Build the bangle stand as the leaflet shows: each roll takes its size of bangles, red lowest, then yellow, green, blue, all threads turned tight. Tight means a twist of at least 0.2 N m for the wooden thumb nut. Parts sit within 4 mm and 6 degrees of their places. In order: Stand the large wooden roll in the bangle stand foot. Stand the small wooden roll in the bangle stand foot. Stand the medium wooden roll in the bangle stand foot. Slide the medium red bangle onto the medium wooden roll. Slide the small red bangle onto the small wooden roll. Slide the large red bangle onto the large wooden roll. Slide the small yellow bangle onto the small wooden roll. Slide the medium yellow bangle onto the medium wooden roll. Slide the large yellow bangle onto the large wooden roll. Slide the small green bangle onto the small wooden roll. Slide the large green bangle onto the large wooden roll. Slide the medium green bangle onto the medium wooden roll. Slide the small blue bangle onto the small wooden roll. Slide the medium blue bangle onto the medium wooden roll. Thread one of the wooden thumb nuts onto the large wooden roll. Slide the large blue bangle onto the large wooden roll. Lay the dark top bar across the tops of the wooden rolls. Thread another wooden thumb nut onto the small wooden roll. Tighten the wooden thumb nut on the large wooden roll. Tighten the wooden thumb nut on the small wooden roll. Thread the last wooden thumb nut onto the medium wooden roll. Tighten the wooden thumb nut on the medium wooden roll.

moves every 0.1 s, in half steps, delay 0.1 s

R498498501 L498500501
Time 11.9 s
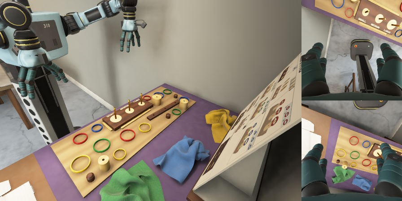C534 R405563360500600500536500593111t519434631i519566631m481566631r481434631e337519327 L472549453500600500463500407111t519566631i519434631m481434631r481566631e433506518

B503500499
B510501496
L500500500 B520503492
B530504489
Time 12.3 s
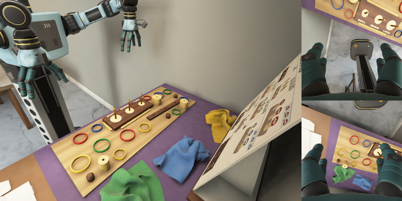C534 R406563359500600500537500593111t519434631i519566631m481566631r481434631e338519326 L474548451500600500462500407111t519566631i519434631m481434631r481566631e435507517

B538505486
B544505484
B548506482
B551506481
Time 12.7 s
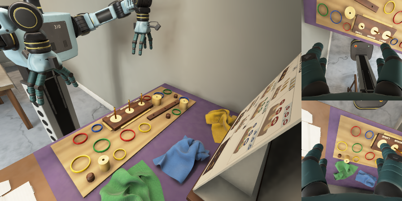C534 R420563351500600500541500591111t519434631i519566631m481566631r481434631e349519322 L491549440500600500458500409111t519566631i519434631m481434631r481566631e453507508

B551506481
L497498502 B549506482
B546505483
B541505484
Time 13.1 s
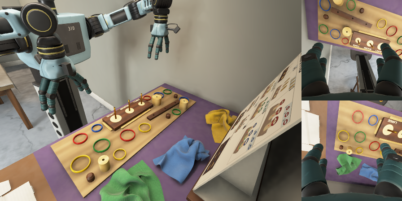C534 R434563342500600500546500589111t519434631i519566631m481566631r481434631e362519315 L509549426500600500453500411111t519566631i519434631m481434631r481566631e477506495

B533504487
B524503491
B515502495
hold
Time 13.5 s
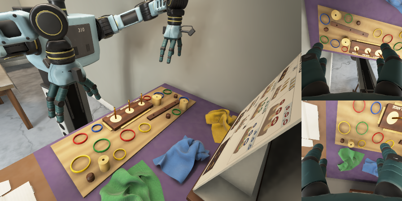C534 R444563333500600500549500587111t519434631i519566631m481566631r481434631e371519310 L524549415500600500450500414111t519566631i519434631m481434631r481566631e494506486

R495498504
hold
hold
hold
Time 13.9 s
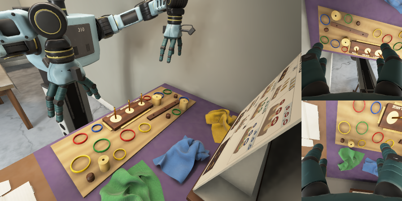C534 R444563334500600500550500587111t519434631i519566631m481566631r481434631e372519310 L523548415500600500450500414111t519566631i519434631m481434631r481566631e495506485

hold
hold
hold
R497500502500498500500t500501500i500499500m500499500r500501500 L495500504500498500500t500499500i500501500m500501500r500499500
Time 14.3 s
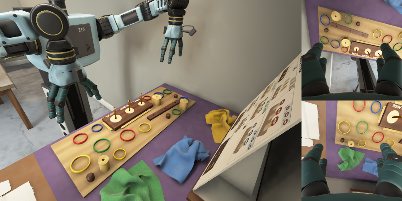C534 R445563333500600500550500587111t519434631i519566631m481566631r481434631e372519310 L524549414500600500450500414111t519566631i519434631m481434631r481566631e495506485

R502514499500486500500t500512500i500488500m500488500r500512500 L493516508500488500500t500488500i500512500m500512500r500488500
R511534494500472500500 L493538513500476500500
R520564490500448500500t500511500i500489500m500489500r500511500 L485568524500456500500t500489500i500511500m500511500r500489500
R526588485500426500500t500510499i500490499m500490499r500510499 L480594533500440500500t500489500i500511500m500511500r500489500
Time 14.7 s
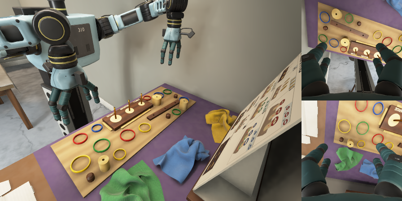C534 R446567332500600501540500592094t519445631i519556632m481556632r481444632e373520309 L523553416500600500458500409095t519555631i519444631m481444631r481556631e495507486

R529606483499410498500t500511500i500490500m500490500r500510500 L475612539500428500500t500489500i500511500m500511500r500489500
R531616481499404498500t500511500i500489500m500489500r500511500 L472622542500422500500t500489500i500511500m500511500r500489500
R533622480499400498500t500512500i500489500m500489500r500511500 L470626543500420500500t500497500i500505500m500505500r500495500
R533622480499400498500t500512500i500489500m500489500r500511500e538532504 L472626542500420500500t500487499i500521499m500521499r500479499e498536537
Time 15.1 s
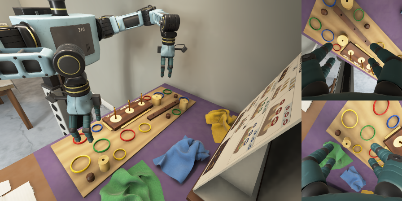C534 R450583329499600501495499600074t519456631i519546631m481546631r481454631e377526309 L519570421500600500494500400074t519544631i519454631m481454631r481546631e496514494

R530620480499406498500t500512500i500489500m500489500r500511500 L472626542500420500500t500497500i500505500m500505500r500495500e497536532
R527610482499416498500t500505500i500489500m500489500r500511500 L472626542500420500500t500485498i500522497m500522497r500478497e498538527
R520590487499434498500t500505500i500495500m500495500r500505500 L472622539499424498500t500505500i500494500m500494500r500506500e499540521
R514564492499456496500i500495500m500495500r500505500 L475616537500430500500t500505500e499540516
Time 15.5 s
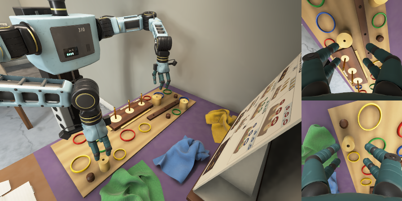C534 R457607325499600500437499577047t519469631i519533632m481533632r481467632e383532310 L514596429500600500548500412047t519533631i519470631m481470631r481530631e496521501

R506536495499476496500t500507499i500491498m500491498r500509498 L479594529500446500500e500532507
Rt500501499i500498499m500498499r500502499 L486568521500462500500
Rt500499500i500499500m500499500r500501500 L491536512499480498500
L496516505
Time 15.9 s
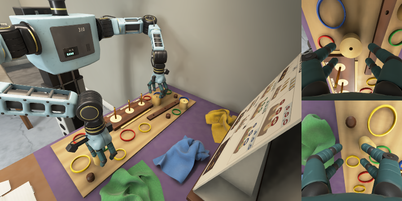C534 R458613324500600500426500567037t519474631i519527631m481527631r481473631e386535310 L511611434500600500572500430063t519540631i519461632m481461632r481540631e496527503

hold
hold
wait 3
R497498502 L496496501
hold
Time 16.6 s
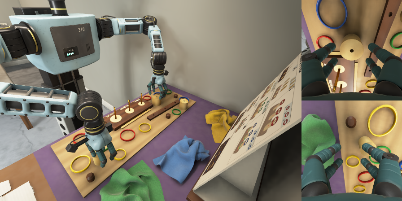C534 R458613324500600500426500567041t519471631i519529631m481529631r481471631e386535310 L511613434500600500574500433064t519541631i519460632m481460632r481540631e495528503

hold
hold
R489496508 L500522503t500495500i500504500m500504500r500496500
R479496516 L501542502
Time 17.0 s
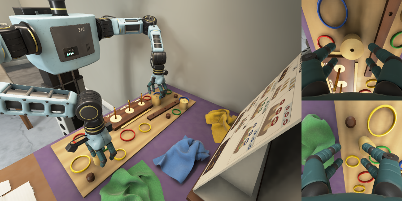C534 R458613325500600500426500567041t519471631i519529631m481529631r481471631e386535310 L511613434500600500574500433064t519541631i519460632m481460632r481540631e495527503

R468496527 L500548503t500495500r500496500
R461500532500500503500 L498538501500500500500t500495500i500505500m500505500r500495500
R466506528 L498524501t500495500i500505500m500505500r500495500
R476512521 L498510501t500495500i500505500m500505500r500495500
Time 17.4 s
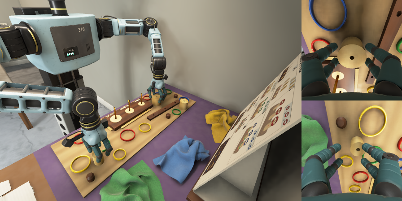C534 R453613329500600500426500567041t519471631i519529631m481529631r481471631e382534310 L511621434500600500574500433053t519534631i519464632m481464632r481536632e496530501

R487510510 Lt500495500i500505500m500505500r500495500
Lt500495500i500505500m500505500r500495500
Lt500499500i500506500m500501500r500494500
L498496501t500501500i500502500r500499500
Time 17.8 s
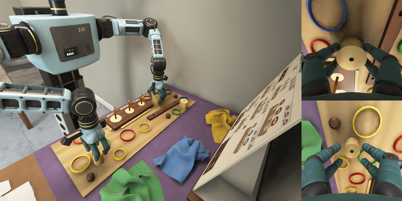C534 R450614331499600500426500567041t519471631i519529631m481529631r481471631e381535310 L511622434500600500574500433044t519529631i519469632m481468632r481531632e496531501

L498482501t500495499i500508498m500509498r500492498
L496460498t500489498i500515496m500517496r500485496
L488430491t500485496i500521494m500523494r500478494
L477408483m500521494e496464505
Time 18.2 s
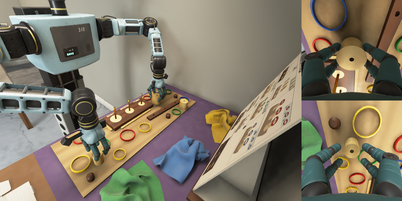C534 R451614331499600500426500567041t519471631i519529631m481529631r481471631e381535310 L511618434500600500574500433041t519528631i519471631m481470631r481530631e496530502

L457400467e500458493
L441404452i500520494
L424416437
L413432428
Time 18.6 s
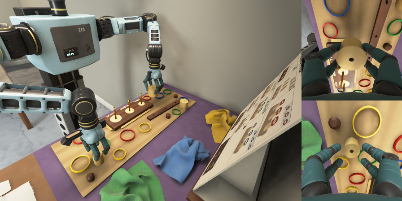C534 R450614331499600500426500567041t519471631i519529631m481529631r481471631e381535310 L503601428501600500574499433039t519527630i519471631m481470631r481529631e496523502

R498500501 L403448423
L398462419
L397474418e509480400
L396482416e503480392
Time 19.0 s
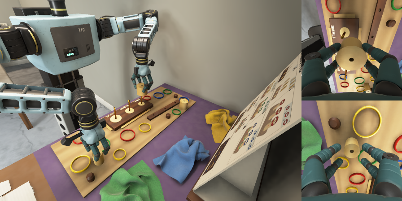C534 R451614331499600500426500567041t519471631i519529631m481529631r481471631e381535310 L489592416501600500574500433039t519527630i519471631m481470631r481529631e498519490

L395492414e497486387
L394500417e490494387
L398510419e482502388
L406516426
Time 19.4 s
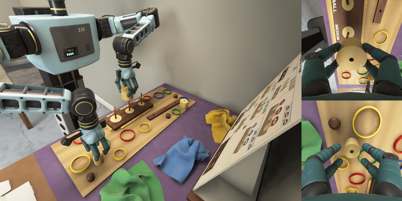C534 R450615331499600500426500567041t519471631i519529631m481529631r481471631e381535310 L469591399501600501574500433039t519527630i519471631m481470631r481529631e497516470

L425522441
L448526462
L473520481
hold
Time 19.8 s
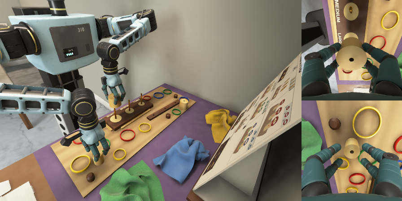C534 R450614331499600500426500567041t519471631i519529631m481529631r481471631e381535310 L457595390500600501574500433039t519527630i519471631m481470631r481529631e493517454

hold
hold
L500498503498500501500
hold
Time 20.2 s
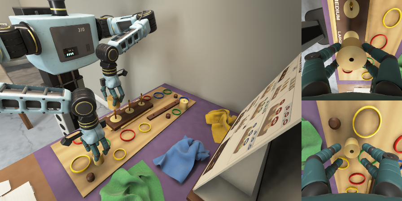C534 R450614331499600500426500567041t519471631i519529631m481529631r481471631e381535310 L456595389500600500574500433039t519527630i519471631m481470631r481529631e493518452

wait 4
R500498503 L500500503
hold
hold
hold
R498516504t500505500i500495500m500495500r500505500 L496502505
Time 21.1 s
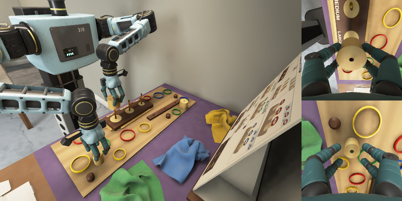C534 R450614331499600500426500567041t519471631i519529631m481529631r481471631e381535310 L456596389499600500574500433039t519527630i519471631m481470631r481529631e493518453

R498534504500500497500 L498508507
R498540504t500505500i500495500m500495500r500505500 L498514507
R500532503t500505500i500495500m500495500r500505500 L498522504
R500518503t500505500i500495500m500495500r500505500 L498538504
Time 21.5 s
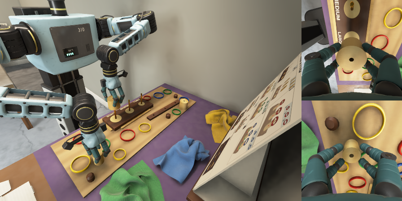C534 R450620331500600500426500567031t519476631i519524631m481524631r481476631e382537310 L456597390499600500574500433039t519527630i519471631m481470631r481529631e493519453

Rt500505500i500495500m500495500r500505500 L500556503500500497500
Rt500505500i500495500m500495500r500505500 L500570503
Rt500505500i500495500m500495500r500505500 L500578503
Rt500501500i500499500m500499500r500501500 L500566503
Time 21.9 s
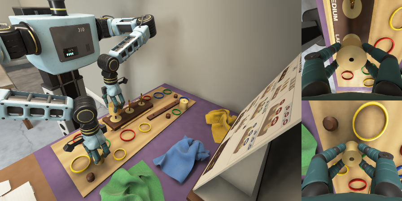C534 R450622331500600500426500567021t519481631i519519631m481519631r481481631e382538310 L456608390500600500574500433039t519527630i519471631m481470631r481529631e493523450

Rt500505498i500492497m500492497r500508497 L501548504
Rt500509496i500484494m500485494r500515494 L499526506
Rt500513494i500479491m500480491r500520491
Rt500512495i500481492r500518492
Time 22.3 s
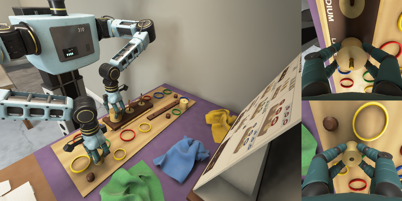C534 R450622331500600500426500567017t519484630i519517631m481517631r481484630e382538310 L456616390501600500574500433039t519527630i519472631m481470631r481529631e492528449

Rr500517493 L500500503
Rt499510496
hold
Lt499491498i501515496m501515496r501485496
R500492503 Lt500497499i500505499m500505499r500495499
R501484504 L501496504t500501500i500499500m500499500r500501500
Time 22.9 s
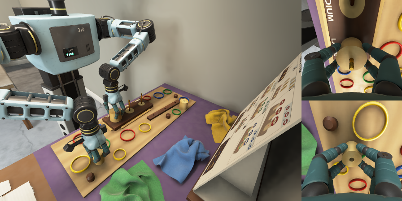C534 R450622331500600500426500567015t520485630i519516630m481516630r481484630e382538310 L456616390501600500574500433039t519527630i519471631m481470631r481529631e492529448

R503474510 Lt500503500i500497500m500497500r500503500
R506468521 L500496503t500505500i500495500m500495500r500505500
R511464537 L500486503t500509500i500492500m500493500r500507500
R518464549 L500472503t500507501i500494500m500493500r500507500
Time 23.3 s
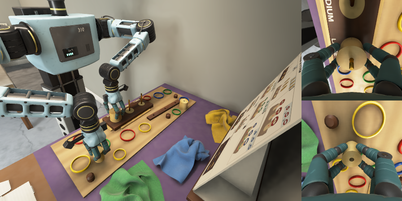C534 R451619332501600500426500567015t520485630i519516630m481516630r481484630e382537310 L456616390501600500574500433044t519530630i519469631m481467631r481532631e492528449

R522466561 L502452503m500497500r500504500
R525468569e548488511 L510438507i500499500r500501500
R527470575 L532438516m500501500
R528472577 L558444526
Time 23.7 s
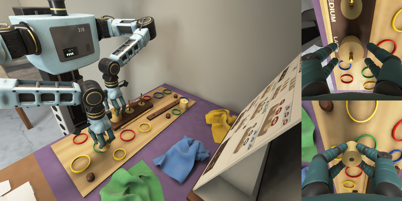C534 R454613340500600500426500567015t520485630i519516630m481516630r481484630e388535311 L456610390501600500574500433058t519538631i519463631m481462631r481538631e493525451

R527474578 L586458537m500501500
R528476577 L607468544
R529478578500500500500 L619480547e517490582
R529478578 L622490548500500500500e513496580
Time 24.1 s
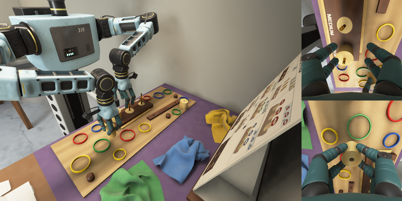C534 R459608353500600500426500567015t520485630i519516630m481516630r481484630e398534314 L467601394500600500574500433058t519538631i519463631m481462631r481538631e497521463

R527480578 L622498548e509502571
R527480578 L620502549500500500500e506506564
R527482578 L620504549
R527482578 L620508549
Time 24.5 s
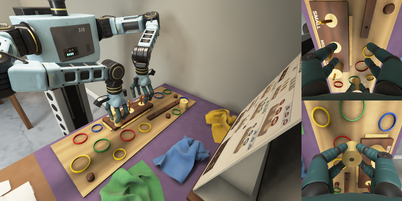C534 R465604367500600500426500567015t520485630i519516630m481516630r481484630e409534320 L489599402500600500574500433058t519538631i519463631m481462631r481538631e499521476

R528482577t499509497i501482492m501482493r501517493 L622512548
R528484577 L622516548
R528484577 L620520549
R527484578i501483493m501483493r501517493 L619522547
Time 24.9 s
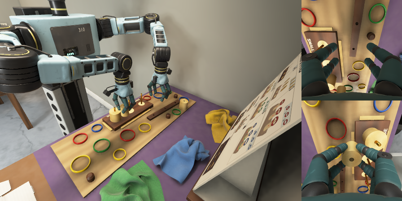C534 R470601381500600500426500567015t520485630i519516630m481516630r481484630e419533328 L512601410499600500574500433058t519538631i519463631m481462631r481538631e499523483

R527484578i501483493m501483493r501517493 L618526546
R525486576i501483493m501483493r501517493 L617530544
R525488576i501483493m501483493r501517493 L610536542
R525488576t498509497i501483493m501483493r501517493 L599542538
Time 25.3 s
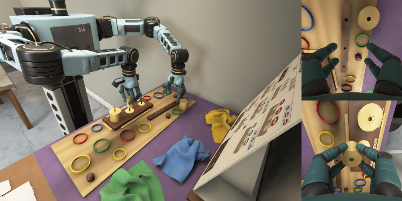C534 R476599396500600500426500567015t520484630i519516630m481516630r481484630e428533338 L536606420499600500574501433058t519538631i519463631m481462631r481538631e500528483

R527488578i501483493m501483493r501517493 L573542527
R527488575i502483493m502483493r502517493 L545538516
R526488573i502483493m502483493r502517493 L520526507
R523490570i502483493m502483493r502517493
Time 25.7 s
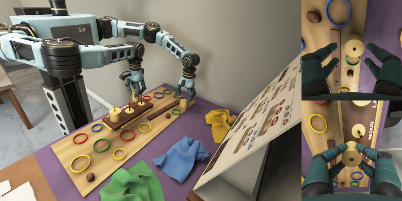C534 R482597410500600500426500567015t519484630i519516630m481516630r481484630e435533350 L551613426499600500574501433058t519538631i519463631m481462631r481538631e500535477

R520494563i502483493m502483493r502517493
R517496555i502483493m502483493r502517493
R513500540i502483493m502483493r502517493 L496498498500498500500
R508502527i502483493m502483493r502517493
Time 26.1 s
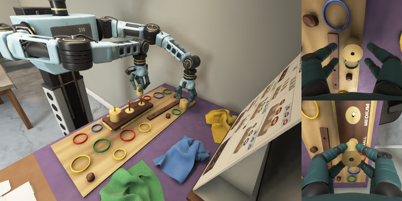C534 R486596422499600500426500567015t519484630i519516630m481516630r481484630e439533362 L552615426500600500574500433058t519538631i519463631m481462631r481538631e499536476

R503502513i502483493m502483493r502517493
Ri502483493m502483493r502517493
Ri502483493m502483493r502517493
Ri502483493m502483493r502517493
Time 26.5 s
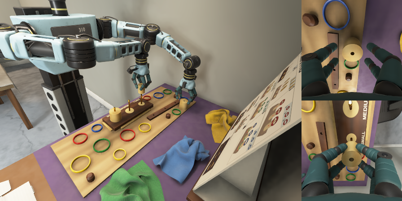C534 R488596425500600500426500567015t519484630i519516630m481516630r481484630e439534366 L552615426499600500575500433058t519538631i519463631m481462631r481538631e499536476

Ri502483493m502483493r502517493
Ri502483493m502483493r502517493
Ri502483493m502483493r502517493
R496498498i502483493m502483493r502517493 L496496498
R495498496i502483493m502483493r502517493 L495496496
Ri502483493m502483493r502517493
Ri502483493m502483493r502517493
Ri502483493m502483493r502517493
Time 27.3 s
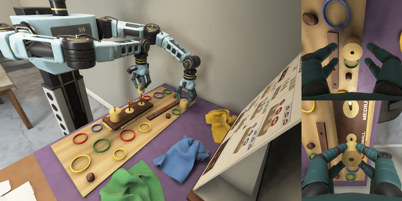C534 R487596425500600500426500567015t519484630i519516630m481516630r481484630e439534366 L552615425499600500575500433058t519538631i519463631m481462631r481538631e499536476

Ri502483493m502483493r502517493
Ri502483493m502483493r502517493
R498500497i502483493m502483493r502517493 L497506500t499495500i500505500m500505500r500495500
R498502497i502483493m502483493r502517493 L496522498
R498508497i502483493m502483493r502517493 L496532498t500495500i500505500m500505500r500495500
R499516498i502483493m502483493r502517493 L496534498t500495500i500505500m500505500r500495500
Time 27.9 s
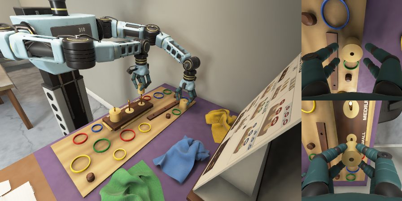C534 R488596425500600500426500567015t519484630i519516630m481516630r481484630e439534365 L552617425499600500575500433051t518534631i519467631m481466631r481534631e499537475

R497528500i502483493m502483493r502517493 L497522500t500495500i500505500m500505500r500495500
R497546500i502483493m502483493r502517493 L496512498t500494500i500505500m500505500r500495500
R496562501i502483493m502483493r502517493 Lt500494500i500505500m500505500r500495500
R497576500500500500500i502483493m502483493r502517493 Lt500494500i500505500m500505500r500494500
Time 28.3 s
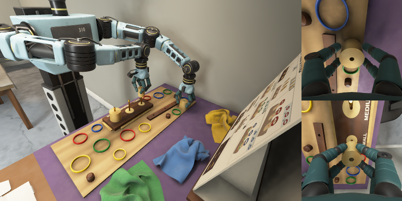C534 R488603425500600500426500567015t519484630i519516630m481516630r481484630e439536366 L552622425499600500575500433040t519528631i519472631m481471631r481529631e499539474

R496572498i502483493m502483493r502517493 Lt500494500i500505500m500505500r500494500
R496558498i502483493m502483493r502517493 Lt500494500i500505500m500505500r500494500
R497536500i502483493m502483493r502517493 Lt500499500i500501500m500501500r500498500
Ri502483493m502483493r502517493 Lt500495498i500508498m500508498r500492498
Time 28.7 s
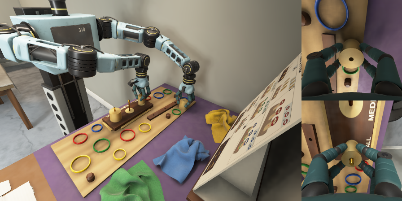C534 R488614425500600500426500567015t519484630i519516630m481516630r481484630e439542368 L552622425499600500575500433032t519523632i519475631m481474631r481524632e499539473

R497504500i502483493m502483493r502517493 Lt500490496i500516495m500516495r500485495
Ri502483493m502483493r502517493 Lt500486494i500522492m500522492r500479492
Ri502483493m502483493r502517493 Lt500487496m500521493
Ri502483493m502483493r502517493 Lr500481493
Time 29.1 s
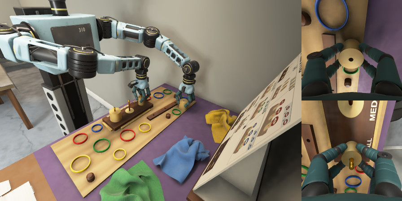C534 R488616425500600500426500567015t519484630i519516630m481516630r481484630e439543369 L552622425499600500575500433028t519521630i519476631m481476631r481522631e499539473

Ri502483493m502483493r502517493 Li500520493
Ri502483493m502483493r502517493
Rt499505499i501491497m501491497r501509497 L496492501t499492498i500514496m500514496r500487496
Rt500499500i500499500m500499500r500499500 L496482501
R497496500t500498500i500502500m500502500r500498500 L486470498
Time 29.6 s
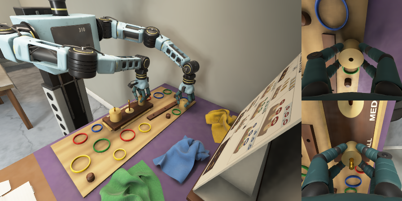C534 R488616425500600500426500567015t519484630i519516630m481516630r481484630e439543368 L552622425499600500575500433028t519521631i519476631m481476631r481522631e499539474

Rt500496500i500504500m500504500r500496500 L472460493
R497490500t500490500i500511500m500511500r500490500 L453454491
R497480500t499475500i500525500m500526500r500475500 L432452487t500491497i500515495m500515495e503456538
R495462496t499479500i500522500m500522500r500478500 L417454483t500489497i500517495m500517495r500484495
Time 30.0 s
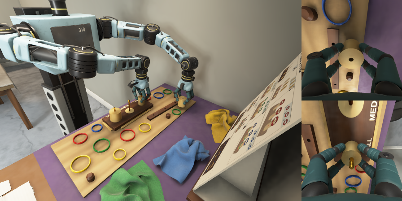C534 R488616425500600500426500567025t519479631i519520631m481520631r481479631e439543368 L548616424500600500575500433029t519521631i519476631m481476631r481523631e500535478

R492446493t500487500i500515500m500514500r500486500 L408458482500500500500t500488496i500519494m500519494r500482494
R481438482t500497500i500505500 L404462480i500520493m500520493r500481493
R464438462 L401466480
R441448442 L400470478
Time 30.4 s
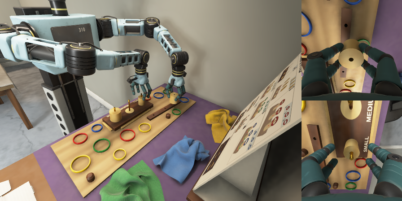C534 R487607424500600500426500567065t519459631i519541631m481540631r481459631e439539365 L534608421501600499575499433028t519521631i519476631m481476631r481522631e499527485

R425460424 L400470478
R413474413 L400472478
R407484408 L399474479501500502500
R406494406 L400476478
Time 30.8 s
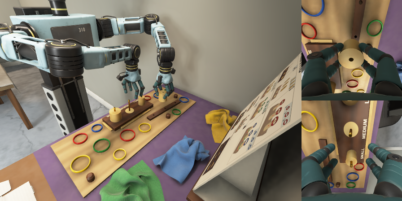C534 R475600412501600500426501567065t519459631i519541631m481540631r481459631e434534348 L516603417501600499575499433028t519521631i519476631m481476631r481522631e499524488

R404502407 L399478476
R404508407 L399478476e500482477
R406512406 L397478478e500482470
R406518406 L399480479e499480466
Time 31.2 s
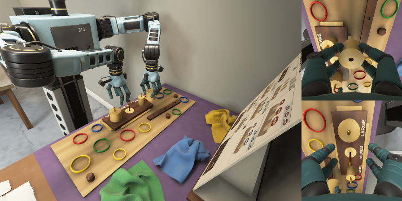C534 R459599396501600500426501567065t519459631i519541631m481540631r481459631e421532330 L499599413501600500575499433028t519521631i519476631m481476631r481522631e499521487

R407522408e396496426 L399484479e499484463
R407528410 L406486479e500488460
R408534412 L415490481
R412544414 L432494487
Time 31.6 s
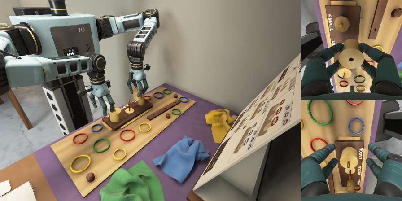C534 R443603379501600500426500567065t519459631i519541631m481540631r481459631e403532316 L481596410501600500575499433028t519521631i519476631m481476631r481522631e498517480

R414552417 L450500490t499492498i501514496m501514496r501487496
R420562425 L468502494i501514496m501514496r501487496
R432572437 Li501514496m501514496r501487496
R449574453 Li501514496m501514496r501487496
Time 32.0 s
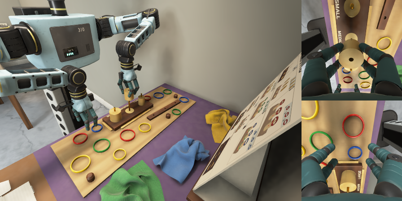C534 R428612364501600501426500567065t519459631i519541631m481540631r481459631e379535309 L472596407501600500575500433029t519521631i519476631m481476631r481523631e498517475

R468564471
R485544487
R495522496 L500500503
hold
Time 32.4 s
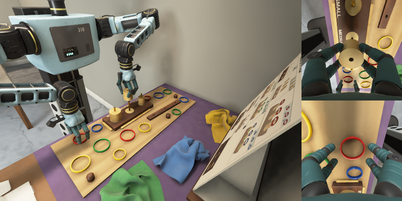C534 R421623358500600500426500567065t519459631i519541631m481540631r481459631e370538309 L471596407500600500575500433029t519522631i519476631m481476631r481523631e498517475

hold
R498500501
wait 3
R501500504 L501500504
hold
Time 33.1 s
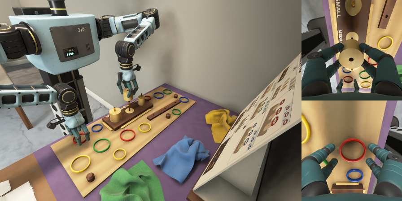C534 R421625358500600500426500567065t519459631i519541631m481540631r481459631e370539309 L471596407500600500575500433029t519522631i519476631m481476631r481523631e498517475

hold
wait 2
L502502499
L503506498
L502512499
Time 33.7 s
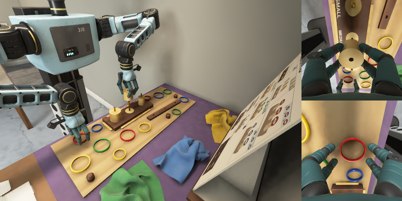C534 R421625358500600500426500567065t519459631i519541631m481540631r481459631e371539309 L471596407500600500575500433029t519522631i519476631m481476631r481523631e498517475

L500520500
L498538501
L500554503
L500570503i501515495m501515495r501486495
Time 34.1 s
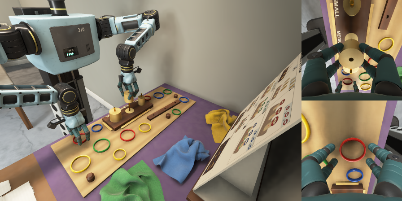C534 R421625358500600500426500567065t519459631i519541631m481540631r481459631e371539309 L472600407500600500575500433029t519522631i519476631m481476631r481523631e498519474

L500576503t500490497i501517495m501517495r501484495
L500566503t500488496i501519494m501519494r501482494
L500548503i501520493m501520493r501481493
L500526503i501520493m501520493r501481493
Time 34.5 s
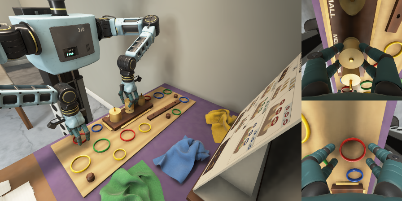C534 R421625358500600500426500567065t519459631i519541631m481540631r481459631e371539309 L472613407500600500575500433028t519521631i519476631m481476631r481523631e499526471

Li501520493m501520493r501481493
Lt499492498i501514496m501514496r501487496
L500500503i501514496m501514496r501487496
Li501514496m501514496r501487496
Li501514496m501514496r501487496
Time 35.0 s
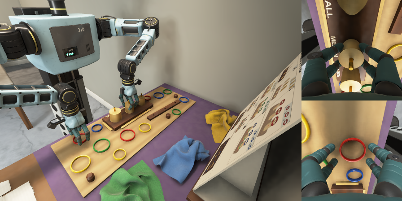C534 R421625358500600500426500567065t519459631i519541631m481540631r481459631e371539309 L472616407500600500575500433029t519522631i519476631m481476631r481523631e499527470

R498500504
R496502505
R496504505
R498506504
R498510504
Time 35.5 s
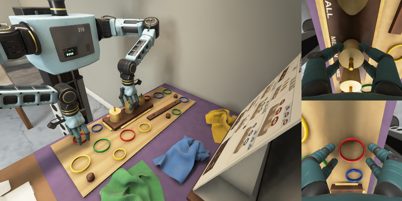C534 R421625358500600500426500567065t519459631i519541631m481540631r481459631e371539309 L472616407500600500575500433029t519522631i519476631m481476631r481523631e499527470

R500510503
R498512501e507500500
R498512501e507500500
R500510503e507500500
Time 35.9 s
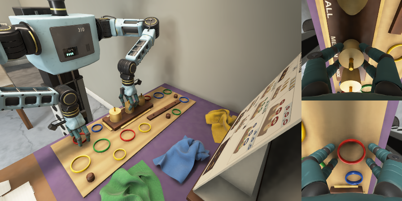C534 R421627358500600500426500567065t519459631i519541631m481540631r481459631e372540309 L472616407500600500575500433029t519522631i519476631m481476631r481523631e499528470

R500510503
R500498503
Rm500501500
Ri500501500
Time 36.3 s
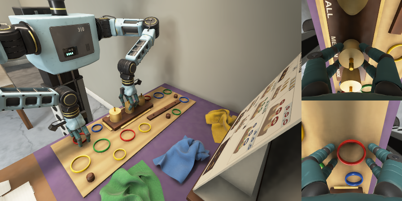C534 R421628359500600500426500567065t519459631i519541631m481540631r481459631e373540309 L472616407500600500575500433029t519522631i519476631m481476631r481523631e499527470

hold
R498500501
hold
Rt500505500i500495500m500495500r500505500 Lt500494498i501511497m501511497r501490497
Lt500498499i500504499m500504499r500497499
R498498501t500505500m500495500 L500496503t500501500i500499500m500499500r500501500
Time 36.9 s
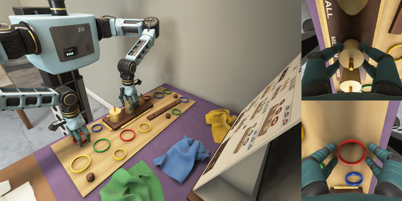C534 R421628358500600500426500567062t519461631i519540631m481540631r481460631e373540309 L472616407500600500575500433029t519522631i519476631m481476631r481523631e499527470

Rt500505500i500495500m500495500r500505500 Lt500503500i500497500m500497500r500503500
R498500501t500505500i500495500m500495500r500505500 L498496501t500505500i500495500m500495500r500505500
Rt500505500i500495500m500495500r500505500 L498488501t500514500i500488500m500488500r500512500
Rt500501500i500495500m500495500r500505500 L498476501t500511500i500491500m500488500r500510500
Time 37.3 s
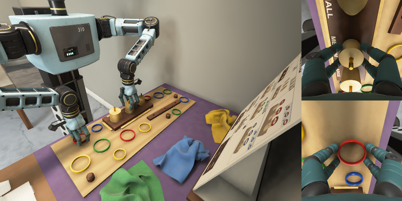C534 R421628358500600500426500567053t519466631i519535631m481535631r481465631e372540309 L472616407500600500575500433035t519525631i519473631m481472631r481526631e499527470

Rt500499500i500500499m500500499r500505500 L500460503t500507500m500494500r500507500
R498498501t500503499i500495499m500495499 L500450507i500498500m500499500
R498484501t500510498i500488498m500488498r500512498 L511448522
R501464504t500515497i500480496m500480496r500519496 L520452540
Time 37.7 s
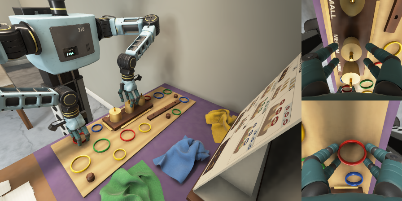C534 R420628358500600500426500567051t519467631i519534631m481534631r481467631e372540309 L472609408500600500575500433054t519535631i519465631m481464631r481535631e499524472

R512440516i500479496m500479496r500521495 L535458566
R527422529r500520495 L547466588
R546418548 L556480600
R561422564e597478509 L560492605
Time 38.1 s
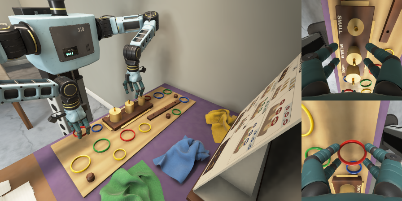C534 R423617361500600500426500567048t519469630i519533631m481533631r481468631e373537309 L479601419500600499575499433054t519535631i519465631m481464631r481535631e499521486

R574434577e624478521 L560510605
R580444582e628480533 L556528603e460520603
R584454584e627484544 L550552592
R585462586 L542570578e470542563
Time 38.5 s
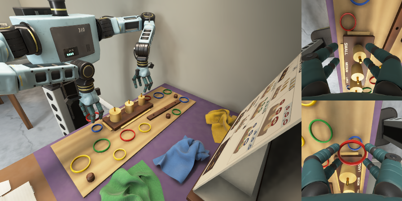C534 R437606374499600499426500567048t519469630i519533631m481533631r481468631e392533312 L490604437500600499575500433054t519535631i519465631m481464631r481535631e493523508

R587472587 L532586559502502499500
R587478587 L520590540
R588484589 L510576523e499536498
R587490587 L503558510
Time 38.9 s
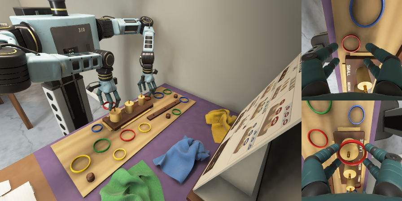C534 R453600389499600499426500567048t519469630i519533631m481533631r481468631e413532323 L496619447500600500574500433054t519535631i519465631m481464631r481535631e489530516

R584498584 L500532503
R575506576
R558516556
R538526537502500496500
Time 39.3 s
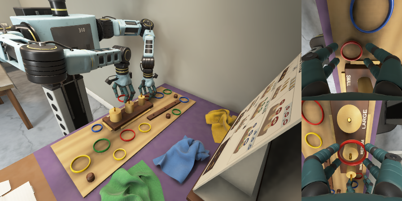C534 R468600404499600499426499567048t519469630i519533631m481533631r481468631e428534338 L496625448500600500574500433054t519535631i519465631m481464631r481535631e490534515

R519534518
R506538505
R500528500
hold
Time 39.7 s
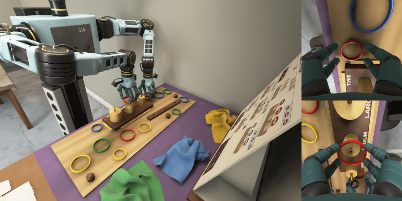C534 R472606408500600500426500567048t519469630i519533631m481533631r481468631e431537344 L496625448500600500574500433054t519535631i519465631m481464631r481535631e490534515

hold
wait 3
R498500497
R496498495 L496498498
hold
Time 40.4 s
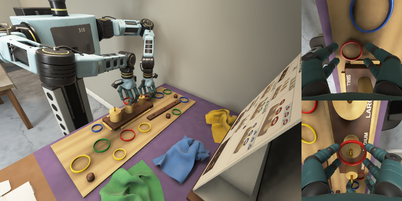C534 R472607408500600500426500567048t519469630i519533631m481533631r481468631e431538344 L496625448500600500574500433054t519535631i519465631m481464631r481535631e490534515

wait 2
R497500500
hold
R498502501 L497506500t500495500i500505500m500505500r500495500
R501504502 L498520501
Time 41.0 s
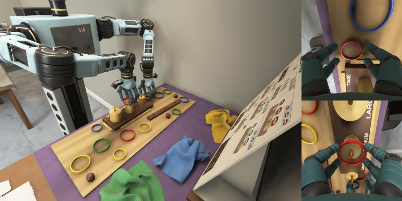C534 R472607407500600500426500567048t519469630i519533631m481533631r481468631e431538344 L496624448500600500574500433054t519535631i519465631m481464631r481535631e490534515

R503516500 L498524501t500495500i500505500m500505500r500495500
R502534499 Lt500495500i500505500m500505500r500495500
R499550498 Lt500495500i500505500m500505500r500495500
R496562498 Lt500495500i500505500m500505500r500495500
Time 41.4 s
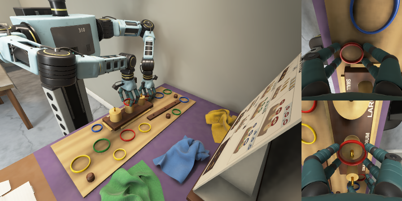C534 R472609407500600500426500567048t519469630i519533631m481533631r481468631e431539344 L496628448500600500574500433044t519530631i519469631m481469631r481531631e490535514

R497560500500500500500 Lt500495500i500505500m500505500r500495500
R497548500 Lt500497499i500504499m500504499
R497530500 Lt500493498i500512497m500512497r500489497
R497514500 Lt500488496i500520494m500520494r500482494
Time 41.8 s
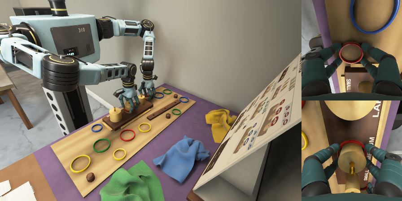C534 R472619407500600500426500567048t519469630i519533631m481533631r481468631e431544346 L496628448500600500574500433038t519526631i519471631m481471631r481528631e490535514

Lt500488496i500521494m500521494r500480494
R497500500
L499500498t499489497r500482495
Li500519495
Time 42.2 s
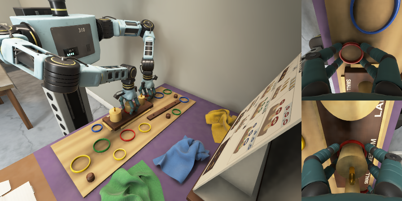C534 R472622407500600500426500567048t519469630i519533631m481533631r481468631e431545346 L496628448500600500574500433034t519524630i519474631m481473630r481525630e490535514

Rt500506499i500489498m500489498r500510498 L499496498m500519495
R499498498t500499500i500499500m500499500r500499500 L497490500500500500500
R499496498t500498500i500502500m500502500r500498500 L497480500
Rt500496500i500504500m500504500r500496500 L497468500
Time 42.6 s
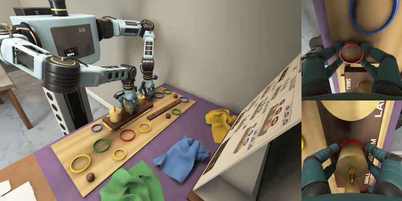C534 R472622407500600500426500567051t519467631i519534631m481533631r481467631e431545346 L496627448500600500574500433034t519525630i519474631m481473631r481526630e490535514

R497490500t500490500i500511500m500511500r500490500 L496456495
R497478500t500485500i500515500m500515500r500486500 L494446489
R497456500t500489500i500510500m500510500r500489500 L491440482
R497428500t500495500i500504500r500494500 L489436473
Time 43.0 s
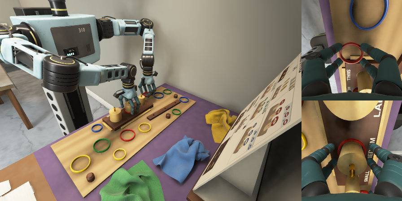C534 R472621407500600500426500567068t519458631i519543631m481542631r481459631e431544346 L496621447500600500574500433034t519525630i519474631m481473631r481525630e489533516

R497414492500506500500 L486436465
R499414478500516500500 L483440458
R500432454500534500500e483460465 L480446450
R501456426500556500500 L479452446
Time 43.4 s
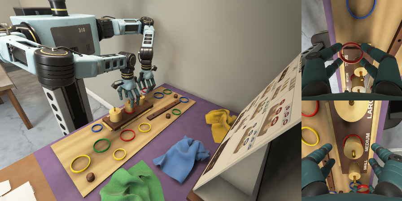C534 R472606405500600500430500571077t519453631i519547631m481547631r481453631e431538343 L494608441500600500574500433034t519525630i519474631m481473631r481525630e490530514

R504482399500576500500 L478460441
R505508381500588500500 L479468443
R505532375500592500500 L480480447e520484447
R505552378498592501500 L482490456
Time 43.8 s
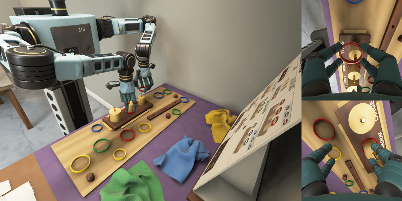C534 R473603387500600501469500595077t519453631i519547631m481547631r481453631e424534333 L490602430500600500574500433034t519525630i519474631m481473631r481526630e495527505

R505570391498584501500 L485502467
R502584408500570500500 L490510477
R502584433499552498500 L493518488
R500572460499530498500 L496526495
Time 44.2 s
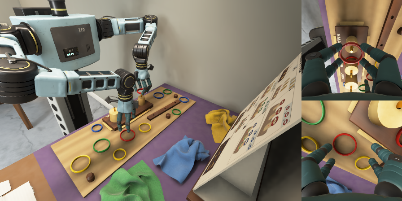C534 R474616369500600501518499598077t519453631i519547631m481547631r481453631e415540325 L488602425500600500574500433034t519525630i519474631m481473631r481526630e497525498

R498548481499514498500 L497528500500500500500
R498524494 L498524501
L498518501
R498500501500500500500
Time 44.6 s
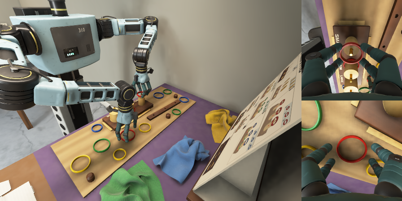C534 R474624365500600500528500596077t519453631i519547631m481547631r481453631e414544325 L488607424500600500574500433034t519525630i519474631m481473631r481526630e498527496

hold
hold
hold
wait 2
R498500501
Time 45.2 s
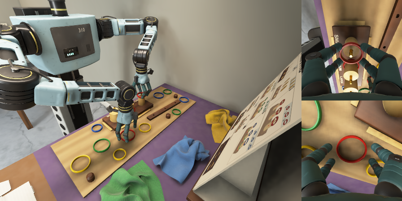C534 R474624365500600500528500596077t519453631i519547631m481547631r481453631e414544325 L488608424500600500574500433034t519525630i519474631m481473631r481525630e498528496

hold
Lt499490498i501520494r501482495
R498498501
hold
hold
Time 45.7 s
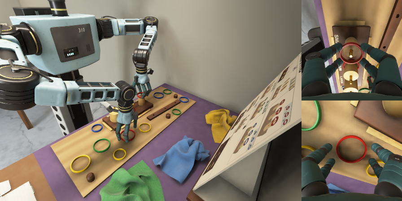C534 R475624365500600500528500596077t519453631i519547631m481547631r481453631e414544325 L488608424500600500574500433035t519525630i519474631m481473631r481526631e498528496

R496512501t499506500i500495500m500495500r500505500 L496502501
R496524501 L493508500
R496522501t500506500i500495500m500495500 L494524502
Rt500506500i500495500m500495500r500505500 L496542501
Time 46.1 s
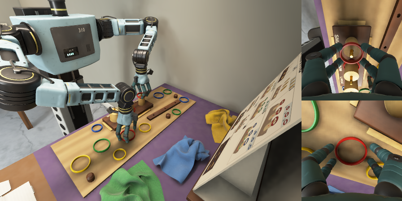C534 R474626365500600500528500596070t518457631i519544631m481544631r481456631e414545325 L487608424500600500574500433035t519525631i519474631m481473631r481526631e498528496

Rt500506500i500495500m500495500r500505500 L498556501
Rt500505500i500495500m500495500 L497562500
Rt500500501i500499500m500499500r500505500 L498552501
Rt500504500i500494500m500494500 L498538501
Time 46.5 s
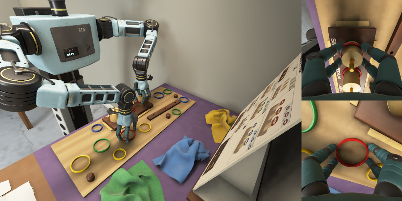C534 R474628365500600500528500596062t519462631i519540631m481541631r481460631e414546326 L487619424500600500574501433035t519525631i519474631m481473631r481526631e498532494

Rt500509499i500486499m500486499r500513499 L497520500
Rt500515498i500478497m500478497r500520497 L497508500
Rt500514498m500478497r500521497
hold
hold
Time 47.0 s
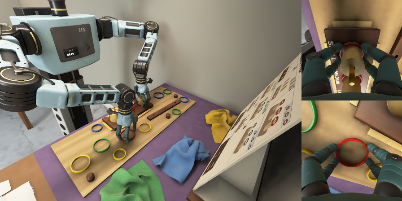C534 R474628365500600500528500596058t519464631i519538631m481539631r481462631e414546326 L487622424500600500574500433035t519525631i519474631m481473631r481526631e498535493

hold
Ri500479497
L498500501
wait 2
R498484501 Lt500494499i500509498m500510498r500490498
R497464502499498498500 L500498500t499500500i500501500m500501500r500500501
R492436509499494498500 Lt500502500i500498500m500498500r500502500
R485414517500486500500 L498496501t500504500i500496500m500496500r500504500
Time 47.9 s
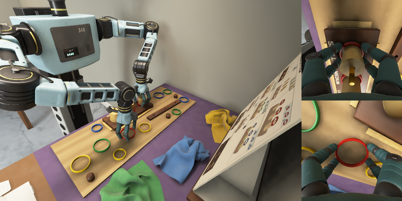C534 R474624365500600500527500596058t519464631i519538631m481539631r481462631e414545325 L487622424500600500574500433037t519526631i519473631m481472631r481527631e498535493

R473402533500472500500e496450488 L498486501t500507500i500493500m500493500r500507500
R459402549498456501500 L498472501t500507500i500493500m500493500r500507500
R447414568498442501500 L497446500t500505500i500496500m500497500r500504500
R437432578500432503500e506478501 L498424501t500502500e498464514
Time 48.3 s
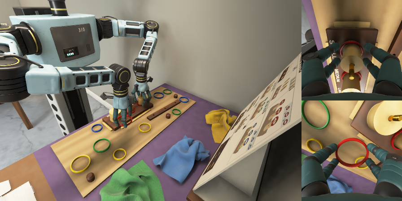C534 R470609370501600500513500599058t519464631i519538631m481539631r481462631e413537323 L488620425500600500574500433049t519533631i519467631m481467631r481533631e498534494

R433458584500428503500e517480512 L506418505e495460519
R437482578500430503500 L518426514
R452506562500446503500 L542444526
R469524541501466502500 L566460540
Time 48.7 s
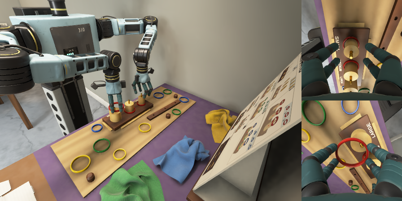C534 R458601386501600499467501594058t519464631i519538631m481539631r481462631e415533324 L490606426500600500574500433052t519534631i519466631m481466631r481534631e497527498

R483536521501482502500 L587482552
R492538509 L600500559
R496528501 L606514563
L606524563
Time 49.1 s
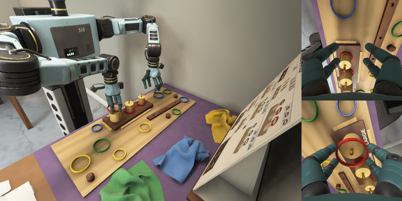C534 R456606390500600499456501590058t519464631i519538631m481539631r481462631e417535326 L503603433499600500574500433052t519534631i519466631m481466631r481534631e494527507

L602530561
L592532555e498508504
L574528544
L553520533
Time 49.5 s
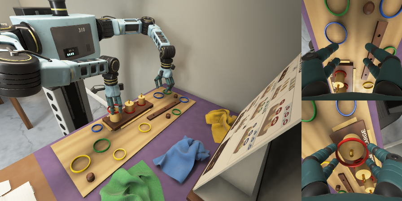C534 R456608390500600500456500590058t519464631i519538631m481539631r481462631e417536326 L523608445499600500574501433052t519534631i519466631m481466631r481534631e492529511

L529510518
hold
hold
hold
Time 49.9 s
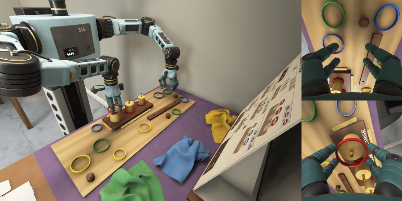C534 R456608390500600500456500590058t519464631i519538631m481539631r481462631e417536326 L529610448500600500574500433052t519534631i519466631m481466631r481534631e492529511

hold
hold
L496498498
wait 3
R497516500
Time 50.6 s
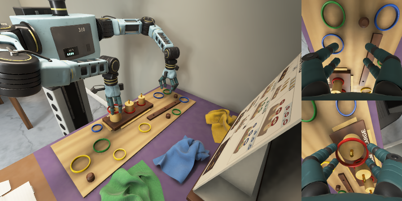C534 R456608390500600500456500590058t519464631i519538631m481539631r481462631e417536326 L529610448500600500574500433052t519534631i519466631m481466631r481534631e492529511

R497534500
R497556500
R497566500502500499500
R497562500
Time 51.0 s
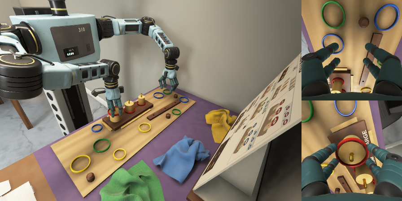C534 R456613390500600499456500590058t519464631i519538631m481539631r481462631e417539327 L529610448500600500574500433052t519534631i519466631m481466631r481534631e492529511

R497546500
R497526500
R497510500
hold
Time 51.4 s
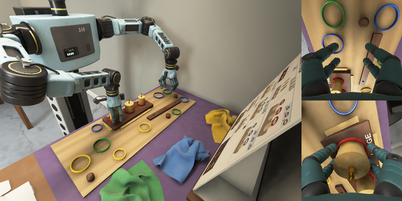C534 R456622390500600500456500590058t519464631i519538631m481539631r481462631e417543328 L529610448500600500574500433052t519534631i519466631m481466631r481534631e492529511

hold
hold
hold
R499500498
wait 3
Rt500507499i501490499m501489499r501510499
R496498498t500499500i500499500m500499500r500499500
Rt500498500i500502500m500502500r500498500
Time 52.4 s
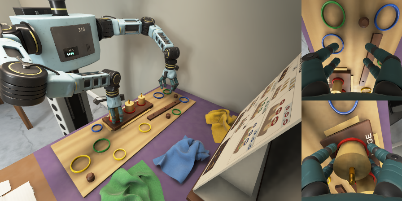C534 R456622390500600500456500590059t519463631i519539631m481539631r481462631e417543328 L529610448500600500574500433052t519534631i519466631m481466631r481534631e492529511

R499496498t500496500i500504500m500504500r500496500
R497486500t500492500i500508500m500508500r500493500
R497470500t500492500i500508500m500508500r500493500
R497444500t500495500i500504500m500503500r500496500
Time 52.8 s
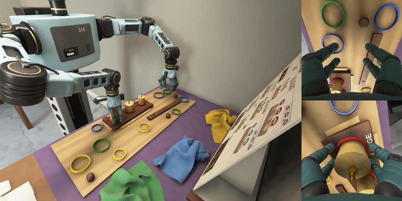C534 R456621389500600500456500590070t519457631i519544631m481544631r481456631e417543328 L529610448500600500574500433052t519534631i519466631m481466631r481534631e492529511

R499424498r500499500
R502418489500498500500i500499500e492456486
R503424475500494500500e484458482
R512442446500488500500e471462472
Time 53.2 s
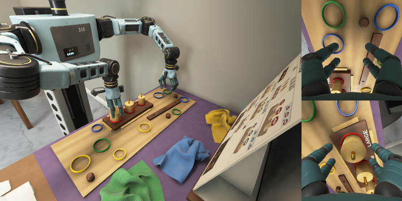C534 R456610389500600500456500590076t519454631i519547631m481546631r481454631e416538326 L529610448500600500574500433052t519534631i519466631m481466631r481534631e492529511

R518460418500484500500 Le502504496
R527482397500478500500
R532498383500476500500
R531520379498474501500
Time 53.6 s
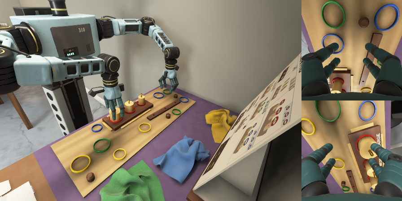C534 R460602374501600501446500584076t519454631i519546631m481546631r481454631e409532320 L529610448500600500574500433052t519534631i519466631m481466631r481534631e492530511

R531534379497474500500
R530548384499474498500
R529560390499476498500
R524572403499480498500
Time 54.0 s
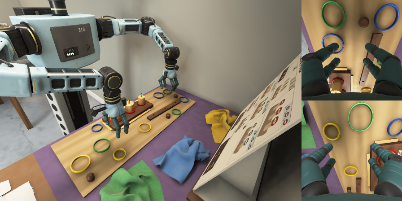C534 R466608353500600501434499575076t519454631i519546631m481546631r481454631e402533316 L529610448500600500574500433052t519534631i519466631m481466631r481534631e492529511

R519580420497484500500
R512574446497488500500
R505558471
R502536489
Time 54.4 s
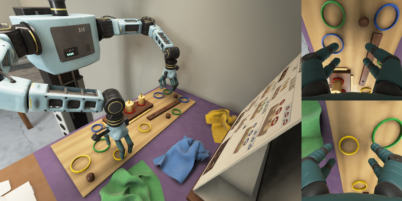C534 R469621339499600500427499568076t519454631i519546631m481546631r481454631e401539316 L529610448500600500574500433052t519534631i519466631m481466631r481534631e492529511

R499516498
hold
hold
hold
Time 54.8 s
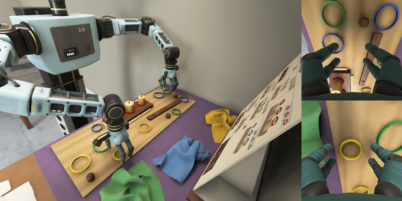C534 R470624339500600500426500568076t519454631i519546631m481546631r481454631e402541316 L529610448500600500574500433052t519534631i519466631m481466631r481534631e492529511

hold
hold
R497498502
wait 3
R500514497t499506500i500495500m500494500r500505500
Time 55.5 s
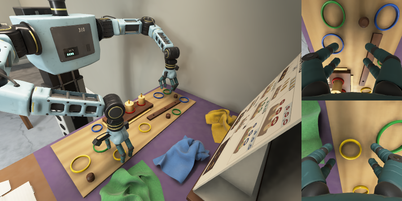C534 R469624339500600500426500568076t519454631i519546631m481546631r481454631e402541316 L529610448500600500574500433052t519534631i519466631m481466631r481534631e492529511

R502526496502500499500t499512500i500488500m500488500r500511500
R500524497t500512500m500488500r500511500
Rt500512500i500489500m500488500r500511500
Rt500512500i500488500m500488500r500512500
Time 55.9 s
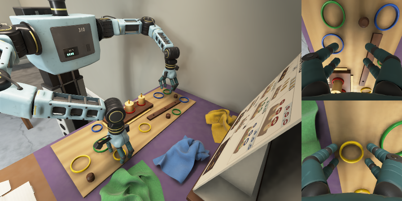C534 R470628338500600500426500568055t518465631i519537631m481536631r481463631e402542317 L529610448500600500574500433052t519534631i519466631m481466631r481534631e492529511

R497500500t500512500i500488500m500488500r500512500
Rt500512500i500488500m500488500r500512500
R499498498t500499500i500500499m500501500r500513500
R500488503t500502499i500498499m500497499r500504499
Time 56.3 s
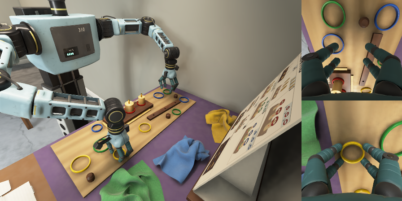C534 R470628338500600500426500568039t519474632i519530632m481528632r481474632e402542317 L529610448500600500574500433052t519534631i519466631m481466631r481534631e492529511

R500476510t500507498i500489497m500489497r500507497
R504462535t500512497i500480495m500480494r500513495 L497498500
R509454561t500511497i500482496m500482495
R515448589i500484496
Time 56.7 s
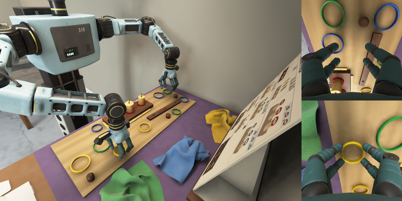C534 R471623342501600500426500568038t519475631i519529631m481527631r481476631e402541317 L529610448500600500574500433052t519534631i519466631m481466631r481534631e492529511

R520448605
R520450615e557482535
R521452620e563480543
R519454621
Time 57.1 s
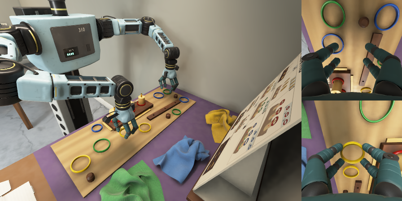C534 R475614360501600500426500568037t519475631i519529631m481527631r481476631e410538321 L529610448500600500574500433052t519534631i519466631m481466631r481534631e492529511

R521458623
R521460623
R521462623
R521464623
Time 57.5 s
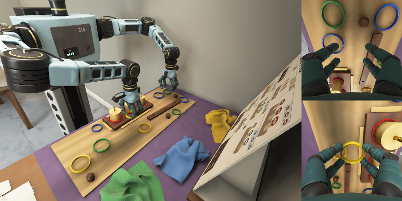C534 R479607382500600500426500568037t519475631i519529631m481527631r481476631e422536330 L529610448500600500574500433052t519534631i519466631m481466631r481534631e492529511

R521466623
R522470624
R522476624i500483496m500483496r500515496
R521484620t499512497i500481496m500481495r500517495
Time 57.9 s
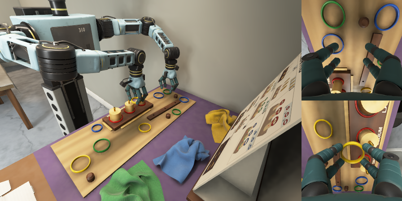C534 R483601404500600500426500568037t519475631i519529631m481527631r481476631e432535345 L529610448500600500574500433052t519534631i519466631m481466631r481534631e492529511

R518492609t499514496i500479495m500479494r500519494
R511508584i500479494m500478493r500520493
R508522557
R503536528t500514496
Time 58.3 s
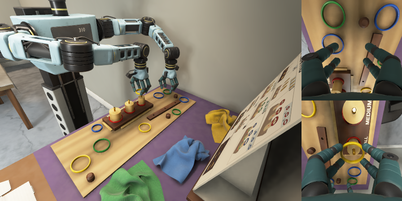C534 R487600421500600500426500568037t519475631i519528631m481527631r481476631e439535362 L529610448500600500574500433052t519534631i519466631m481466631r481534631e492529510

R500540510
R498528501
hold
hold
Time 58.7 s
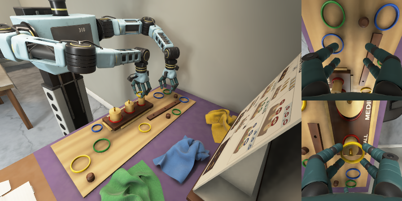C534 R488607425500600500426500568037t519475631i519528631m481527631r481476631e439538367 L529610448500600500574500433052t519534631i519466631m481466631r481534631e492529510

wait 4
R496498498
hold
hold
hold
R500502497498500501500
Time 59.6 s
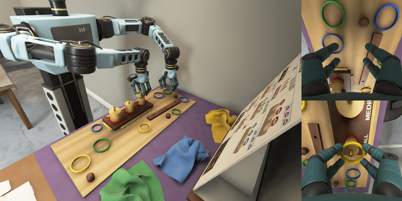C534 R487607425500600500426500568037t519475631i519528631m481527631r481476631e439539366 L529610448500600500574500433052t519534631i519466631m481466631r481534631e492529510

R502508496
R500522497
R499536498
R499548498
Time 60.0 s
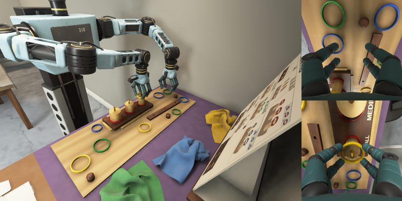C534 R488609425500600500426500568037t519475631i519528631m481527631r481476631e439539367 L529610448500600500574500433052t519534631i519466631m481466631r481534631e492529510

R497554500
R496546498
R497532500
R496516498
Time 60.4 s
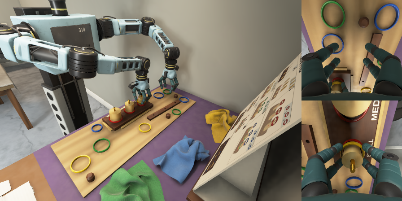C534 R488618424500600500426500568037t519475631i519528631m481527631r481476631e439544369 L529610448500600500574500433052t519534631i519466631m481466631r481534631e492529510

hold
R497500500
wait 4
Rt499511498i501484496m501484496r501515496 L496498495t500506500i500494500m500494500r500506500
R497496500t500504499i500494499m500494499r500505499 L494498492t500507500i500493500m500493500r500507500
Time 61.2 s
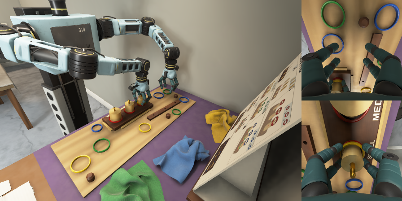C534 R488620424500600500426500568037t519475631i519528631m481527631r481476631e438545369 L529610448500600500574500433052t519534631i519466631m481466631r481534631e492529510

Rt500499500i500501500m500501500r500499500 L492500486m500494500
R497494500t500497500i500503500m500503500r500497500 L489500483
R496484498t500495500i500505500m500505500r500495500 L486500478
R496470498t500482499i500517499m500517499r500481499 L485498474
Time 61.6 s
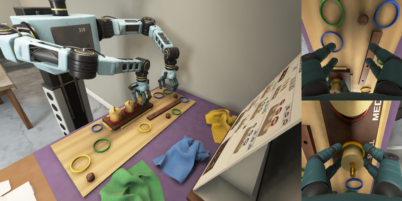C534 R488619425500600500426500568041t519473631i519530631m481529631r481474631e438545369 L528610446500600500574500433065t519541631i519460631m481460631r481540631e493529509

R496444498t500479499i500520499m500520499r500479499 L481498469
R495424494t500485500i500513500m500514500r500484500 L481500465
R485418477t499494500i500505500r500492500 L477500460
R473424455m500501500 L477500457
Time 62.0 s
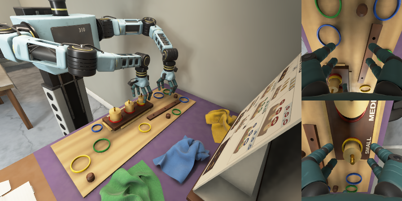C534 R488613424500600500426500568073t519456631i519545631m481544631r481458631e439540367 L526610442500600500574500433065t519541631i519459631m481460631r481541631e494530506

R457440427i500499500 L476500455
R445456401t500501500 L476502455
R437472387 L475502454
R432484381 L475502454e509498463
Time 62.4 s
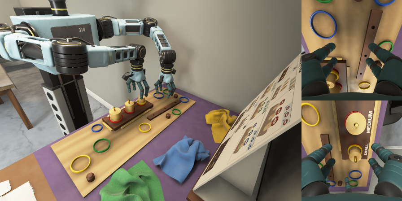C534 R483601416501600500426501568078t518453631i519547631m481547631r481454631e436534353 L522611435500600500574500433065t519541631i519459631m481459631r481541631e496530501

R431496379 L475502454e511498462
R429504378 L476502455e510500460
R431510379 L476502455e508502461
R431516379 L476502455e508504461
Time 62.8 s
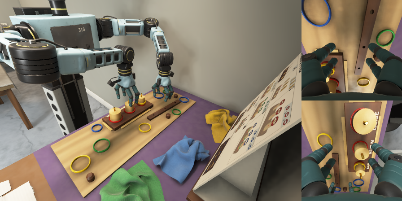C534 R470598392501600500426501568077t518453631i519547631m481546631r481454631e423531332 L518612425500600500574500433065t519541631i519459631m481459631r481541631e498530494

R431520379 L476502455e506500458
R431524379 L476502455e507504460
R432528381 L476502455e504504459
R433532383 L476504455
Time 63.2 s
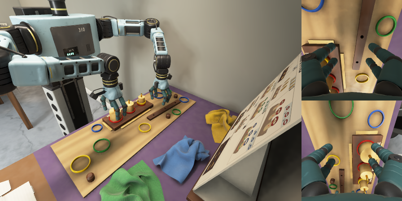C534 R460600374501600500426500568077t518454631i519547631m481546631r481454631e405531318 L514612418500600500574500433065t519541631i519459631m481459631r481541631e499530487

R434536384498498501500 L476504455
R434540387 L476504455
R435546388 L476504455
R438552392 L477506457
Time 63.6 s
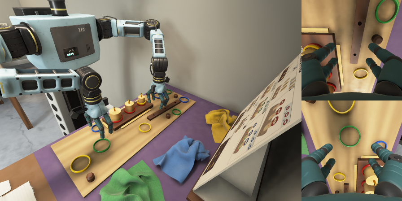C534 R447607350501600500426500567077t518454631i519547631m481546631r481454631e384533310 L510613409500600500574500433065t519541631i519459631m481459631r481541631e500531480

R441560399 L477506457
R449564410e440510500 L477506457499500498500
R463560438e468506501 L477506457
R477550463 L478506459
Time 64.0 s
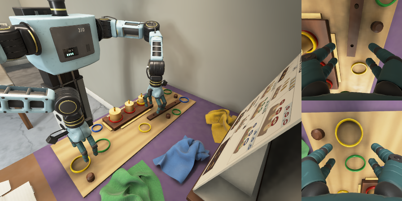C534 R438616334500600500426500567077t518454631i519547631m481546631r481454631e369536309 L506614402500600501574501433065t519541631i519459631m481459631r481541631e499532472

R489532486500500500500 L478508459
L478510459
L477510457
L477510457
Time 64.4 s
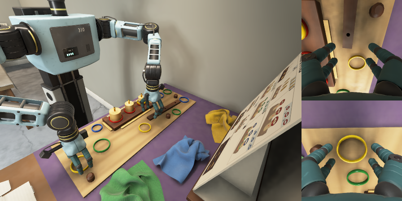C534 R434624327500600500426500567077t518454631i519547631m481546631r481454631e367536309 L502616394500600500574500433065t519541631i519459631m481459631r481541631e498534465

L477512460
L478514461
L481514465
L482516466
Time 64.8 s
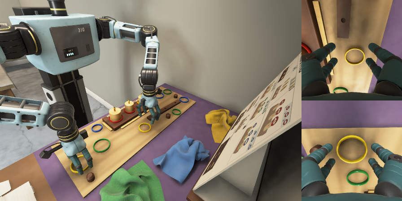C534 R434625327500600500426500567077t518454631i519547631m481546631r481454631e367536309 L498618385500600500574500433065t519541631i519459631m481459631r481541631e496536457

L485516471
L487516477
L489516483
L493516490
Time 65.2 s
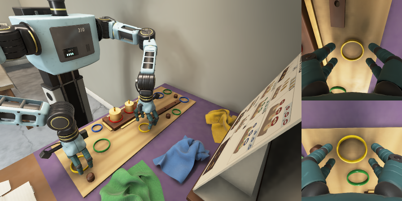C534 R434625327500600500426500567077t518454631i519547631m481546631r481454631e367536309 L495621380500600500574500433065t519541631i519459631m481459631r481541631e493539451

L495514494
L499512498
hold
hold
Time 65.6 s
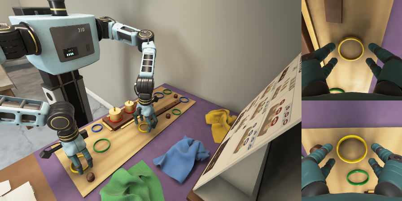C534 R434625327500600500426500567077t518454631i519547631m481546631r481454631e367536309 L494624378500600500574500433065t519541631i519459631m481459631r481541631e492541449

hold
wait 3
R501498504 L499498506
L500498507
hold
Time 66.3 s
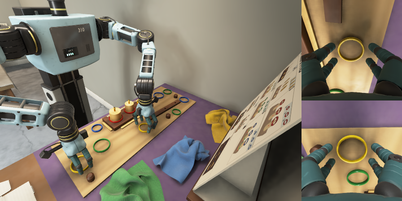C534 R434625327500600500426500567077t518454631i519547631m481546631r481454631e367536309 L494624378500600500574500433065t519541631i519459631m481459631r481541631e492541449

hold
hold
R498512504t500505500i500495500m500495500r500504500 L497514502t500495500i500505500m500505500r500496500
R497524502r500505500 L496524501r500495500
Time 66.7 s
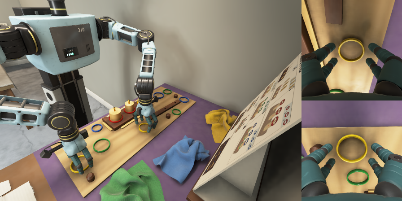C534 R434625327500600500426500567077t518454631i519547631m481546631r481454631e367536309 L495624378500600500574500433065t519541631i519459631m481460631r481541631e492541450

R497522502t500505500i500495500m500495500 L496522501t500495500i500505500m500505500
Rt500505500i500495500m500495500r500505500 L498510501t500495500i500505500m500505500r500495500
Rt500505500i500495500m500495500r500505500 Lt500495500i500505500m500505500r500495500
Rt500505500i500495500m500495500r500505500 Lt500495500i500505500m500505500r500495500
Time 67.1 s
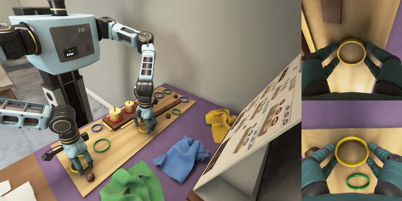C534 R434628327500600500426500567065t518460631i519541631m481541631r481459631e368538309 L494628378500600500574500433053t519535631i519465631m481465631r481536631e491543449

R500498503498500501500t500501500i500499500m500495500r500505500 Lt499500500i500501500m500505500r500495500
Ri500501500m500500501r500505500 L500498503t500501500m500499500r500495500
Rt500505500i500492500m500493500r500507500 L500484503t500496499i500506499m500505499r500495499
Rt500511499i500484498m500484498r500514498 L496464505t500490499i500514498m500513498r500488498
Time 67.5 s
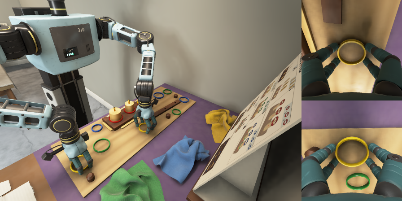C534 R434628327500600500426500567064t518461631i519541631m481539631r481462631e368538309 L494628378500600500574500433052t519534631i519466631m481466631r481534631e491543449

Rt500515498i500476496m500476496r500521496 L486436518t500486497i500521495m500522495r500480495
Rm500478496 L474416535t500486497i500522495m500522495r500479495
Ri500479497 L460408556
Re503502500 L446412571e525438566
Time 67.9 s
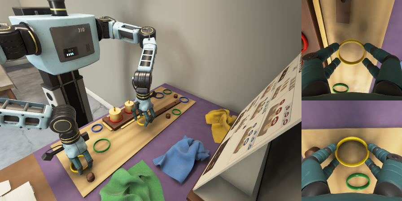C534 R434628327500600500426500567059t519463631i519539631m481538631r481463631e368538309 L491616381501600500574499433048t519532630i519467631m481467631r481532631e494537453

L433424584e521446570
L428438590e516452573
L429454592
L433472587
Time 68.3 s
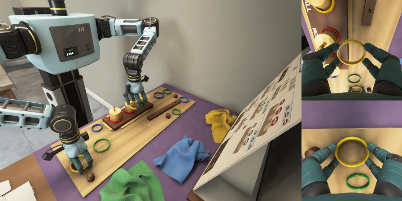C534 R434628327500600500426500567059t519463631i519539631m481538631r481463631e368538309 L482605394501600499574498433048t519532630i519467631m481467631r481532631e498527465

L448494567
L464516545
L481532525
L491538512
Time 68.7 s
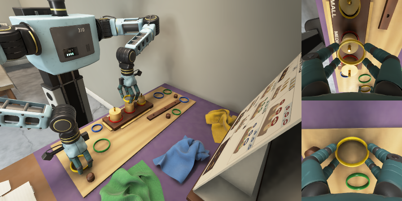C534 R434628327500600500426500567059t519463631i519539631m481538631r481463631e368538309 L472603406501600499574499433048t519532630i519467631m481467631r481532631e499524474

L496528505
hold
hold
hold
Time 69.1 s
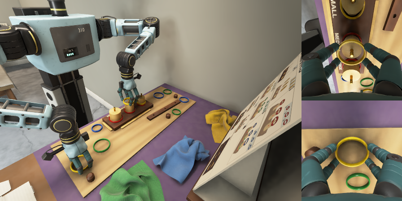C534 R434628327500600500426500567059t519463631i519539631m481538631r481463631e368538309 L471608407500600500574500433048t519532630i519467631m481467631r481532631e499527474

L500512500
L500528500
L500546500498500501500
L500556500
L500552503
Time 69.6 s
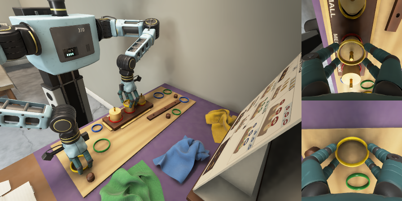C534 R434628327500600500426500567059t519463631i519539631m481538631r481463631e368538309 L471612407500600500574500433048t519532630i519467631m481467631r481532631e499529473

L500538503
L500520503
L498508501500500500500
hold
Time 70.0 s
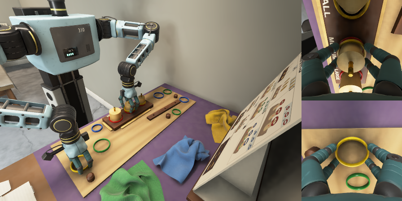C534 R434628327500600500426500567059t519463631i519539631m481538631r481463631e368538309 L472619407500600500574500433048t519532630i519467631m481467631r481532631e499534471

hold
L500500503
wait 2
R501484504 L500498503t500494499i500511498m500511498r500490498
R503466513 L498496501t500501500i500499500m500499500r500499500
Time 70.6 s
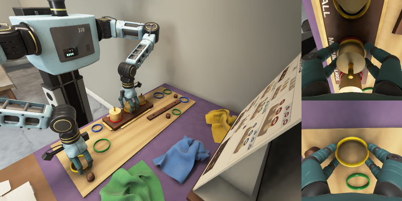C534 R434628327500600500426500567059t519463631i519539631m481538631r481463631e368538309 L472620407500600500574500433048t519532630i519467631m481467631r481532631e499534471

R509446536 Lt500502500i500498500m500498500r500502500
R519436561e523482497 L498496501t500504500i500496500m500496500r500504500
R528434587e546482498 L500486503t500507500i500494500m500494500r500508500
R535438602500500500500e566484500 L501472504i500494500m500494500
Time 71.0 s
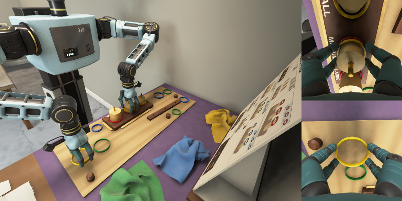C534 R435620332500600500426500567059t519463631i519539631m481538631r481463631e369536309 L471619407500600500574500433053t519534630i519465631m481465631r481534631e499534471

R538444612 L501446504i500496500m500496500r500505500
R540450618 L502422503i500499500m500499500r500502500e500458513
R539454621 L518416504e501454524
R538458622 L536424505t499500501e499460528
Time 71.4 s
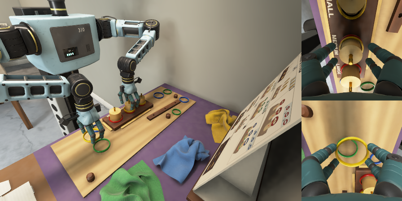C534 R442610351500600499426500567059t519463631i519539631m481538631r481463631e382534310 L472611407500600500574500433064t519540630i519460631m481460631r481540631e499529473

R541462622502500499500 L566442507500502500500
R541468622 L593462510500504500500
R540476618 L615484513
R535486609e593502560 L624502514500504500500
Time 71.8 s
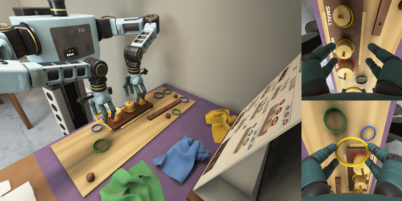C534 R450603373500600499426500567059t519463631i519539631m481538631r481463631e402533316 L482600407500600499573500432064t518540631i519460631m481460631r481540631e499524479

R526500583e569500548 L627518514
R515514556e546508538 L625530513500504497500
R506528528 L622540512500504497500
R503534510 L621544511
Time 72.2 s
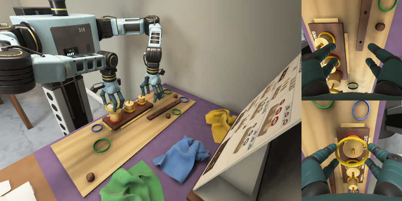C534 R455603389500600499426500567059t519463631i519539631m481538631r481463631e416534325 L505602410499600499572501430064t518540631i519460631m481460631r481540631e499526483

R498528501 L618552510500504497500
L614560511
L604566511
L590570509500502497500
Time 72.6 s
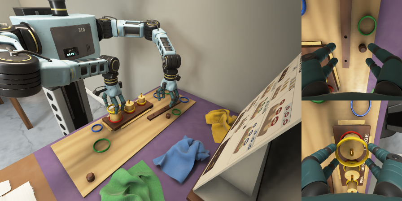C534 R456607390500600500426500567059t519463631i519539631m481538631r481463631e417536326 L526611411499600500570501429064t518540631i519460631m481460631r481540631e500532479

L562564506
L535554503499502496500
L514534502
hold
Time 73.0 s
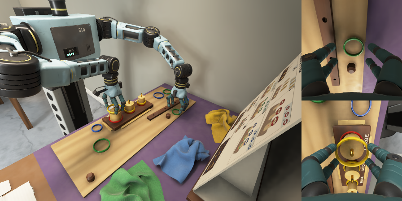C534 R456607390500600500426500567059t519463631i519539631m481538631r481463631e417536326 L539622413499600500570501428064t518540631i519460631m481460631r481540631e499540471

hold
hold
hold
hold
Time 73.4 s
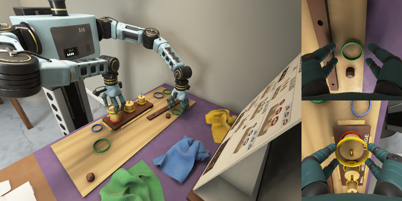C534 R456607390500600500426500567059t519463631i519539631m481538631r481463631e417536326 L540625413500600500569500428064t518540631i519460631m481460631r481540631e498541471

hold
R497500500 L496498498
hold
L496498498
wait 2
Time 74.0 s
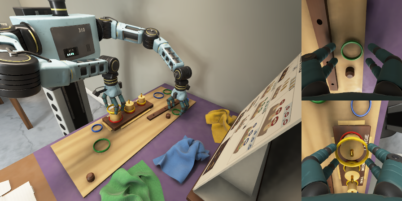C534 R456607390500600500426500567059t519463631i519539631m481538631r481463631e417536326 L540625412500600500569500428064t518540631i519460631m481460631r481540631e498541471

R498504501 L497500500t500496500i500505500m500505500r500495500
R500510500 L497504500
R500522500 L497512500t500495500i500505500m500505500r500495500
R498534501 L497516500t500495500i500505500m500505500r500495500
R498546501 L497514500t500496499i500506499m500506499r500494499
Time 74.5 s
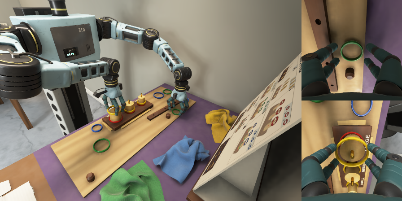C534 R456609390500600500426500567059t519463631i519539631m481538631r481463631e417537326 L540626412500600500569500428056t518536631i519464631m481464631r481536631e498541470

R498552501 Lt500498500i500502500m500502500r500498500
R497544500 Lt500495499i500508499m500508499r500492499
R498530501 Lt501500500i500499500m500499500r500501500
R497516500 Lt500501500r500501500
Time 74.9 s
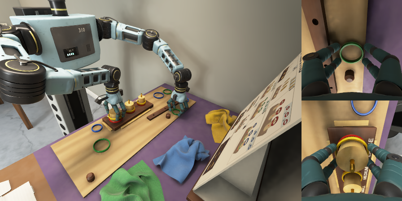C534 R456618390500600500426500567059t519463631i519539631m481538631r481463631e417541327 L540628412500600500569500428044t518531631i519470631m481470631r481530631e498543470

Lm500497501
Lt500501500
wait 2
R498498501t500507499i501489499m501489499r501510499 L498500501501500502500t500495500i500505500m500505500r500495500
R498496501t501500500i500501500m500501500r500501500
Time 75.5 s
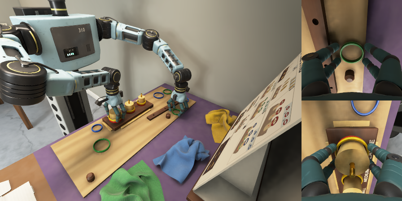C534 R456620390500600500426500567059t519463631i519539631m481538631r481463631e417543328 L540628412500600500569500428049t519533631i519467631m481467631r481532631e498543470

Rt500498500i500502500m500502500r500498500 Lt500495500m500505499
R497496500t500496500i500504500m500504500r500496500 Lt500495500i500504500m500506499r500495500
R497488500t499491500i500508500m500508500r500491500 Lt500498500i500504500m500501500
R497474500t499491500i500508500m500508500r500491500 L496496501t500498500m500504500
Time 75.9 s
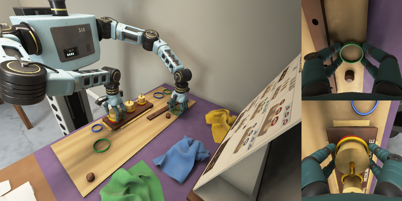C534 R456619390500600500426500567065t519460631i519541631m481540631r481461631e417542328 L540628412499600500569501428040t519528631i519471631m481472631r481528631e498543469

R498452501t500495500i500504500m500505500r500494500 L492484503t500493498i500511498m500512498r500489498
R499436498t500499500 L485468504t500488496i500518495m500520494r500482495
R495434486i500499500 L463450508t500487496i500520494m500521494r500480494
R491444469 L437436513
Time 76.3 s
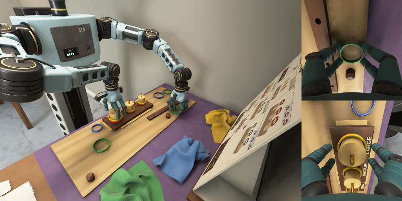C534 R456612390500600500426500567078t519453631i519548631m481547631r481454631e417539327 L539626412499600500569501428036t519526631i519473631m481473631r481527631e498541471

R486462438 L410428521m500519494e508446567
R481478412e431478449 L394426526e503444570
R476500393e417486447 L385430527501500502500
R474518384e410492451 L379434527
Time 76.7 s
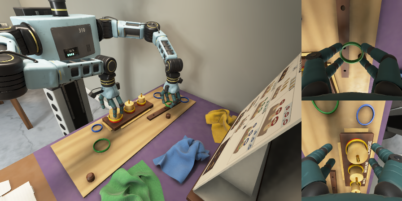C534 R454605381500600500426500567077t519453631i519547631m481547631r481454631e409535320 L526614415500600500569500428035t519526630i519474631m481474631r481526631e500532483

R474538384 L376442529
R476552390 L376448529
R480568407 L381460528
R484576427 L389474526
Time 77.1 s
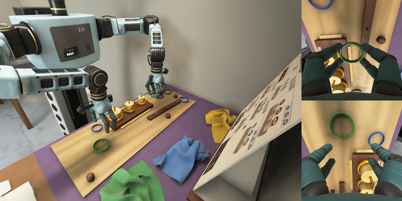C534 R450610360500600501426500567077t519453631i519547631m481547631r481454631e393535312 L505603420501600500569499428035t519526630i519474631m481474631r481526631e498525493

R488572454 L414496523
R493556475 L441518515
R497532490 L467536510
R499514498 L484542505
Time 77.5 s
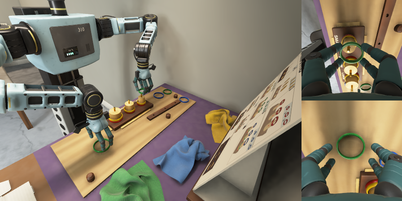C534 R448621350500600501426500567077t519453631i519547631m481547631r481454631e388539311 L490601424501600500569500428035t519526630i519474631m481474631r481526631e497525497

L494530502
hold
hold
hold
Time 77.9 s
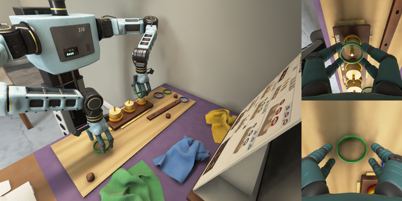C534 R448624349500600500426500567077t519453631i519547631m481547631r481454631e388540311 L487607424499600501569501428035t519526630i519474631m481474631r481526631e498527496

hold
hold
L500500503
hold
L500500503
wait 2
R498512501t500506500i500495500m500495500r500505500 L500510500
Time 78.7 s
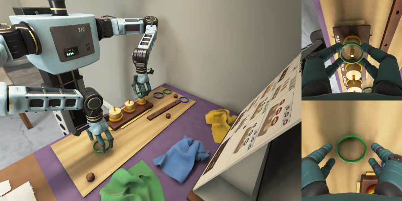C534 R448624350500600500426500567077t519453631i519547631m481547631r481454631e388540311 L487607425499600500569501428035t519526630i519474631m481474631r481526631e498527496

R498524501 L500522500
R498522501i500495500 L500538500
Rt500505500i500495500m500495500r500505500 L500548500499500498500e503514485
Rt500505500i500495500m500495500r500505500 L498542501
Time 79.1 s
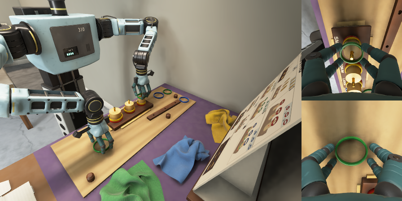C534 R448627350500600500426500567069t519458631i519543631m481543631r481457631e389541312 L488610425499600501569501428035t519526630i519474631m481474631r481526631e498529495

Rt500505500i500495500r500505500 L497532502
Rt500500501i500499500m500500499r500505500
Rr500505500 L498506501
Rt500504500i500494500m500494500
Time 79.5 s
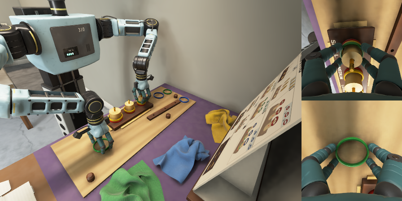C534 R448628350500600500426500567063t519461631i519540631m481541631r481462631e389541312 L488617425500600500569500428035t519526630i519474631m481474631r481526631e498531494

Rt500510499i500486499m500486500r500513499
Rt500515497i500478497m500478497r500520496
Ri500478497m500478497r500522496
Rr500521496
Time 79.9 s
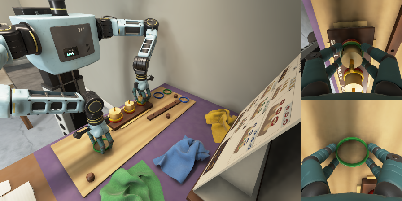C534 R448628350500600500426500567060t519463631i519539631m481539631r481463631e389541312 L488617425500600500569500428035t519526630i519474631m481474631r481526631e498531494

R498496501 Lt500492499i501514496m501515496r501485496
R498482501 Lt500497500i500505499m500505499r500495499
R499462506 L498498501t500501500i500499500m500499500r500501500
R504434525e509470498 Lt500503500i500497500m500497500r500503500
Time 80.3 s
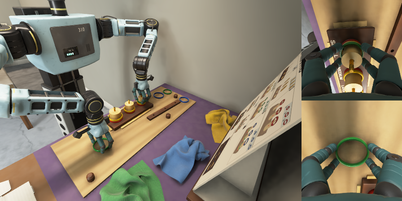C534 R448627350500600500426500567059t519463631i519539631m481539631r481464631e389541312 L488617425500600500569500428036t519526631i519474631m481474631r481526631e498531494

R508414550 L498494501t500505500i500495500m500495500r500505500
R514410575 L498486501t500515500i500486500m500485500r500515500
R517416595 L498474501m500487500r500513500
R519428611 L500460503t499509500i500491500m500491500r500509500
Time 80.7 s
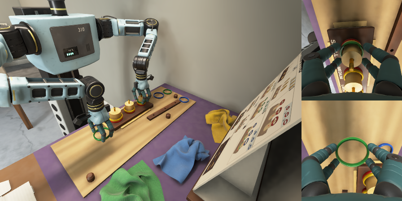C534 R449614357501600500426501567059t519463631i519539631m481539631r481464631e391536312 L488616424500600500569500428048t519533631i519468631m481468631r481532631e498530494

R520440618 L503454508t499502500
R521456620501500502500e594490551 L520460523
R519474614e592490558 L536472541500498500500
R516494591e572500551 L558486564e477496565
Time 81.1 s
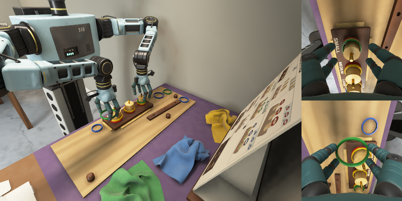C534 R453603374500600499426501567059t519463631i519539631m481539631r481464631e406533318 L488610425500600500569500428066t518541631i519459631m481459631r481541631e497528497

R509514561 L573498580500496500500e470500576
R504528532 L583506590
R498538511 L586514593502496499500
R497528502 L586520593502496499500
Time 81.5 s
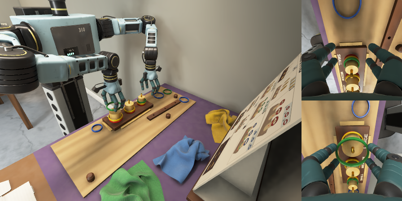C534 R456604390499600500426500567059t519463631i519539631m481539631r481464631e417534326 L502608439500600499571500429065t518541631i519459631m481459631r481541631e492528510

L586524593502496499500
R497504500 L585530591502496499500
L583536593502496499500
L577544585502496499500
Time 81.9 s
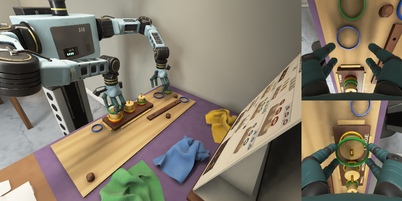C534 R456607390500600500426500567059t519463631i519539631m481539631r481464631e417536326 L517612455499600500572500431065t518541631i519459631m481459631r481541631e487530520

L570548575500496497500
L550548552
L530544533e512506486
L514528515
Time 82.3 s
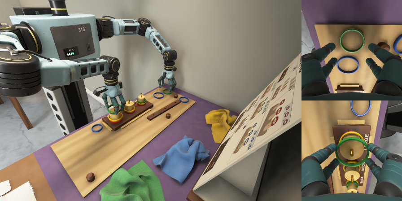C534 R456607390500600500426500567059t519463631i519539631m481539631r481464631e417536326 L529620467499600500574500432065t518541631i519459631m481459631r481541631e485533521

L504512505
hold
hold
hold
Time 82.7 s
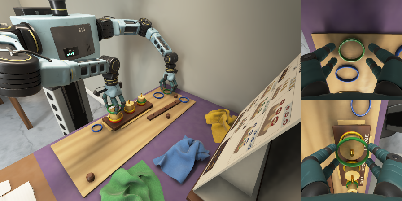C534 R456607390500600500426500567059t519463631i519539631m481539631r481464631e417536326 L532625470500600500574500433065t518541631i519459631m481459631r481541631e486533520

L497498500
L496498498
hold
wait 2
R498510497 L497510500t500495500i500505500m500505500r500495500
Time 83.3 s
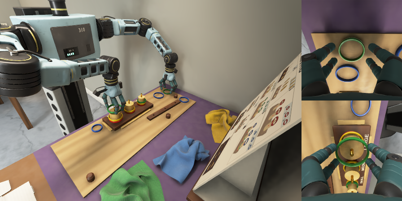C534 R456607390500600500426500567059t519463631i519539631m481539631r481464631e417536326 L532625470500600500574500433065t518541631i519459631m481459631r481541631e486533520

R498522497 L498522501
R498538497 L498520501t500495500i500505500r500495500
R499546498 Lt500495500i500505500m500505500r500495500
R499542498 L497502500t500495500i500505500m500505500r500495500
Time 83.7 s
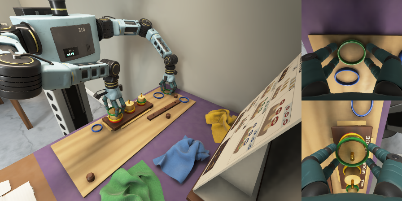C534 R456612390499600500426499567059t519463631i519539631m481539631r481464631e417538326 L532628470500600500574500433056t518536631i519464631m481463631r481537631e487533519

R497530500 Lt500495500i500505500m500505500r500495500
R498516501 Lt500499500i500505500m500500499r500495500
Lt500497499m500505499r500495499
Lt500492499i500512498m500513498r500488498
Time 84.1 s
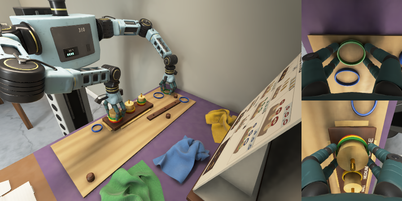C534 R456617390500600500426500567059t519463631i519539631m481539631r481464631e417541327 L532628470500600500574500433050t518533631i519466631m481464631r481534631e487534519

Lt500487498i500520496m500521496r500481496
Lt500487498i500522495m500522496r500480496
Lr500480495
Li500520495
Rt500509500i501483498m501484498r501515498 L497496500
R497498500t500503500i500494500m500494500r500505500 L496482498
R497496500t500499500i500501500m500501500r500499500 L492464493
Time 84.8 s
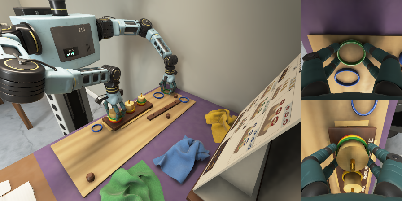C534 R456617390500600500426500567060t519463631i519539631m481539631r481464631e417541327 L532628470500600500574500433046t519531631i519468631m481466631r481532631e487534519

Rt500497500i500503500m500503500r500497500 L477444477
R496496498t500495500i500505500m500505500r500495500 L460430458
R496488498t500492500i500508500m500508500r500491500 L440428438501500502500
R496478498i500506500m500505500 L427434425
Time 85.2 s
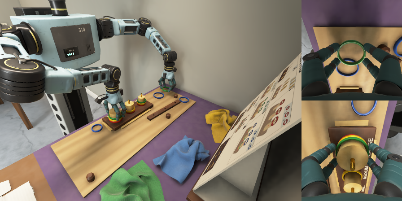C534 R456617390500600500426500567066t519460631i519542631m481542631r481461631e417541327 L529620467501600500574499433046t519531631i519468631m481466631r481532631e485532522

R497462500t500497500i500502500m500502500r500495500 L420442415
R496452498i500499500r500499500 L415450411e521482469
R486452491m500499500 L414456410e527478462
R470464480 L411460409e531478451
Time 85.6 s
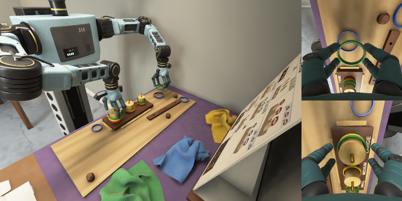C534 R456612390500600500426500567077t519454631i519547631m481547631r481454631e417538326 L518610455500600500574500433046t519531631i519468631m481466631r481532631e487529520

R446482466 L410464408e534480442
R426502453e438490454 L408468406
R417526447 L410472405
R418546449 L407478405
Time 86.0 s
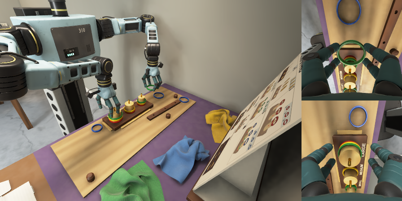C534 R448607384500600500426500567075t519454631i519546631m481546631r481454631e409536320 L501602437500600500574500433046t519531631i519468631m481466631r481532631e492525510

R433566458 L407482405
R451574469 L408488406
R469566483497502500500 L412496408
R484550492 L420506415
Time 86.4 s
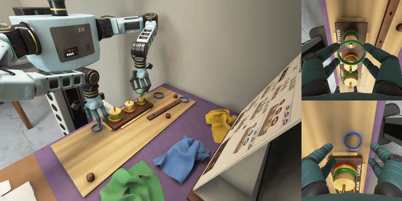C534 R436617377500600500426500567075t519454631i519546631m481546631r481454631e398539315 L485599420500600501574500433046t519531631i519468631m481466631r481532631e498523492

R493530498 L437520434
R498512501500500500500 L456530456
L476540478
L490540493
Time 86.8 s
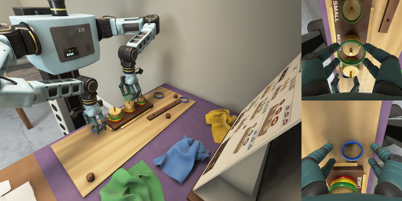C534 R434624375500600499426500568075t519454631i519546631m481546631r481454631e397542315 L473602408500600501574501433046t519531631i519468631m481466631r481532631e499524476

L496530501
R498500501
L498504501
hold
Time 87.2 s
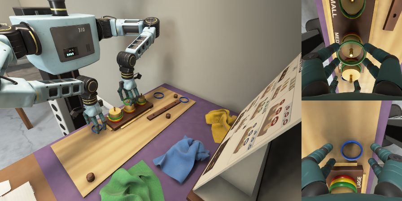C534 R434624376500600500426500568075t519454631i519546631m481546631r481454631e397542315 L472607407499600500574501433046t519531631i519468631m481466631r481532631e499527473

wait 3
L500500503
R500498503
L500500503
hold
hold
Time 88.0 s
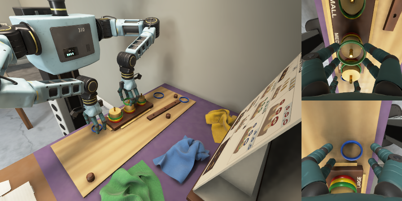C534 R434624376500600500426500568075t519454631i519546631m481546631r481454631e397542315 L472608407499600500574501433046t519531631i519468631m481466631r481532631e499527474

hold
R500514503t499512500i500489500m500489500r500511500 L498510501
R500524503 L497522502
R500522503t500512500i500489500m500489500r500511500 L497538502e500510490
R498512501t500512500i500488500m500488500r500512500 L498546501499500498500e500516487
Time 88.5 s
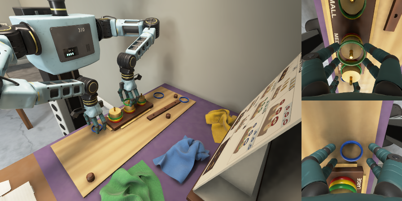C534 R434626376500600500426500568066t519460631i519542631m481542631r481458631e398543315 L472609407499600500574501433046t519531631i519468631m481466631r481532631e499528473

Rt500512500i500488500m500488500r500512500 L498540501
Rt500512500i500488500m500488500r500512500 L498530501
Rt500512500i500487500m500487500r500513500
Rt500501499i500497499m500497499r500502499
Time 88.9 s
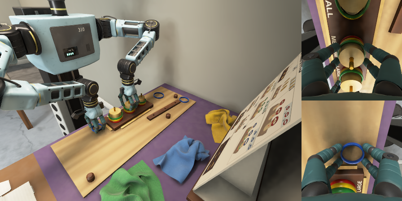C534 R434628376500600500426500568037t518475631i519529632m481529632r481473632e398544315 L472616407500600500574500433046t519531631i519468631m481466631r481532631e499531472

Rt500505498i500489497m500489497r500509497
Rt500510496i500481494m500481494r500516494 L498500501
Rt500514495i500478492m500477493r500521493
Ri500479493m500479493
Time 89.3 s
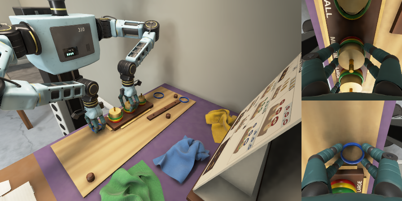C534 R434628376500600500426500568035t519475631i519527631m481528631r481474631e398544315 L472617407500600500574500433046t519531631i519468631m481466631r481532631e499531471

hold
R498498501 Lt500491498i501515497m501516497r501485497
R498490501 L498498501t500497499i500505499m500505499r500495499
R500480503 L498496501t500501500i500499500m500499500r500501500
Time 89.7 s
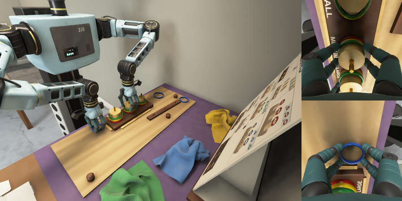C534 R434628376500600500426500568034t519476630i519527631m481528631r481475631e398544315 L472617407500600500574500433046t519531631i519468631m481466631r481532631e499531471

R501464504 Lt500503500i500497500m500497500r500503500
R505450506e505472496 L498496501t500505500i500495500m500495500r500505500
R511436512 L498488501t500509500i500492500m500492500r500508500
R519428521 L500474503
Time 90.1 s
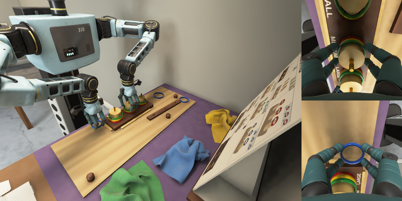C534 R435621376500600500426500568034t519476630i519527631m481528631r481475631e398542315 L471617407500600500574500433054t519535631i519464631m481462631r481536631e499531472

R527428529 L502454503i500496500m500498500r500504500
R535430536 L506440505500502500500t500501500
R543436543 L525438513500508500500
R549442548 L549446525500514500500
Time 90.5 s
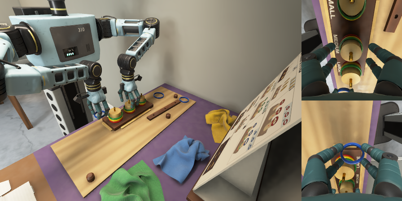C534 R440608381500600500426500568034t519476630i519527631m481528631r481475631e403536317 L472609407500600500574500432065t519541631i519459631m481458631r481541631e499528474

R553448553 L578460536500520500500
R555454556e562482546 L599472548502524499500
R556462558e562480548 L608484553502528499500
R559466558 L614492554502530499500e491498564
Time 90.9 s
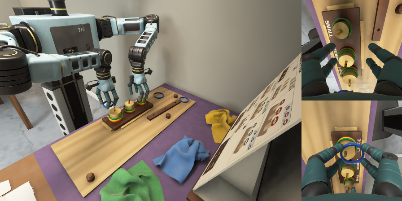C534 R450599391500600499426500568034t519476630i519527631m481528631r481475631e414533323 L487602414500600500564500423065t519541631i519459631m481459631r481541631e499524484

R559470558 L614500554500530500500e490500553
R560474560 L614506554500530500500
R560482560 L613512552502530499500
R562486561 L613516552502530499500
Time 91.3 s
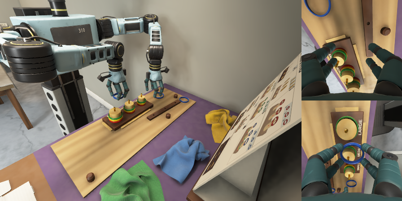C534 R461594401499600499426500568034t519476630i519527631m481528631r481475631e424530333 L508602423499600500549500413065t519541631i519459631m481459631r481541631e498524495

R562490561 L613520552500530497500
R562494561 L613524552500530497500
R562502561 L610528552500530497500
R562508558 L609532550500528497500
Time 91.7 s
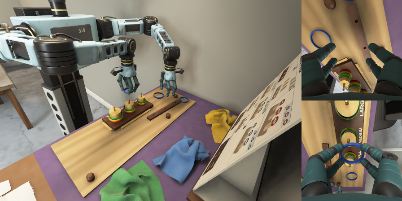C534 R472593411499600499426500568034t519476630i519527631m481528631r481475631e433530346 L526605431499600500535500406065t519541631i519459631m481459631r481541631e497527498

R560516555 L606540550500528497500
R554524552 L604546547500528497500
R544534542 L596554543500526497500
R533540530 L581560537500522497500
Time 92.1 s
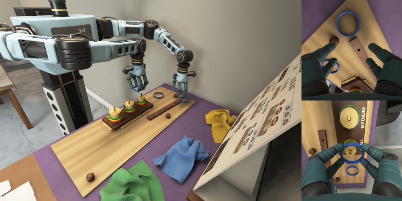C534 R483595421499600499426500568034t519476630i519527631m481528631r481475631e438532360 L545612440499600500518500402065t519541631i519459631m481459631r481541631e498532495

R518546517 L555558526500516497500
R508546507 L530550513
R501540502 L512530503
R499532498 L502514499
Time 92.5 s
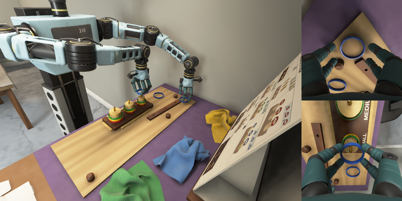C534 R488604425499600499426500568034t519476630i519527631m481528631r481475631e439536367 L558623446499600500507500400065t519541631i519459631m481459631r481541631e499539487

R497518500
hold
R497502500
hold
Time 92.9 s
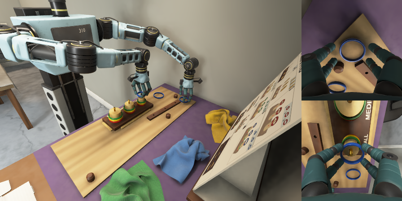C534 R488607425500600500426500568034t519476630i519527631m481528631r481475631e439539367 L558624446500600500507500400065t519541631i519459631m481459631r481541631e499541486

Rt499512497i501479494m501480494r501520494
Ri501479494m501480494r501520494
Ri501479494m501480494r501520494
R496498498i501480493m501480494r501520493 L496496498
R495498496i501480493m501480494r501520493 L495496496
Ri501480493m501480494r501520493
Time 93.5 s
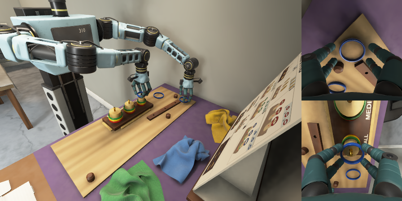C534 R488607425500600500426500568034t519476631i519527631m481528631r481475631e439539367 L558624446500600500507500400065t519541631i519459631m481459631r481541631e499541486

Ri501480494m501480494r501520494
Ri501480494m501480494r501520494
Ri501480494m501480494r501520494 L496498501
R497498500i501480494m501480494r501520494
R499500498i501480494m501480494r501520494 L496504501t500494500i500505500m500505500r500495500
R499504496502500499500i501480494m501480494r501520493 L498518501
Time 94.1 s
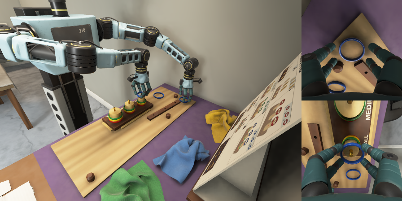C534 R488607425500600500426500568034t519476631i519527631m481528631r481475631e439539367 L558624445500600500507500400065t519541631i519459631m481459631r481541631e499541486

R498514494i501480494m501480494r501520493 L498524501i500505500m500505500r500495500
R498528494i501480494m501480494r501520493 Lt500495500i500505500m500505500r500495500
R498534497i501480494m501480494r501520494 Lt500495500i500505500m500505500r500495500
R497532500i501480494m501480494r501520494 Lt500495500i500505500m500505500r500495500
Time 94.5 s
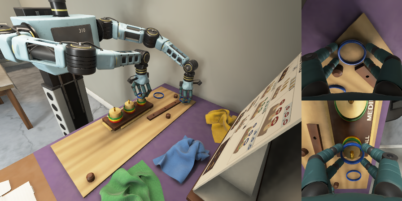C534 R488610424500600500426500568034t519476631i519527631m481528631r481475631e439540366 L558628446500600500507500400054t519535631i519464631m481464631r481536631e499543485

R497524500i501480494m501480494r501520494 Lt500500501i500505500m500501500r500495500
Ri501480494m501480494r501520493 Lt500497500m500505500
Ri501480494m501480494r501520493 Lt500492499i500513498m500513498r500487498
Ri501480494m501480494r501520493 Lt500486497i500520496m500521496r500480496
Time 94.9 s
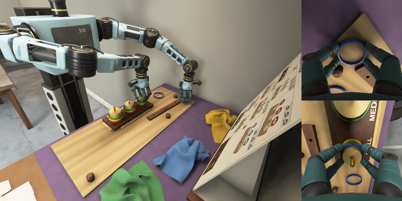C534 R488614424500600500426500568034t519476631i519527631m481528631r481475631e439542367 L558628446500600500507500400050t519533631i519466631m481465631r481534631e499543485

Ri501480494m501480494r501520494 Li500521495m500521495r500479495
Ri501480494m502480494r501520494 Li500520495
Ri502480494m502480494r502520494
Ri502480494m502480494r502520493
Rt500506499i501490498m501490498r501510498 L494490499
R497496500t500501500i500501500m500501500r500501500 L493476498
Rt500498500i500502500m500502500r500498500 L481458492e502470516
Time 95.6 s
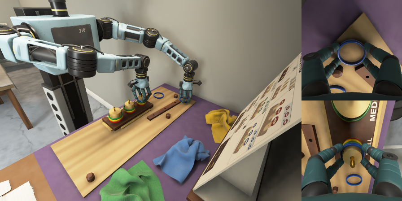C534 R488615424500600500426500568035t519476631i519527631m481528631r481475631e439542367 L558628446500600500507500400046t519531631i519468631m481467631r481532631e499542485

Rt500496500i500504500m500504500r500496500 L459442483500496500500
R496490498t500488500i500509500m500509500r500489500 L435436474500492500500
R494478499t500483499i500514499m500514499r500484499 L414438463500488500500
R495460494500496500500t500489500i500509500m500509500r500489500 L399444456500488500500
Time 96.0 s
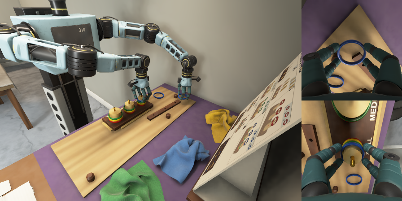C534 R488614424500600500426500568041t519472631i519530631m481531631r481472631e439542367 L554620444500600500508500400046t519531631i519468631m481467631r481532631e499535491

R493442485500490500500m500504500 L391450452501488502500
R484436462500476500500r500499500 L387458450501486502500
R472438433500456500500m500499500 L387464450500486503500
R460452405500436500500 L386468449500486503500
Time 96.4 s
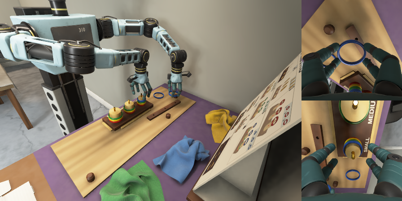C534 R487607423500600500424500565064t519459631i519540631m481541631r481459631e438537363 L537611436501600500515500401046t519531631i519468631m481467631r481532631e497529498

R453466385500424503500 L384470447500486503500e501478492
R450480375500418503500 L384474447501486502500
R447492372500416503500 L383478448501486502500
R449500370498414501500 L383480448501486502500
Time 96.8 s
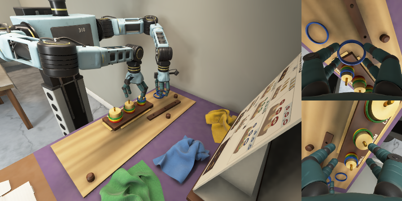C534 R480599403501600501403500525064t519460631i519540631m481540631r481460631e432532344 L515605426501600500525500403046t519531631i519468631m481467631r481532631e497526497

R447506372498414501500 L383482448498484501500
R447510372498414501500 L383484448498484501500
R447514372498414501500 L383488448498486501500
R447516372498414501500 L386494449501486502500
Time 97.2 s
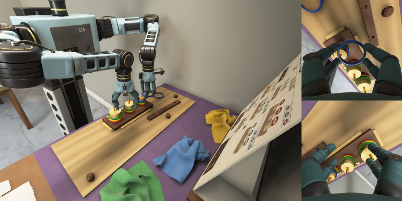C534 R471599381501600501404501474064t519460631i519540631m481540631r481460631e418531326 L494602418501600500534500406046t519531631i519468631m481467631r481532631e498524490

R449520373498414501500 L392500451501488502500
R450522375498414501500 L411508459500490503500e502500433
R451526376498416501500 L437516473498492501500
R449528378498416501500 L462524486
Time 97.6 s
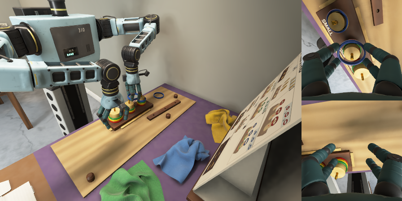C534 R462603358500600501430501428064t519460631i519540631m481540631r481460631e400532315 L476602409501600501541500409046t519531631i519468631m481467631r481532631e499524478

R451530379498416501500 L482532496
R451534379498416501500 L494530499
R453538380498418501500 L498520501
R454542384498420501500
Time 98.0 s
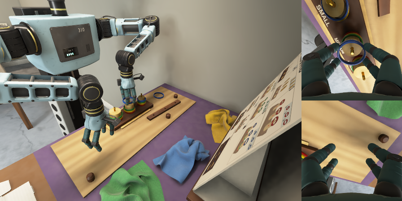C534 R453608336500600501474501403064t519460631i519540631m481540631r481460631e384533310 L471607407500600500543500410046t519531631i519468631m481467631r481532631e499526473

R456546390500424500500e454502495
R462548411500436500500e469508499
R474544437499456498500e487508500
R485532467497474500500e493508500
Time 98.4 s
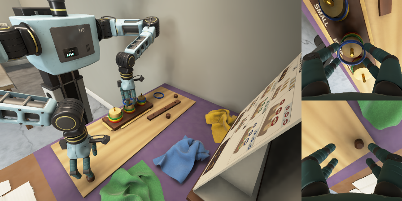C534 R445616316500600501520501402064t519460631i519540631m481540631r481460631e374534309 L471608407500600500543500410046t519531631i519468631m481467631r481532631e499527473

R493518485497488500500
hold
hold
hold
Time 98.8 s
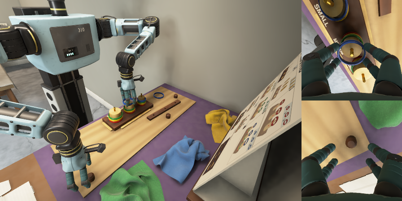C534 R443621311500600500531500405064t519460631i519540631m481540631r481460631e373535309 L471608407500600500543500410046t519531631i519468631m481467631r481532631e499526473

hold
hold
R501498504 L501500504
R502498506 L502500506
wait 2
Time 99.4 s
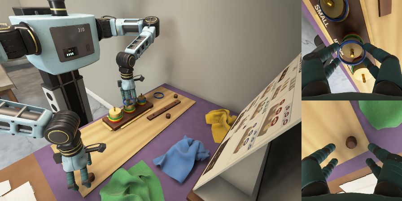C534 R444621312500600500531500405064t519460631i519540631m481540631r481460631e373535309 L471608407500600500543500410046t519531631i519468631m481467631r481532631e499526473

hold
L498500501
hold
R498504504500506500500t500511500i500489500m500489500r500511500 L498502501t499486496i501522494m501522494r501478494
R495518506500520500500t500512500i500488500m500488500r500512500 L500504500i501523494m501523494r501477494
R493530508500526500500t500512500i500488500m500488500r500512500 L502514499t499486497i501523494m501523494r501477494
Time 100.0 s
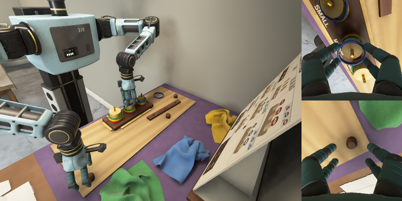C534 R444622312500600500529500404055t519465631i519536631m481536631r481464631e374536309 L471608407500600500543500410046t519531630i519468631m481467631r481532631e499526473

R495532506t500512500i500488500m500488500r500512500 L502526499i501523494m501523494r501477494
R497524502t500512500i500488500m500488500r500512500 L500534500
Rt500512500i500488500m500488500r500513500 L500532503
Rt500511500i500487500m500488500r500513500 L500522503
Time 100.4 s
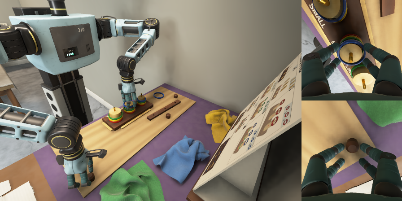C534 R443626312500600500519500402030t519478631i519524631m481524631r481476631e375537309 L472612407500600500543500410046t519531630i519468631m481467631r481532631e499529472

R498500504t500502499i500495499m500496499r500504499 L498512504
Rt500507496i500487494m500491495r500509495
Rt500512494i500478490m500485492r500515492
Rt500514494i500477490m500484492r500516492
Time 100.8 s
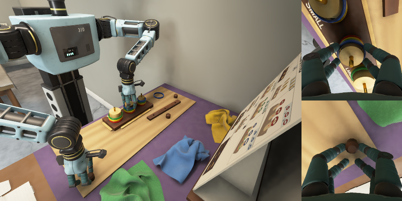C534 R443627313500600500519500402021t519482631i519519631m481512629r481488629e375538309 L471615407500600500543500410046t519531630i519468631m481467631r481532631e499530472

Rt500516494i500477490m500487494r500513494
Rm500491496r500509496
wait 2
L500498500t500492499i501513498m501513498r501487498
Lt500499500i500501500m500501500r500499500
Lt500502500i500498500m500498500r500502500
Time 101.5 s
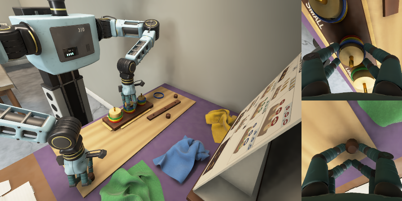C534 R443627312500600500519500402020t519483630i519519631m481506626r481495627e375538309 L471615407500600500543500410046t519531630i519468631m481467631r481532631e499530472

L500496503t500504500i500496500m500496500r500504500
L500486503t500509500i500491500m500492500r500509500
L500474503t500516500i500485500m500485500r500515500
L503462508500498500500t500512500i500488500m500489500r500511500
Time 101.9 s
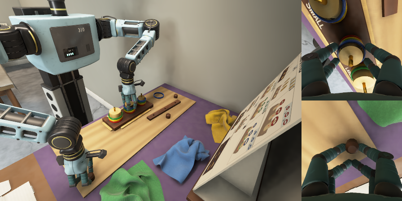C534 R443627312500600500519500402020t519483630i519519631m481506626r481495627e375538309 L472614407500600500543500410055t519536631i519464631m481463631r481536631e499530472

L511456517500496500500t500506500i500494500m500494500
L530462540500492500500r500501500
L550474562500488500500
L569488583498482501500
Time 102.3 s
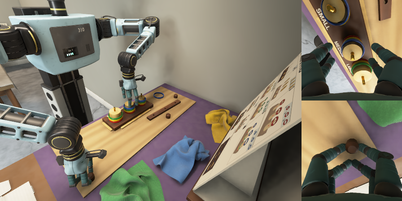C534 R443627312500600500519500402020t519483630i519519631m481506626r481495627e375538309 L473608408500600500544500410077t519547631i519453631m481453631r481547631e499526477

L577500595501480502500e486496607
L581512599501478502500e478500610
L582518598500478500500e472506602
L582526598502478499500
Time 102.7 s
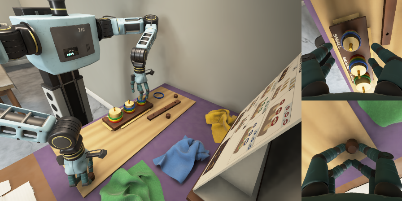C534 R443627313500600500519500402020t519483630i519519631m481506626r481495627e375538309 L487606424499600500555500416077t519547631i519453631m481453631r481546631e497525496

L581532599502478499500
L580538598502478499500
L577542595502480499500
L572550588502482499500
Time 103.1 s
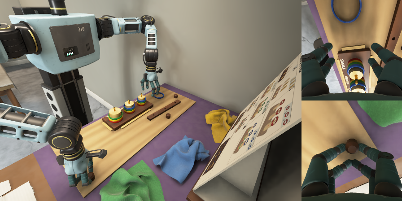C534 R443627313500600500519500402020t519483630i519519631m481506626r481495627e375537309 L502612441499600499566500425077t519547631i519453631m481453631r481546631e491528512

L565556579502484499500
L548554556500488497500
L527546535500492497500
L511528517
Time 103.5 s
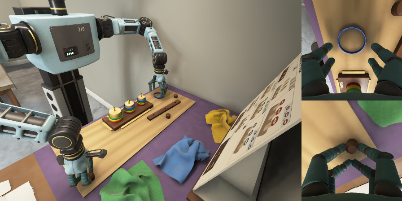C534 R443627313500600500519500402020t519483630i519519631m481506626r481495627e375537309 L514621455499600500573500432077t519547631i519453631m481453631r481546631e487532519

hold
hold
hold
hold
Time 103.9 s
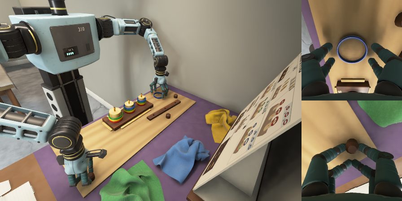C534 R443627313500600500519500402020t519483630i519519631m481506626r481495627e375537309 L516625457500600500574500433077t519547631i519453631m481453631r481546631e487533519

hold
L499500498
hold
L499498498
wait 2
Rt500515495i500476490
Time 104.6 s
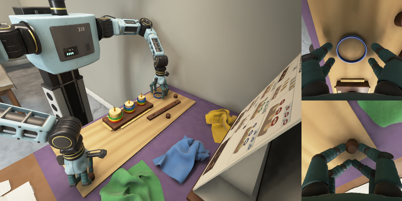C534 R443627313500600500519500402020t519483630i519519631m481506626r481495627e375537309 L516625457500600500574500433077t519547631i519453631m481453631r481546631e488533518

hold
L498506501t500494501i500504500m500504500r500496500
L500518503
L500524503t500495500i500504500m500504500r500496500
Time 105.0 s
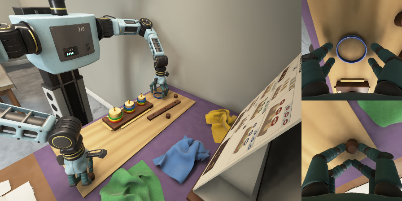C534 R443627313500600500519500402020t519483631i519519631m481506626r481495627e375537309 L516625457500600500574500433073t519544631i519455631m481455631r481545631e488533518

Lt500496500i500504500m500504500r500496500
Lt500496500i500504500m500504500r500495500
Lt500495500i500504500m500505500
Li500504500r500495500
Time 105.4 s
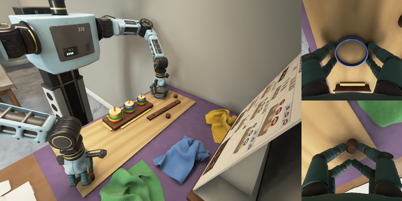C534 R443627313500600500519500402020t519483631i519519631m481506626r481495627e375537309 L516628457500600500574500433065t519539631i519458631m481458631r481540631e488534517

Lt500495500i500505500m500500499r500495500
L497492500t500501500i500500499r500501500
L497474500t500495499i500508499m500508499r500493499
L487448490t500490499i500516499m500518499r500485498e499482506
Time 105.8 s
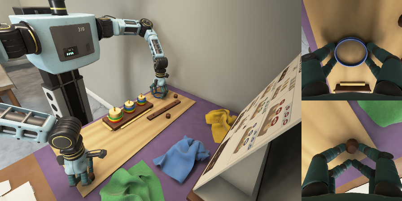C534 R443627313500600500519500402020t519483631i519519631m481506626r481495627e375537309 L516627457500600500574500433063t519538631i519459631m481458631r481539631e488534517

L472424473t500486497i500522497m500523497r500478496
L455412451m500522498
L439414433501500502500t499487498m500520498
L428422419
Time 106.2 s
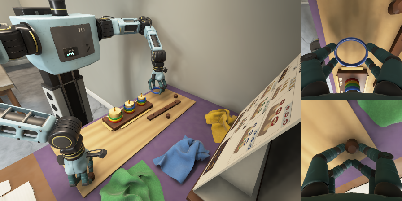C534 R443627313500600500519500402020t519483631i519519631m481506626r481495627e375538309 L512616453501600499574499433058t519536630i519461631m481461631r481537631e487530519

L421434412m500521497r500480497
L416442406e537474429
L412452404e538470418
L410458402e536470399
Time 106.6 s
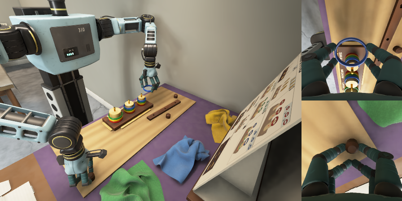C534 R443627313500600500519500402020t519483631i519519631m481506626r481495627e375538309 L497603436500600500574500433058t519536630i519461631m481461631r481537631e492526511

L409464401
L411470399
L410476398
L407484398
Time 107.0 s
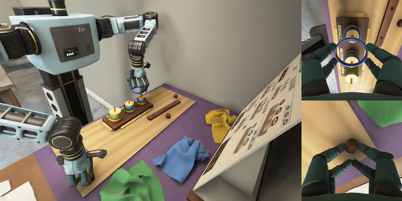C534 R443627313500600500519500402020t519483631i519519631m481506626r481495627e375538309 L482597418500600501574500433058t519536630i519461631m481461631r481537631e498521492

L407490398e498492368
L408500399
R498498501 L410512402
L421528417
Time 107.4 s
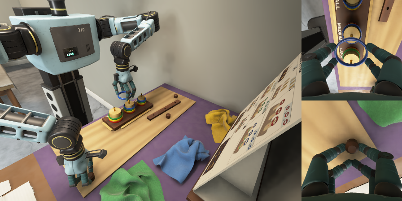C534 R443627312500600500519500402020t519483631i519519631m481506626r481495627e375538309 L466595400500600501574501433058t519536630i519461631m481461631r481537631e498520469

L440544438
L464552462
L482554483497500500500
L492544496
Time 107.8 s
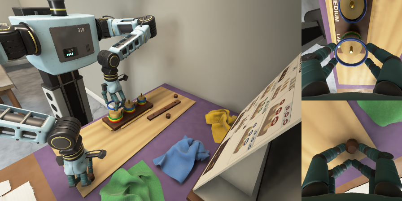C534 R443627312500600500519500402020t519483631i519519631m481506626r481495627e375538309 L456603390500600501574501433058t519536630i519461631m481461631r481537631e494524453

hold
hold
hold
hold
hold
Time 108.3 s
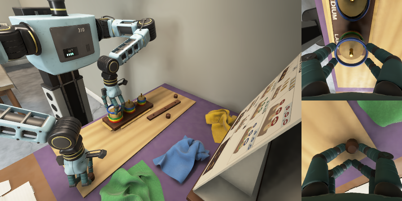C534 R443627312500600500519500402020t519483631i519519631m481506626r481495627e375538309 L455607389500600500574500433058t519536630i519461631m481461631r481537631e493527451

hold
L501500504
hold
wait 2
L501516502
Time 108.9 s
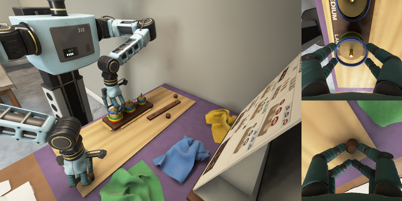C534 R443627312500600500519500402020t519483631i519519631m481506626r481495627e375538309 L456608389500600500574500433058t519536630i519461631m481461631r481537631e493527451

L501532502
L501540502
L500534503
L500522503
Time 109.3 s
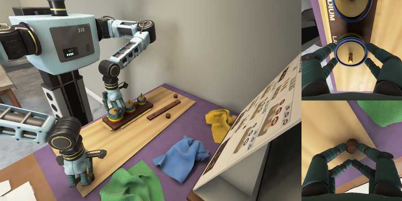C534 R443627312500600500519500402020t519483631i519519631m481506626r481495627e375538309 L456613389500600500574500433058t519536630i519461631m481461631r481537631e493529450

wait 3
Lt500491499i500515498m500516498r500485498
L500498503t500497500i500505500m500505500r500495500
Lt500501500i500499500m500499500r500501500
L500496503t500503500i500497500m500497500r500503500
L500486503t500505500i500495500m500495500r500505500
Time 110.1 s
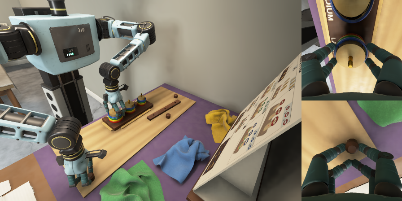C534 R443627312500600500519500402020t519483631i519519631m481506626r481495627e375538309 L456615389500600500574500433060t519537631i519460631m481460631r481538631e493531450

L500472503t500509500i500492500m500492500r500508500
L506454505i500494500m500494500r500506500
L518442511t499504500i500498500m500499500
L543442523500502500500r500501500
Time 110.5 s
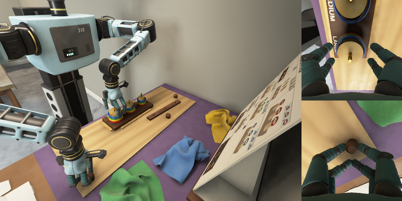C534 R443627312500600500519500402020t519483631i519519631m481506626r481495627e375538309 L457609390500600500574500433076t519546631i519453631m481453631r481545631e493529451

L571452534500504500500
L594466544i500501500
L609480550500504500500e520486585
L617494554500504500500e515492582
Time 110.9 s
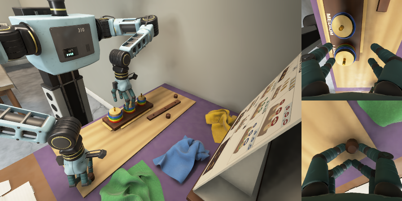C534 R443627312500600500519500402020t519483631i519519631m481506626r481495627e375538309 L470601395500600500573500432076t518546631i519454631m481454631r481546631e497524461

L618504553500504500500
L618514553500504500500
L617520554502506499500
L616528553
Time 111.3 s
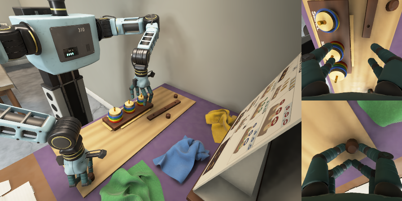C534 R443627312500600500519500402020t519483631i519519631m481506626r481495627e375538309 L491602404499600499571500430075t518546631i519454631m481454631r481546631e499524476

L613536552500504497500
L609546550499504498500
L605554548499504498500
L590564542500504497500
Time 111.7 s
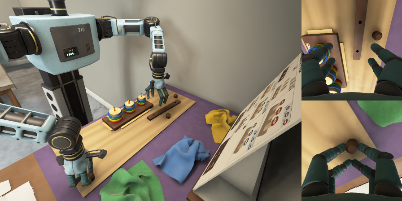C534 R443627312500600500519500402020t519483631i519519631m481506626r481495627e374538309 L509608412499600500569500428075t518546631i519454631m481454631r481546631e499527484

L571570531
L543566520500502497500
L520556510
L504536502
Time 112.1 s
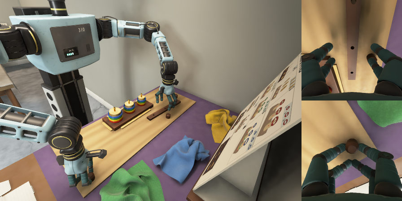C534 R443627312500600500519500402020t519483631i519519631m481506626r481495627e374538309 L523621418499600500568501426075t518546631i519454631m481454631r481546631e499534484

hold
hold
hold
L498498501
hold
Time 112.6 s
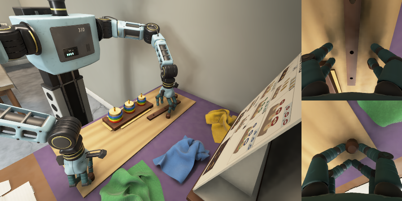C534 R443627312500600500519500402020t519483631i519519631m481506626r481495627e374538309 L524624418500600500568500426075t518546631i519454631m481454631r481546631e499536483

hold
L498498501
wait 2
L497512500t500487500i500512500m500512500r500488500
L496524498
L494524499t500487500i500512500m500512500r500488500
Lt500488500i500512500m500512500r500488500
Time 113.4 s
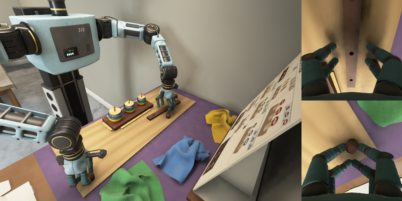C534 R443627312500600500519500402020t519483631i519519631m481506626r481495627e375538309 L523627417500600500568500426055t518535631i519463631m481463631r481537631e499537482

Lt500488500i500512500m500512500r500488500
Lt500488500i500512500m500512500r500488500
Lt500488500i500512500m500513500r500488500
Lt500489500i500512500m500513500r500488500
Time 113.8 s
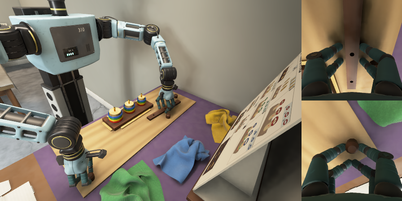C534 R443627313500600500519500402020t519483631i519519631m481506626r481495627e375538309 L523628417500600500568500426029t518521631i519476631m481475631r481524631e499538482

Lt500498500m500513500r500488500
Lt500496498i500508497m500507497r500495498
L501502502t500491495i500516493m500514493r500488494
L501500502t500486494i500520491m500519491r500482491
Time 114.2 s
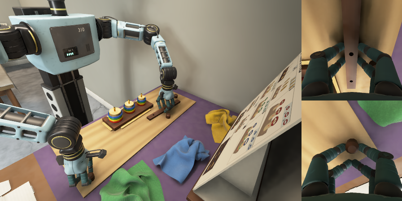C534 R443627313500600500519500402020t519483631i519519631m481506626r481495627e375538309 L523627417500600500568500426024t518519632i519479632m481479633r481519633e499538482

L497484500t500487495e502486496
L487464500m500518493r500483493
L466442495
L440428490500498500500
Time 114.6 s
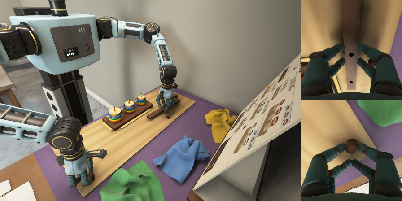C534 R443627312500600500519500402020t519483631i519519631m481506626r481495627e374538309 L522624417500600500568500426022t518518630i519479631m481480631r481518631e499536482

L414426483500496500500
Ri501476489 L397430480501494502500
L386436479501494502500
L382442477501494502500
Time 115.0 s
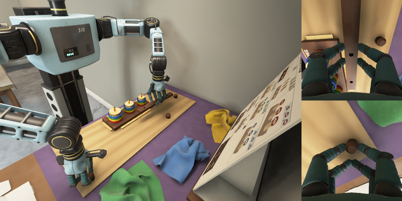C534 R443627312500600500519500402020t519483631i519519631m481506626r481495627e374538309 L507612414501600500570499428022t518518630i519479631m481480631r481518631e499529485

L378448475501494502500
L376456476501494502500
L380466478500494503500
L391476480498494501500e499484456
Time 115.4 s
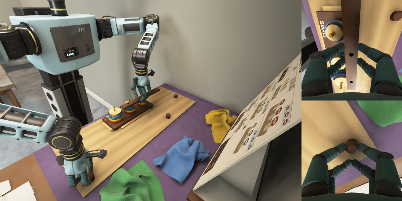C534 R443627312500600500519500402020t519483631i519519631m481506626r481495627e375538309 L486603410501600500572500431022t518518630i519479631m481480631r481518631e499524482

L415492484e498490458
L442506489
L469508496
hold
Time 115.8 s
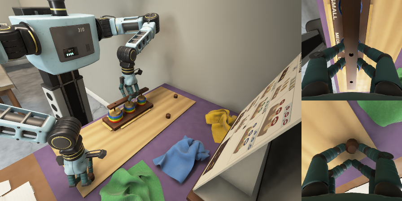C534 R443627312500600500519500402020t519483631i519519631m481506626r481495627e375538309 L472602407501600500574499432022t518518630i519479631m481480631r481518631e499522475

hold
L497500502
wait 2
L498504501501500502500
L500508500
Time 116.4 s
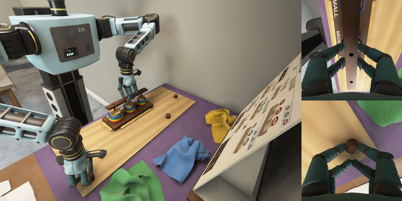C534 R443627312500600500519500402020t519483631i519519631m481506626r481495627e375538309 L471602407500600500574500432022t518518630i519479631m481480631r481518631e499523474

L500510500
L498512501
L498512501
L498512501
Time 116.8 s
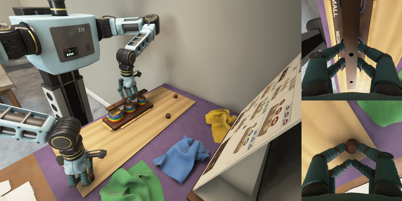C534 R443627312500600500519500402020t519483631i519519631m481506626r481495627e375538309 L471604406499600500574501432022t518518630i519479631m481480631r481518631e499524473

L500512503
L500510503
L500508503
hold
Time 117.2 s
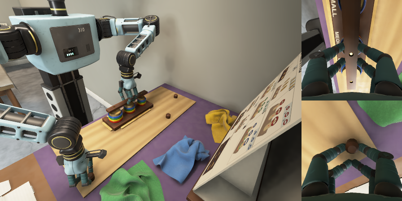C534 R443627312500600500519500402020t519483631i519519631m481506626r481495627e375538309 L471606406499600500574501432022t518518630i519480631m481480631r481518631e499525473

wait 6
L498500504
hold
hold
hold
L500496503
hold
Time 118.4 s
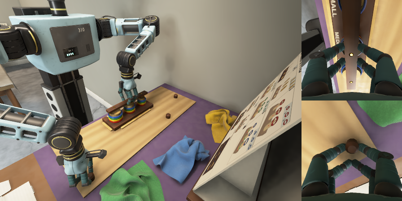C534 R443627312500600500519500402020t519483631i519519631m481506626r481495627e375538309 L471607407499600500574501432022t518518630i519480631m481480631r481518631e499525473

hold
L498502501
L498508501
L498514501
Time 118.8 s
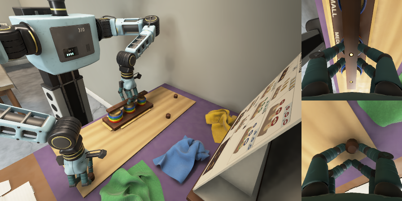C534 R443627312500600500519500402020t519483631i519519631m481506626r481495627e375538309 L471607407499600500574501432022t518518630i519480631m481480631r481518631e499525473

L500514503
L500514503
hold
L500510503
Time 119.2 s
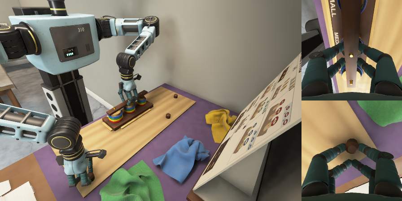C534 R443627312500600500519500402020t519483631i519519631m481506626r481495627e375538309 L471608406500600501574500432022t518518630i519480631m481480631r481518631e499526472

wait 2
L501502502500500500500
L501496502
L501494502
L497496502
hold
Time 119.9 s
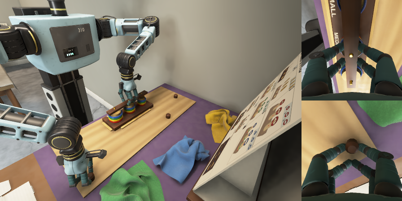C534 R443627312500600500519500402020t519483631i519519631m481506626r481495627e375538309 L471608406500600501574501432022t518518630i519480631m481480631r481518630e499526472

L496498505
L499498506
L502500503
hold
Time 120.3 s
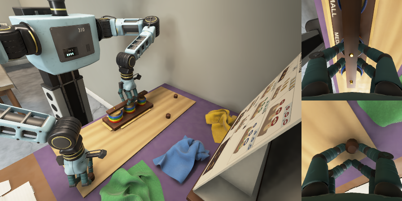C534 R443627312500600500519500402020t519483631i519519631m481506626r481495627e375538309 L471608407500600500574500432022t518518630i519480631m481480631r481518630e499526473

L500500500
L498500501
L497500502
L498502504
L500506503
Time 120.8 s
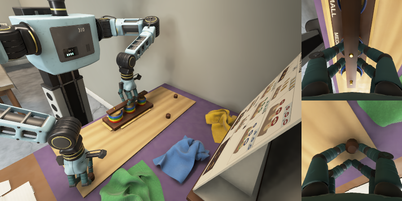C534 R443627312500600500519500402020t519483631i519519631m481506626r481495627e375538309 L471608406500600501574500432022t518518630i519480631m481480631r481518630e499526472

L500508503
L500508503
L498506501
hold
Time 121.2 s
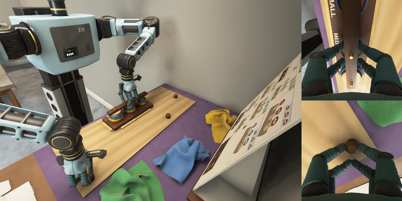C534 R443627312500600500519500402020t519483631i519519631m481506626r481495627e375538309 L471610407500600500574500432022t518518630i519479631m481480631r481518630e499527472

hold
hold
L500500503t500494498i500510496m500509497r500492497
L500498503t500499500i500500499m500500501r500499500
Lt500502500i500498500m500498500r500502500
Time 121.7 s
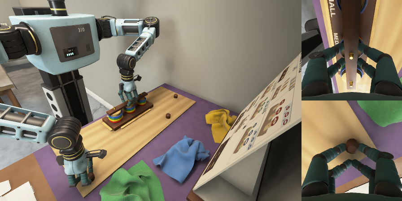C534 R443627312500600500519500402020t519483631i519519631m481506626r481495627e375538309 L471610407499600500574500432022t518518630i519479631m481480631r481518630e499527472

L500496503t500504500i500496500m500496500r500504500
L500488503t500511500i500490500m500490499r500511500
L500476503t500521500i500481500m500481499r500521500
L508466507500496500500t500517500i500485500m500485500r500517500
L521460514500492500500
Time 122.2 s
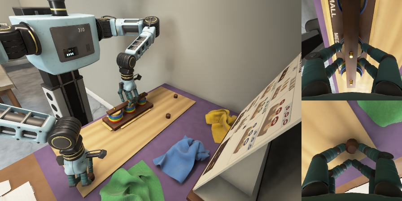C534 R443627312500600500519500402020t519483631i519519631m481506626r481495627e375538309 L471608407500600500574501432043t518529631i519470631m481470631r481528631e499526473

L546464530500480500500
L572470545500468500500r500502500
L592480558500458500500e495490579
L603490562500454500500e491490577
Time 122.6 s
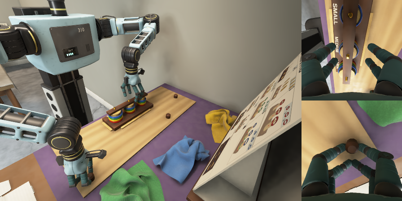C534 R443627312500600500519500402020t519483631i519519631m481506626r481495627e375538309 L479602411500600500580500441063t518540631i519460631m481460631r481539631e499523481

L606498563500452500500e489498571
L606502563502452499500
L607506564500452497500
L607512564500452497500
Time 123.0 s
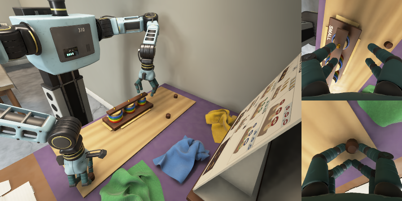C534 R443627313500600500519500402020t519483631i519519631m481506626r481495627e374538309 L495601420499600500593501463063t518540631i519460631m481460631r481540631e498523495

L605516566500450497500
L607520564502452499500
L606526563502452499500
Rt499514495i501476489 L604530561500452497500
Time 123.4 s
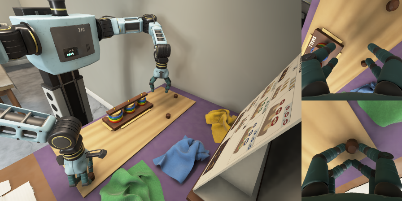C534 R443627313500600500519500402020t519483631i519519631m481506626r481495627e374538309 L514603431499600500600501492063t518540631i519460631m481460631r481540631e495525503

L602536561500454497500
L599542560500456497500e506516485
L590552555500460497500
L577558545500464497500
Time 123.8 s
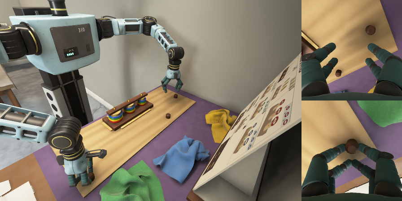C534 R443627313500600500519500402020t518483631i519519631m481506626r481495627e374538309 L533608442499600500598501521063t518540631i519460631m481460631r481540631e495529503

L553556530500474497500
L531546517500486497500
L512530509500494497500
hold
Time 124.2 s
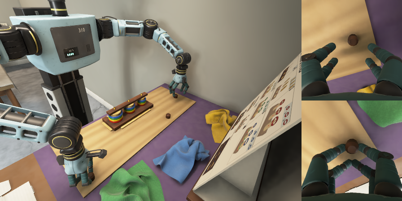C534 R443627313500600500519500402020t518483631i519519631m481506626r481495627e374538309 L546619449499600500591501540063t518540631i519460631m481460631r481540631e497533499

hold
hold
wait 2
L499498498
L498498497
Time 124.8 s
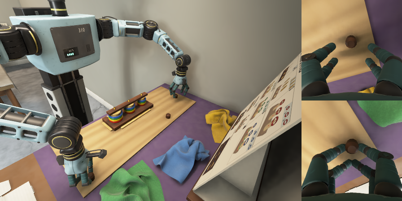C534 R443627313500600500519500402020t518483631i519519631m481506626r481495627e374538309 L547621450500600500591500541063t518540631i519460631m481460631r481540631e497534499

hold
hold
hold
R501486504500498500500 L495514504500512500500t500494500i500506500m500506500r500494500
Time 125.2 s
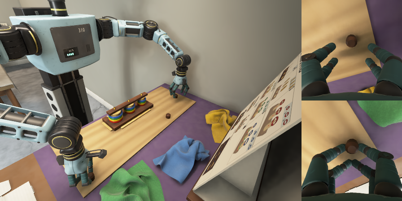C534 R443627313500600500519500402020t518483631i519519631m481506626r481495627e374538309 L547621449500600500591500541063t518540631i519460631m481460631r481540631e497534498

R501474512500492500500 L492528503500522500500t500488500i500512500m500512500r500488500
R506462531500474500500 L492534503500520500500t500488500i500512500m500512500r500488500
R512456556500454500500 L497528502t500488500i500512500m500512500r500488500
R519452581500434500500 L497518502t500488500i500512500m500512500r500488500
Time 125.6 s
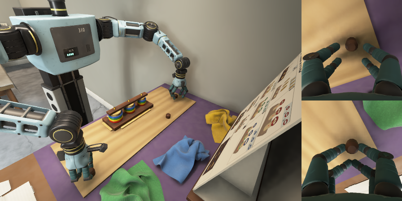C534 R444622316500600500528500404020t518483631i519519631m481506626r481495627e374537309 L546626449500600500595500532042t518529631i519470631m481470631r481530631e497535498

R524450600502418499500e537482502 Lt500489500i500512500m500512500r500488500
R525452609502408499500 Lt500489500i500512500m500512500r500488500
R524454615500404500500 Lt500495500i500506500m500506500r500494500
R526458616500404500500 Lt500496498i500508497m500507497r500494497
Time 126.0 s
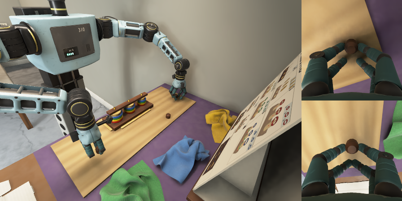C534 R449614333500600500571500430020t518483631i519519631m481506626r481495627e379534309 L546627449500600500595500531022t518518632i519480632m481483631r481517631e497536497

R527460615500404500500 L497496500t500491495i500517492m500513493r500488494
R526462616501402502500 L496486498t500487494i500523490m500517491r500483492
R526464616501402502500e585484526 L489474496500496500500r500487493
R527464618502402499500t501515495i499476489 L472460486500490500500t500485495i500523491m500510496r500490496
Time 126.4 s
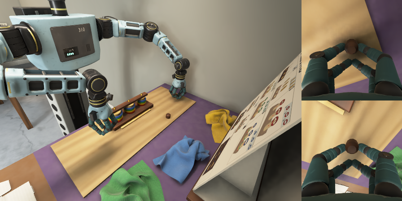C534 R453608351500600499597500475020t518483631i519519631m481506626r481495627e391532311 L546627449500600500595500532020t518518630i519481631m481494626r481507627e497536497

R526468616502402499500i499476489 L452450474500482500500m500509496
R524472610502406499500i499476489 L428446462500476500500
R522476601500416500500i498476489 L412444451500470500500
R517486578500434500500i498476489 L404446447501466502500
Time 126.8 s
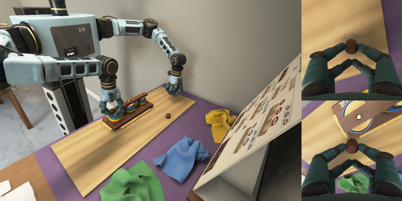C534 R459601374500600500591500541020t519483631i519519631m481506626r481495627e406529318 L537618444501600500591499542020t518517630i519481631m481495626r481506627e496532501

R511494554502454499500i498476489 L402448444501464502500
R505500529502474499500i498476489 L398450442500462503500
Ri498476489 L397452440498462501500e503474485
Ri498476489e501496502 L394456440498462501500
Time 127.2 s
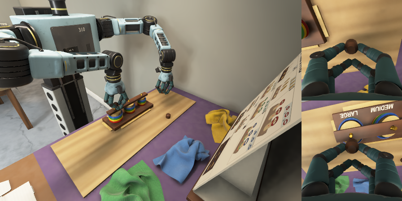C534 R461600383500600500577500564020t519483631i519519631m481506626r481495627e415529324 L520609435501600500579499561020t518517630i519481631m481495626r481506627e496527503

Rt500515494i498476489 L396460443501462502500
Ri498476489 L400464445501464502500
Ri498476489 L411470449500468503500
Ri498476489 L430482461498476501500
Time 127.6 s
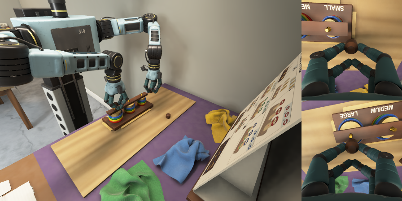C534 R461601383501600500577500564020t519483631i519519631m481506626r481495627e415529325 L502602425501600501563499577020t518517630i519481631m481495626r481506627e497524498

Ri498476489 L451492472498482501500
Ri498476489 L472498486
Ri498476489
Ri499476489
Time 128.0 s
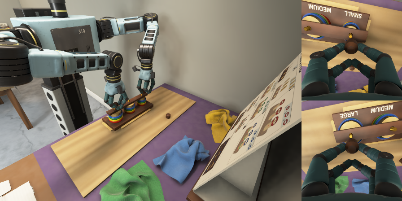C534 R461601383501600500577500564020t519483631i519519631m481506626r481495627e415528324 L495601420500600500555500583020t518517630i519481631m481495626r481506627e498523494

Ri499476489 L497500500
Ri499476489
Ri499476489
Ri499476489
R497500500i499476489
R496500498i499476489
Ri499476489
Ri499476489
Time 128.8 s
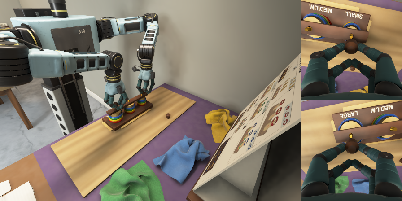C534 R461601383501600500577500564020t519483631i519519631m481506626r481495627e415529324 L494601420500600500555500583020t518517630i519481631m481495626r481506627e498523493

Ri499476489
Ri499476489
Ri499476489 Li500524490
R494500505501496502500i499476489 L492500506500490500500
R485504517501490502500i499476489 L481502515500472500500
R482506519501488502500i499476489 L479504519500466500500
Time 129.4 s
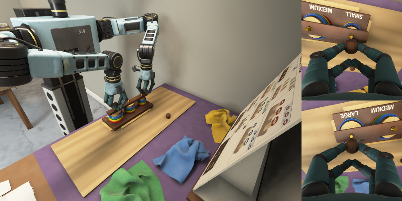C534 R461601383500600500576500564020t519483631i519519631m481506626r481495627e415529324 L494601421500600500554500584020t518517630i519481631m481495626r481506627e498523494

R487508515i499476489 L485508514500476500500
R492510506i499476489 L492510506
R496514501i499476489 L496512501
R497514500i499476489 L497514500
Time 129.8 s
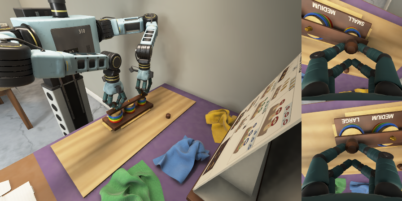C534 R459602386500600501573500568020t519483631i519519631m481506626r481495627e416529325 L492602423500600500541500591020t518517630i519481631m481495626r481506627e497524496

R497514500i499476489 L498514501
R498510501i499476489 L498510501
R498506501i499476489
Ri499476489 L497502500
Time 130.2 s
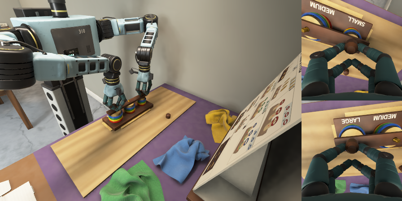C534 R459605386500600501573500568020t519483631i519519631m481506626r481495627e416531325 L492605423500600500541500591020t518517630i519481631m481495626r481506627e497525495

Ri499476489
Ri499476489
Ri499476489
R496500498499514498500i499476489 L496498498502512499500
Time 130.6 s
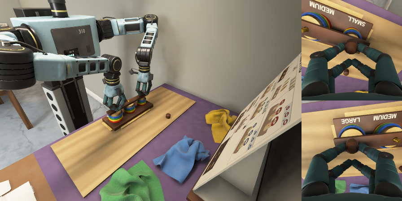C534 R459605386500600501573500568020t519483631i519519631m481506626r481495627e416531325 L492605423500600500541500591020t518517630i519481631m481495626r481506627e498525495

R492500496497540500500i499476489 L495498494502536499500
R486500495497574500500i499476489 L491498492502570499500
R481500495499606498500i499476489 L487498490500600500500e502494483
R476500495499628498500i499476489 L483500488500622500500
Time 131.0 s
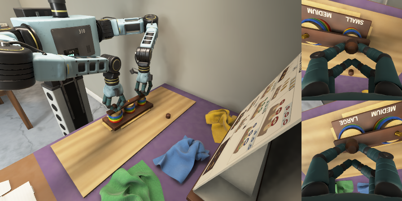C534 R458605386500600500582500557020t519483631i519519631m481506626r481495627e416531325 L491605422500600500552500585020t518517631i519481631m481495626r481506627e498525494

R474500499499638498500i499476489 L480500490500630500500
R474502505500642500500i499476489 L478498494500632500500
R474502509502642499500i499476489e495506496 L477498500501634502500e501496492
R478500514500642497500i499476489 L477500503501634502500e501494494
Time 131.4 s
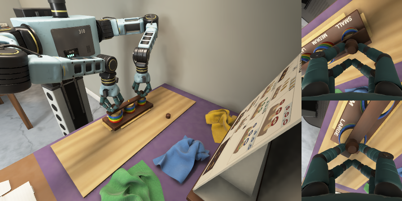C534 R454605385500600499596500474020t519483631i519519631m481506626r481495627e414532323 L488605420500600500598500519020t518517631i519481631m481495626r481506627e498524492

R482500519499642498500i499476489 L478500507500634500500e499494496
R485500524500642500500i499476489 L480500510500634500500
R491502524500642500500i499476489 L482500516500634500500
R497502525500642500500i499475489 L486500518500634500500
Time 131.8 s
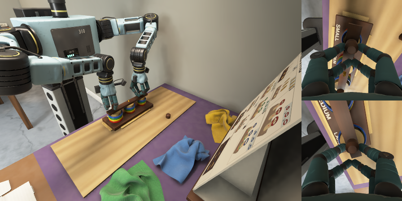C534 R451605388500600500542500409020t519483631i519519631m481506626r481495627e414533323 L485605421500600500581500441020t518518631i519481631m481495626r481506627e498523491

R501500524499642498500t500514495i499475489 L489500521500634500500
R505500524499644498500i499475489 L493500520503632500500e497494512
R511500522499644498500i499476489 L497500522503632500500e497492515
R516502518502642499500i499476489 L501498522501634502500e495494516
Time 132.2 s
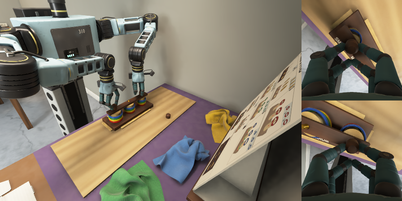C534 R451605392500600499457499410020t519483631i519519631m481506626r481495627e417537326 L483605424500600500512500401020t518518631i519481631m481495626r481506627e498524494

R518500514502642499500i499476489 L506498521500634500500e494496522
R520500510500642497500i499475489 L509500518500634500500e495498519
R522500503499642498500i499476489 L512500516500634500500e495498516
R522500499499642498500i499476489 L517500512501634502500e497498512
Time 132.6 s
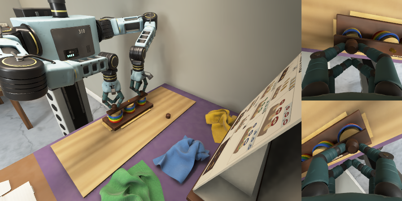C534 R455605395500600500403500475020t519483631i519519631m481506626r481495627e419540328 L484605427500600500435500424020t518518631i519481631m481495626r481506627e497523498

R522500493502642499500i499476489 L519500508501634502500e498498507
R519500488502642499500i499476489 L519500505500634500500e498498504
R516500485500642497500i499476489 L518500501500634500500
R513502480499642498500i499476489 L519500495500634500500
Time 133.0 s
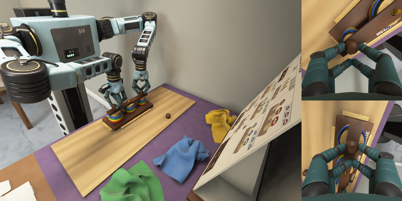C534 R459605394500600500418500558020t519483631i519519631m481506626r481495627e419542329 L487605429500600500400500496020t518518631i519481631m481495626r481506627e496522500

R509500478499642498500i499476489 L517500492500634500500
R503500478500630500500i499476489 L514500489500634500500e503496485
R498500481502610499500i499476489 L512498486502634499500
R497500487502578499500i499476489 L508498484502622499500
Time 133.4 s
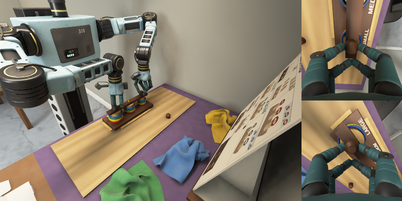C534 R461605390500600499480501598020t519483631i519519631m481506626r481495627e417545328 L490605428500600500422500562020t518518631i519481631m481495626r481506627e496522499

R498500494499542498500i499476489 L505500486500602500500
Ri499476489 L502500489500572500500
Ri499476489 L501500494500540500500
Ri499476489
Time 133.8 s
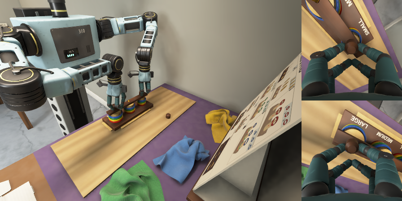C534 R460605388500600499524501597020t519483631i519519631m481506626r481495627e416546327 L492605425500600500486500599020t518518631i519481631m481495626r481506627e497522496

Ri499476489
Ri499476489
Ri499476490
R498500501502494499500t500508498i499488496m500496498r500504498 L498498501500494500500t500493498i500512496m500504498r500495498
R500500503502484499500t500501500i500500499m500499500r500499500 L498498504500484500500t501500500i500499500m500499500r500499500
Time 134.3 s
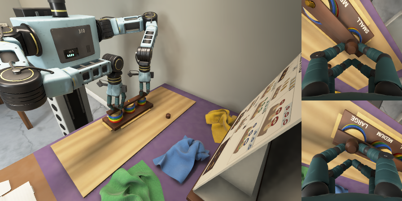C534 R460605388500600499524501597020t519483631i519519631m481506626r481495627e416546327 L492605425500600500493500600020t518518631i519481631m481495626r481506627e497522496

R500500507503458500500t500498500i500502500m500502500r500498500 L496500508500458500500t500502500i500498500m500498500r500502500
R500502513501424502500t500496500i500504500m500504500r500496500 L494500512500424500500t500504500i500496500m500496500r500504500e497498510
R497500520500394500500t500493500i500506500m500510502r500490502 L491500514500394500500t500506500i500494500m500490502r500511502e497496515
R493500523500376500500i500507500m500512503r500487503 L488498517499374498500t500507500i500494500m500487503r500513503e495498514
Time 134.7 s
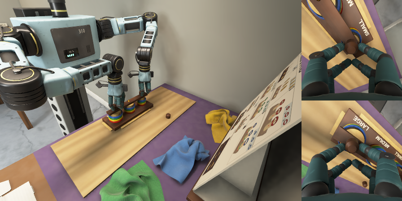C534 R461605389500600500501500600025t519480631i519522631m481508627r481492627e416546327 L492605426500600500470500595025t518520631i519478631m481492627r481508627e497522497

R487498523500368500500t500497499i500503500m500512503r500488503 L484498515499366498500t500503500i500498500m500488504r500512503e496502511
R485498519500364500500t500500499i500499500m500509502r500491502 L480498513500362500500m500491503r500509502e497502510
R481500515500362500500t500501500m500506502 L478500507500362500500t500499500e499504506
R478500511500362500500r500496501 L477500503500362500500i500501500m500496501e501504504
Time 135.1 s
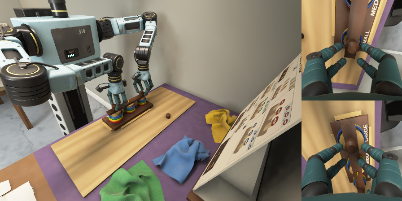C534 R459605393500600500430500572035t519475631i519526631m481520630r481480630e419544329 L489605429500600500411500546035t519526631i519474631m481479630r481521630e496522500

R476500508500362500500m500502501 L477500500500362500500r500502501e502504499
R474498505500362500500 L478498494500360500500e504502495
R473498498500362500500m500501500 L480498490500360500500r500501500e505500486
R474500492500360500500 L480498487500362500500e505502484
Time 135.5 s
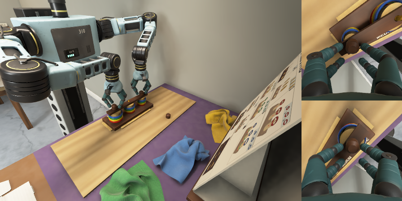C534 R456605395500600500400500506032t519476631i519525631m481524631r481476631e419541329 L486605429500600500404500473034t519525631i519475631m481476631r481524631e496523500

R477500487500360500500 L484500482500362500500e506502478
R482500483500362500500 L487500480500362500500e506502475
R485498481500362500500 L491500479499360498500
R489498478500362500500 L497498480499360498500
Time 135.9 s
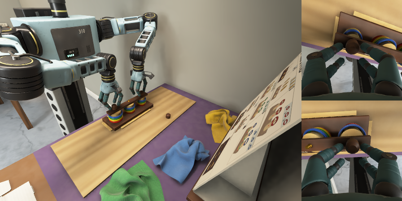C534 R452606393500600500438500421032t519476631i519525631m481524631r481476631e417538326 L483605426500600500466500406033t519525631i519475631m481476631r481524631e497523496

R493500478501362502500 L503498480500360500500
R497500477500362500500 L505498481500362500500e504502479
R505498476500362500500 L509500483500362500500e504500482
R507498480500362500500 L513500485500362500500e503500488
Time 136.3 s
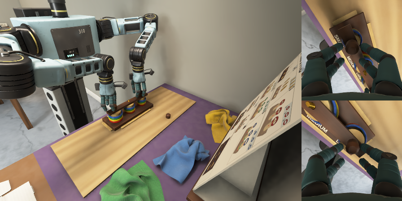C534 R451605389500600500518500402032t519476631i519525631m481524631r481476631e414536324 L484605423500600500549500413033t519525631i519475631m481476631r481524631e498524493

R512500483500362500500 L516498491500362500500e502502489
R517500487500360500500 L518498494500362500500
R518498491500360500500 L519498498500362500500
R521498494500362500500 L520500503500360500500
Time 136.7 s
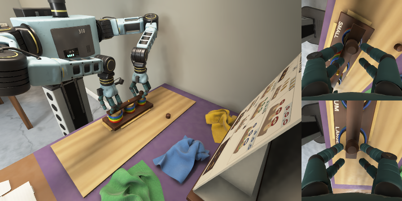C534 R453605386500600500580500440032t519476631i519525631m481524631r481476631e413533323 L486605420500600500595500469033t519525631i519475631m481476631r481524631e498524491

R519498498500374500500 L516498505500372500500
R517500502499394498500e513490510 L513498507500392500500e498498504
R510500503499424498500 L509498506500424500500e498496501
R504500502500458500500
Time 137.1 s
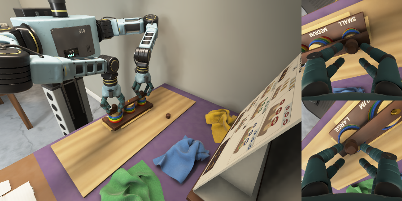C534 R457605385500600500597500524032t519476631i519525631m481524631r481476631e415532324 L490605421499600500584501555033t519525631i519475631m481476631r481524631e498525493

hold
R498498501 L498500501
hold
L498500501502500499500
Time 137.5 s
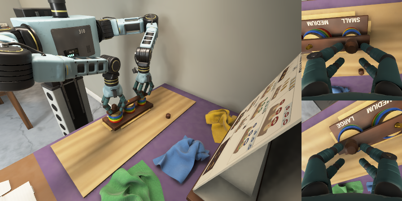C534 R458605385500600500591500541032t519476631i519525631m481524631r481476631e415531325 L491605421499600500573501568033t519525631i519475631m481476631r481524631e498524493

hold
L497498500
hold
R496500498499514498500t500512500i500489500m500488500r500511500 L496498498499514498500t500488500i500513500m500512500r500489500
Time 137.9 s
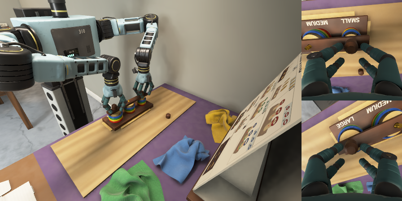C534 R458605386500600500591500541032t519476631i519525631m481524631r481476631e416531325 L491605421500600500573500568033t519525631i519475631m481476631r481524631e498524493

R492500499499538498500 L493498498499538498500
R486500498499570498500t500511500i500488500m500488500r500512500 L488500494499570498500t500488500i500512500m500512500r500488500
R482500499500600500500t500503498i500497499m500498499r500502499 L482500493500600500500t500499498i500506497m500503498r500498498
R478500501500620500500t500508495i500487494m500493495r500508495 L481500495500620500500t500493496i500515493m500508495r500492496
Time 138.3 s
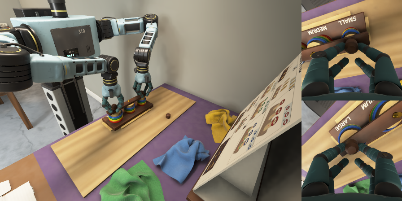C534 R457605385500600500597500522021t519482633i519520632m481514631r481485631e415531324 L490605421501600500585500552021t519518632i519480633m481486631r481515631e498524493

R478502504500630500500t500514493i500479490m500486492r500514492 L478500497500630500500t500487493i500522489m500515491r500486492e501496492
R479500509499634498500i500478490m500485492r500515492 L478500501500634500500t500486494i500523490m500515492r500485493e501492494
R480498513500634497500t500516494i500477490m500488495r500512495 L479498506500636500500t500484494i500525489m500512494r500488494e499492496
R482498516502634499500r500509496 L480498510502636499500
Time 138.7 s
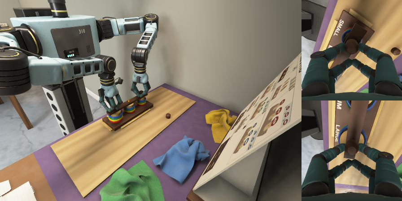C534 R453606386500600499580499440020t519482631i519519631m481506626r481494626e414533323 L486605420500600499595500469020t519518630i519481631m481495626r481506627e498524491

R486498518502634499500i500477490 L483498513502634499500
R490498520500634500500e510506507 L485498517500634500500
R494500522500634500500 L487498520500634500500e497496515
R497498522502634499500 L491498522500634500500e495494514
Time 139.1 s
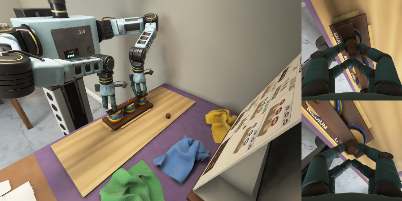C534 R451606389500600500521500402020t519482631i519519631m481506627r481494627e414535324 L484606422500600500551500414020t519518630i519481631m481495626r481506627e498524493

R501498522502634499500 L496498521502634499500e497492515
R505498519502634499500 L500498520502634499500e496496518
R509498518500634500500 L503498520500634500500e495498519
R514498515500634500500 L507498520500636500500e494498522
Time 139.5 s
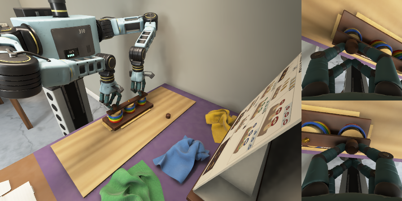C534 R452606393500600500443500418020t519482631i519519631m481506627r481494627e417537326 L483606426500600500471500404020t519518630i519481631m481495626r481506627e497523496

R514498512499634498500 L511498517500636500500e495498519
R516498508500634497500e506524508 L514498512502636499500e497498510
R518498504500634497500 L516498508500634500500e497498510
R517500499502634499500 L518498504500634500500e498498504
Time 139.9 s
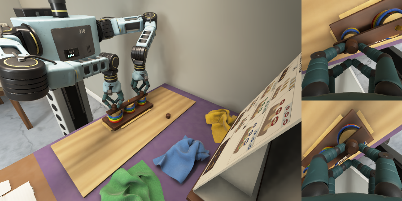C534 R455606394500600500400500496020t519482631i519518631m481506627r481494627e419540328 L486606429500600500406500466020t519518630i519481631m481495626r481506627e496522499

R516500495502634499500 L518498501500634500500e500498503
R516498491500634500500 L518498497499634498500e501498494
R513498487500634500500 L515498493499636498500e502496489
R509498486500634500500 L514498489500636500500
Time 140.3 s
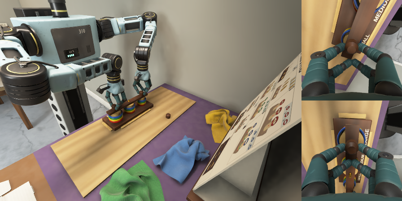C534 R459606393500600500429500570020t519482631i519518631m481506627r481494627e419543329 L489606429500600500411500546020t519518630i519481631m481495626r481506627e496522500

R507498482500634497500 L512498486502636499500
R502498483500624497500 L508498484502624499500
R499498486502604499500 L502498486500604500500
R498498491500574500500 L500498490500572500500
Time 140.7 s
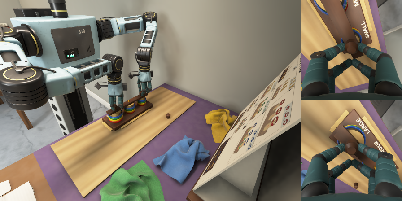C534 R460606390500600500499500600020t519482631i519518631m481506627r481494627e417546328 L492606426500600500470500596020t519518630i519481631m481495626r481506627e496522497

R499498496500540500500 L499498496500540500500
hold
hold
hold
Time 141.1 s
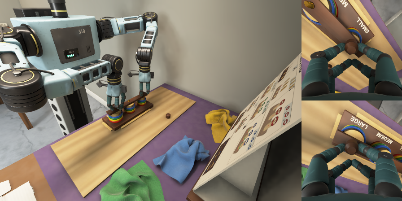C534 R460606389500600500524500597020t519482631i519518631m481506627r481494627e416547327 L492606425500600500495500600020t519518630i519481631m481495626r481506627e497522496

hold
R500498503500488500500t500508498i500488496m500495498r500505498 L497498502500488500500t500492498i500513496m500505498r500495498
R499498506500472500500t500499500i500499500m500499500r500499500 L496498505498472501500t500499500i500499500m500499500r500499500e498494501
R500498513500440500500t500498500i500502500m500502500r500498500 L494498509498440501500t500502500i500498500m500498500r500502500
R499498516500410500500t500496500i500504500m500504500r500496500 L493498513500408500500t500504500i500496500m500496500r500504500
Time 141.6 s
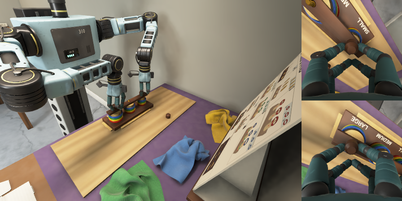C534 R460606389500600500517500598021t519481631i519519631m481506627r481493627e416547327 L492606425500600500488500599021t519518631i519481632m481494627r481507627e497522496

R496500518500384500500t500495500i500507500m500512502r500490502 L489500516500382500500t500506500i500495500m500490502r500510502
R492500519500370500500t500495500m500513503r500488503 L485500517500370500500t500507500i500495499m500487503r500512503
R487498520500364500500t500498500i500503500m500513503r500488503 L481500515500364500500t500503500i500498499m500487503r500512503e497502512
R483498518500362500500m500509502r500491502 L480498510500362500500m500491502r500509502e498498507
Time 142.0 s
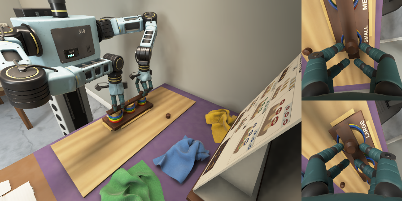C534 R460606392500600500465500594031t519476631i519523631m481512628r481487628e418545328 L491606427500600500439500579030t519523631i519476632m481488628r481512628e496522499

R480500513500362500500i500499500 L479498506500362500500t500499500m500494502e499498506
R476500508500364500500m500503501 L477500503500360500500t500499500r500504501e500502497
R475498504500364500500r500498501 L478500497500360500500e502502493
R474498499500362500500 L477500493500360500500e504502489
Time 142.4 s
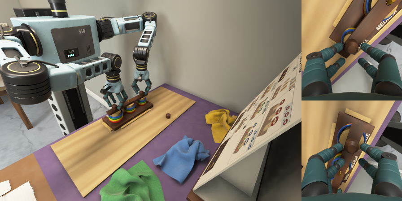C534 R457606395500600500403500526034t519475631i519525631m481523631r481477630e419543329 L487606429500600499400500496033t519525631i519475631m481477631r481523630e496522500

R476498495500362500500m500501500 L479498489500362500500m500499500e505502484
R477500490498362501500 L482498486500362500500e506504485
R480498487500364500500 L487498483500362500500e507504482
R484498482500362500500 L491498479500360500500e507502480
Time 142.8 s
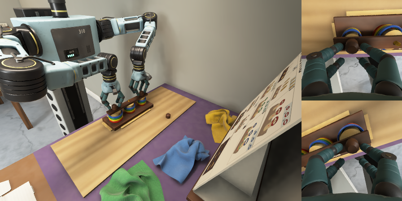C534 R453606394500600500416500445033t519475631i519524631m481524631r481476631e418540327 L484606428500600500437500422033t519525631i519475631m481476631r481524631e496523498

R487500480500362500500 L494500479498360501500e505502481
R491500479500362500500 L499498478500362500500e506502478
R496498478498362501500 L504498479500362500500e505504481
R501498479498362501500 L508498481500362500500e504504479
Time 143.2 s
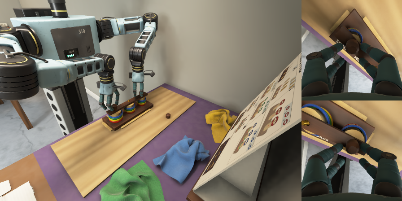C534 R451606391500600500486500401033t519475631i519524631m481524631r481476631e415537325 L483606424500600500518500402033t519525631i519475631m481476631r481524631e497523494

R507498480500362500500 L511500484500360500500e503504485
R509500483500362500500 L513498487500360500500e503506490
R513498485500362500500 L516498491500362500500e502504496
R516498488500364500500 L519498495499362498500e500502497
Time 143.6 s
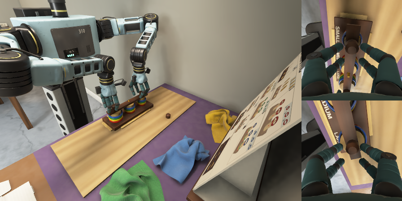C534 R452606387500600500565500424033t519475631i519524631m481524631r481476631e414534323 L485606421500600500586500449033t519525631i519475631m481476631r481524631e498524492

R518498491500364500500 L520500500499362498500e500502503
R519498495500366500500 L520500503500364500500e499502506
R517498499500382500500 L515498506500382500500
R512498503500406500500 L510498507500406500500
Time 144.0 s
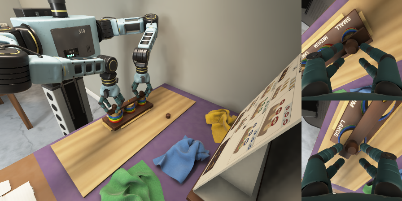C534 R455605385500600500600500497033t519475631i519524631m481524631r481476631e414532324 L489606420500600500595500530033t519525631i519475631m481476631r481524631e498524492

R505500504500444500500 L506498505500444500500
R502500503499474498500 L502498503500474500500
hold
hold
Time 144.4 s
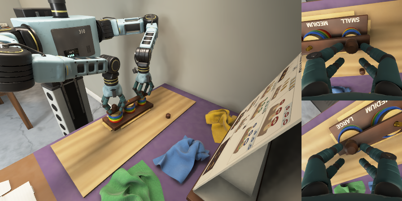C534 R457605386500600500592500538033t519475631i519524631m481524631r481476631e415532325 L491605421500600500574500567033t519525631i519475631m481476631r481524631e498525493

R497498500500500500500
L497500500
R497498500500504500500t500507500i500494500m500494500r500506500 L497500500500504500500t500494500i500505500m500506500r500495500
R493500498500528500500t500513500i500488500m500488500r500512500 L493500498500526500500t500488500i500511500m500512500r500488500
R490500497500556500500t500513500i500488500m500488500r500512500 L491498494500552500500t500488500i500511500m500512500
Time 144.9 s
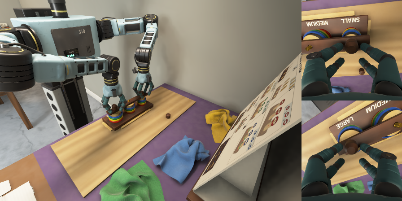C534 R458605386500600500592500539031t519476631i519524631m481524631r481476631e416532325 L491605421500600500574500567031t519524631i519476631m481476631r481524631e498525493

R483500498500592500500t500501499i500498499m500499499r500502499 L485498494500586500500t500498500i500506500m500505500r500495500
R480500500500620500500t500506496i500491495m500494496r500506496e492502493 L481500495500612500500t500495497i500508497m500505497r500496497e502496486
R477500503500638500500t500512494i500482491m500488493r500513493e494502495 L478500497500628500500t500489495i500516493m500511494r500489494e502494489
R478500507500642500500t500514494i500478490m500483492r500517492 L477500500500632500500t500485493i500521490m500517491r500484491e501494492
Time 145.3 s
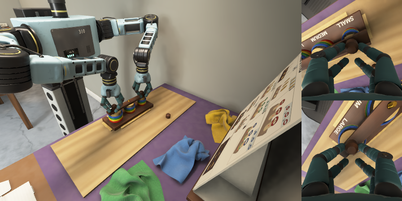C534 R456605385500600500600500501023t519480632i519520632m481515631r481485631e414532324 L489605420500600500593500537022t519519632i519480632m481486631r481514631e498525492

R478498511500644500500t500516494i500477490m500485493r500515493 L478498504500634500500m500513493r500487493e500496500
R481498515500644500500m500490496r500509496 L478498507500634500500t500483493i500523490m500511495r500489495e500498503
R486498518500644500500m500491496 L480498513500634500500t500484494m500510496r500490496e498498504
R490498520500644500500 L482498516500634500500e497494510
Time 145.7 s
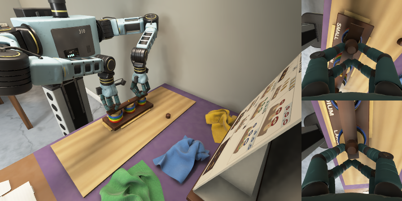C534 R452606387500600500557500418020t519482631i519518630m481506626r481495626e414534323 L485606421500600500586500449020t519518630i519481631m481495626r481506626e498524491

R494498522499644498500 L486498518499634498500
R497498522499644498500 L490498520499634498500
R503498520500644500500 L494498522500634500500
R507498520500644500500 L499498521502634499500
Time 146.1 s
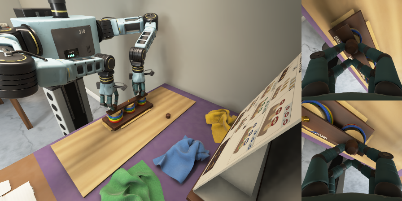C534 R451606391500600500473500404020t519482631i519518630m481506626r481494627e416536325 L483606424500600499521499402020t519518630i519481631m481495627r481506627e498523494

R511498517500644500500 L503498520502634499500e495494514
R514498515499644498500 L507498520500634500500e495494516
R516498511499644498500 L511498517500634500500e495494516
R516498505499644498500 L514498515500634500500e495498514
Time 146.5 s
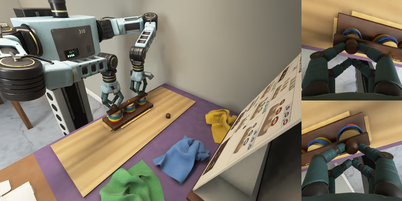C534 R454606394499600500409500460020t519482631i519518630m481506626r481494627e418539327 L484606427500600500442500418020t519518630i519481631m481495627r481506627e497523497

R518498501500644500500 L516498511499634498500e496498511
R518498497500646500500 L519498508499634498500e496498505
R517498492500646500500 L520498503500634500500
R513498487499644498500 L519498498500634500500
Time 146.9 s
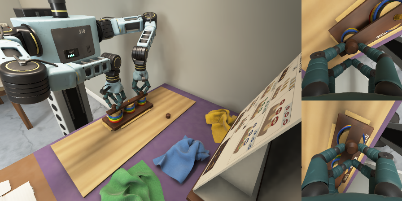C534 R457606394499600500411499545020t519481631i519518630m481506626r481494627e419542329 L487606429500600500401500487020t519518630i519481631m481495627r481506627e496522500

R511498484500644500500 L518498494500634500500
R507498482500640500500e490510493 L517498489500634500500e503496488
R502498483500622500500 L515498486499634498500e504494482
R499498486499598498500 L511498484499632498500e504494479
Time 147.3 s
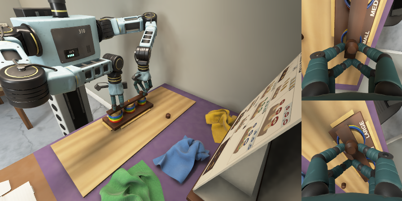C534 R460606392500600500467500595020t519481631i519518630m481506626r481494627e417545328 L490606429500600500417500555020t519518630i519481631m481495627r481506627e496522499

R500498493500560500500 L506498485500614500500
R498498497500528500500 L502498486500590500500
L501498492500556500500
R498498501 L499498496
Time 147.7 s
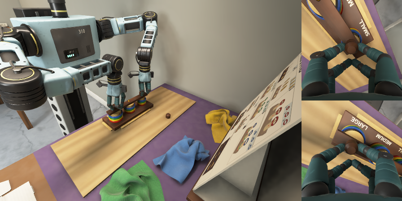C534 R460606389500600500522500598020t519481631i519518630m481506626r481494627e416546327 L492606426500600500483500599020t519518631i519481631m481495627r481506627e497522496

hold
hold
hold
R500498503500490500500t500508498i500488496m500496498r500505498 L498498501500488500500t500492498i500512496m500505498r500495498
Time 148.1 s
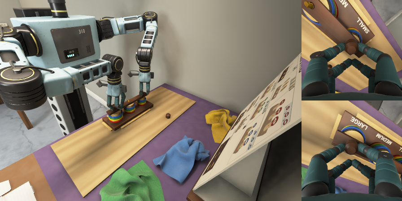C534 R460606389500600500522500597020t519481631i519518630m481506626r481494627e416546327 L492606425500600500495500600020t519518631i519481631m481495627r481506627e497522496

R499498506502472499500t500501500i500501500m500499500r500499500 L498498504500472500500t500499500i500499500m500499500r500499500
R498498511502440499500t500498500i500502500m500502500r500498500 L496498508500440500500t500502500i500498500m500498500r500502500
R499498516500408500500t500496500i500504500m500504500r500496500 L493498513500408500500t500504500i500496500m500496500r500504500
R496498518499382498500t500495500i500506500m500510502r500490502 L489500516500382500500t500506499i500494499m500489501r500511501e497498515
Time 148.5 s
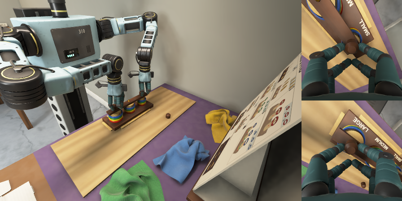C534 R460606390500600501507500600023t519480631i519519631m481507627r481493627e416545327 L492606426500600500479500598023t519520631i519480631m481493628r481507627e497522497

R492498519500368500500t500495500m500513503r500487503 L485500517500368500500t500506500i500494500m500487503r500513503e497498515
R486500518500364500500t500498499i500503500m500512503r500488503 L481498515500362500500t500502500i500498500m500487503r500512503e496498508
R484500515500362500500t500500499m500509502r500491502 L478498511500360500500m500491502r500509502
R478500511500362500500t500501500m500506502 L478498507500360500500r500505501
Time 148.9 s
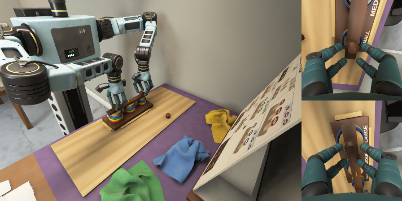C534 R459606394500600500428500570034t519475631i519525631m481519629r481480630e419543329 L490606429500600500412500547034t519526631i519475631m481480630r481520630e496522499

R478498507500362500500r500496501 L478500501500360500500m500497501r500503501
R477498503500362500500 L478500497500360500500e503502490
R477500500500360500500 L477500493500362500500e504498489
R476500495500360500500m500501500 L480498487500362500500m500499500r500501500e505498484
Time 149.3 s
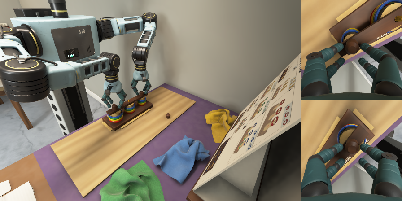C534 R455606395500600500400500492033t519475631i519525631m481524631r481476631e419541328 L486606429500600500407500464033t519525631i519475631m481476631r481524631e496523500

R478498491500360500500 L482498486500360500500e505502481
R481498485500362500500 L487498483500360500500e506502478
R484500482500362500500 L490498480500360500500
R488500481500362500500e487478487 L494500479500360500500
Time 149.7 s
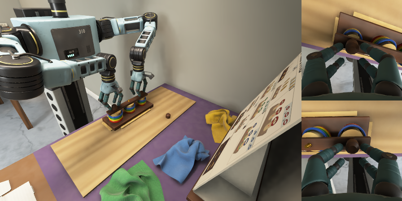C534 R452606393500600500441500419033t519475631i519525631m481524631r481476631e417538327 L484606426500600500466500406033t519525631i519476631m481476631r481524631e497523497

R493500480500362500500 L499500478500360500500
R499498478500360500500 L503500480499360498500
R501498479500360500500 L507498482499362498500
R507498480500360500500 L511498484500362500500e503502485
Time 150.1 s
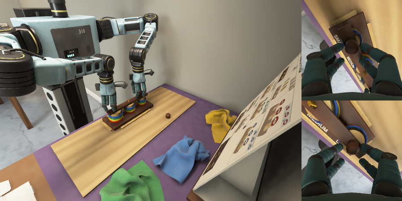C534 R451606390500600500522500402033t519475631i519525631m481524631r481476631e415535324 L484606423500600500549500413033t519525631i519476631m481475631r481525631e498524493

R509500483500362500500 L515498486500360500500e503500488
R515500486500362500500 L518500491500360500500e502500489
R516500488500360500500 L519500495500360500500e500502497
R520498493500360500500 L520498500499362498500e500502503
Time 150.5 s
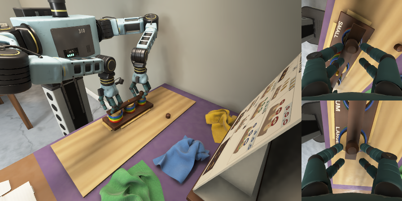C534 R453606386500600501588500452033t519475631i519525631m481524631r481476631e414532323 L487606420500600500598500480033t519525631i519476631m481475631r481525631e498524491

R519498498499364498500 L519498505499364498500e499504508
R517498502499382498500 L515498506499382498500e499504508
R512498503500406500500 L510500507500406500500e499502506
R507500502500442500500 L506500505500442500500
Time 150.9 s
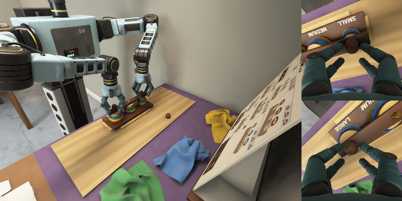C534 R457606386500600500598500521033t519475631i519525631m481524631r481476631e415531324 L490606421500600500588500548033t519525631i519476631m481475631r481525631e498524492

hold
hold
hold
hold
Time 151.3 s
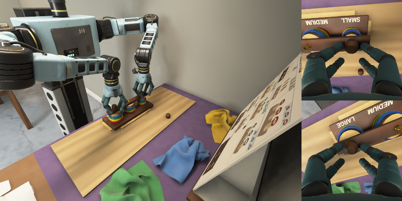C534 R458606386500600500589500545033t519475631i519525631m481524631r481476631e416531325 L491606421500600500572500569033t519525631i519476631m481475631r481525631e498525493

R494498499500526500500t500512500i500489500m500488500r500512500 L493498498500526500500t500489500i500511500m500512500r500489500
R490498497498554501500 L491498494500554500500
R485498497500590500500t500512500i500489500m500488500r500512500 L485498494500590500500t500488500i500512500m500512500r500488500
R480500497500614500500t500503498i500497498m500498498r500502498 L481498495500614500500t500498498i500504498m500502498r500498498
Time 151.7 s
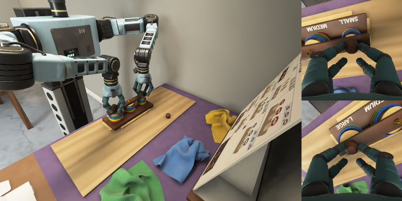C534 R457606386500600500596500527022t519481632i519519632m481516631r481485631e416531325 L490606421500600500585500553022t519519632i519480632m481484631r481516631e498525493

R478500501499628498500t500508495i500488494m500492495r500507495 L478500497500628500500t500493496i500513494m500508495r500492496e501496492
R479500506499634498500t500514493i500479490m500486492r500514492 L476500498500632500500t500487493i500521489m500514491r500486492e501494492
R480500510499634498500i500478490m500485492r500515492 L477500503500634500500i500522490m500515492r500485492e500494497
R480498513500634500500t500516494i500478491m500488495r500512495 L479498509500634500500t500484494i500523490m500512494r500488494e499496498
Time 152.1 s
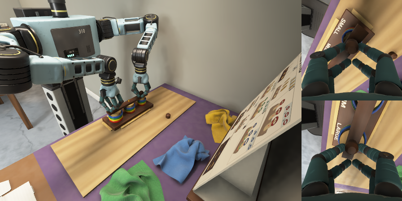C534 R454606386500600500592500461021t519482631i519519630m481508627r481492627e414532323 L487606420500600500599500489020t519518631i519481631m481492627r481509628e498524491

R482498516502634499500m500491496 L480498513500636500500m500509496r500491496
R486498518502636499500e505506504 L482498516500636500500
R490498520500636500500 L486498518500634500500e497496512
R494498522500636500500 L489498521502634499500
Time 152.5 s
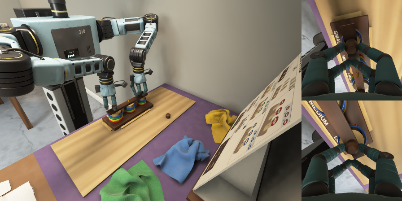C534 R451606389500600500524500403020t519482631i519519631m481506627r481494627e414534324 L484606422500600499550500414020t519518630i519482631m481495626r481506626e498524492

R499498521500634500500 L494498522502634499500
R503498520499634498500 L500498523500634500500
R506498518499634498500 L504498522500634500500e494496522
R511498517499636498500 L507498520500636500500e495494519
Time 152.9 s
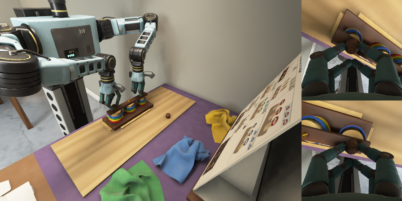C534 R452606393500600500445500416020t519482631i519519631m481506627r481494627e417536326 L483606426500600500471500404020t519518630i519482631m481495626r481506626e497524496

R513498513500636500500 L512498519500636500500e495494519
R514498512502634499500 L514498515500634500500e495496514
R516498508500634497500 L518498511500634500500
R517498502499634498500 L520498507499634498500
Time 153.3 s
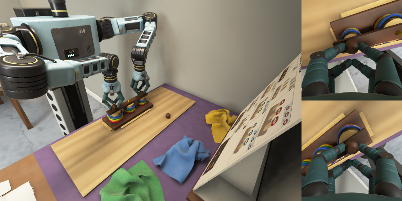C534 R455606395500600500401500484020t519482631i519518631m481506627r481494627e419538328 L485606429499600500410499457020t519518630i519482631m481495626r481506626e496523499

R516498498500636500500 L520498503499636498500
R518498494500636500500 L519498498499636498500e500496497
R514498489500636500500 L520498493502634499500e503494488
R512498486499636498500 L517498489502634499500e504492482
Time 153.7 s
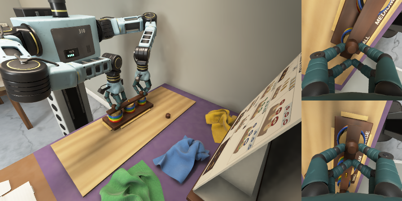C534 R458606394500600500421500562020t519482631i519518631m481506627r481494627e419541329 L489606429500600500407500538020t519518630i519482631m481495626r481506626e496523500

R508498484499634498500 L513498485500634500500e505496484
R507498482499632498500 L509498483500632500500e505498481
R503498485500614500500 L507498482500614500500e505498481
R500498487500592500500 L502498486500592500500
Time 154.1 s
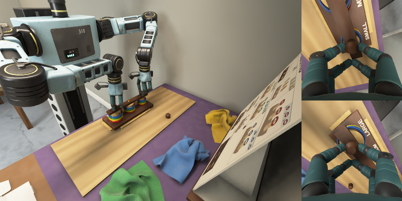C534 R460606391500600500490500600020t519482631i519518631m481506627r481494627e418544328 L492606427500600500463500593020t519518630i519482631m481495626r481506626e496522498

R500498493500556500500 L501498492500556500500
hold
hold
hold
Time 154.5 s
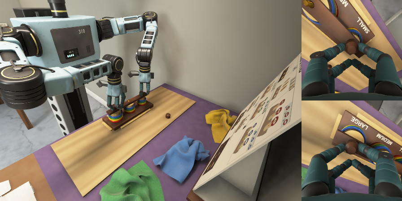C534 R460606389499600500523500597020t519482631i519518631m481506627r481494627e417545327 L492606425500600500495500600020t519518630i519482631m481495626r481506626e497522496

hold
R498500501
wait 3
Ri500477490
hold
hold
Rm500492496 Lm500508496r500492496
Rt500511497i500484494m500494497r500505497 Lt499489496i500517494m500505497r500494497
Rt500503499i500495498m500499499r500501499 Lt500497499i500505498m500501499r500499499
R501498502500492497500t500499500i500501500m500503500r500497500 L498498501498492501500t500501500i500499500m500497500r500503500
R502498506500474497500t500497500i500504500m500505500r500495500 L498498504498474501500t500503500i500497500m500495500r500505500
R502498509500450497500t500495500i500505500m500508501r500492501 L496498508500448500500t500505500i500495500m500492501r500508501
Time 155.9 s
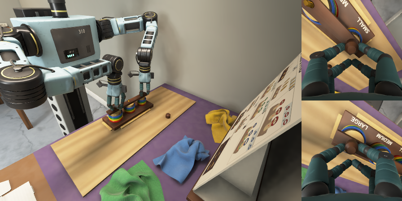C534 R460606389499600500522500597021t519481631i519519631m481507627r481493627e416545327 L492606425500600500495500600021t519519631i519481631m481494626r481507627e497522496

R498498514500416500500t500494500i500507500m500513503r500487503 L494498512500416500500t500506500i500494500m500488503r500512503
R495498519500390500500i500503500m500512503r500487503 L491500517500388500500t500504500i500497500m500488504r500512503
R490500520500374500500t500499500m500510503r500490503 L486500518500372500500t500501500m500490503r500510503e495498514
R489500518500368500500m500506502r500494502 L482498516500368500500m500493502
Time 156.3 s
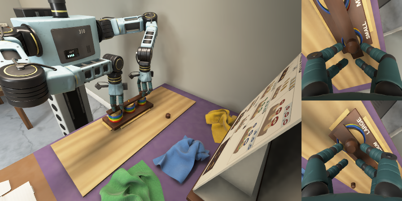C534 R460606392500600500477500597034t519474631i519525631m481518629r481482629e418544328 L492606427500600500451500587033t519525631i519475631m481483628r481518629e496523498

R484498515500366500500 L481498512500366500500
R481498512500366500500 L478498507500366500500m500498501r500502501
R479498509499366498500 L477500503500366500500
R478500507499368498500m500501500r500499500e502480499 L477500500500366500500e502500496
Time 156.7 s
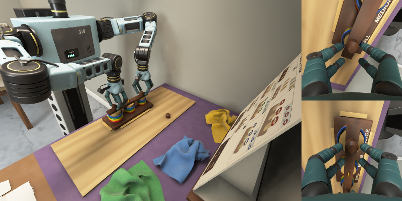C534 R458606395500600501413500550033t519475631i519525631m481523631r481477631e419542329 L489606429500600499403500524033t519525631i519475631m481476630r481523631e496523500

R477500503498368501500 L478500494500366500500m500499500e504498492
R478500497498366501500 L480498490500366500500e505498486
R478500491500366500500 L480498487500366500500e505502481
R480498487500366500500 L483498485500366500500e505502481
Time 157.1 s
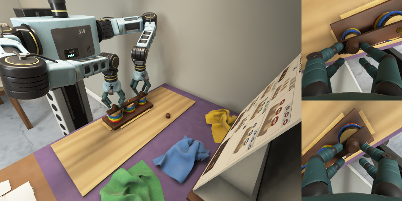C534 R454606395500600500404500471033t519475631i519525631m481524631r481476631e419539328 L485606429500600500416500445033t519525631i519475631m481476631r481524631e496523499

R482498486500368500500 L488498481500366500500e506502475
R484500482500368500500 L491500479500366500500
R490500480500366500500 L496500478500366500500
R494500479500366500500 L500500480498366501500
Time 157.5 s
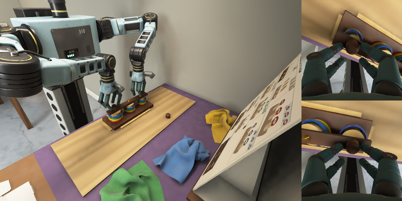C534 R452606393500600500447500415033t519475631i519525631m481524631r481476631e417536326 L483606426500600500473500404033t519525631i519475631m481475631r481524631e497523496

R497498480498366501500 L505498481500366500500e505502486
R503498480499366498500 L508498484500366500500e503500485
R508498481499366498500 L511498484500366500500e503500485
R511500482500366500500 L513498487500366500500e503504490
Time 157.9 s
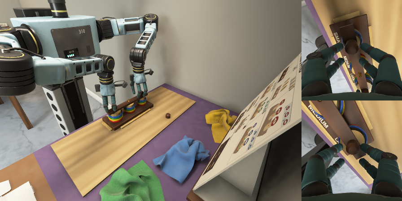C534 R451606390500600500526500403033t519475631i519525631m481524631r481476631e415534324 L484606423500600500553500415033t519525631i519475631m481475631r481524631e498524493

R513500485498366501500 L517498492500366500500e501502492
R517498489500366500500 L519498495500366500500
R519498495500368500500 L520498500499366498500
R519498498500372500500 L518500504500370500500
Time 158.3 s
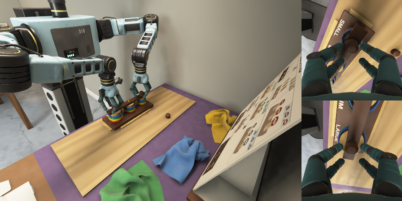C534 R454606386500600500593500463033t519475631i519525631m481524631r481476631e414532324 L487606420500600500600500491033t519525631i519475631m481475631r481524631e498524492

R516500501499388498500 L515500506500388500500
R511500502499412498500 L510500507500412500500e499500508
R507498502499448498500 L506498505500448500500
R501498502
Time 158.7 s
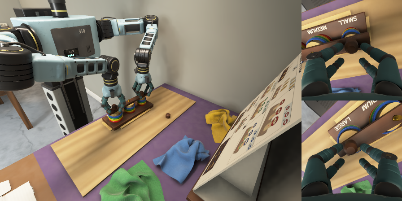C534 R457606386500600500597499526033t519475631i519525631m481524631r481476631e416531325 L490606421500600500585500553033t519525631i519475631m481475631r481524631e498526493

R498498501500494500500
hold
hold
R497500500500504500500t500507500i500494500m500493500r500507500 L497500500500504497500t500494500i500507500m500506500r500493500
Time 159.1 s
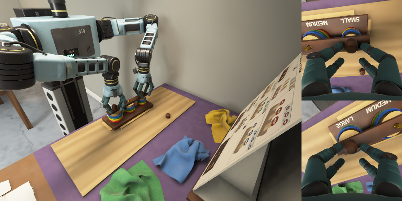C534 R458606386501600500591499541033t519475631i519525631m481524631r481476631e416531325 L491606421500600500575501566033t519525631i519475631m481475631r481524631e498525493

R497500500498510501500t500512500i500489500m500489500r500512500 L496500498500510497500t500489500i500512500m500511500r500488500
R494500499498520501500t500512500i500489500m500489500 L493498498502522499500t500489500i500512500m500511500r500488500
R492498499500536500500t500502499i500497500m500498500r500502500 L492498496500538500500t500497500i500501499m500503500r500499499
R489500498500568500500t500506497i500493497m500495497r500505497e494500495 L486500495500574500500t499496498i500509496m500505498r500495497
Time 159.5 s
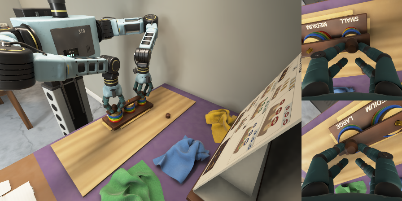C534 R457606386500600500593500536022t519480632i519519631m481516631r481484631e416531325 L491606421501600500579499561022t519519632i519480632m481483631r481516631e498525493

R483500498500600500500t500511495i500484493m500488494r500512494e491500492 L482500493500608500500t499490495i500517492m500511494r500488493e502496489
R480500500500620500500t500515493i500479490m500482491r500517491e491502492 L476500495500630500500t500487494i500523490m500517492r500482492e502494489
R477498503500626500500t500515494i500481491m500486493e492504493 L476498498500638500500m500513493e501492492
R478498507500628500500t500517494i500478491m500490496r500510496 L475498504502642499500t500485495i500524490m500510496r500490496e501496494
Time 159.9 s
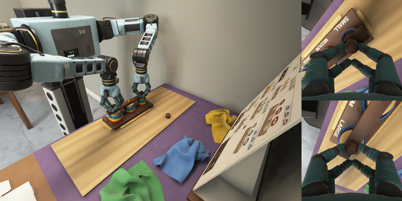C534 R454606386500600500597500475020t519481631i519518631m481506626r481494626e415531324 L488606420500600500600500499020t519518630i519481631m481493626r481505626e498525491

R480498510499630498500 L476498508502642499500e500496500
R483498513499630498500i500478490 L478498514502642499500e498496504
R485498517500630500500i500477490 L482498516501642502500e497496510
R489498518502630499500 L487498520501642502500e496496518
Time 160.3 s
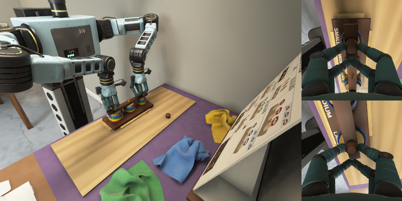C534 R452606388500600500550500413020t519482631i519518631m481506627r481494627e415532324 L484606422501600500563499423020t519518631i519482631m481493627r481505627e498524492

R492498519502630499500 L491498522500640500500e495498519
R496498521500630500500 L495498524502640499500e495498524
R499498521500630500500 L500498523502642499500e495496524
R503498520500630500500 L504498522502642499500e495496519
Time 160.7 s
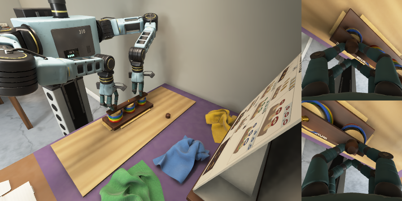C534 R451606391500600500473500404020t519482631i519518631m481506627r481494627e416535325 L483606426500600500482500402020t519518631i519482631m481493627r481505627e497523495

R506498518499630498500 L509498521500642500500e493496520
R509498516500630500500 L513498517500640500500e494498515
R511498514500630500500 L515498513502638499500e496498511
R513498510500630500500 L514498509502620499500e498498507
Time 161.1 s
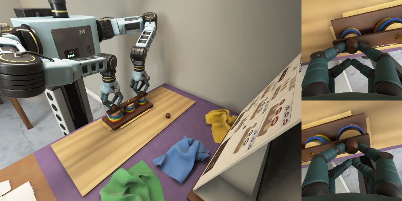C534 R453606394500600500418500443020t519482631i519518631m481506627r481494627e418537327 L485606429500600500419500441020t519518631i519482631m481493627r481505627e496523499

R515500506500626500500 L512498506502596499500
R514500505499610498500 L507498502500558500500
R510498503499586498500 L503498500500528500500
R504498502500554500500
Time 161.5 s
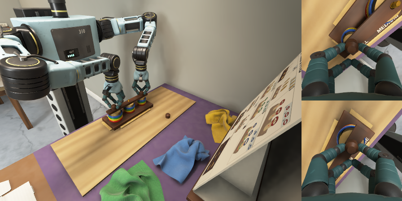C534 R456606395500600500403500522020t519482631i519518631m481506627r481494627e420539329 L487606430500600500400500501020t519518631i519482631m481493627r481505627e496522500

L498498501
hold
hold
hold
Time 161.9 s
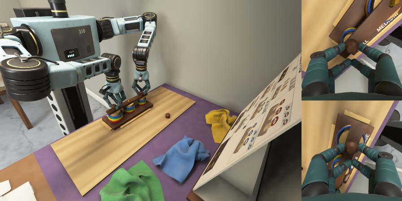C534 R457606395500600500408500538020t519481631i519518631m481506627r481494627e420540329 L487606430500600500400500503020t519518631i519482631m481493627r481505627e496523500

R500498503500514500500t500523490i500468482m500481488r500519488 L500498500500512500500t500478489i499533482m500519488r500481488
R501498502499530498500t500529485i500461474m500474481r500526481 L503498500500530500500t500472485i499540475m500526482r500474482
R504498499500552497500i500460474m500473481 L507498500500552500500i499541474m500527481r500474481
R506498495502570499500m500474481r500526481 L509498498500568500500t500472485i499542473r500474481
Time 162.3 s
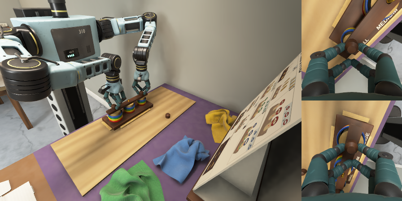C534 R457606395500600500411500545019t519482631i519517630m481505627r481495627e420541329 L488606430500600500400500510019t519517630i519482631m481494627r481504626e496523500

R508498494502580499500 L509498496500578500500i499542473
R507498492500584500500 L509498496500582500500e502494489
R504498492500586500500 L508498494500584500500
R504498492500584500500 L507498492500582500500
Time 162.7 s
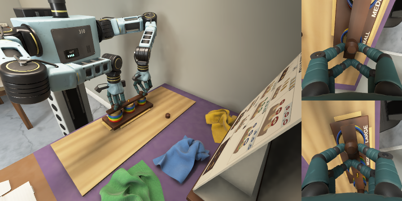C534 R459606393500600500445500583019t519482631i519517630m481505627r481495627e419542329 L490606429500600500418500557019t519517630i519482631m481494627r481504626e496523500

R501498492500574500500 L505498494500572500500
R501498494500562500500 L502498493500560500500
R499498496500546500500 L501498494500546500500
R499498498500534500500 L499498496500534500500
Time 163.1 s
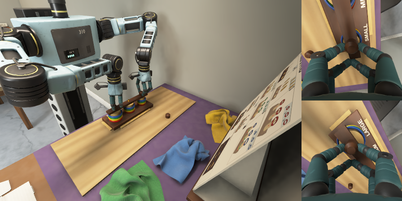C534 R459606392500600500481500598019t518482631i519517630m481505627r481495627e418544328 L491606428500600500445500584019t520517630i519482631m481494627r481504626e496522499

R499498498502520499500 L499498498500520500500
hold
hold
R498498501500502500500
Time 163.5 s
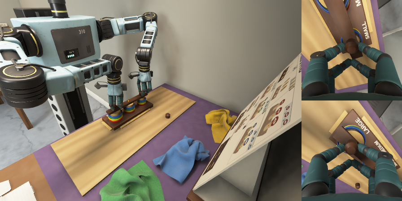C534 R459606391500600500496500600019t518482631i519517630m481505627r481495627e417544327 L492606427500600500458500591019t520517630i519482631m481494627r481504626e496522498

hold
Rt501523490i500468482m500480487r500520487 Lt499478490i500534482m500521486r500480486
R498496501t500508497i500488495m500493496r500507496 L496496501t500492497i500513496m500508496r500493496
Rt500499500i500501500m500501500r500499500 Lt500501500i500499500m500499500r500501500
Rt500497500i500503500m500503500r500497500 L497496500t500503500i500497500m500497500r500503500
R497496502t500495500i500505500m500505500r500495500 L497496500t500505500i500496499m500495500r500504500
Rt501492499i500509500m500514502r500486502 Lt499518500i500484499m500479503r500523503
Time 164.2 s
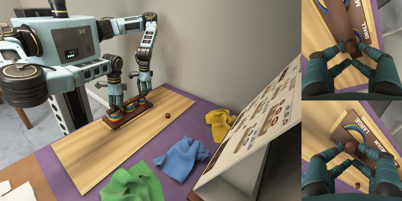C534 R460606391500600500496500600024t518479631i519519631m481507627r481493627e417544327 L491606427500600500458500591024t520519630i519479632m481492627r481506627e496522498

R498496501t501492499i500506500m500515503r500485503 L498496501t499522500i500479499m500472503r500530504
R499486498t501498500m500513503r500486503 L498486501t499516501i500484500m500474503r500528504
R499472498m500509502r500491502 L497472500t499507500i500492500
R496458498 L499454498500498500500r500509500
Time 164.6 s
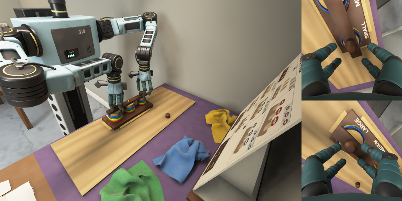C534 R459605391500600500496500600038t519471630i519526631m481521629r481479629e417544328 L491605427500600500459500591061t519539631i519462631m481469630r481531631e496522498

R492452493m500503501r500497501 L502444496500490500500m500496500e494472505
R479460476 L508452491500470500500
R465476454 L517466482500448500500
R446494426e429484446 L527484472500420500500r500501500
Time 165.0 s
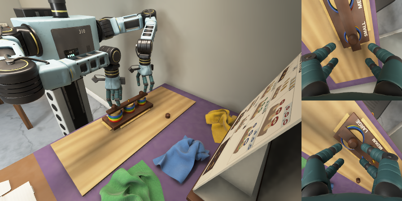C534 R458597389501600500496500600036t519474631i519526631m481526631r481474631e416541326 L493596426500600500449500586064t519540631i519460631m481461631r481539631e495518499

R433508405e402488437 L535496466500400500500
R424518394 L537508462500388500500
R420524392 L539514462499384498500
R418530392 L539520462499382498500
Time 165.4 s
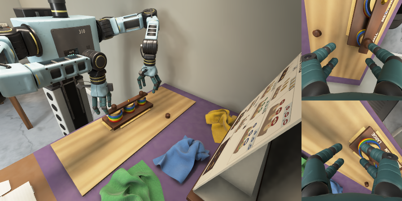C534 R446599372501600501496499600036t519474631i519526631m481526631r481474631e400539315 L499596420499600500409499542064t519540631i519460631m481461631r481540631e496517494

R419534393 L541524464499382498500e508504451
R424538397 L541528464499382498500
R430538405 L542532463500382497500
R443536425 L542534463499382498500
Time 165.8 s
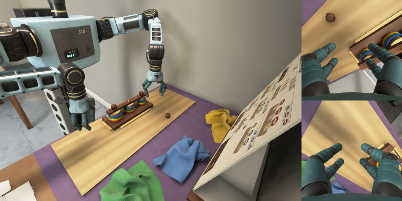C534 R433605354501600501496499600036t519474631i519526631m481526631r481474631e374539309 L506600414499600500404499470064t519540631i519460631m481461631r481540631e498518486

R460530448 L542538463499382498500
R478518471 L543544464499382498500
R492508489 L542548466499384498500e501522442
R497502500 L540554467499388498500
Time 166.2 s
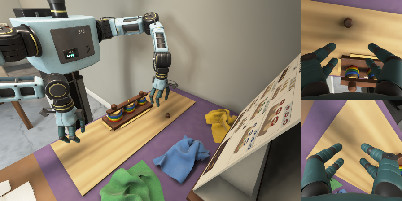C534 R426610345501600500496500600036t519474631i519526631m481526631r481474631e360538310 L514608406499600500448500414064t519540631i519460631m481461631r481540631e499522477

R498500504498500501500 L536558468499396498500
L526558475499420498500
L516550485499448498500
L506532495500474497500
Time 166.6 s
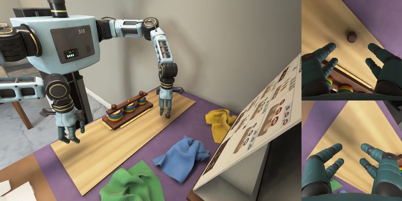C534 R426610345500600500496500600036t519474631i519526631m481526631r481474631e360538310 L520618401499600500504500400064t519540631i519460631m481461631r481540631e498528467

hold
R498498501 L500504503499498498500
L500500503
hold
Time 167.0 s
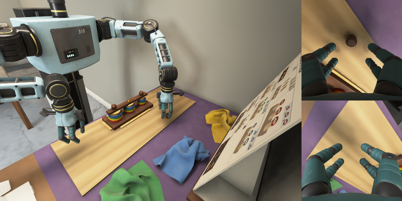C534 R426610345500600500496500600036t519474631i519526631m481526631r481474631e360538310 L520621400500600500512500401064t519540631i519460631m481461631r481540631e498530465

hold
hold
R500498503 L500498503
R501498504
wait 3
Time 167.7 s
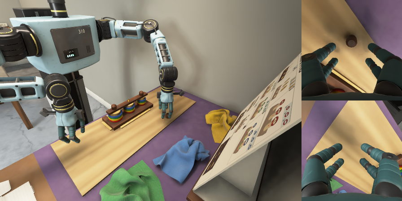C534 R426610345500600500496500600036t519474631i519526631m481526631r481474631e360538310 L521621400500600500512500401064t519540631i519460631m481461631r481540631e498530465

L500516503500490500500t500494500i500506500m500506500r500494500
L500530500500480500500t500488500i500512500m500512500r500488500
L500536500500476500500t500488500i500512500m500512500r500488500
L500530500500478500500t500488500i500512500m500512500r500488500
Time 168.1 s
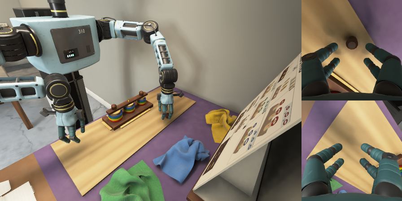C534 R426610345500600500496500600036t519474631i519526631m481526631r481474631e360538310 L521624400500600500519500402050t519533631i519467631m481467631r481533631e498532464

L500518500t500488500i500512500m500512500r500488500
Lt500488500i500512500m500512500r500488500
Lt500488500i500512500m500512500r500488500
Lt500495500i500506500m500506500r500494500
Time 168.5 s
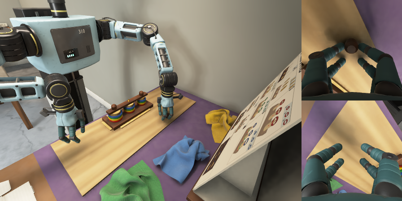C534 R426610345500600500496500600036t519474631i519526631m481526631r481474631e360538310 L521627400500600500526500403025t519520631i519478631m481479631r481522631e498534463

Lt500496498i500509497m500506498r500494498
L500498503500498500500t500491495i500519492m500512494r500488494
L497488502500496500500t500487493i500524488m500517491r500483491
L490472503500488500500i500522490m500514493r500486493
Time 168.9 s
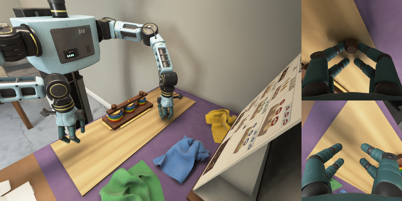C534 R426610345500600500496500600036t519474631i519526631m481526631r481474631e360538310 L521627400500600500527500404020t519518631i519481631m481491628r481510628e498534463

L472456503500466500500t500484494i500524489m500510495r500490495
L452446504500440500500i500523490m500509496r500491496
L432444504500416500500t500484495
L422444504500400500500e496440511
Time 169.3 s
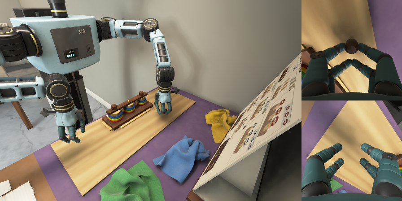C534 R426610345500600500496500600036t519474631i519526631m481526631r481474631e360538310 L516620400500600500549500413020t519518630i519482631m481494626r481506626e498529465

L415446504500392500500e492438506
L414450505501390502500e493452508
L414454505501390502500e494466509
L415456504501390502500e493468508
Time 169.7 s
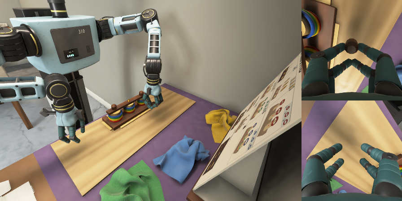C534 R426610345500600500496500600036t519474631i519526631m481526631r481474631e360538310 L501610401501600500592499460020t519518631i519481631m481494626r481506626e497518467

L415458504500388500500
L415460504498390501500
L418466505498396501500
L426474506500406503500
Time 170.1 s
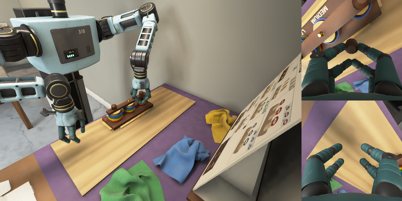C534 R426610345500600500496500600036t519474631i519526631m481526631r481474631e360539310 L486603401501600500597499526020t519518631i519481631m481494626r481506626e495512468

L444486505501426502500
L462494503501448502500
L478498501501472502500
hold
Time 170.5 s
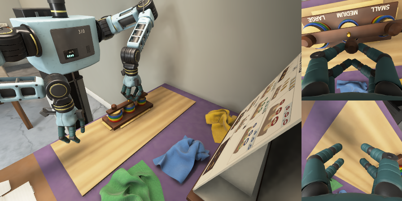C534 R426610345500600500496500600036t519474631i519526631m481526631r481474631e360539310 L477601402501600501577499564020t519518631i519481631m481494626r481506626e493507466

hold
L498500504498500501500
hold
L500500503
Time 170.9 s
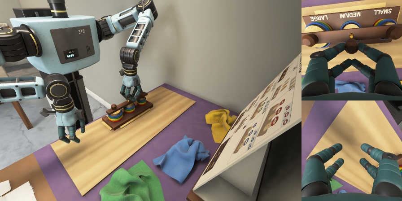C534 R426610345500600500496500600036t519474631i519526631m481526631r481474631e360539310 L476601402500600500575500566020t519518631i519481631m481494626r481506626e493506465

L498500504500496500500
L494502515500476500500
L487506525499456498500
L488508524499460498500
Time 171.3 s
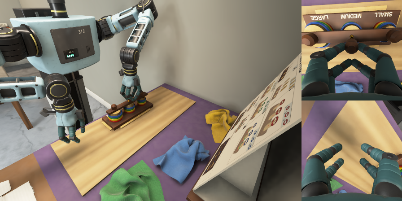C534 R426610345500600500496500600036t519474631i519526631m481526631r481474631e360539310 L476601403500600500570500572020t519518631i519481631m481494626r481506626e493506466

L491510514
L498512507
L500514503
L501514502
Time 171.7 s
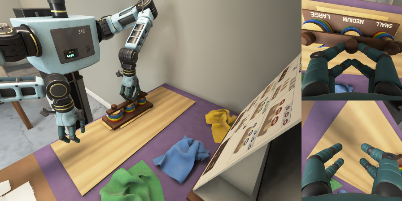C534 R426610345500600500496500600036t519474631i519526631m481526631r481474631e360539310 L475603405500600500559500581020t519518631i519481631m481494626r481506626e493505467

L498512501
hold
L500504503
hold
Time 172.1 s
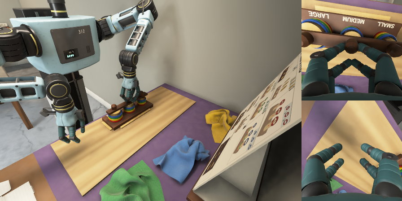C534 R426610345500600500496500600036t519474631i519526631m481526631r481474631e360539310 L475605405500600500559500581020t519518631i519481631m481494626r481506626e493507466

hold
hold
L496500501500524500500e498498494
L492500496500554500500
L488500494500588500500
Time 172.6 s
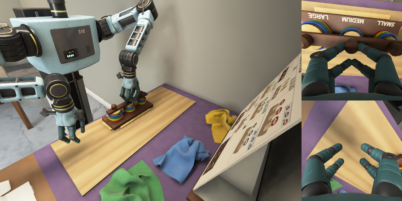C534 R426610345500600500496500600036t519474631i519526631m481526631r481474631e360538310 L475605405500600500562500579020t519517631i519481631m481494626r481506626e493507466

L482500493500614500500
L479500496500628500500
L477500500500632500500
L475500504500634500500
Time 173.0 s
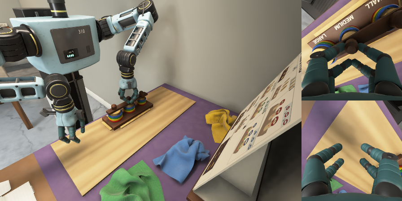C534 R426610345500600500496500600036t519474631i519526631m481526631r481474631e360538310 L472605403500600500596500528020t519517631i519481631m481494626r481506626e494509464

L476500508500634500500e503512498
L478500514500634500500e502506503
L481500517500634500500e503504508
L483500521501634502500e505504514
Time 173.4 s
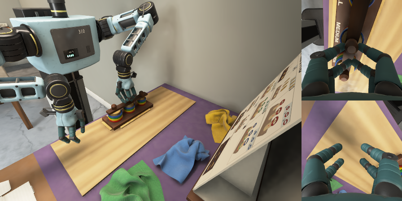C534 R426610345500600500496500600036t519474631i519526631m481526631r481474631e360538310 L468605404500600500580500440020t519518631i519481631m481494626r481506626e494510464

L488500524501634502500
L492500526500634500500
L496500528500634500500
L501500527500634500500e505506519
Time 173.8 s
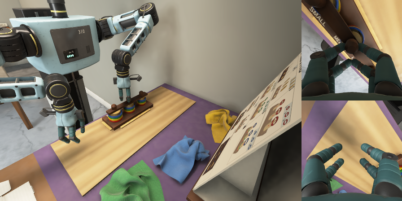C534 R426610345500600500496500600036t519474631i519526631m481526631r481474631e360539310 L466605407500600500510500400020t519518631i519482631m481494626r481506626e495512467

L505500526500634500500e504502522
L511500524500634500500e503504520
R500500503 L514500522500634500500e503508520
L518500517500632500500e504506522
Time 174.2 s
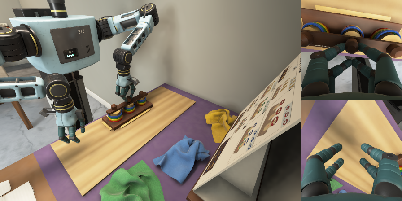C534 R426610345500600500496500600036t519474631i519526631m481526631r481474631e360538310 L467605411500600500433500425020t519518631i519482631m481494626r481506626e496512471

L521500514500632500500e503506520
L522500509500634500500e502506516
L522500506502634499500e503508510
L523500500500634500500e502508506
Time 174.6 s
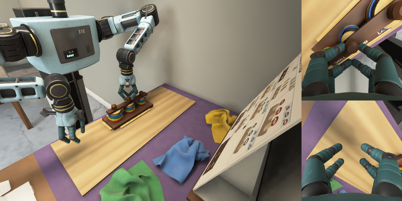C534 R426610345500600500496500600036t519474631i519526631m481526631r481474631e360538310 L470605413500600500401500487020t519518631i519482631m481494626r481506626e497513475

L520500497500634500500
L518500491500634500500
L516500488500634500500
L511500484500634500500e502508489
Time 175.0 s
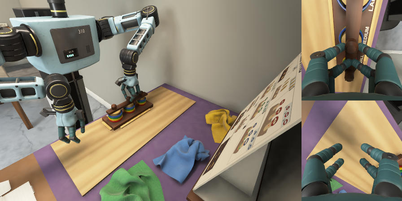C534 R426610345500600500496500600036t519474631i519526631m481526631r481474631e360538310 L474605411500600500430500571020t519518631i519481631m481494626r481506626e497515476

L508500484500632500500e499504483
L503500485499614498500
L500500487499590498500
L498500494500556500500
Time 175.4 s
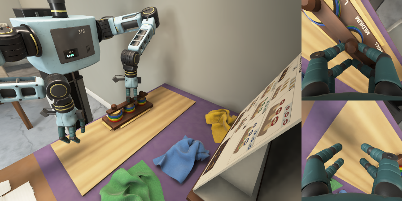C534 R426610345500600500496500600036t519474631i519526631m481526631r481474631e360538310 L476605408500600500491500600020t519517631i519481631m481494626r481506626e497516473

L499500498
L498500501500508500500
hold
hold
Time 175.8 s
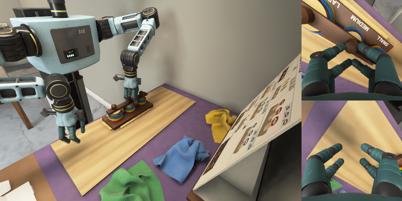C534 R426610345500600500496500600036t519474631i519526631m481526631r481474631e360538310 L476605407500600501516500599020t519517631i519481631m481494626r481506626e497516472

L499500506499488498500t500488496i500518493m500507497r500493497
L500500507499472498500t500496499i500506498m500502499r500498499
L500500513499440498500t500501500i500499500m500499500r500501500
L498500517498410501500t500503500i500497500m500497500r500503500e500494513
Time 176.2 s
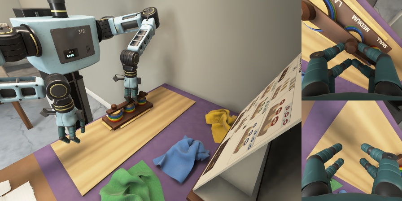C534 R426610345500600500496500600036t519474631i519526631m481526631r481474631e360538310 L476605408500600500505500600021t519518631i519480631m481494627r481507627e497516473

L493500520498384501500t500505500i500496500m500495500r500505500e498492511
L490500520498370501500t500507500i500494500m500488503r500511503e498492511
L486500518500364500500t500505500i500496500m500487503r500513503e498492504
L482500516500362500500t500502500i500499500m500488503r500512503
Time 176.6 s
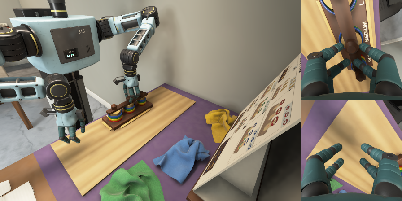C534 R426610345500600500496500600036t519474631i519526631m481526631r481474631e360538310 L475606411500600499439500579032t519524631i519475631m481487628r481513628e497515475

L480500513500362500500m500492502r500508502
L477500510500360500500
L478498504500360500500m500497501r500503501e498494491
L477498500500362500500e497492487
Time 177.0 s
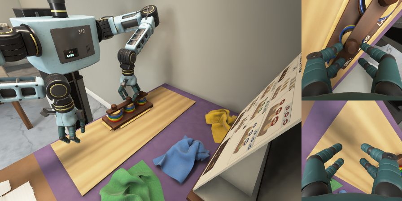C534 R426610345500600500496500600036t519474631i519526631m481526631r481474631e360538310 L471606413500600500400500507034t519525631i519475631m481477630r481523631e497514475

L479498496498362501500e496492485
L480500490498362501500e497496480
L483500488500360500500e497496477
L485500484500360500500e497496477
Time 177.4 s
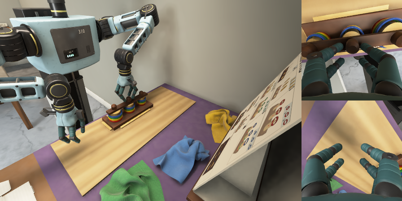C534 R426610345500600500496500600036t519474631i519526631m481526631r481474631e360538310 L468605412500600500422500438033t519525631i519475631m481476631r481524631e496513472

L491500482500362500500e496498475
L494498479499362498500
L500498480499362498500
L505498481498360501500
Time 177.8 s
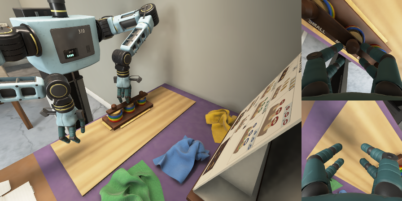C534 R426610345500600500496500600036t519474631i519526631m481526631r481474631e360538310 L466606408500600500506500400033t519525631i519475631m481476631r481524631e496512468

L509500483498362501500e496494488
L513500485498362501500
L517498489500362500500
L517498492500360500500
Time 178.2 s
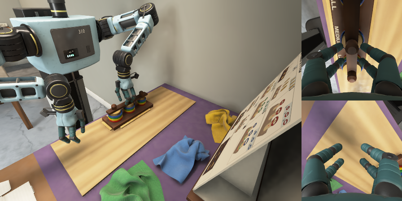C534 R426610345500600500496500600036t519474631i519526631m481526631r481474631e360538310 L468606405500600500572500431033t519525631i519475631m481476631r481524631e495512465

L519498498500362500500
L521500501500366500500
L519500505500382500500e497488502
L515500506499406498500
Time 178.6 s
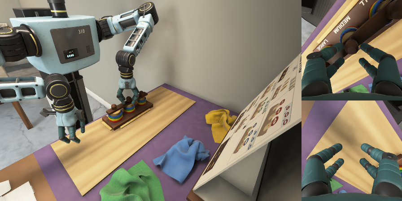C534 R426610345500600500496500600036t519474631i519526631m481526631r481474631e360538310 L472605404500600500598500518033t519525631i519475631m481476631r481524631e495511465

L506498505499442498500
hold
hold
hold
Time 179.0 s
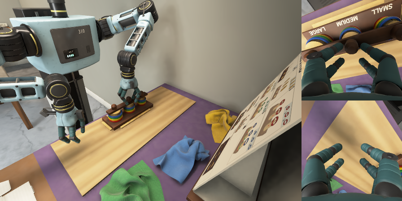C534 R426610345500600500496500600036t519474631i519526631m481526631r481474631e360538310 L473605404501600500587500550033t519525631i519475631m481476631r481524631e494509465

hold
L498500501501508502500t500488500i500512500m500511500r500488500
L496500501501520502500
L492500499501552502500t500488500i500512500m500512500r500488500
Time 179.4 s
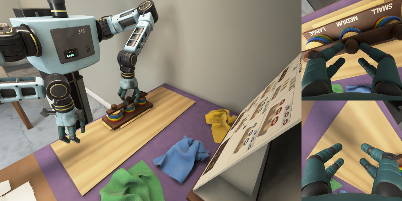C534 R426610345500600500496500600036t519474631i519526631m481526631r481474631e360538310 L473605404500600500588500548024t519520631i519479631m481480631r481520631e494509465

L487500500498584501500t500498498i500505497m500503498r500497498
L483500501498612501500t500492495i500514493m500508495r500492495
L478500504500628500500t500487493i500523489m500515492r500486492
L478500507499638498500m500514493r500486493e502506499
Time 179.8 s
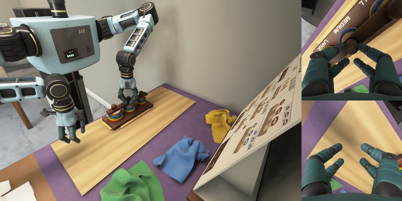C534 R426610345500600500496500600036t519474631i519526631m481526631r481474631e360538310 L471605403499600500600501507021t519518631i519480631m481488629r481512629e495511465

L478498511499640498500t500485495i500524490m500512495r500489495e501504502
L482498516500642500500m500509496e503504508
L485498519500642500500e505504514
L490498523500642500500e505506516
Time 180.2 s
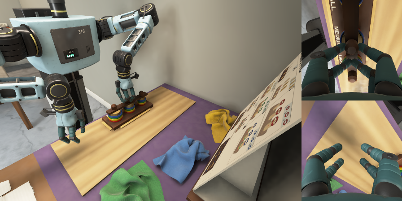C534 R426610345500600500496500600036t519474631i519526631m481526631r481474631e360539310 L468606405500600500563500422020t519518631i519482631m481494627r481506627e495512465

L494498525500642500500e505504519
L499498526500640500500e505502524
L502498526500640500500e505504524
L508498524500640500500e504506522
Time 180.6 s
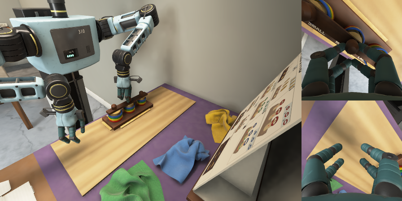C534 R426610345500600500496500600036t519474631i519526631m481526631r481474631e360538310 L467606409500600500481500402020t519518631i519482631m481494627r481506627e496513469

L511500522500642500500e505502526
L515500519500642500500e504502525
L519498515500642500500e503504520
L520498510500642500500e503506518
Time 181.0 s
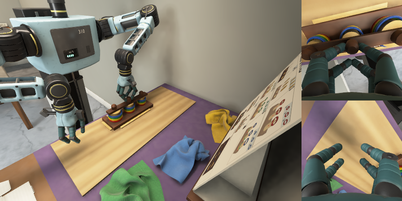C534 R426610345500600500496500600036t519474631i519526631m481526631r481474631e360539310 L469606412499600500413499451020t519518631i519482631m481494627r481506627e497514473

L522500506500642500500e504506515
L521500501500640500500e503504510
L520498497499640498500
L518498491499642498500
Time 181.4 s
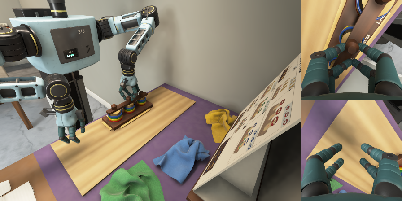C534 R426610345500600500496500600036t519474631i519526631m481526631r481474631e360538310 L472606412499600500403499524020t519518631i519482631m481494627r481506627e497515475

L516500488500642500500
L512500486500642500500e502508489
L508500484500638500500e502504489
L503498485498620501500e500504487
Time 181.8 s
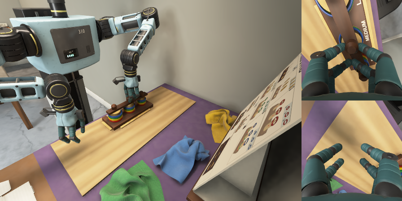C534 R426610345500600500496500600036t519474631i519526631m481526631r481474631e360538310 L475606409500600500466500594020t519518631i519482631m481494627r481506627e498516475

L502498489498596501500
L501498494500560500500
L500498497499528498500
hold
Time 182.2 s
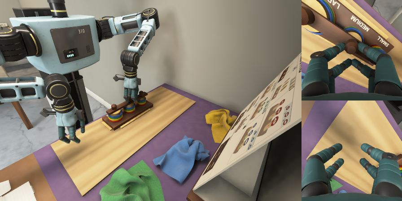C534 R426610345500600500496500600036t519474631i519526631m481526631r481474631e360538310 L476606407499600500516500599020t519518631i519481631m481494627r481506627e498517473

L500498503
hold
L500500503500498500500t500488496i500518493m500507497r500493497
L501500504500488500500t500496499i500506498m500502499r500498499
L500498507500472500500t500501500i500499500m500499500r500501500
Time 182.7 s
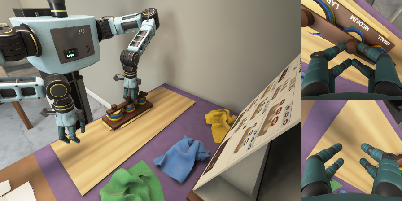C534 R426610345500600500496500600036t519474631i519526631m481526631r481474631e360538310 L476606407500600500519500598020t519518631i519481631m481494627r481506627e498517473

L500498513500440500500t500503500i500497500m500497500r500503500
L499500516500408500500t500505500i500495500m500495500r500505500
L495500519500382500500t500507499i500494499m500488502r500512502e498490511
L491500522500368500500t500505500i500496500m500487503r500513503e497488510
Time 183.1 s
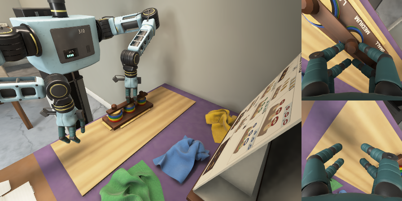C534 R426610345500600500496500600036t519474631i519526631m481526631r481474631e360538310 L476606409500600500488500599026t519521631i519478631m481491627r481509627e498517474

L487498520500362500500t500502500i500499500m500488503r500512503e496488505
L483498518500360500500m500492502
L481498512500360500500r500505501
L479500509500360500500m500497501r500503501
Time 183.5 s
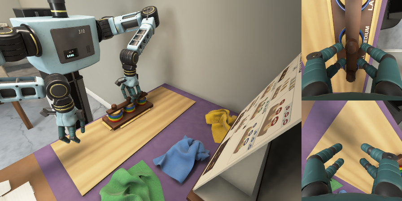C534 R426610345500600500496500600036t519474631i519526631m481526631r481474631e360538310 L474606411500600500426500567034t519526631i519474631m481479630r481521630e497515475

L478500504500360500500e497494490
L476500501500360500500
L478498497500360500500
L481498492500360500500
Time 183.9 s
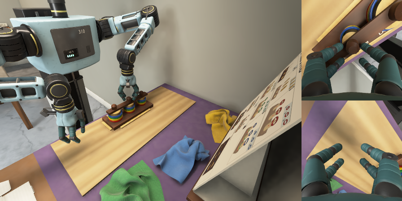C534 R426610345500600500496500600036t519474631i519526631m481526631r481474631e360539310 L470606412500600500403500477034t519525631i519475631m481476631r481524631e497514474

L483498488500360500500e496496475
L486500485500360500500e495494474
L491500482500360500500e495494474
L495500481500360500500
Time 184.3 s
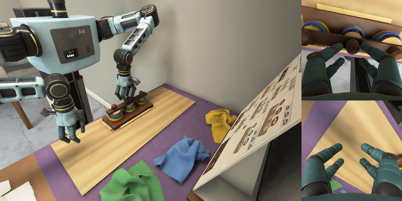C534 R426610345500600500496500600036t519474631i519526631m481526631r481474631e360538310 L467606410500600500454500411034t519525631i519475631m481476631r481525631e496513471

L500498480499358498500
L504498482499358498500
L508498484500360500500e495496484
L512500486500360500500e496492488
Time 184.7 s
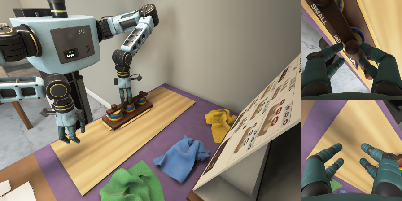C534 R426610345500600500496500600036t519474631i519526631m481526631r481474631e360538310 L467606407500600500538500408033t519525631i519475631m481476631r481525631e496513467

L516500488500360500500e496490491
L518498491500360500500
L520498497500360500500
L521498501500364500500
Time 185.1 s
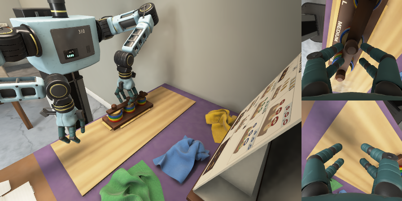C534 R426610345500600500496500600036t519474631i519526631m481526631r481474631e360539310 L470606404500600500595500469033t519525631i519475631m481476631r481525631e495512465

L519500505499382498500
L515500506499406498500
L508498504500442500500
L502498503500472500500
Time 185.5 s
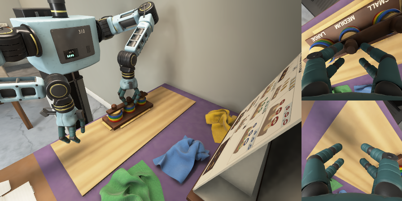C534 R426610345500600500496500600036t519474631i519526631m481526631r481474631e360539310 L473606404500600500591500541033t519525631i519475631m481476631r481525631e495510466

hold
hold
hold
L496500501500526500500t500494500i500506500m500506500r500494500
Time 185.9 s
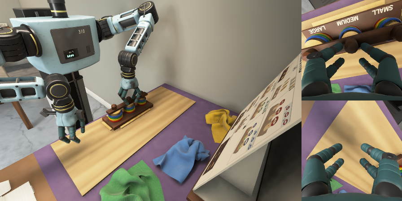C534 R426610345500600500496500600036t519474631i519526631m481526631r481474631e360539310 L474605404500600500585500552033t519525631i519475631m481476631r481525631e495510466

L492500499500556500500t500488500i500512500m500512500r500488500
L483500498500590500500t500488500i500512500m500512500r500488500e500504490
L479500499500614500500t499500500i500502499m500501500r500499500
L477500503500628500500t500497497i500511495m500505497r500495497
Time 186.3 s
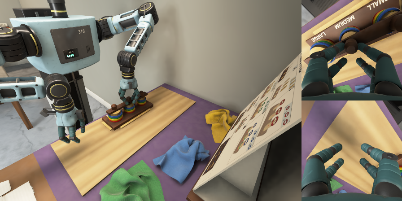C534 R426610345500600500496500600036t519474631i519526631m481526631r481474631e360538310 L473605404500600500597500526022t519518632i519480632m481484631r481516631e495511465

L478500507500634500500t500490494i500518491m500512493r500488493
L478500511500634500500t500486494i500522490m500517491r500483491
L481498515500634500500t500487495i500520492r500487494
L485498519500636500500t500485495i500522491m500509496r500491496e502502509
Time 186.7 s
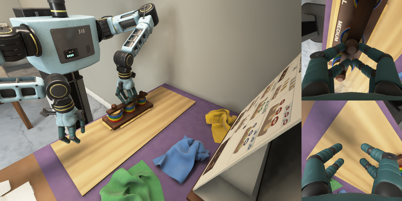C534 R426610345500600500496500600036t519474631i519526631m481526631r481474631e360538310 L469606404500600500591500458021t519519630i519482631m481491627r481509627e495513465

L487498523500636500500e501500512
L491498524500636500500e502500516
L494498525500634500500e505502519
L499498526500634500500e504504522
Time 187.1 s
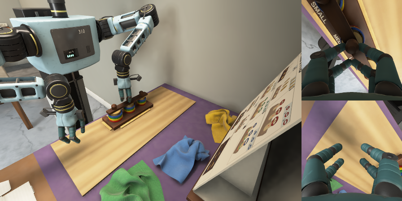C534 R426610345500600500496500600036t519474631i519526631m481526631r481474631e360539310 L466606407500600500520500402020t519519630i519482631m481494626r481506626e496513467

L504498525500634500500e504504522
L508498524500636500500e504504525
L511498522500636500500e503504523
L516498518500634500500e503504523
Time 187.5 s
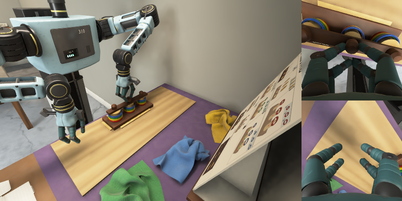C534 R426610345500600500496500600036t519474631i519526631m481526631r481474631e360538310 L467606411500600500441500419020t519519630i519482631m481494626r481506626e497513471

L518498514500634500500e502504519
L520498510502634499500e503504513
L520498507502636499500e503506510
L521498501500636500500e503506510
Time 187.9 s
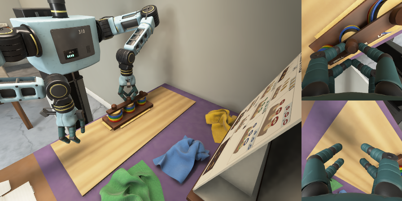C534 R426610345500600500496500600036t519474631i519526631m481526631r481474631e360539310 L470606413500600500402500478020t519518630i519482631m481494626r481506626e497514475

L520498497500636500500e502506506
L520498493500634500500e500506497
L517498489500634500500e501506494
L512500486500636500500
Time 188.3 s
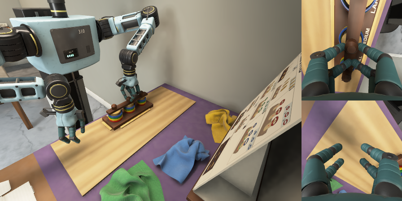C534 R426610345500600500496500600036t519474631i519526631m481526631r481474631e360538310 L474606412500600500424500566020t519518630i519481631m481494626r481506626e497515476

L509500483500632500500
L506498485500614500500
L502498489500590500500
L501498494500556500500
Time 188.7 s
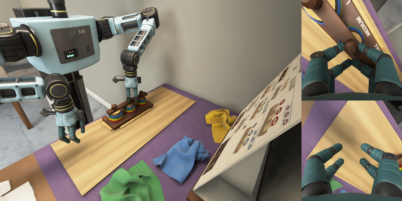C534 R426610345500600500496500600036t519474631i519526631m481526631r481474631e360539310 L476606408500600500493500600020t519518630i519481631m481494626r481506626e498517474

L502498499500528500500
hold
hold
hold
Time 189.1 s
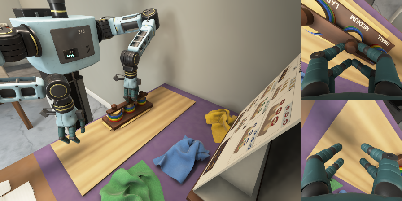C534 R426610345500600500496500600036t519474631i519526631m481526631r481474631e360539310 L476606407500600500519500598020t519517630i519481631m481494626r481506626e498517473

L501498504500486500500t499490496i500518493m500507497r500493497
L500498507500470500500t500497499i500506498m500502499r500498499e498494497
L500498513500438500500t500501500i500499500m500499500r500501500
L499498518500406500500t500503500i500497500m500497500r500503500
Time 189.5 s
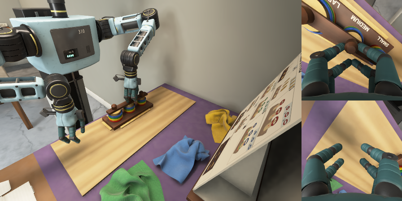C534 R426610345500600500496500600036t519474631i519526631m481526631r481474631e360539310 L476606408500600500512500599021t519518630i519480631m481494627r481506626e498517473

L496498521500380500500t500505500i500495500m500495500r500505500
L491500522500366500500t500507500i500495499m500488502r500511502e498494507
L487500520500360500500t500504501i500497500m500487504r500513504e498490507
L482500516500358500500i500499500m500488504r500512504e498490504
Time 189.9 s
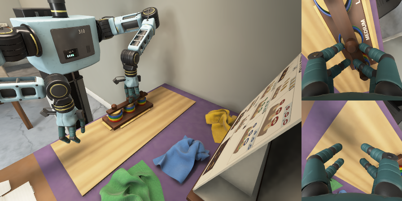C534 R426610345500600500496500600036t519474631i519526631m481526631r481474631e360538310 L475606411500600500449500586030t519523630i519476631m481489627r481511627e498516475

L478498511499358498500i500501500e498494497
L476500508500358500500m500495501r500505501e498494494
L477500503500358500500
L477500500500358500500
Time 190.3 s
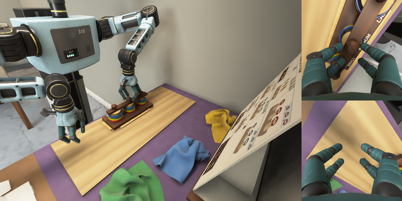C534 R426610345500600500496500600036t519474631i519526631m481526631r481474631e360538310 L473606413500600500404500527033t519525631i519475631m481478631r481522631e497514475

L480498493500358500500
L480498490500358500500e496496475
L485500487500358500500e496494475
L488500484499358498500
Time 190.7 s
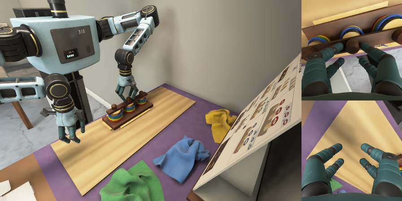C534 R426610345500600500496500600036t519474631i519526631m481526631r481474631e360539310 L468606412500600500424500435033t519525631i519475631m481476631r481524631e497514472

L493500480499358498500
L495498481499358498500
L501498482500358500500e496500478
L505500481500358500500e495494481
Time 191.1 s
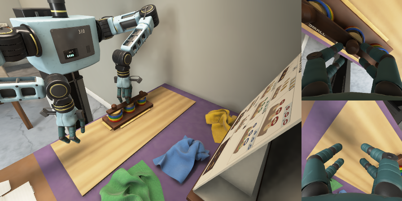C534 R426610345500600500496500600036t519474631i519526631m481526631r481474631e360538310 L467606408500600500501500400033t519525631i519475631m481476631r481524631e496514468

L509500483498358501500e495494484
L515500486499358498500
L518498491499358498500
L521498494499358498500
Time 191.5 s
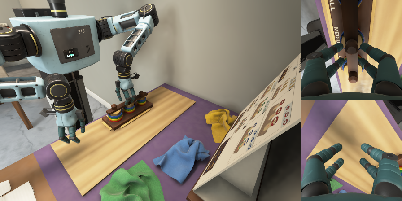C534 R426610345500600500496500600036t519474631i519526631m481526631r481474631e360538310 L468606405500600500577500436033t519525631i519475631m481476631r481524631e495512465

L522498499499358498500
L521500501499362498500e497490502
L516500505500380500500e497488502
L513500507498406501500
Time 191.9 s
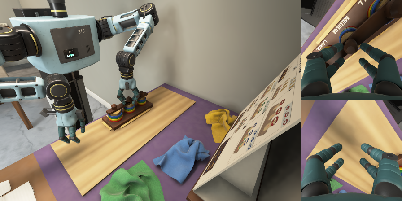C534 R426610345500600500496500600036t519474631i519526631m481526631r481474631e360538310 L472606404500600500600500507033t519525631i519475631m481476631r481524631e495512465

L508498507500442500500
L504498505500472500500
hold
hold
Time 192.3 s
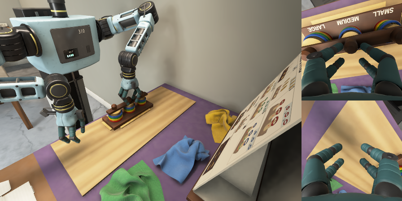C534 R426610345500600500496500600036t519474631i519526631m481526631r481474631e360538310 L474606404500600500582500557033t519525631i519475631m481476631r481524631e495510466

hold
L496500501499526498500t500494500i500506500m500505500r500495500
L492500499499556498500t500488500i500512500m500511500r500489500
L485500497500592500500t500487500i500512500m500511500r500489500
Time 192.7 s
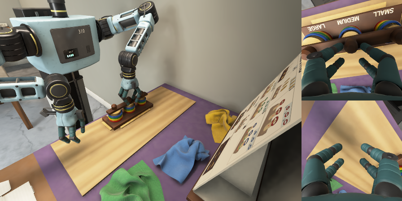C534 R426610345500600500496500600036t519474631i519526631m481526631r481474631e360538310 L474606404500600500583500555031t519524631i519476631m481476631r481524631e495510466

L480500497500616500500t500499499i500502499m500501500r500499500
L477500500500630500500t500496497i500511495m500505497r500495497
L476500505500634500500t500490494i500519491m500512493r500488493e502504499
L477500510500636500500t500486494i500523490m500517492r500483492e501502502
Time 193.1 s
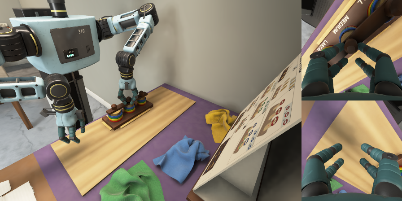C534 R426610345500600500496500600036t519474631i519526631m481526631r481474631e360538310 L471606403500600500600500494022t519518631i519479632m481484631r481516630e495512465

L480498513500638500500e502502506
L483498518500638500500t500485494i500523490m500509496r500491496e502506506
L486498521500638500500m500508497r500492497e504504512
L490498523500636500500e504504515
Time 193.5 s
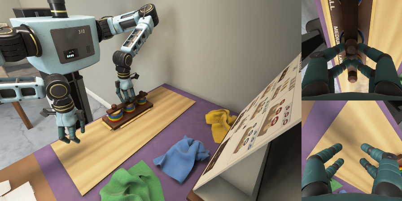C534 R426610345500600500496500600036t519474631i519526631m481526631r481474631e360539310 L467606405500600500562500422020t519517630i519481631m481494626r481506626e495513466

L494498525502636499500e505500519
L499498526502636499500e504500522
L502498526500638500500e503504520
L508498524500636500500e504502525
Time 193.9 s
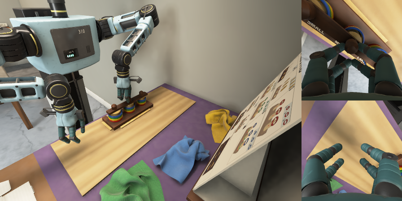C534 R426610345500600500496500600036t519474631i519526631m481526631r481474631e360538310 L466606408500600500494500400020t519518630i519481631m481494626r481506626e496513468

L511498522500636500500e504502525
L516498518500636500500e504502525
L518498514500638500500e503504520
L520498510500638500500e502504516
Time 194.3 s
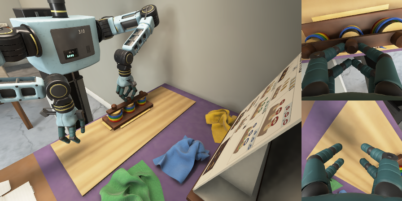C534 R426610345500600500496500600036t519474631i519526631m481526631r481474631e360539310 L468606412500600500416500446020t519517630i519481631m481494626r481506626e497514473

L520498507499638498500e502504516
L521498501499636498500e502504509
L520498497500636497500e501506502
L520498493502636499500e501506494
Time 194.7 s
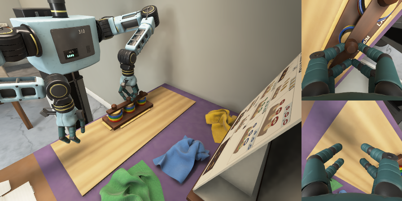C534 R426610345500600500496500600036t519474631i519526631m481526631r481474631e360538310 L472606413500600499404500527020t519517630i519481631m481494626r481506626e497514475

L516498488500638500500e501508494
L512498486500638500500e501508492
L508498484500634500500e502508489
L505498486500616500500e500506487
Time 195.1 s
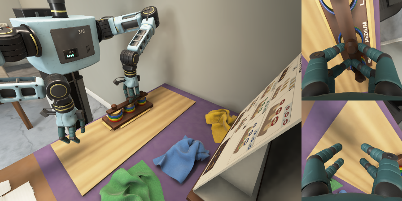C534 R426610345500600500496500600036t519474631i519526631m481526631r481474631e360539310 L475606410500600500456500590020t519517630i519481631m481494626r481506626e497516475

L502498489500592500500
L501498494500558500500
hold
hold
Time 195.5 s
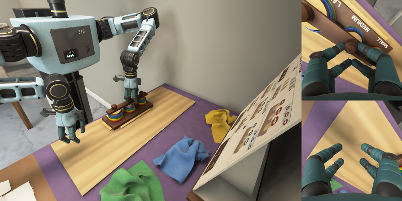C534 R426610345500600500496500600036t519474631i519526631m481526631r481474631e360539310 L476606408500600500514500599020t519517630i519481631m481494626r481506626e497517473

L500498503
hold
Lt499489496i501518493m500506497r500494497
L500498503500498500500t500496499i500506498m500502499r500498499
L501498504500492500500t500501500i500499500m500499500r500501500
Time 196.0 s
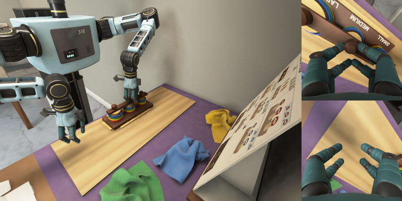C534 R426610345500600500496500600036t519474631i519526631m481526631r481474631e360539310 L476606407500600500518500598020t519517630i519480631m481494627r481506626e497517472

L500498507500476500500t500503500i500497500m500497500r500503500
L500498510500452500500t500505500i500495500m500495500r500505500
L497500515499418498500t500507500i500495500m500488502r500512502
L495500519497390500500t500504501i500497500m500487504r500513504e498492511
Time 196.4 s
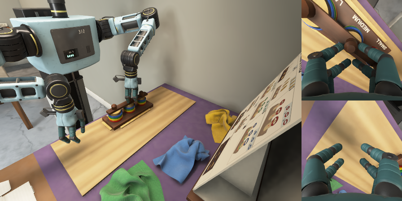C534 R426610345500600500496500600036t519474631i519526631m481526631r481474631e360539310 L476606408500600500499500600028t519521630i519476631m481490627r481510627e497517473

L491500522498372501500i500500501m500488504r500512504
L487498520498366501500i500501500
L483498518500366500500m500495501r500505501
L481498515500366500500e497492500
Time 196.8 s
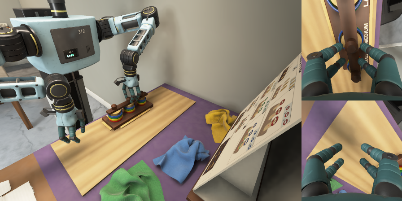C534 R426610345500600500496500600036t519474631i519526631m481526631r481474631e360538310 L474606412500600499430501571033t519524631i519475631m481478631r481522631e497515475

L477500510500364500500e498492494
L476500505500364500500e498494491
L478500501500364500500e499496488
L480500497498364501500e499496488
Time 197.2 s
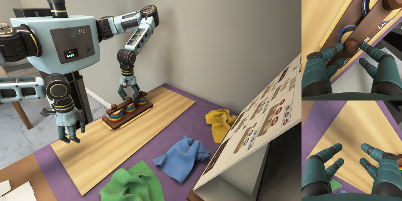C534 R426610345500600500496500600036t519474631i519526631m481526631r481474631e360539310 L471606413500600500400500496032t519524631i519475631m481476631r481524631e497514475

L481498492498364501500
L482498489500364500500
L483500485500364500500
L488500484500364500500e496498475
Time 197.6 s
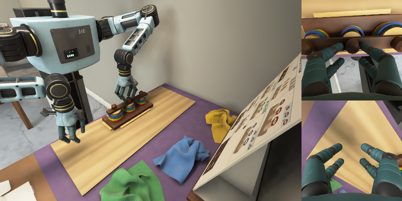C534 R426610345500600500496500600036t519474631i519526631m481526631r481474631e360538310 L468606412500600500428500431032t519524631i519475631m481476631r481524631e497514472

L494500482499366498500e496494478
L498498481499366498500e496496478
L503498480497366500500e495498481
L505498481498364501500e496498485
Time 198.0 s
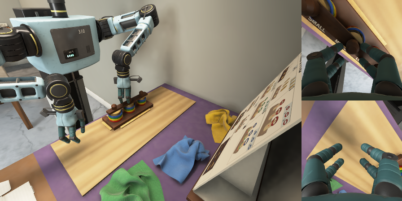C534 R426610345500600500496500600036t519474631i519526631m481526631r481474631e360538310 L467606408501600500503500400032t519524631i519475631m481476631r481524631e496513468

L509500486498364501500e497498490
L513498487500364500500e497498490
L516498491500364500500e498496494
L518498494500364500500e498494497
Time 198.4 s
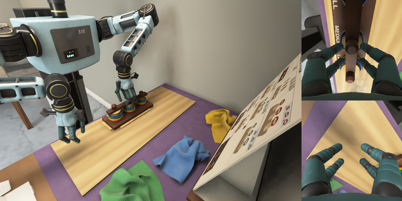C534 R426610345500600500496500600036t519474631i519526631m481526631r481474631e360539310 L469606405500600500582500443032t519524631i519475631m481476631r481524631e495513466

L520500497500366500500e500492503
L521498501499370498500e499490506
L516500505499386498500e499492506
L512500506500408500500e499494506
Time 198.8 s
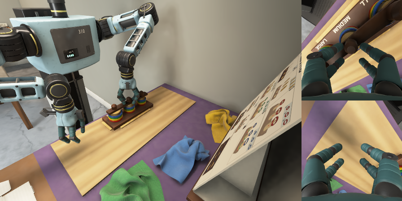C534 R426610345500600500496500600036t519474631i519526631m481526631r481474631e360538310 L472606404500600500598500521032t519524631i519475631m481476631r481524631e495511465

L506498505500444500500
L504498505500474500500
hold
L500500503
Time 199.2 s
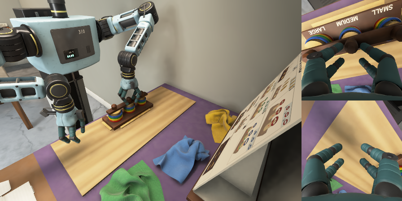C534 R426610345500600500496500600036t519474631i519526631m481526631r481474631e360539310 L474606404500600500586500551032t519524631i519475631m481476631r481524631e495510466

hold
Lt500494500i500506500m500505500r500495500
L498500501500504500500t500488500i500512500m500512500r500489500
L498500501498510501500t500488500i500512500r500489500
L496498501498522501500t500497500i500500499m500507500r500490500
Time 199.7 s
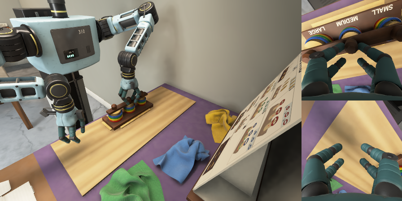C534 R426610345500600500496500600036t519474631i519526631m481526631r481474631e360539310 L474606404500600500586500551024t519519631i519479631m481479631r481521631e495511466

L493500500500538500500t499494497i500509496m500504498r500495498
L487500500500574500500t499489494i500519492m500511494r500490494
L483500498499608498500t500485493i500526489m500517491r500485491
L478498501499630498500i500525490m500514493
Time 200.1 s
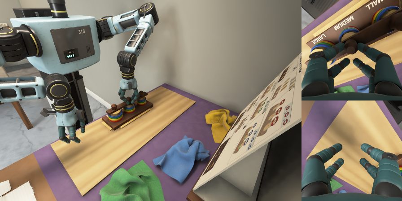C534 R426610345500600500496500600036t519474631i519526631m481526631r481474631e360539310 L473606404500600500596500530021t519517631i519480631m481489629r481511629e495511466

L478498504500638500500t500484494i500526489m500510495r500490495e501504494
L479498509500640500500r500491496
L480498513500642500500
L483498518500642500500
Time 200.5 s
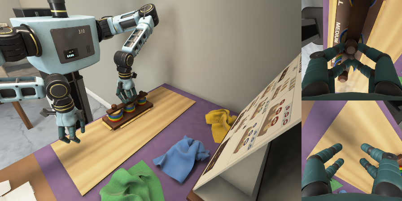C534 R426610345500600500496500600036t519474631i519526631m481526631r481474631e360538310 L469606404500600500581500441020t519517631i519481631m481494626r481506626e495513465

L487500523500642500500
L493500523500640500500e503500518
L495498524500640500500e502498516
L501498524499640498500e502498519
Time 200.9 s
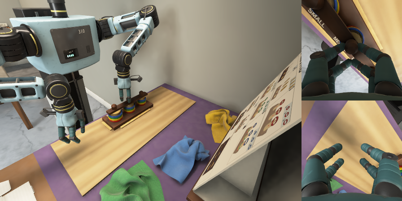C534 R426610345500600500496500600036t519474631i519526631m481526631r481474631e360538310 L467606407500600500518500402020t519517631i519481631m481494626r481506627e496514468

L505500524499642498500e503502520
L510500523499642498500e504502525
L513498520502642499500e503504520
L517498515502640499500e502504516
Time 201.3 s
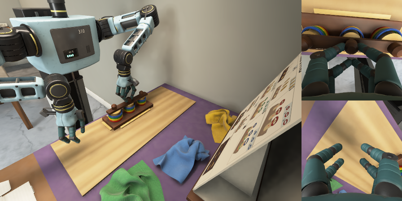C534 R426610345500600500496500600036t519474631i519526631m481526631r481474631e360538310 L468606411500600499429499430020t519517631i519481631m481494626r481506627e497514471

L520500513502638499500e502504516
L519500508500620500500e501504512
L515498506500596500500
L508498504500558500500
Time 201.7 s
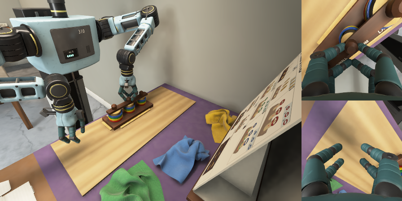C534 R426610345500600500496500600036t519474631i519526631m481526631r481474631e360538310 L471606412500600500400500502020t519517631i519481631m481494626r481506627e497514474

hold
hold
L501498504
hold
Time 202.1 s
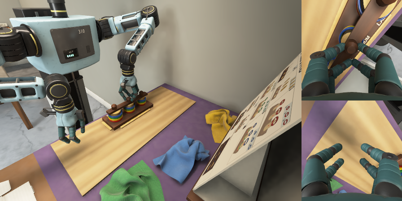C534 R426610345500600500496500600036t519474631i519526631m481526631r481474631e360538310 L472606412500600500402500520020t519517631i519481631m481494626r481506627e497515475

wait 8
L500500503500500500500
hold
hold
hold
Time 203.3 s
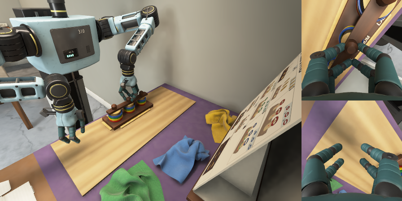C534 R426610345500600500496500600036t519474631i519526631m481526631r481474631e360538310 L472606412500600500402500520020t519517631i519481631m481494626r481506627e497515475

L500500503500500500500
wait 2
Lm500509495r500492496
Lt500485494i500522491m500507496r500493496
Lt500493498i500510497m500502499r500497499
L501498504500498500500t500501500i500499500m500498500r500502500
L500498507500494500500t500503500i500497500m500496500r500504500
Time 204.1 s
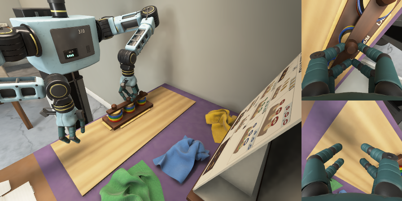C534 R426610345500600500496500600036t519474631i519526631m481526631r481474631e360538310 L472606412500600500402500521021t519518631i519480631m481494627r481506627e497515475

L500500507500490500500t500504500i500496500m500494500r500506500
L499500506499490498500t500506500i500493500m500488502r500512502
L498500504t500506500i500496500m500487504r500513504
Lt500503500i500499500m500489504r500512504
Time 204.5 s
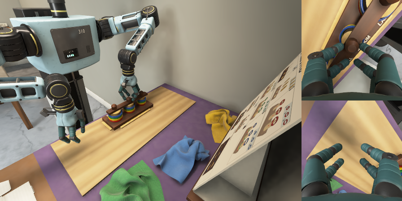C534 R426610345500600500496500600036t519474631i519526631m481526631r481474631e360538310 L472606413500600500401500516031t519523631i519475631m481486628r481514628e497515476

Lm500492503
Lt500499500
Lt500497500i500503500m500501501r500499501
Lt500487500i500513500m500512500r500489500
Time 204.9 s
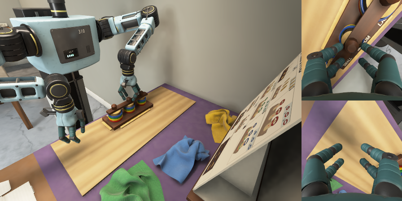C534 R426610345500600500496500600036t519474631i519526631m481526631r481474631e360538310 L472606413500600500401500515033t519525631i519475631m481476631r481523631e497515476

L500500503501500502500r500488500
Lt500497499i500504499m500504499r500497499
Lt500490495i500516493m500513494r500487494
L501500502500508500500t500479489i500532482m500526484r500474484
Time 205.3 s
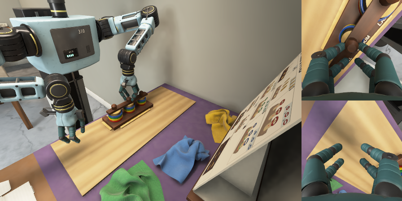C534 R426610345500600500496500600036t519474631i519526631m481526631r481474631e360538310 L472606413500600500401500515022t519519632i519480632m481486631r481515631e497515476

L503498500500522500500t500472484i500541473m500535475r500465475
L507498500500544500500m500526481r500474481
L509498498500564500500t499471485i500541473m500527481r500473481
L512498496500578500500
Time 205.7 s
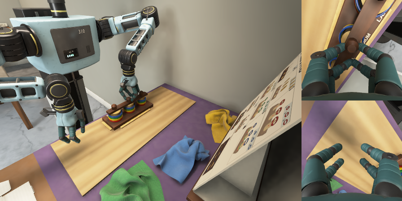C534 R426610345500600500496500600036t519474631i519526631m481526631r481474631e360538310 L473606413500600501405500532019t519517630i519482631m481495626r481505626e497515476

L511498494498584501500t499472486
L510498493498584501500e500500497
L508498491498584501500
L507496492500576500500
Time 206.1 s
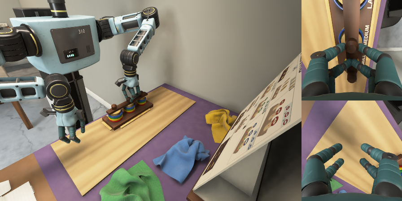C534 R426610345500600500496500600036t519474631i519526631m481526631r481474631e360538310 L475606412500600500433500574019t518517630i519482631m481495626r481505626e498516476

L504496492500566500500
L501498494500550500500
L500498497500538500500
L499498498500524500500
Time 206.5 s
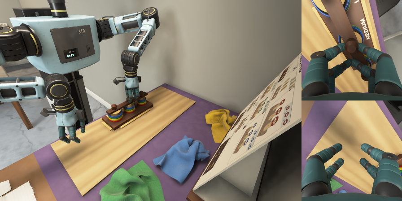C534 R426610345500600500496500600036t519474631i519526631m481526631r481474631e360538310 L476606410500600500465500594019t519517630i519482631m481495626r481505626e498516474

hold
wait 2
L500496503t500475488i500539476m500525483r500476484
L500494503t500488496i500519492m500512494r500488494
Lt500501500i500499500m500499500r500501500
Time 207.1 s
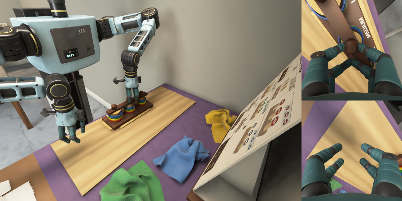C534 R426610345500600500496500600036t519474631i519526631m481526631r481474631e360538310 L476606410500600500471500596019t519517630i519482631m481495626r481505626e498517474

Lt499502500i500497500m500497500r500502500
Lt499504500i500496500m500496500r500504500
L498496501t500513500i500488499m500482502r500517502
L498488501t500526500i500475499m500469504r500531504
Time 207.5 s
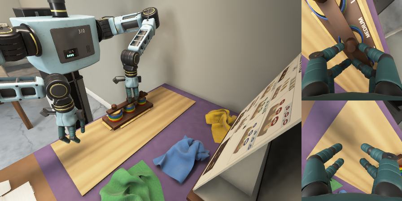C534 R426610345500600500496500600036t519474631i519526631m481526631r481474631e360538310 L476606410500600500472500596025t519520630i519478631m481492627r481508627e498516474

L498474501t500520501i500480500m500470504r500530504
L500452503i500487500m500478502r500522502
L503432508t500502500r500512500
L517420525m500494500r500506500e489464548
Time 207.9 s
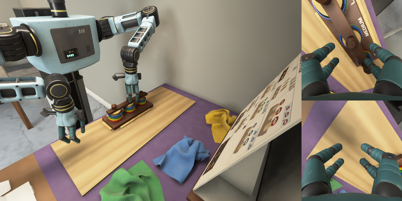C534 R426610345500600500496500600036t519474631i519526631m481526631r481474631e360538310 L476600410500600500472500596069t519543632i519458631m481461631r481539631e497515476

L531418544e486468571
L547424565e483478593
L558432579e480492606
L564442587e476504607
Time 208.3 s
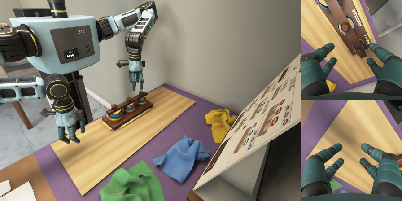C534 R426610345500600500496500600036t519474631i519526631m481526631r481474631e360538310 L482586417500600500472500596069t519542631i519457631m481458631r481542631e495509487

L563454586e474512598
L551466570
L537478552
L522490529
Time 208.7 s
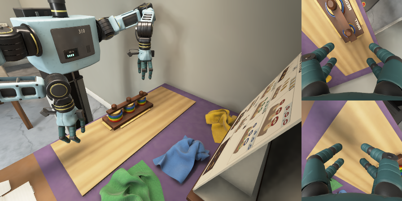C534 R426610345500600500496500600036t519474631i519526631m481526631r481474631e360538310 L493578431500600499472501596069t519542631i519457631m481457631r481543631e491511506

L510496513
hold
L498498501500500500500
hold
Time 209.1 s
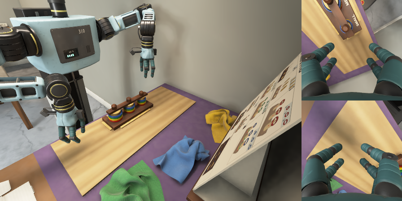C534 R426610345500600500496500600036t519474631i519526631m481526631r481474631e360538310 L495577433500600500472500596069t519542631i519457631m481457631r481543631e490512509

hold
hold
hold
hold
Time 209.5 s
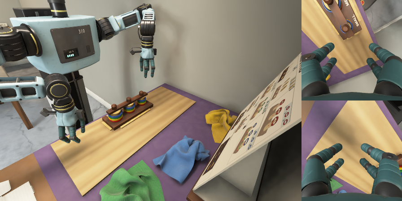C534 R426610345500600500496500600036t519474631i519526631m481526631r481474631e360538310 L495577433500600500472500596069t519542631i519457631m481457631r481543631e490512509

hold
hold
hold
hold
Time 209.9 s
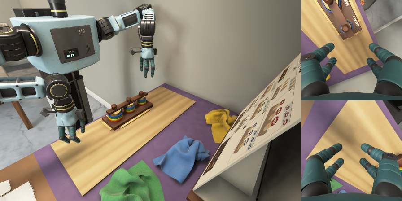C534 R426610345500600500496500600036t519474631i519526631m481526631r481474631e360538310 L495577433500600500472500596069t519542631i519457631m481457631r481543631e490512509

done
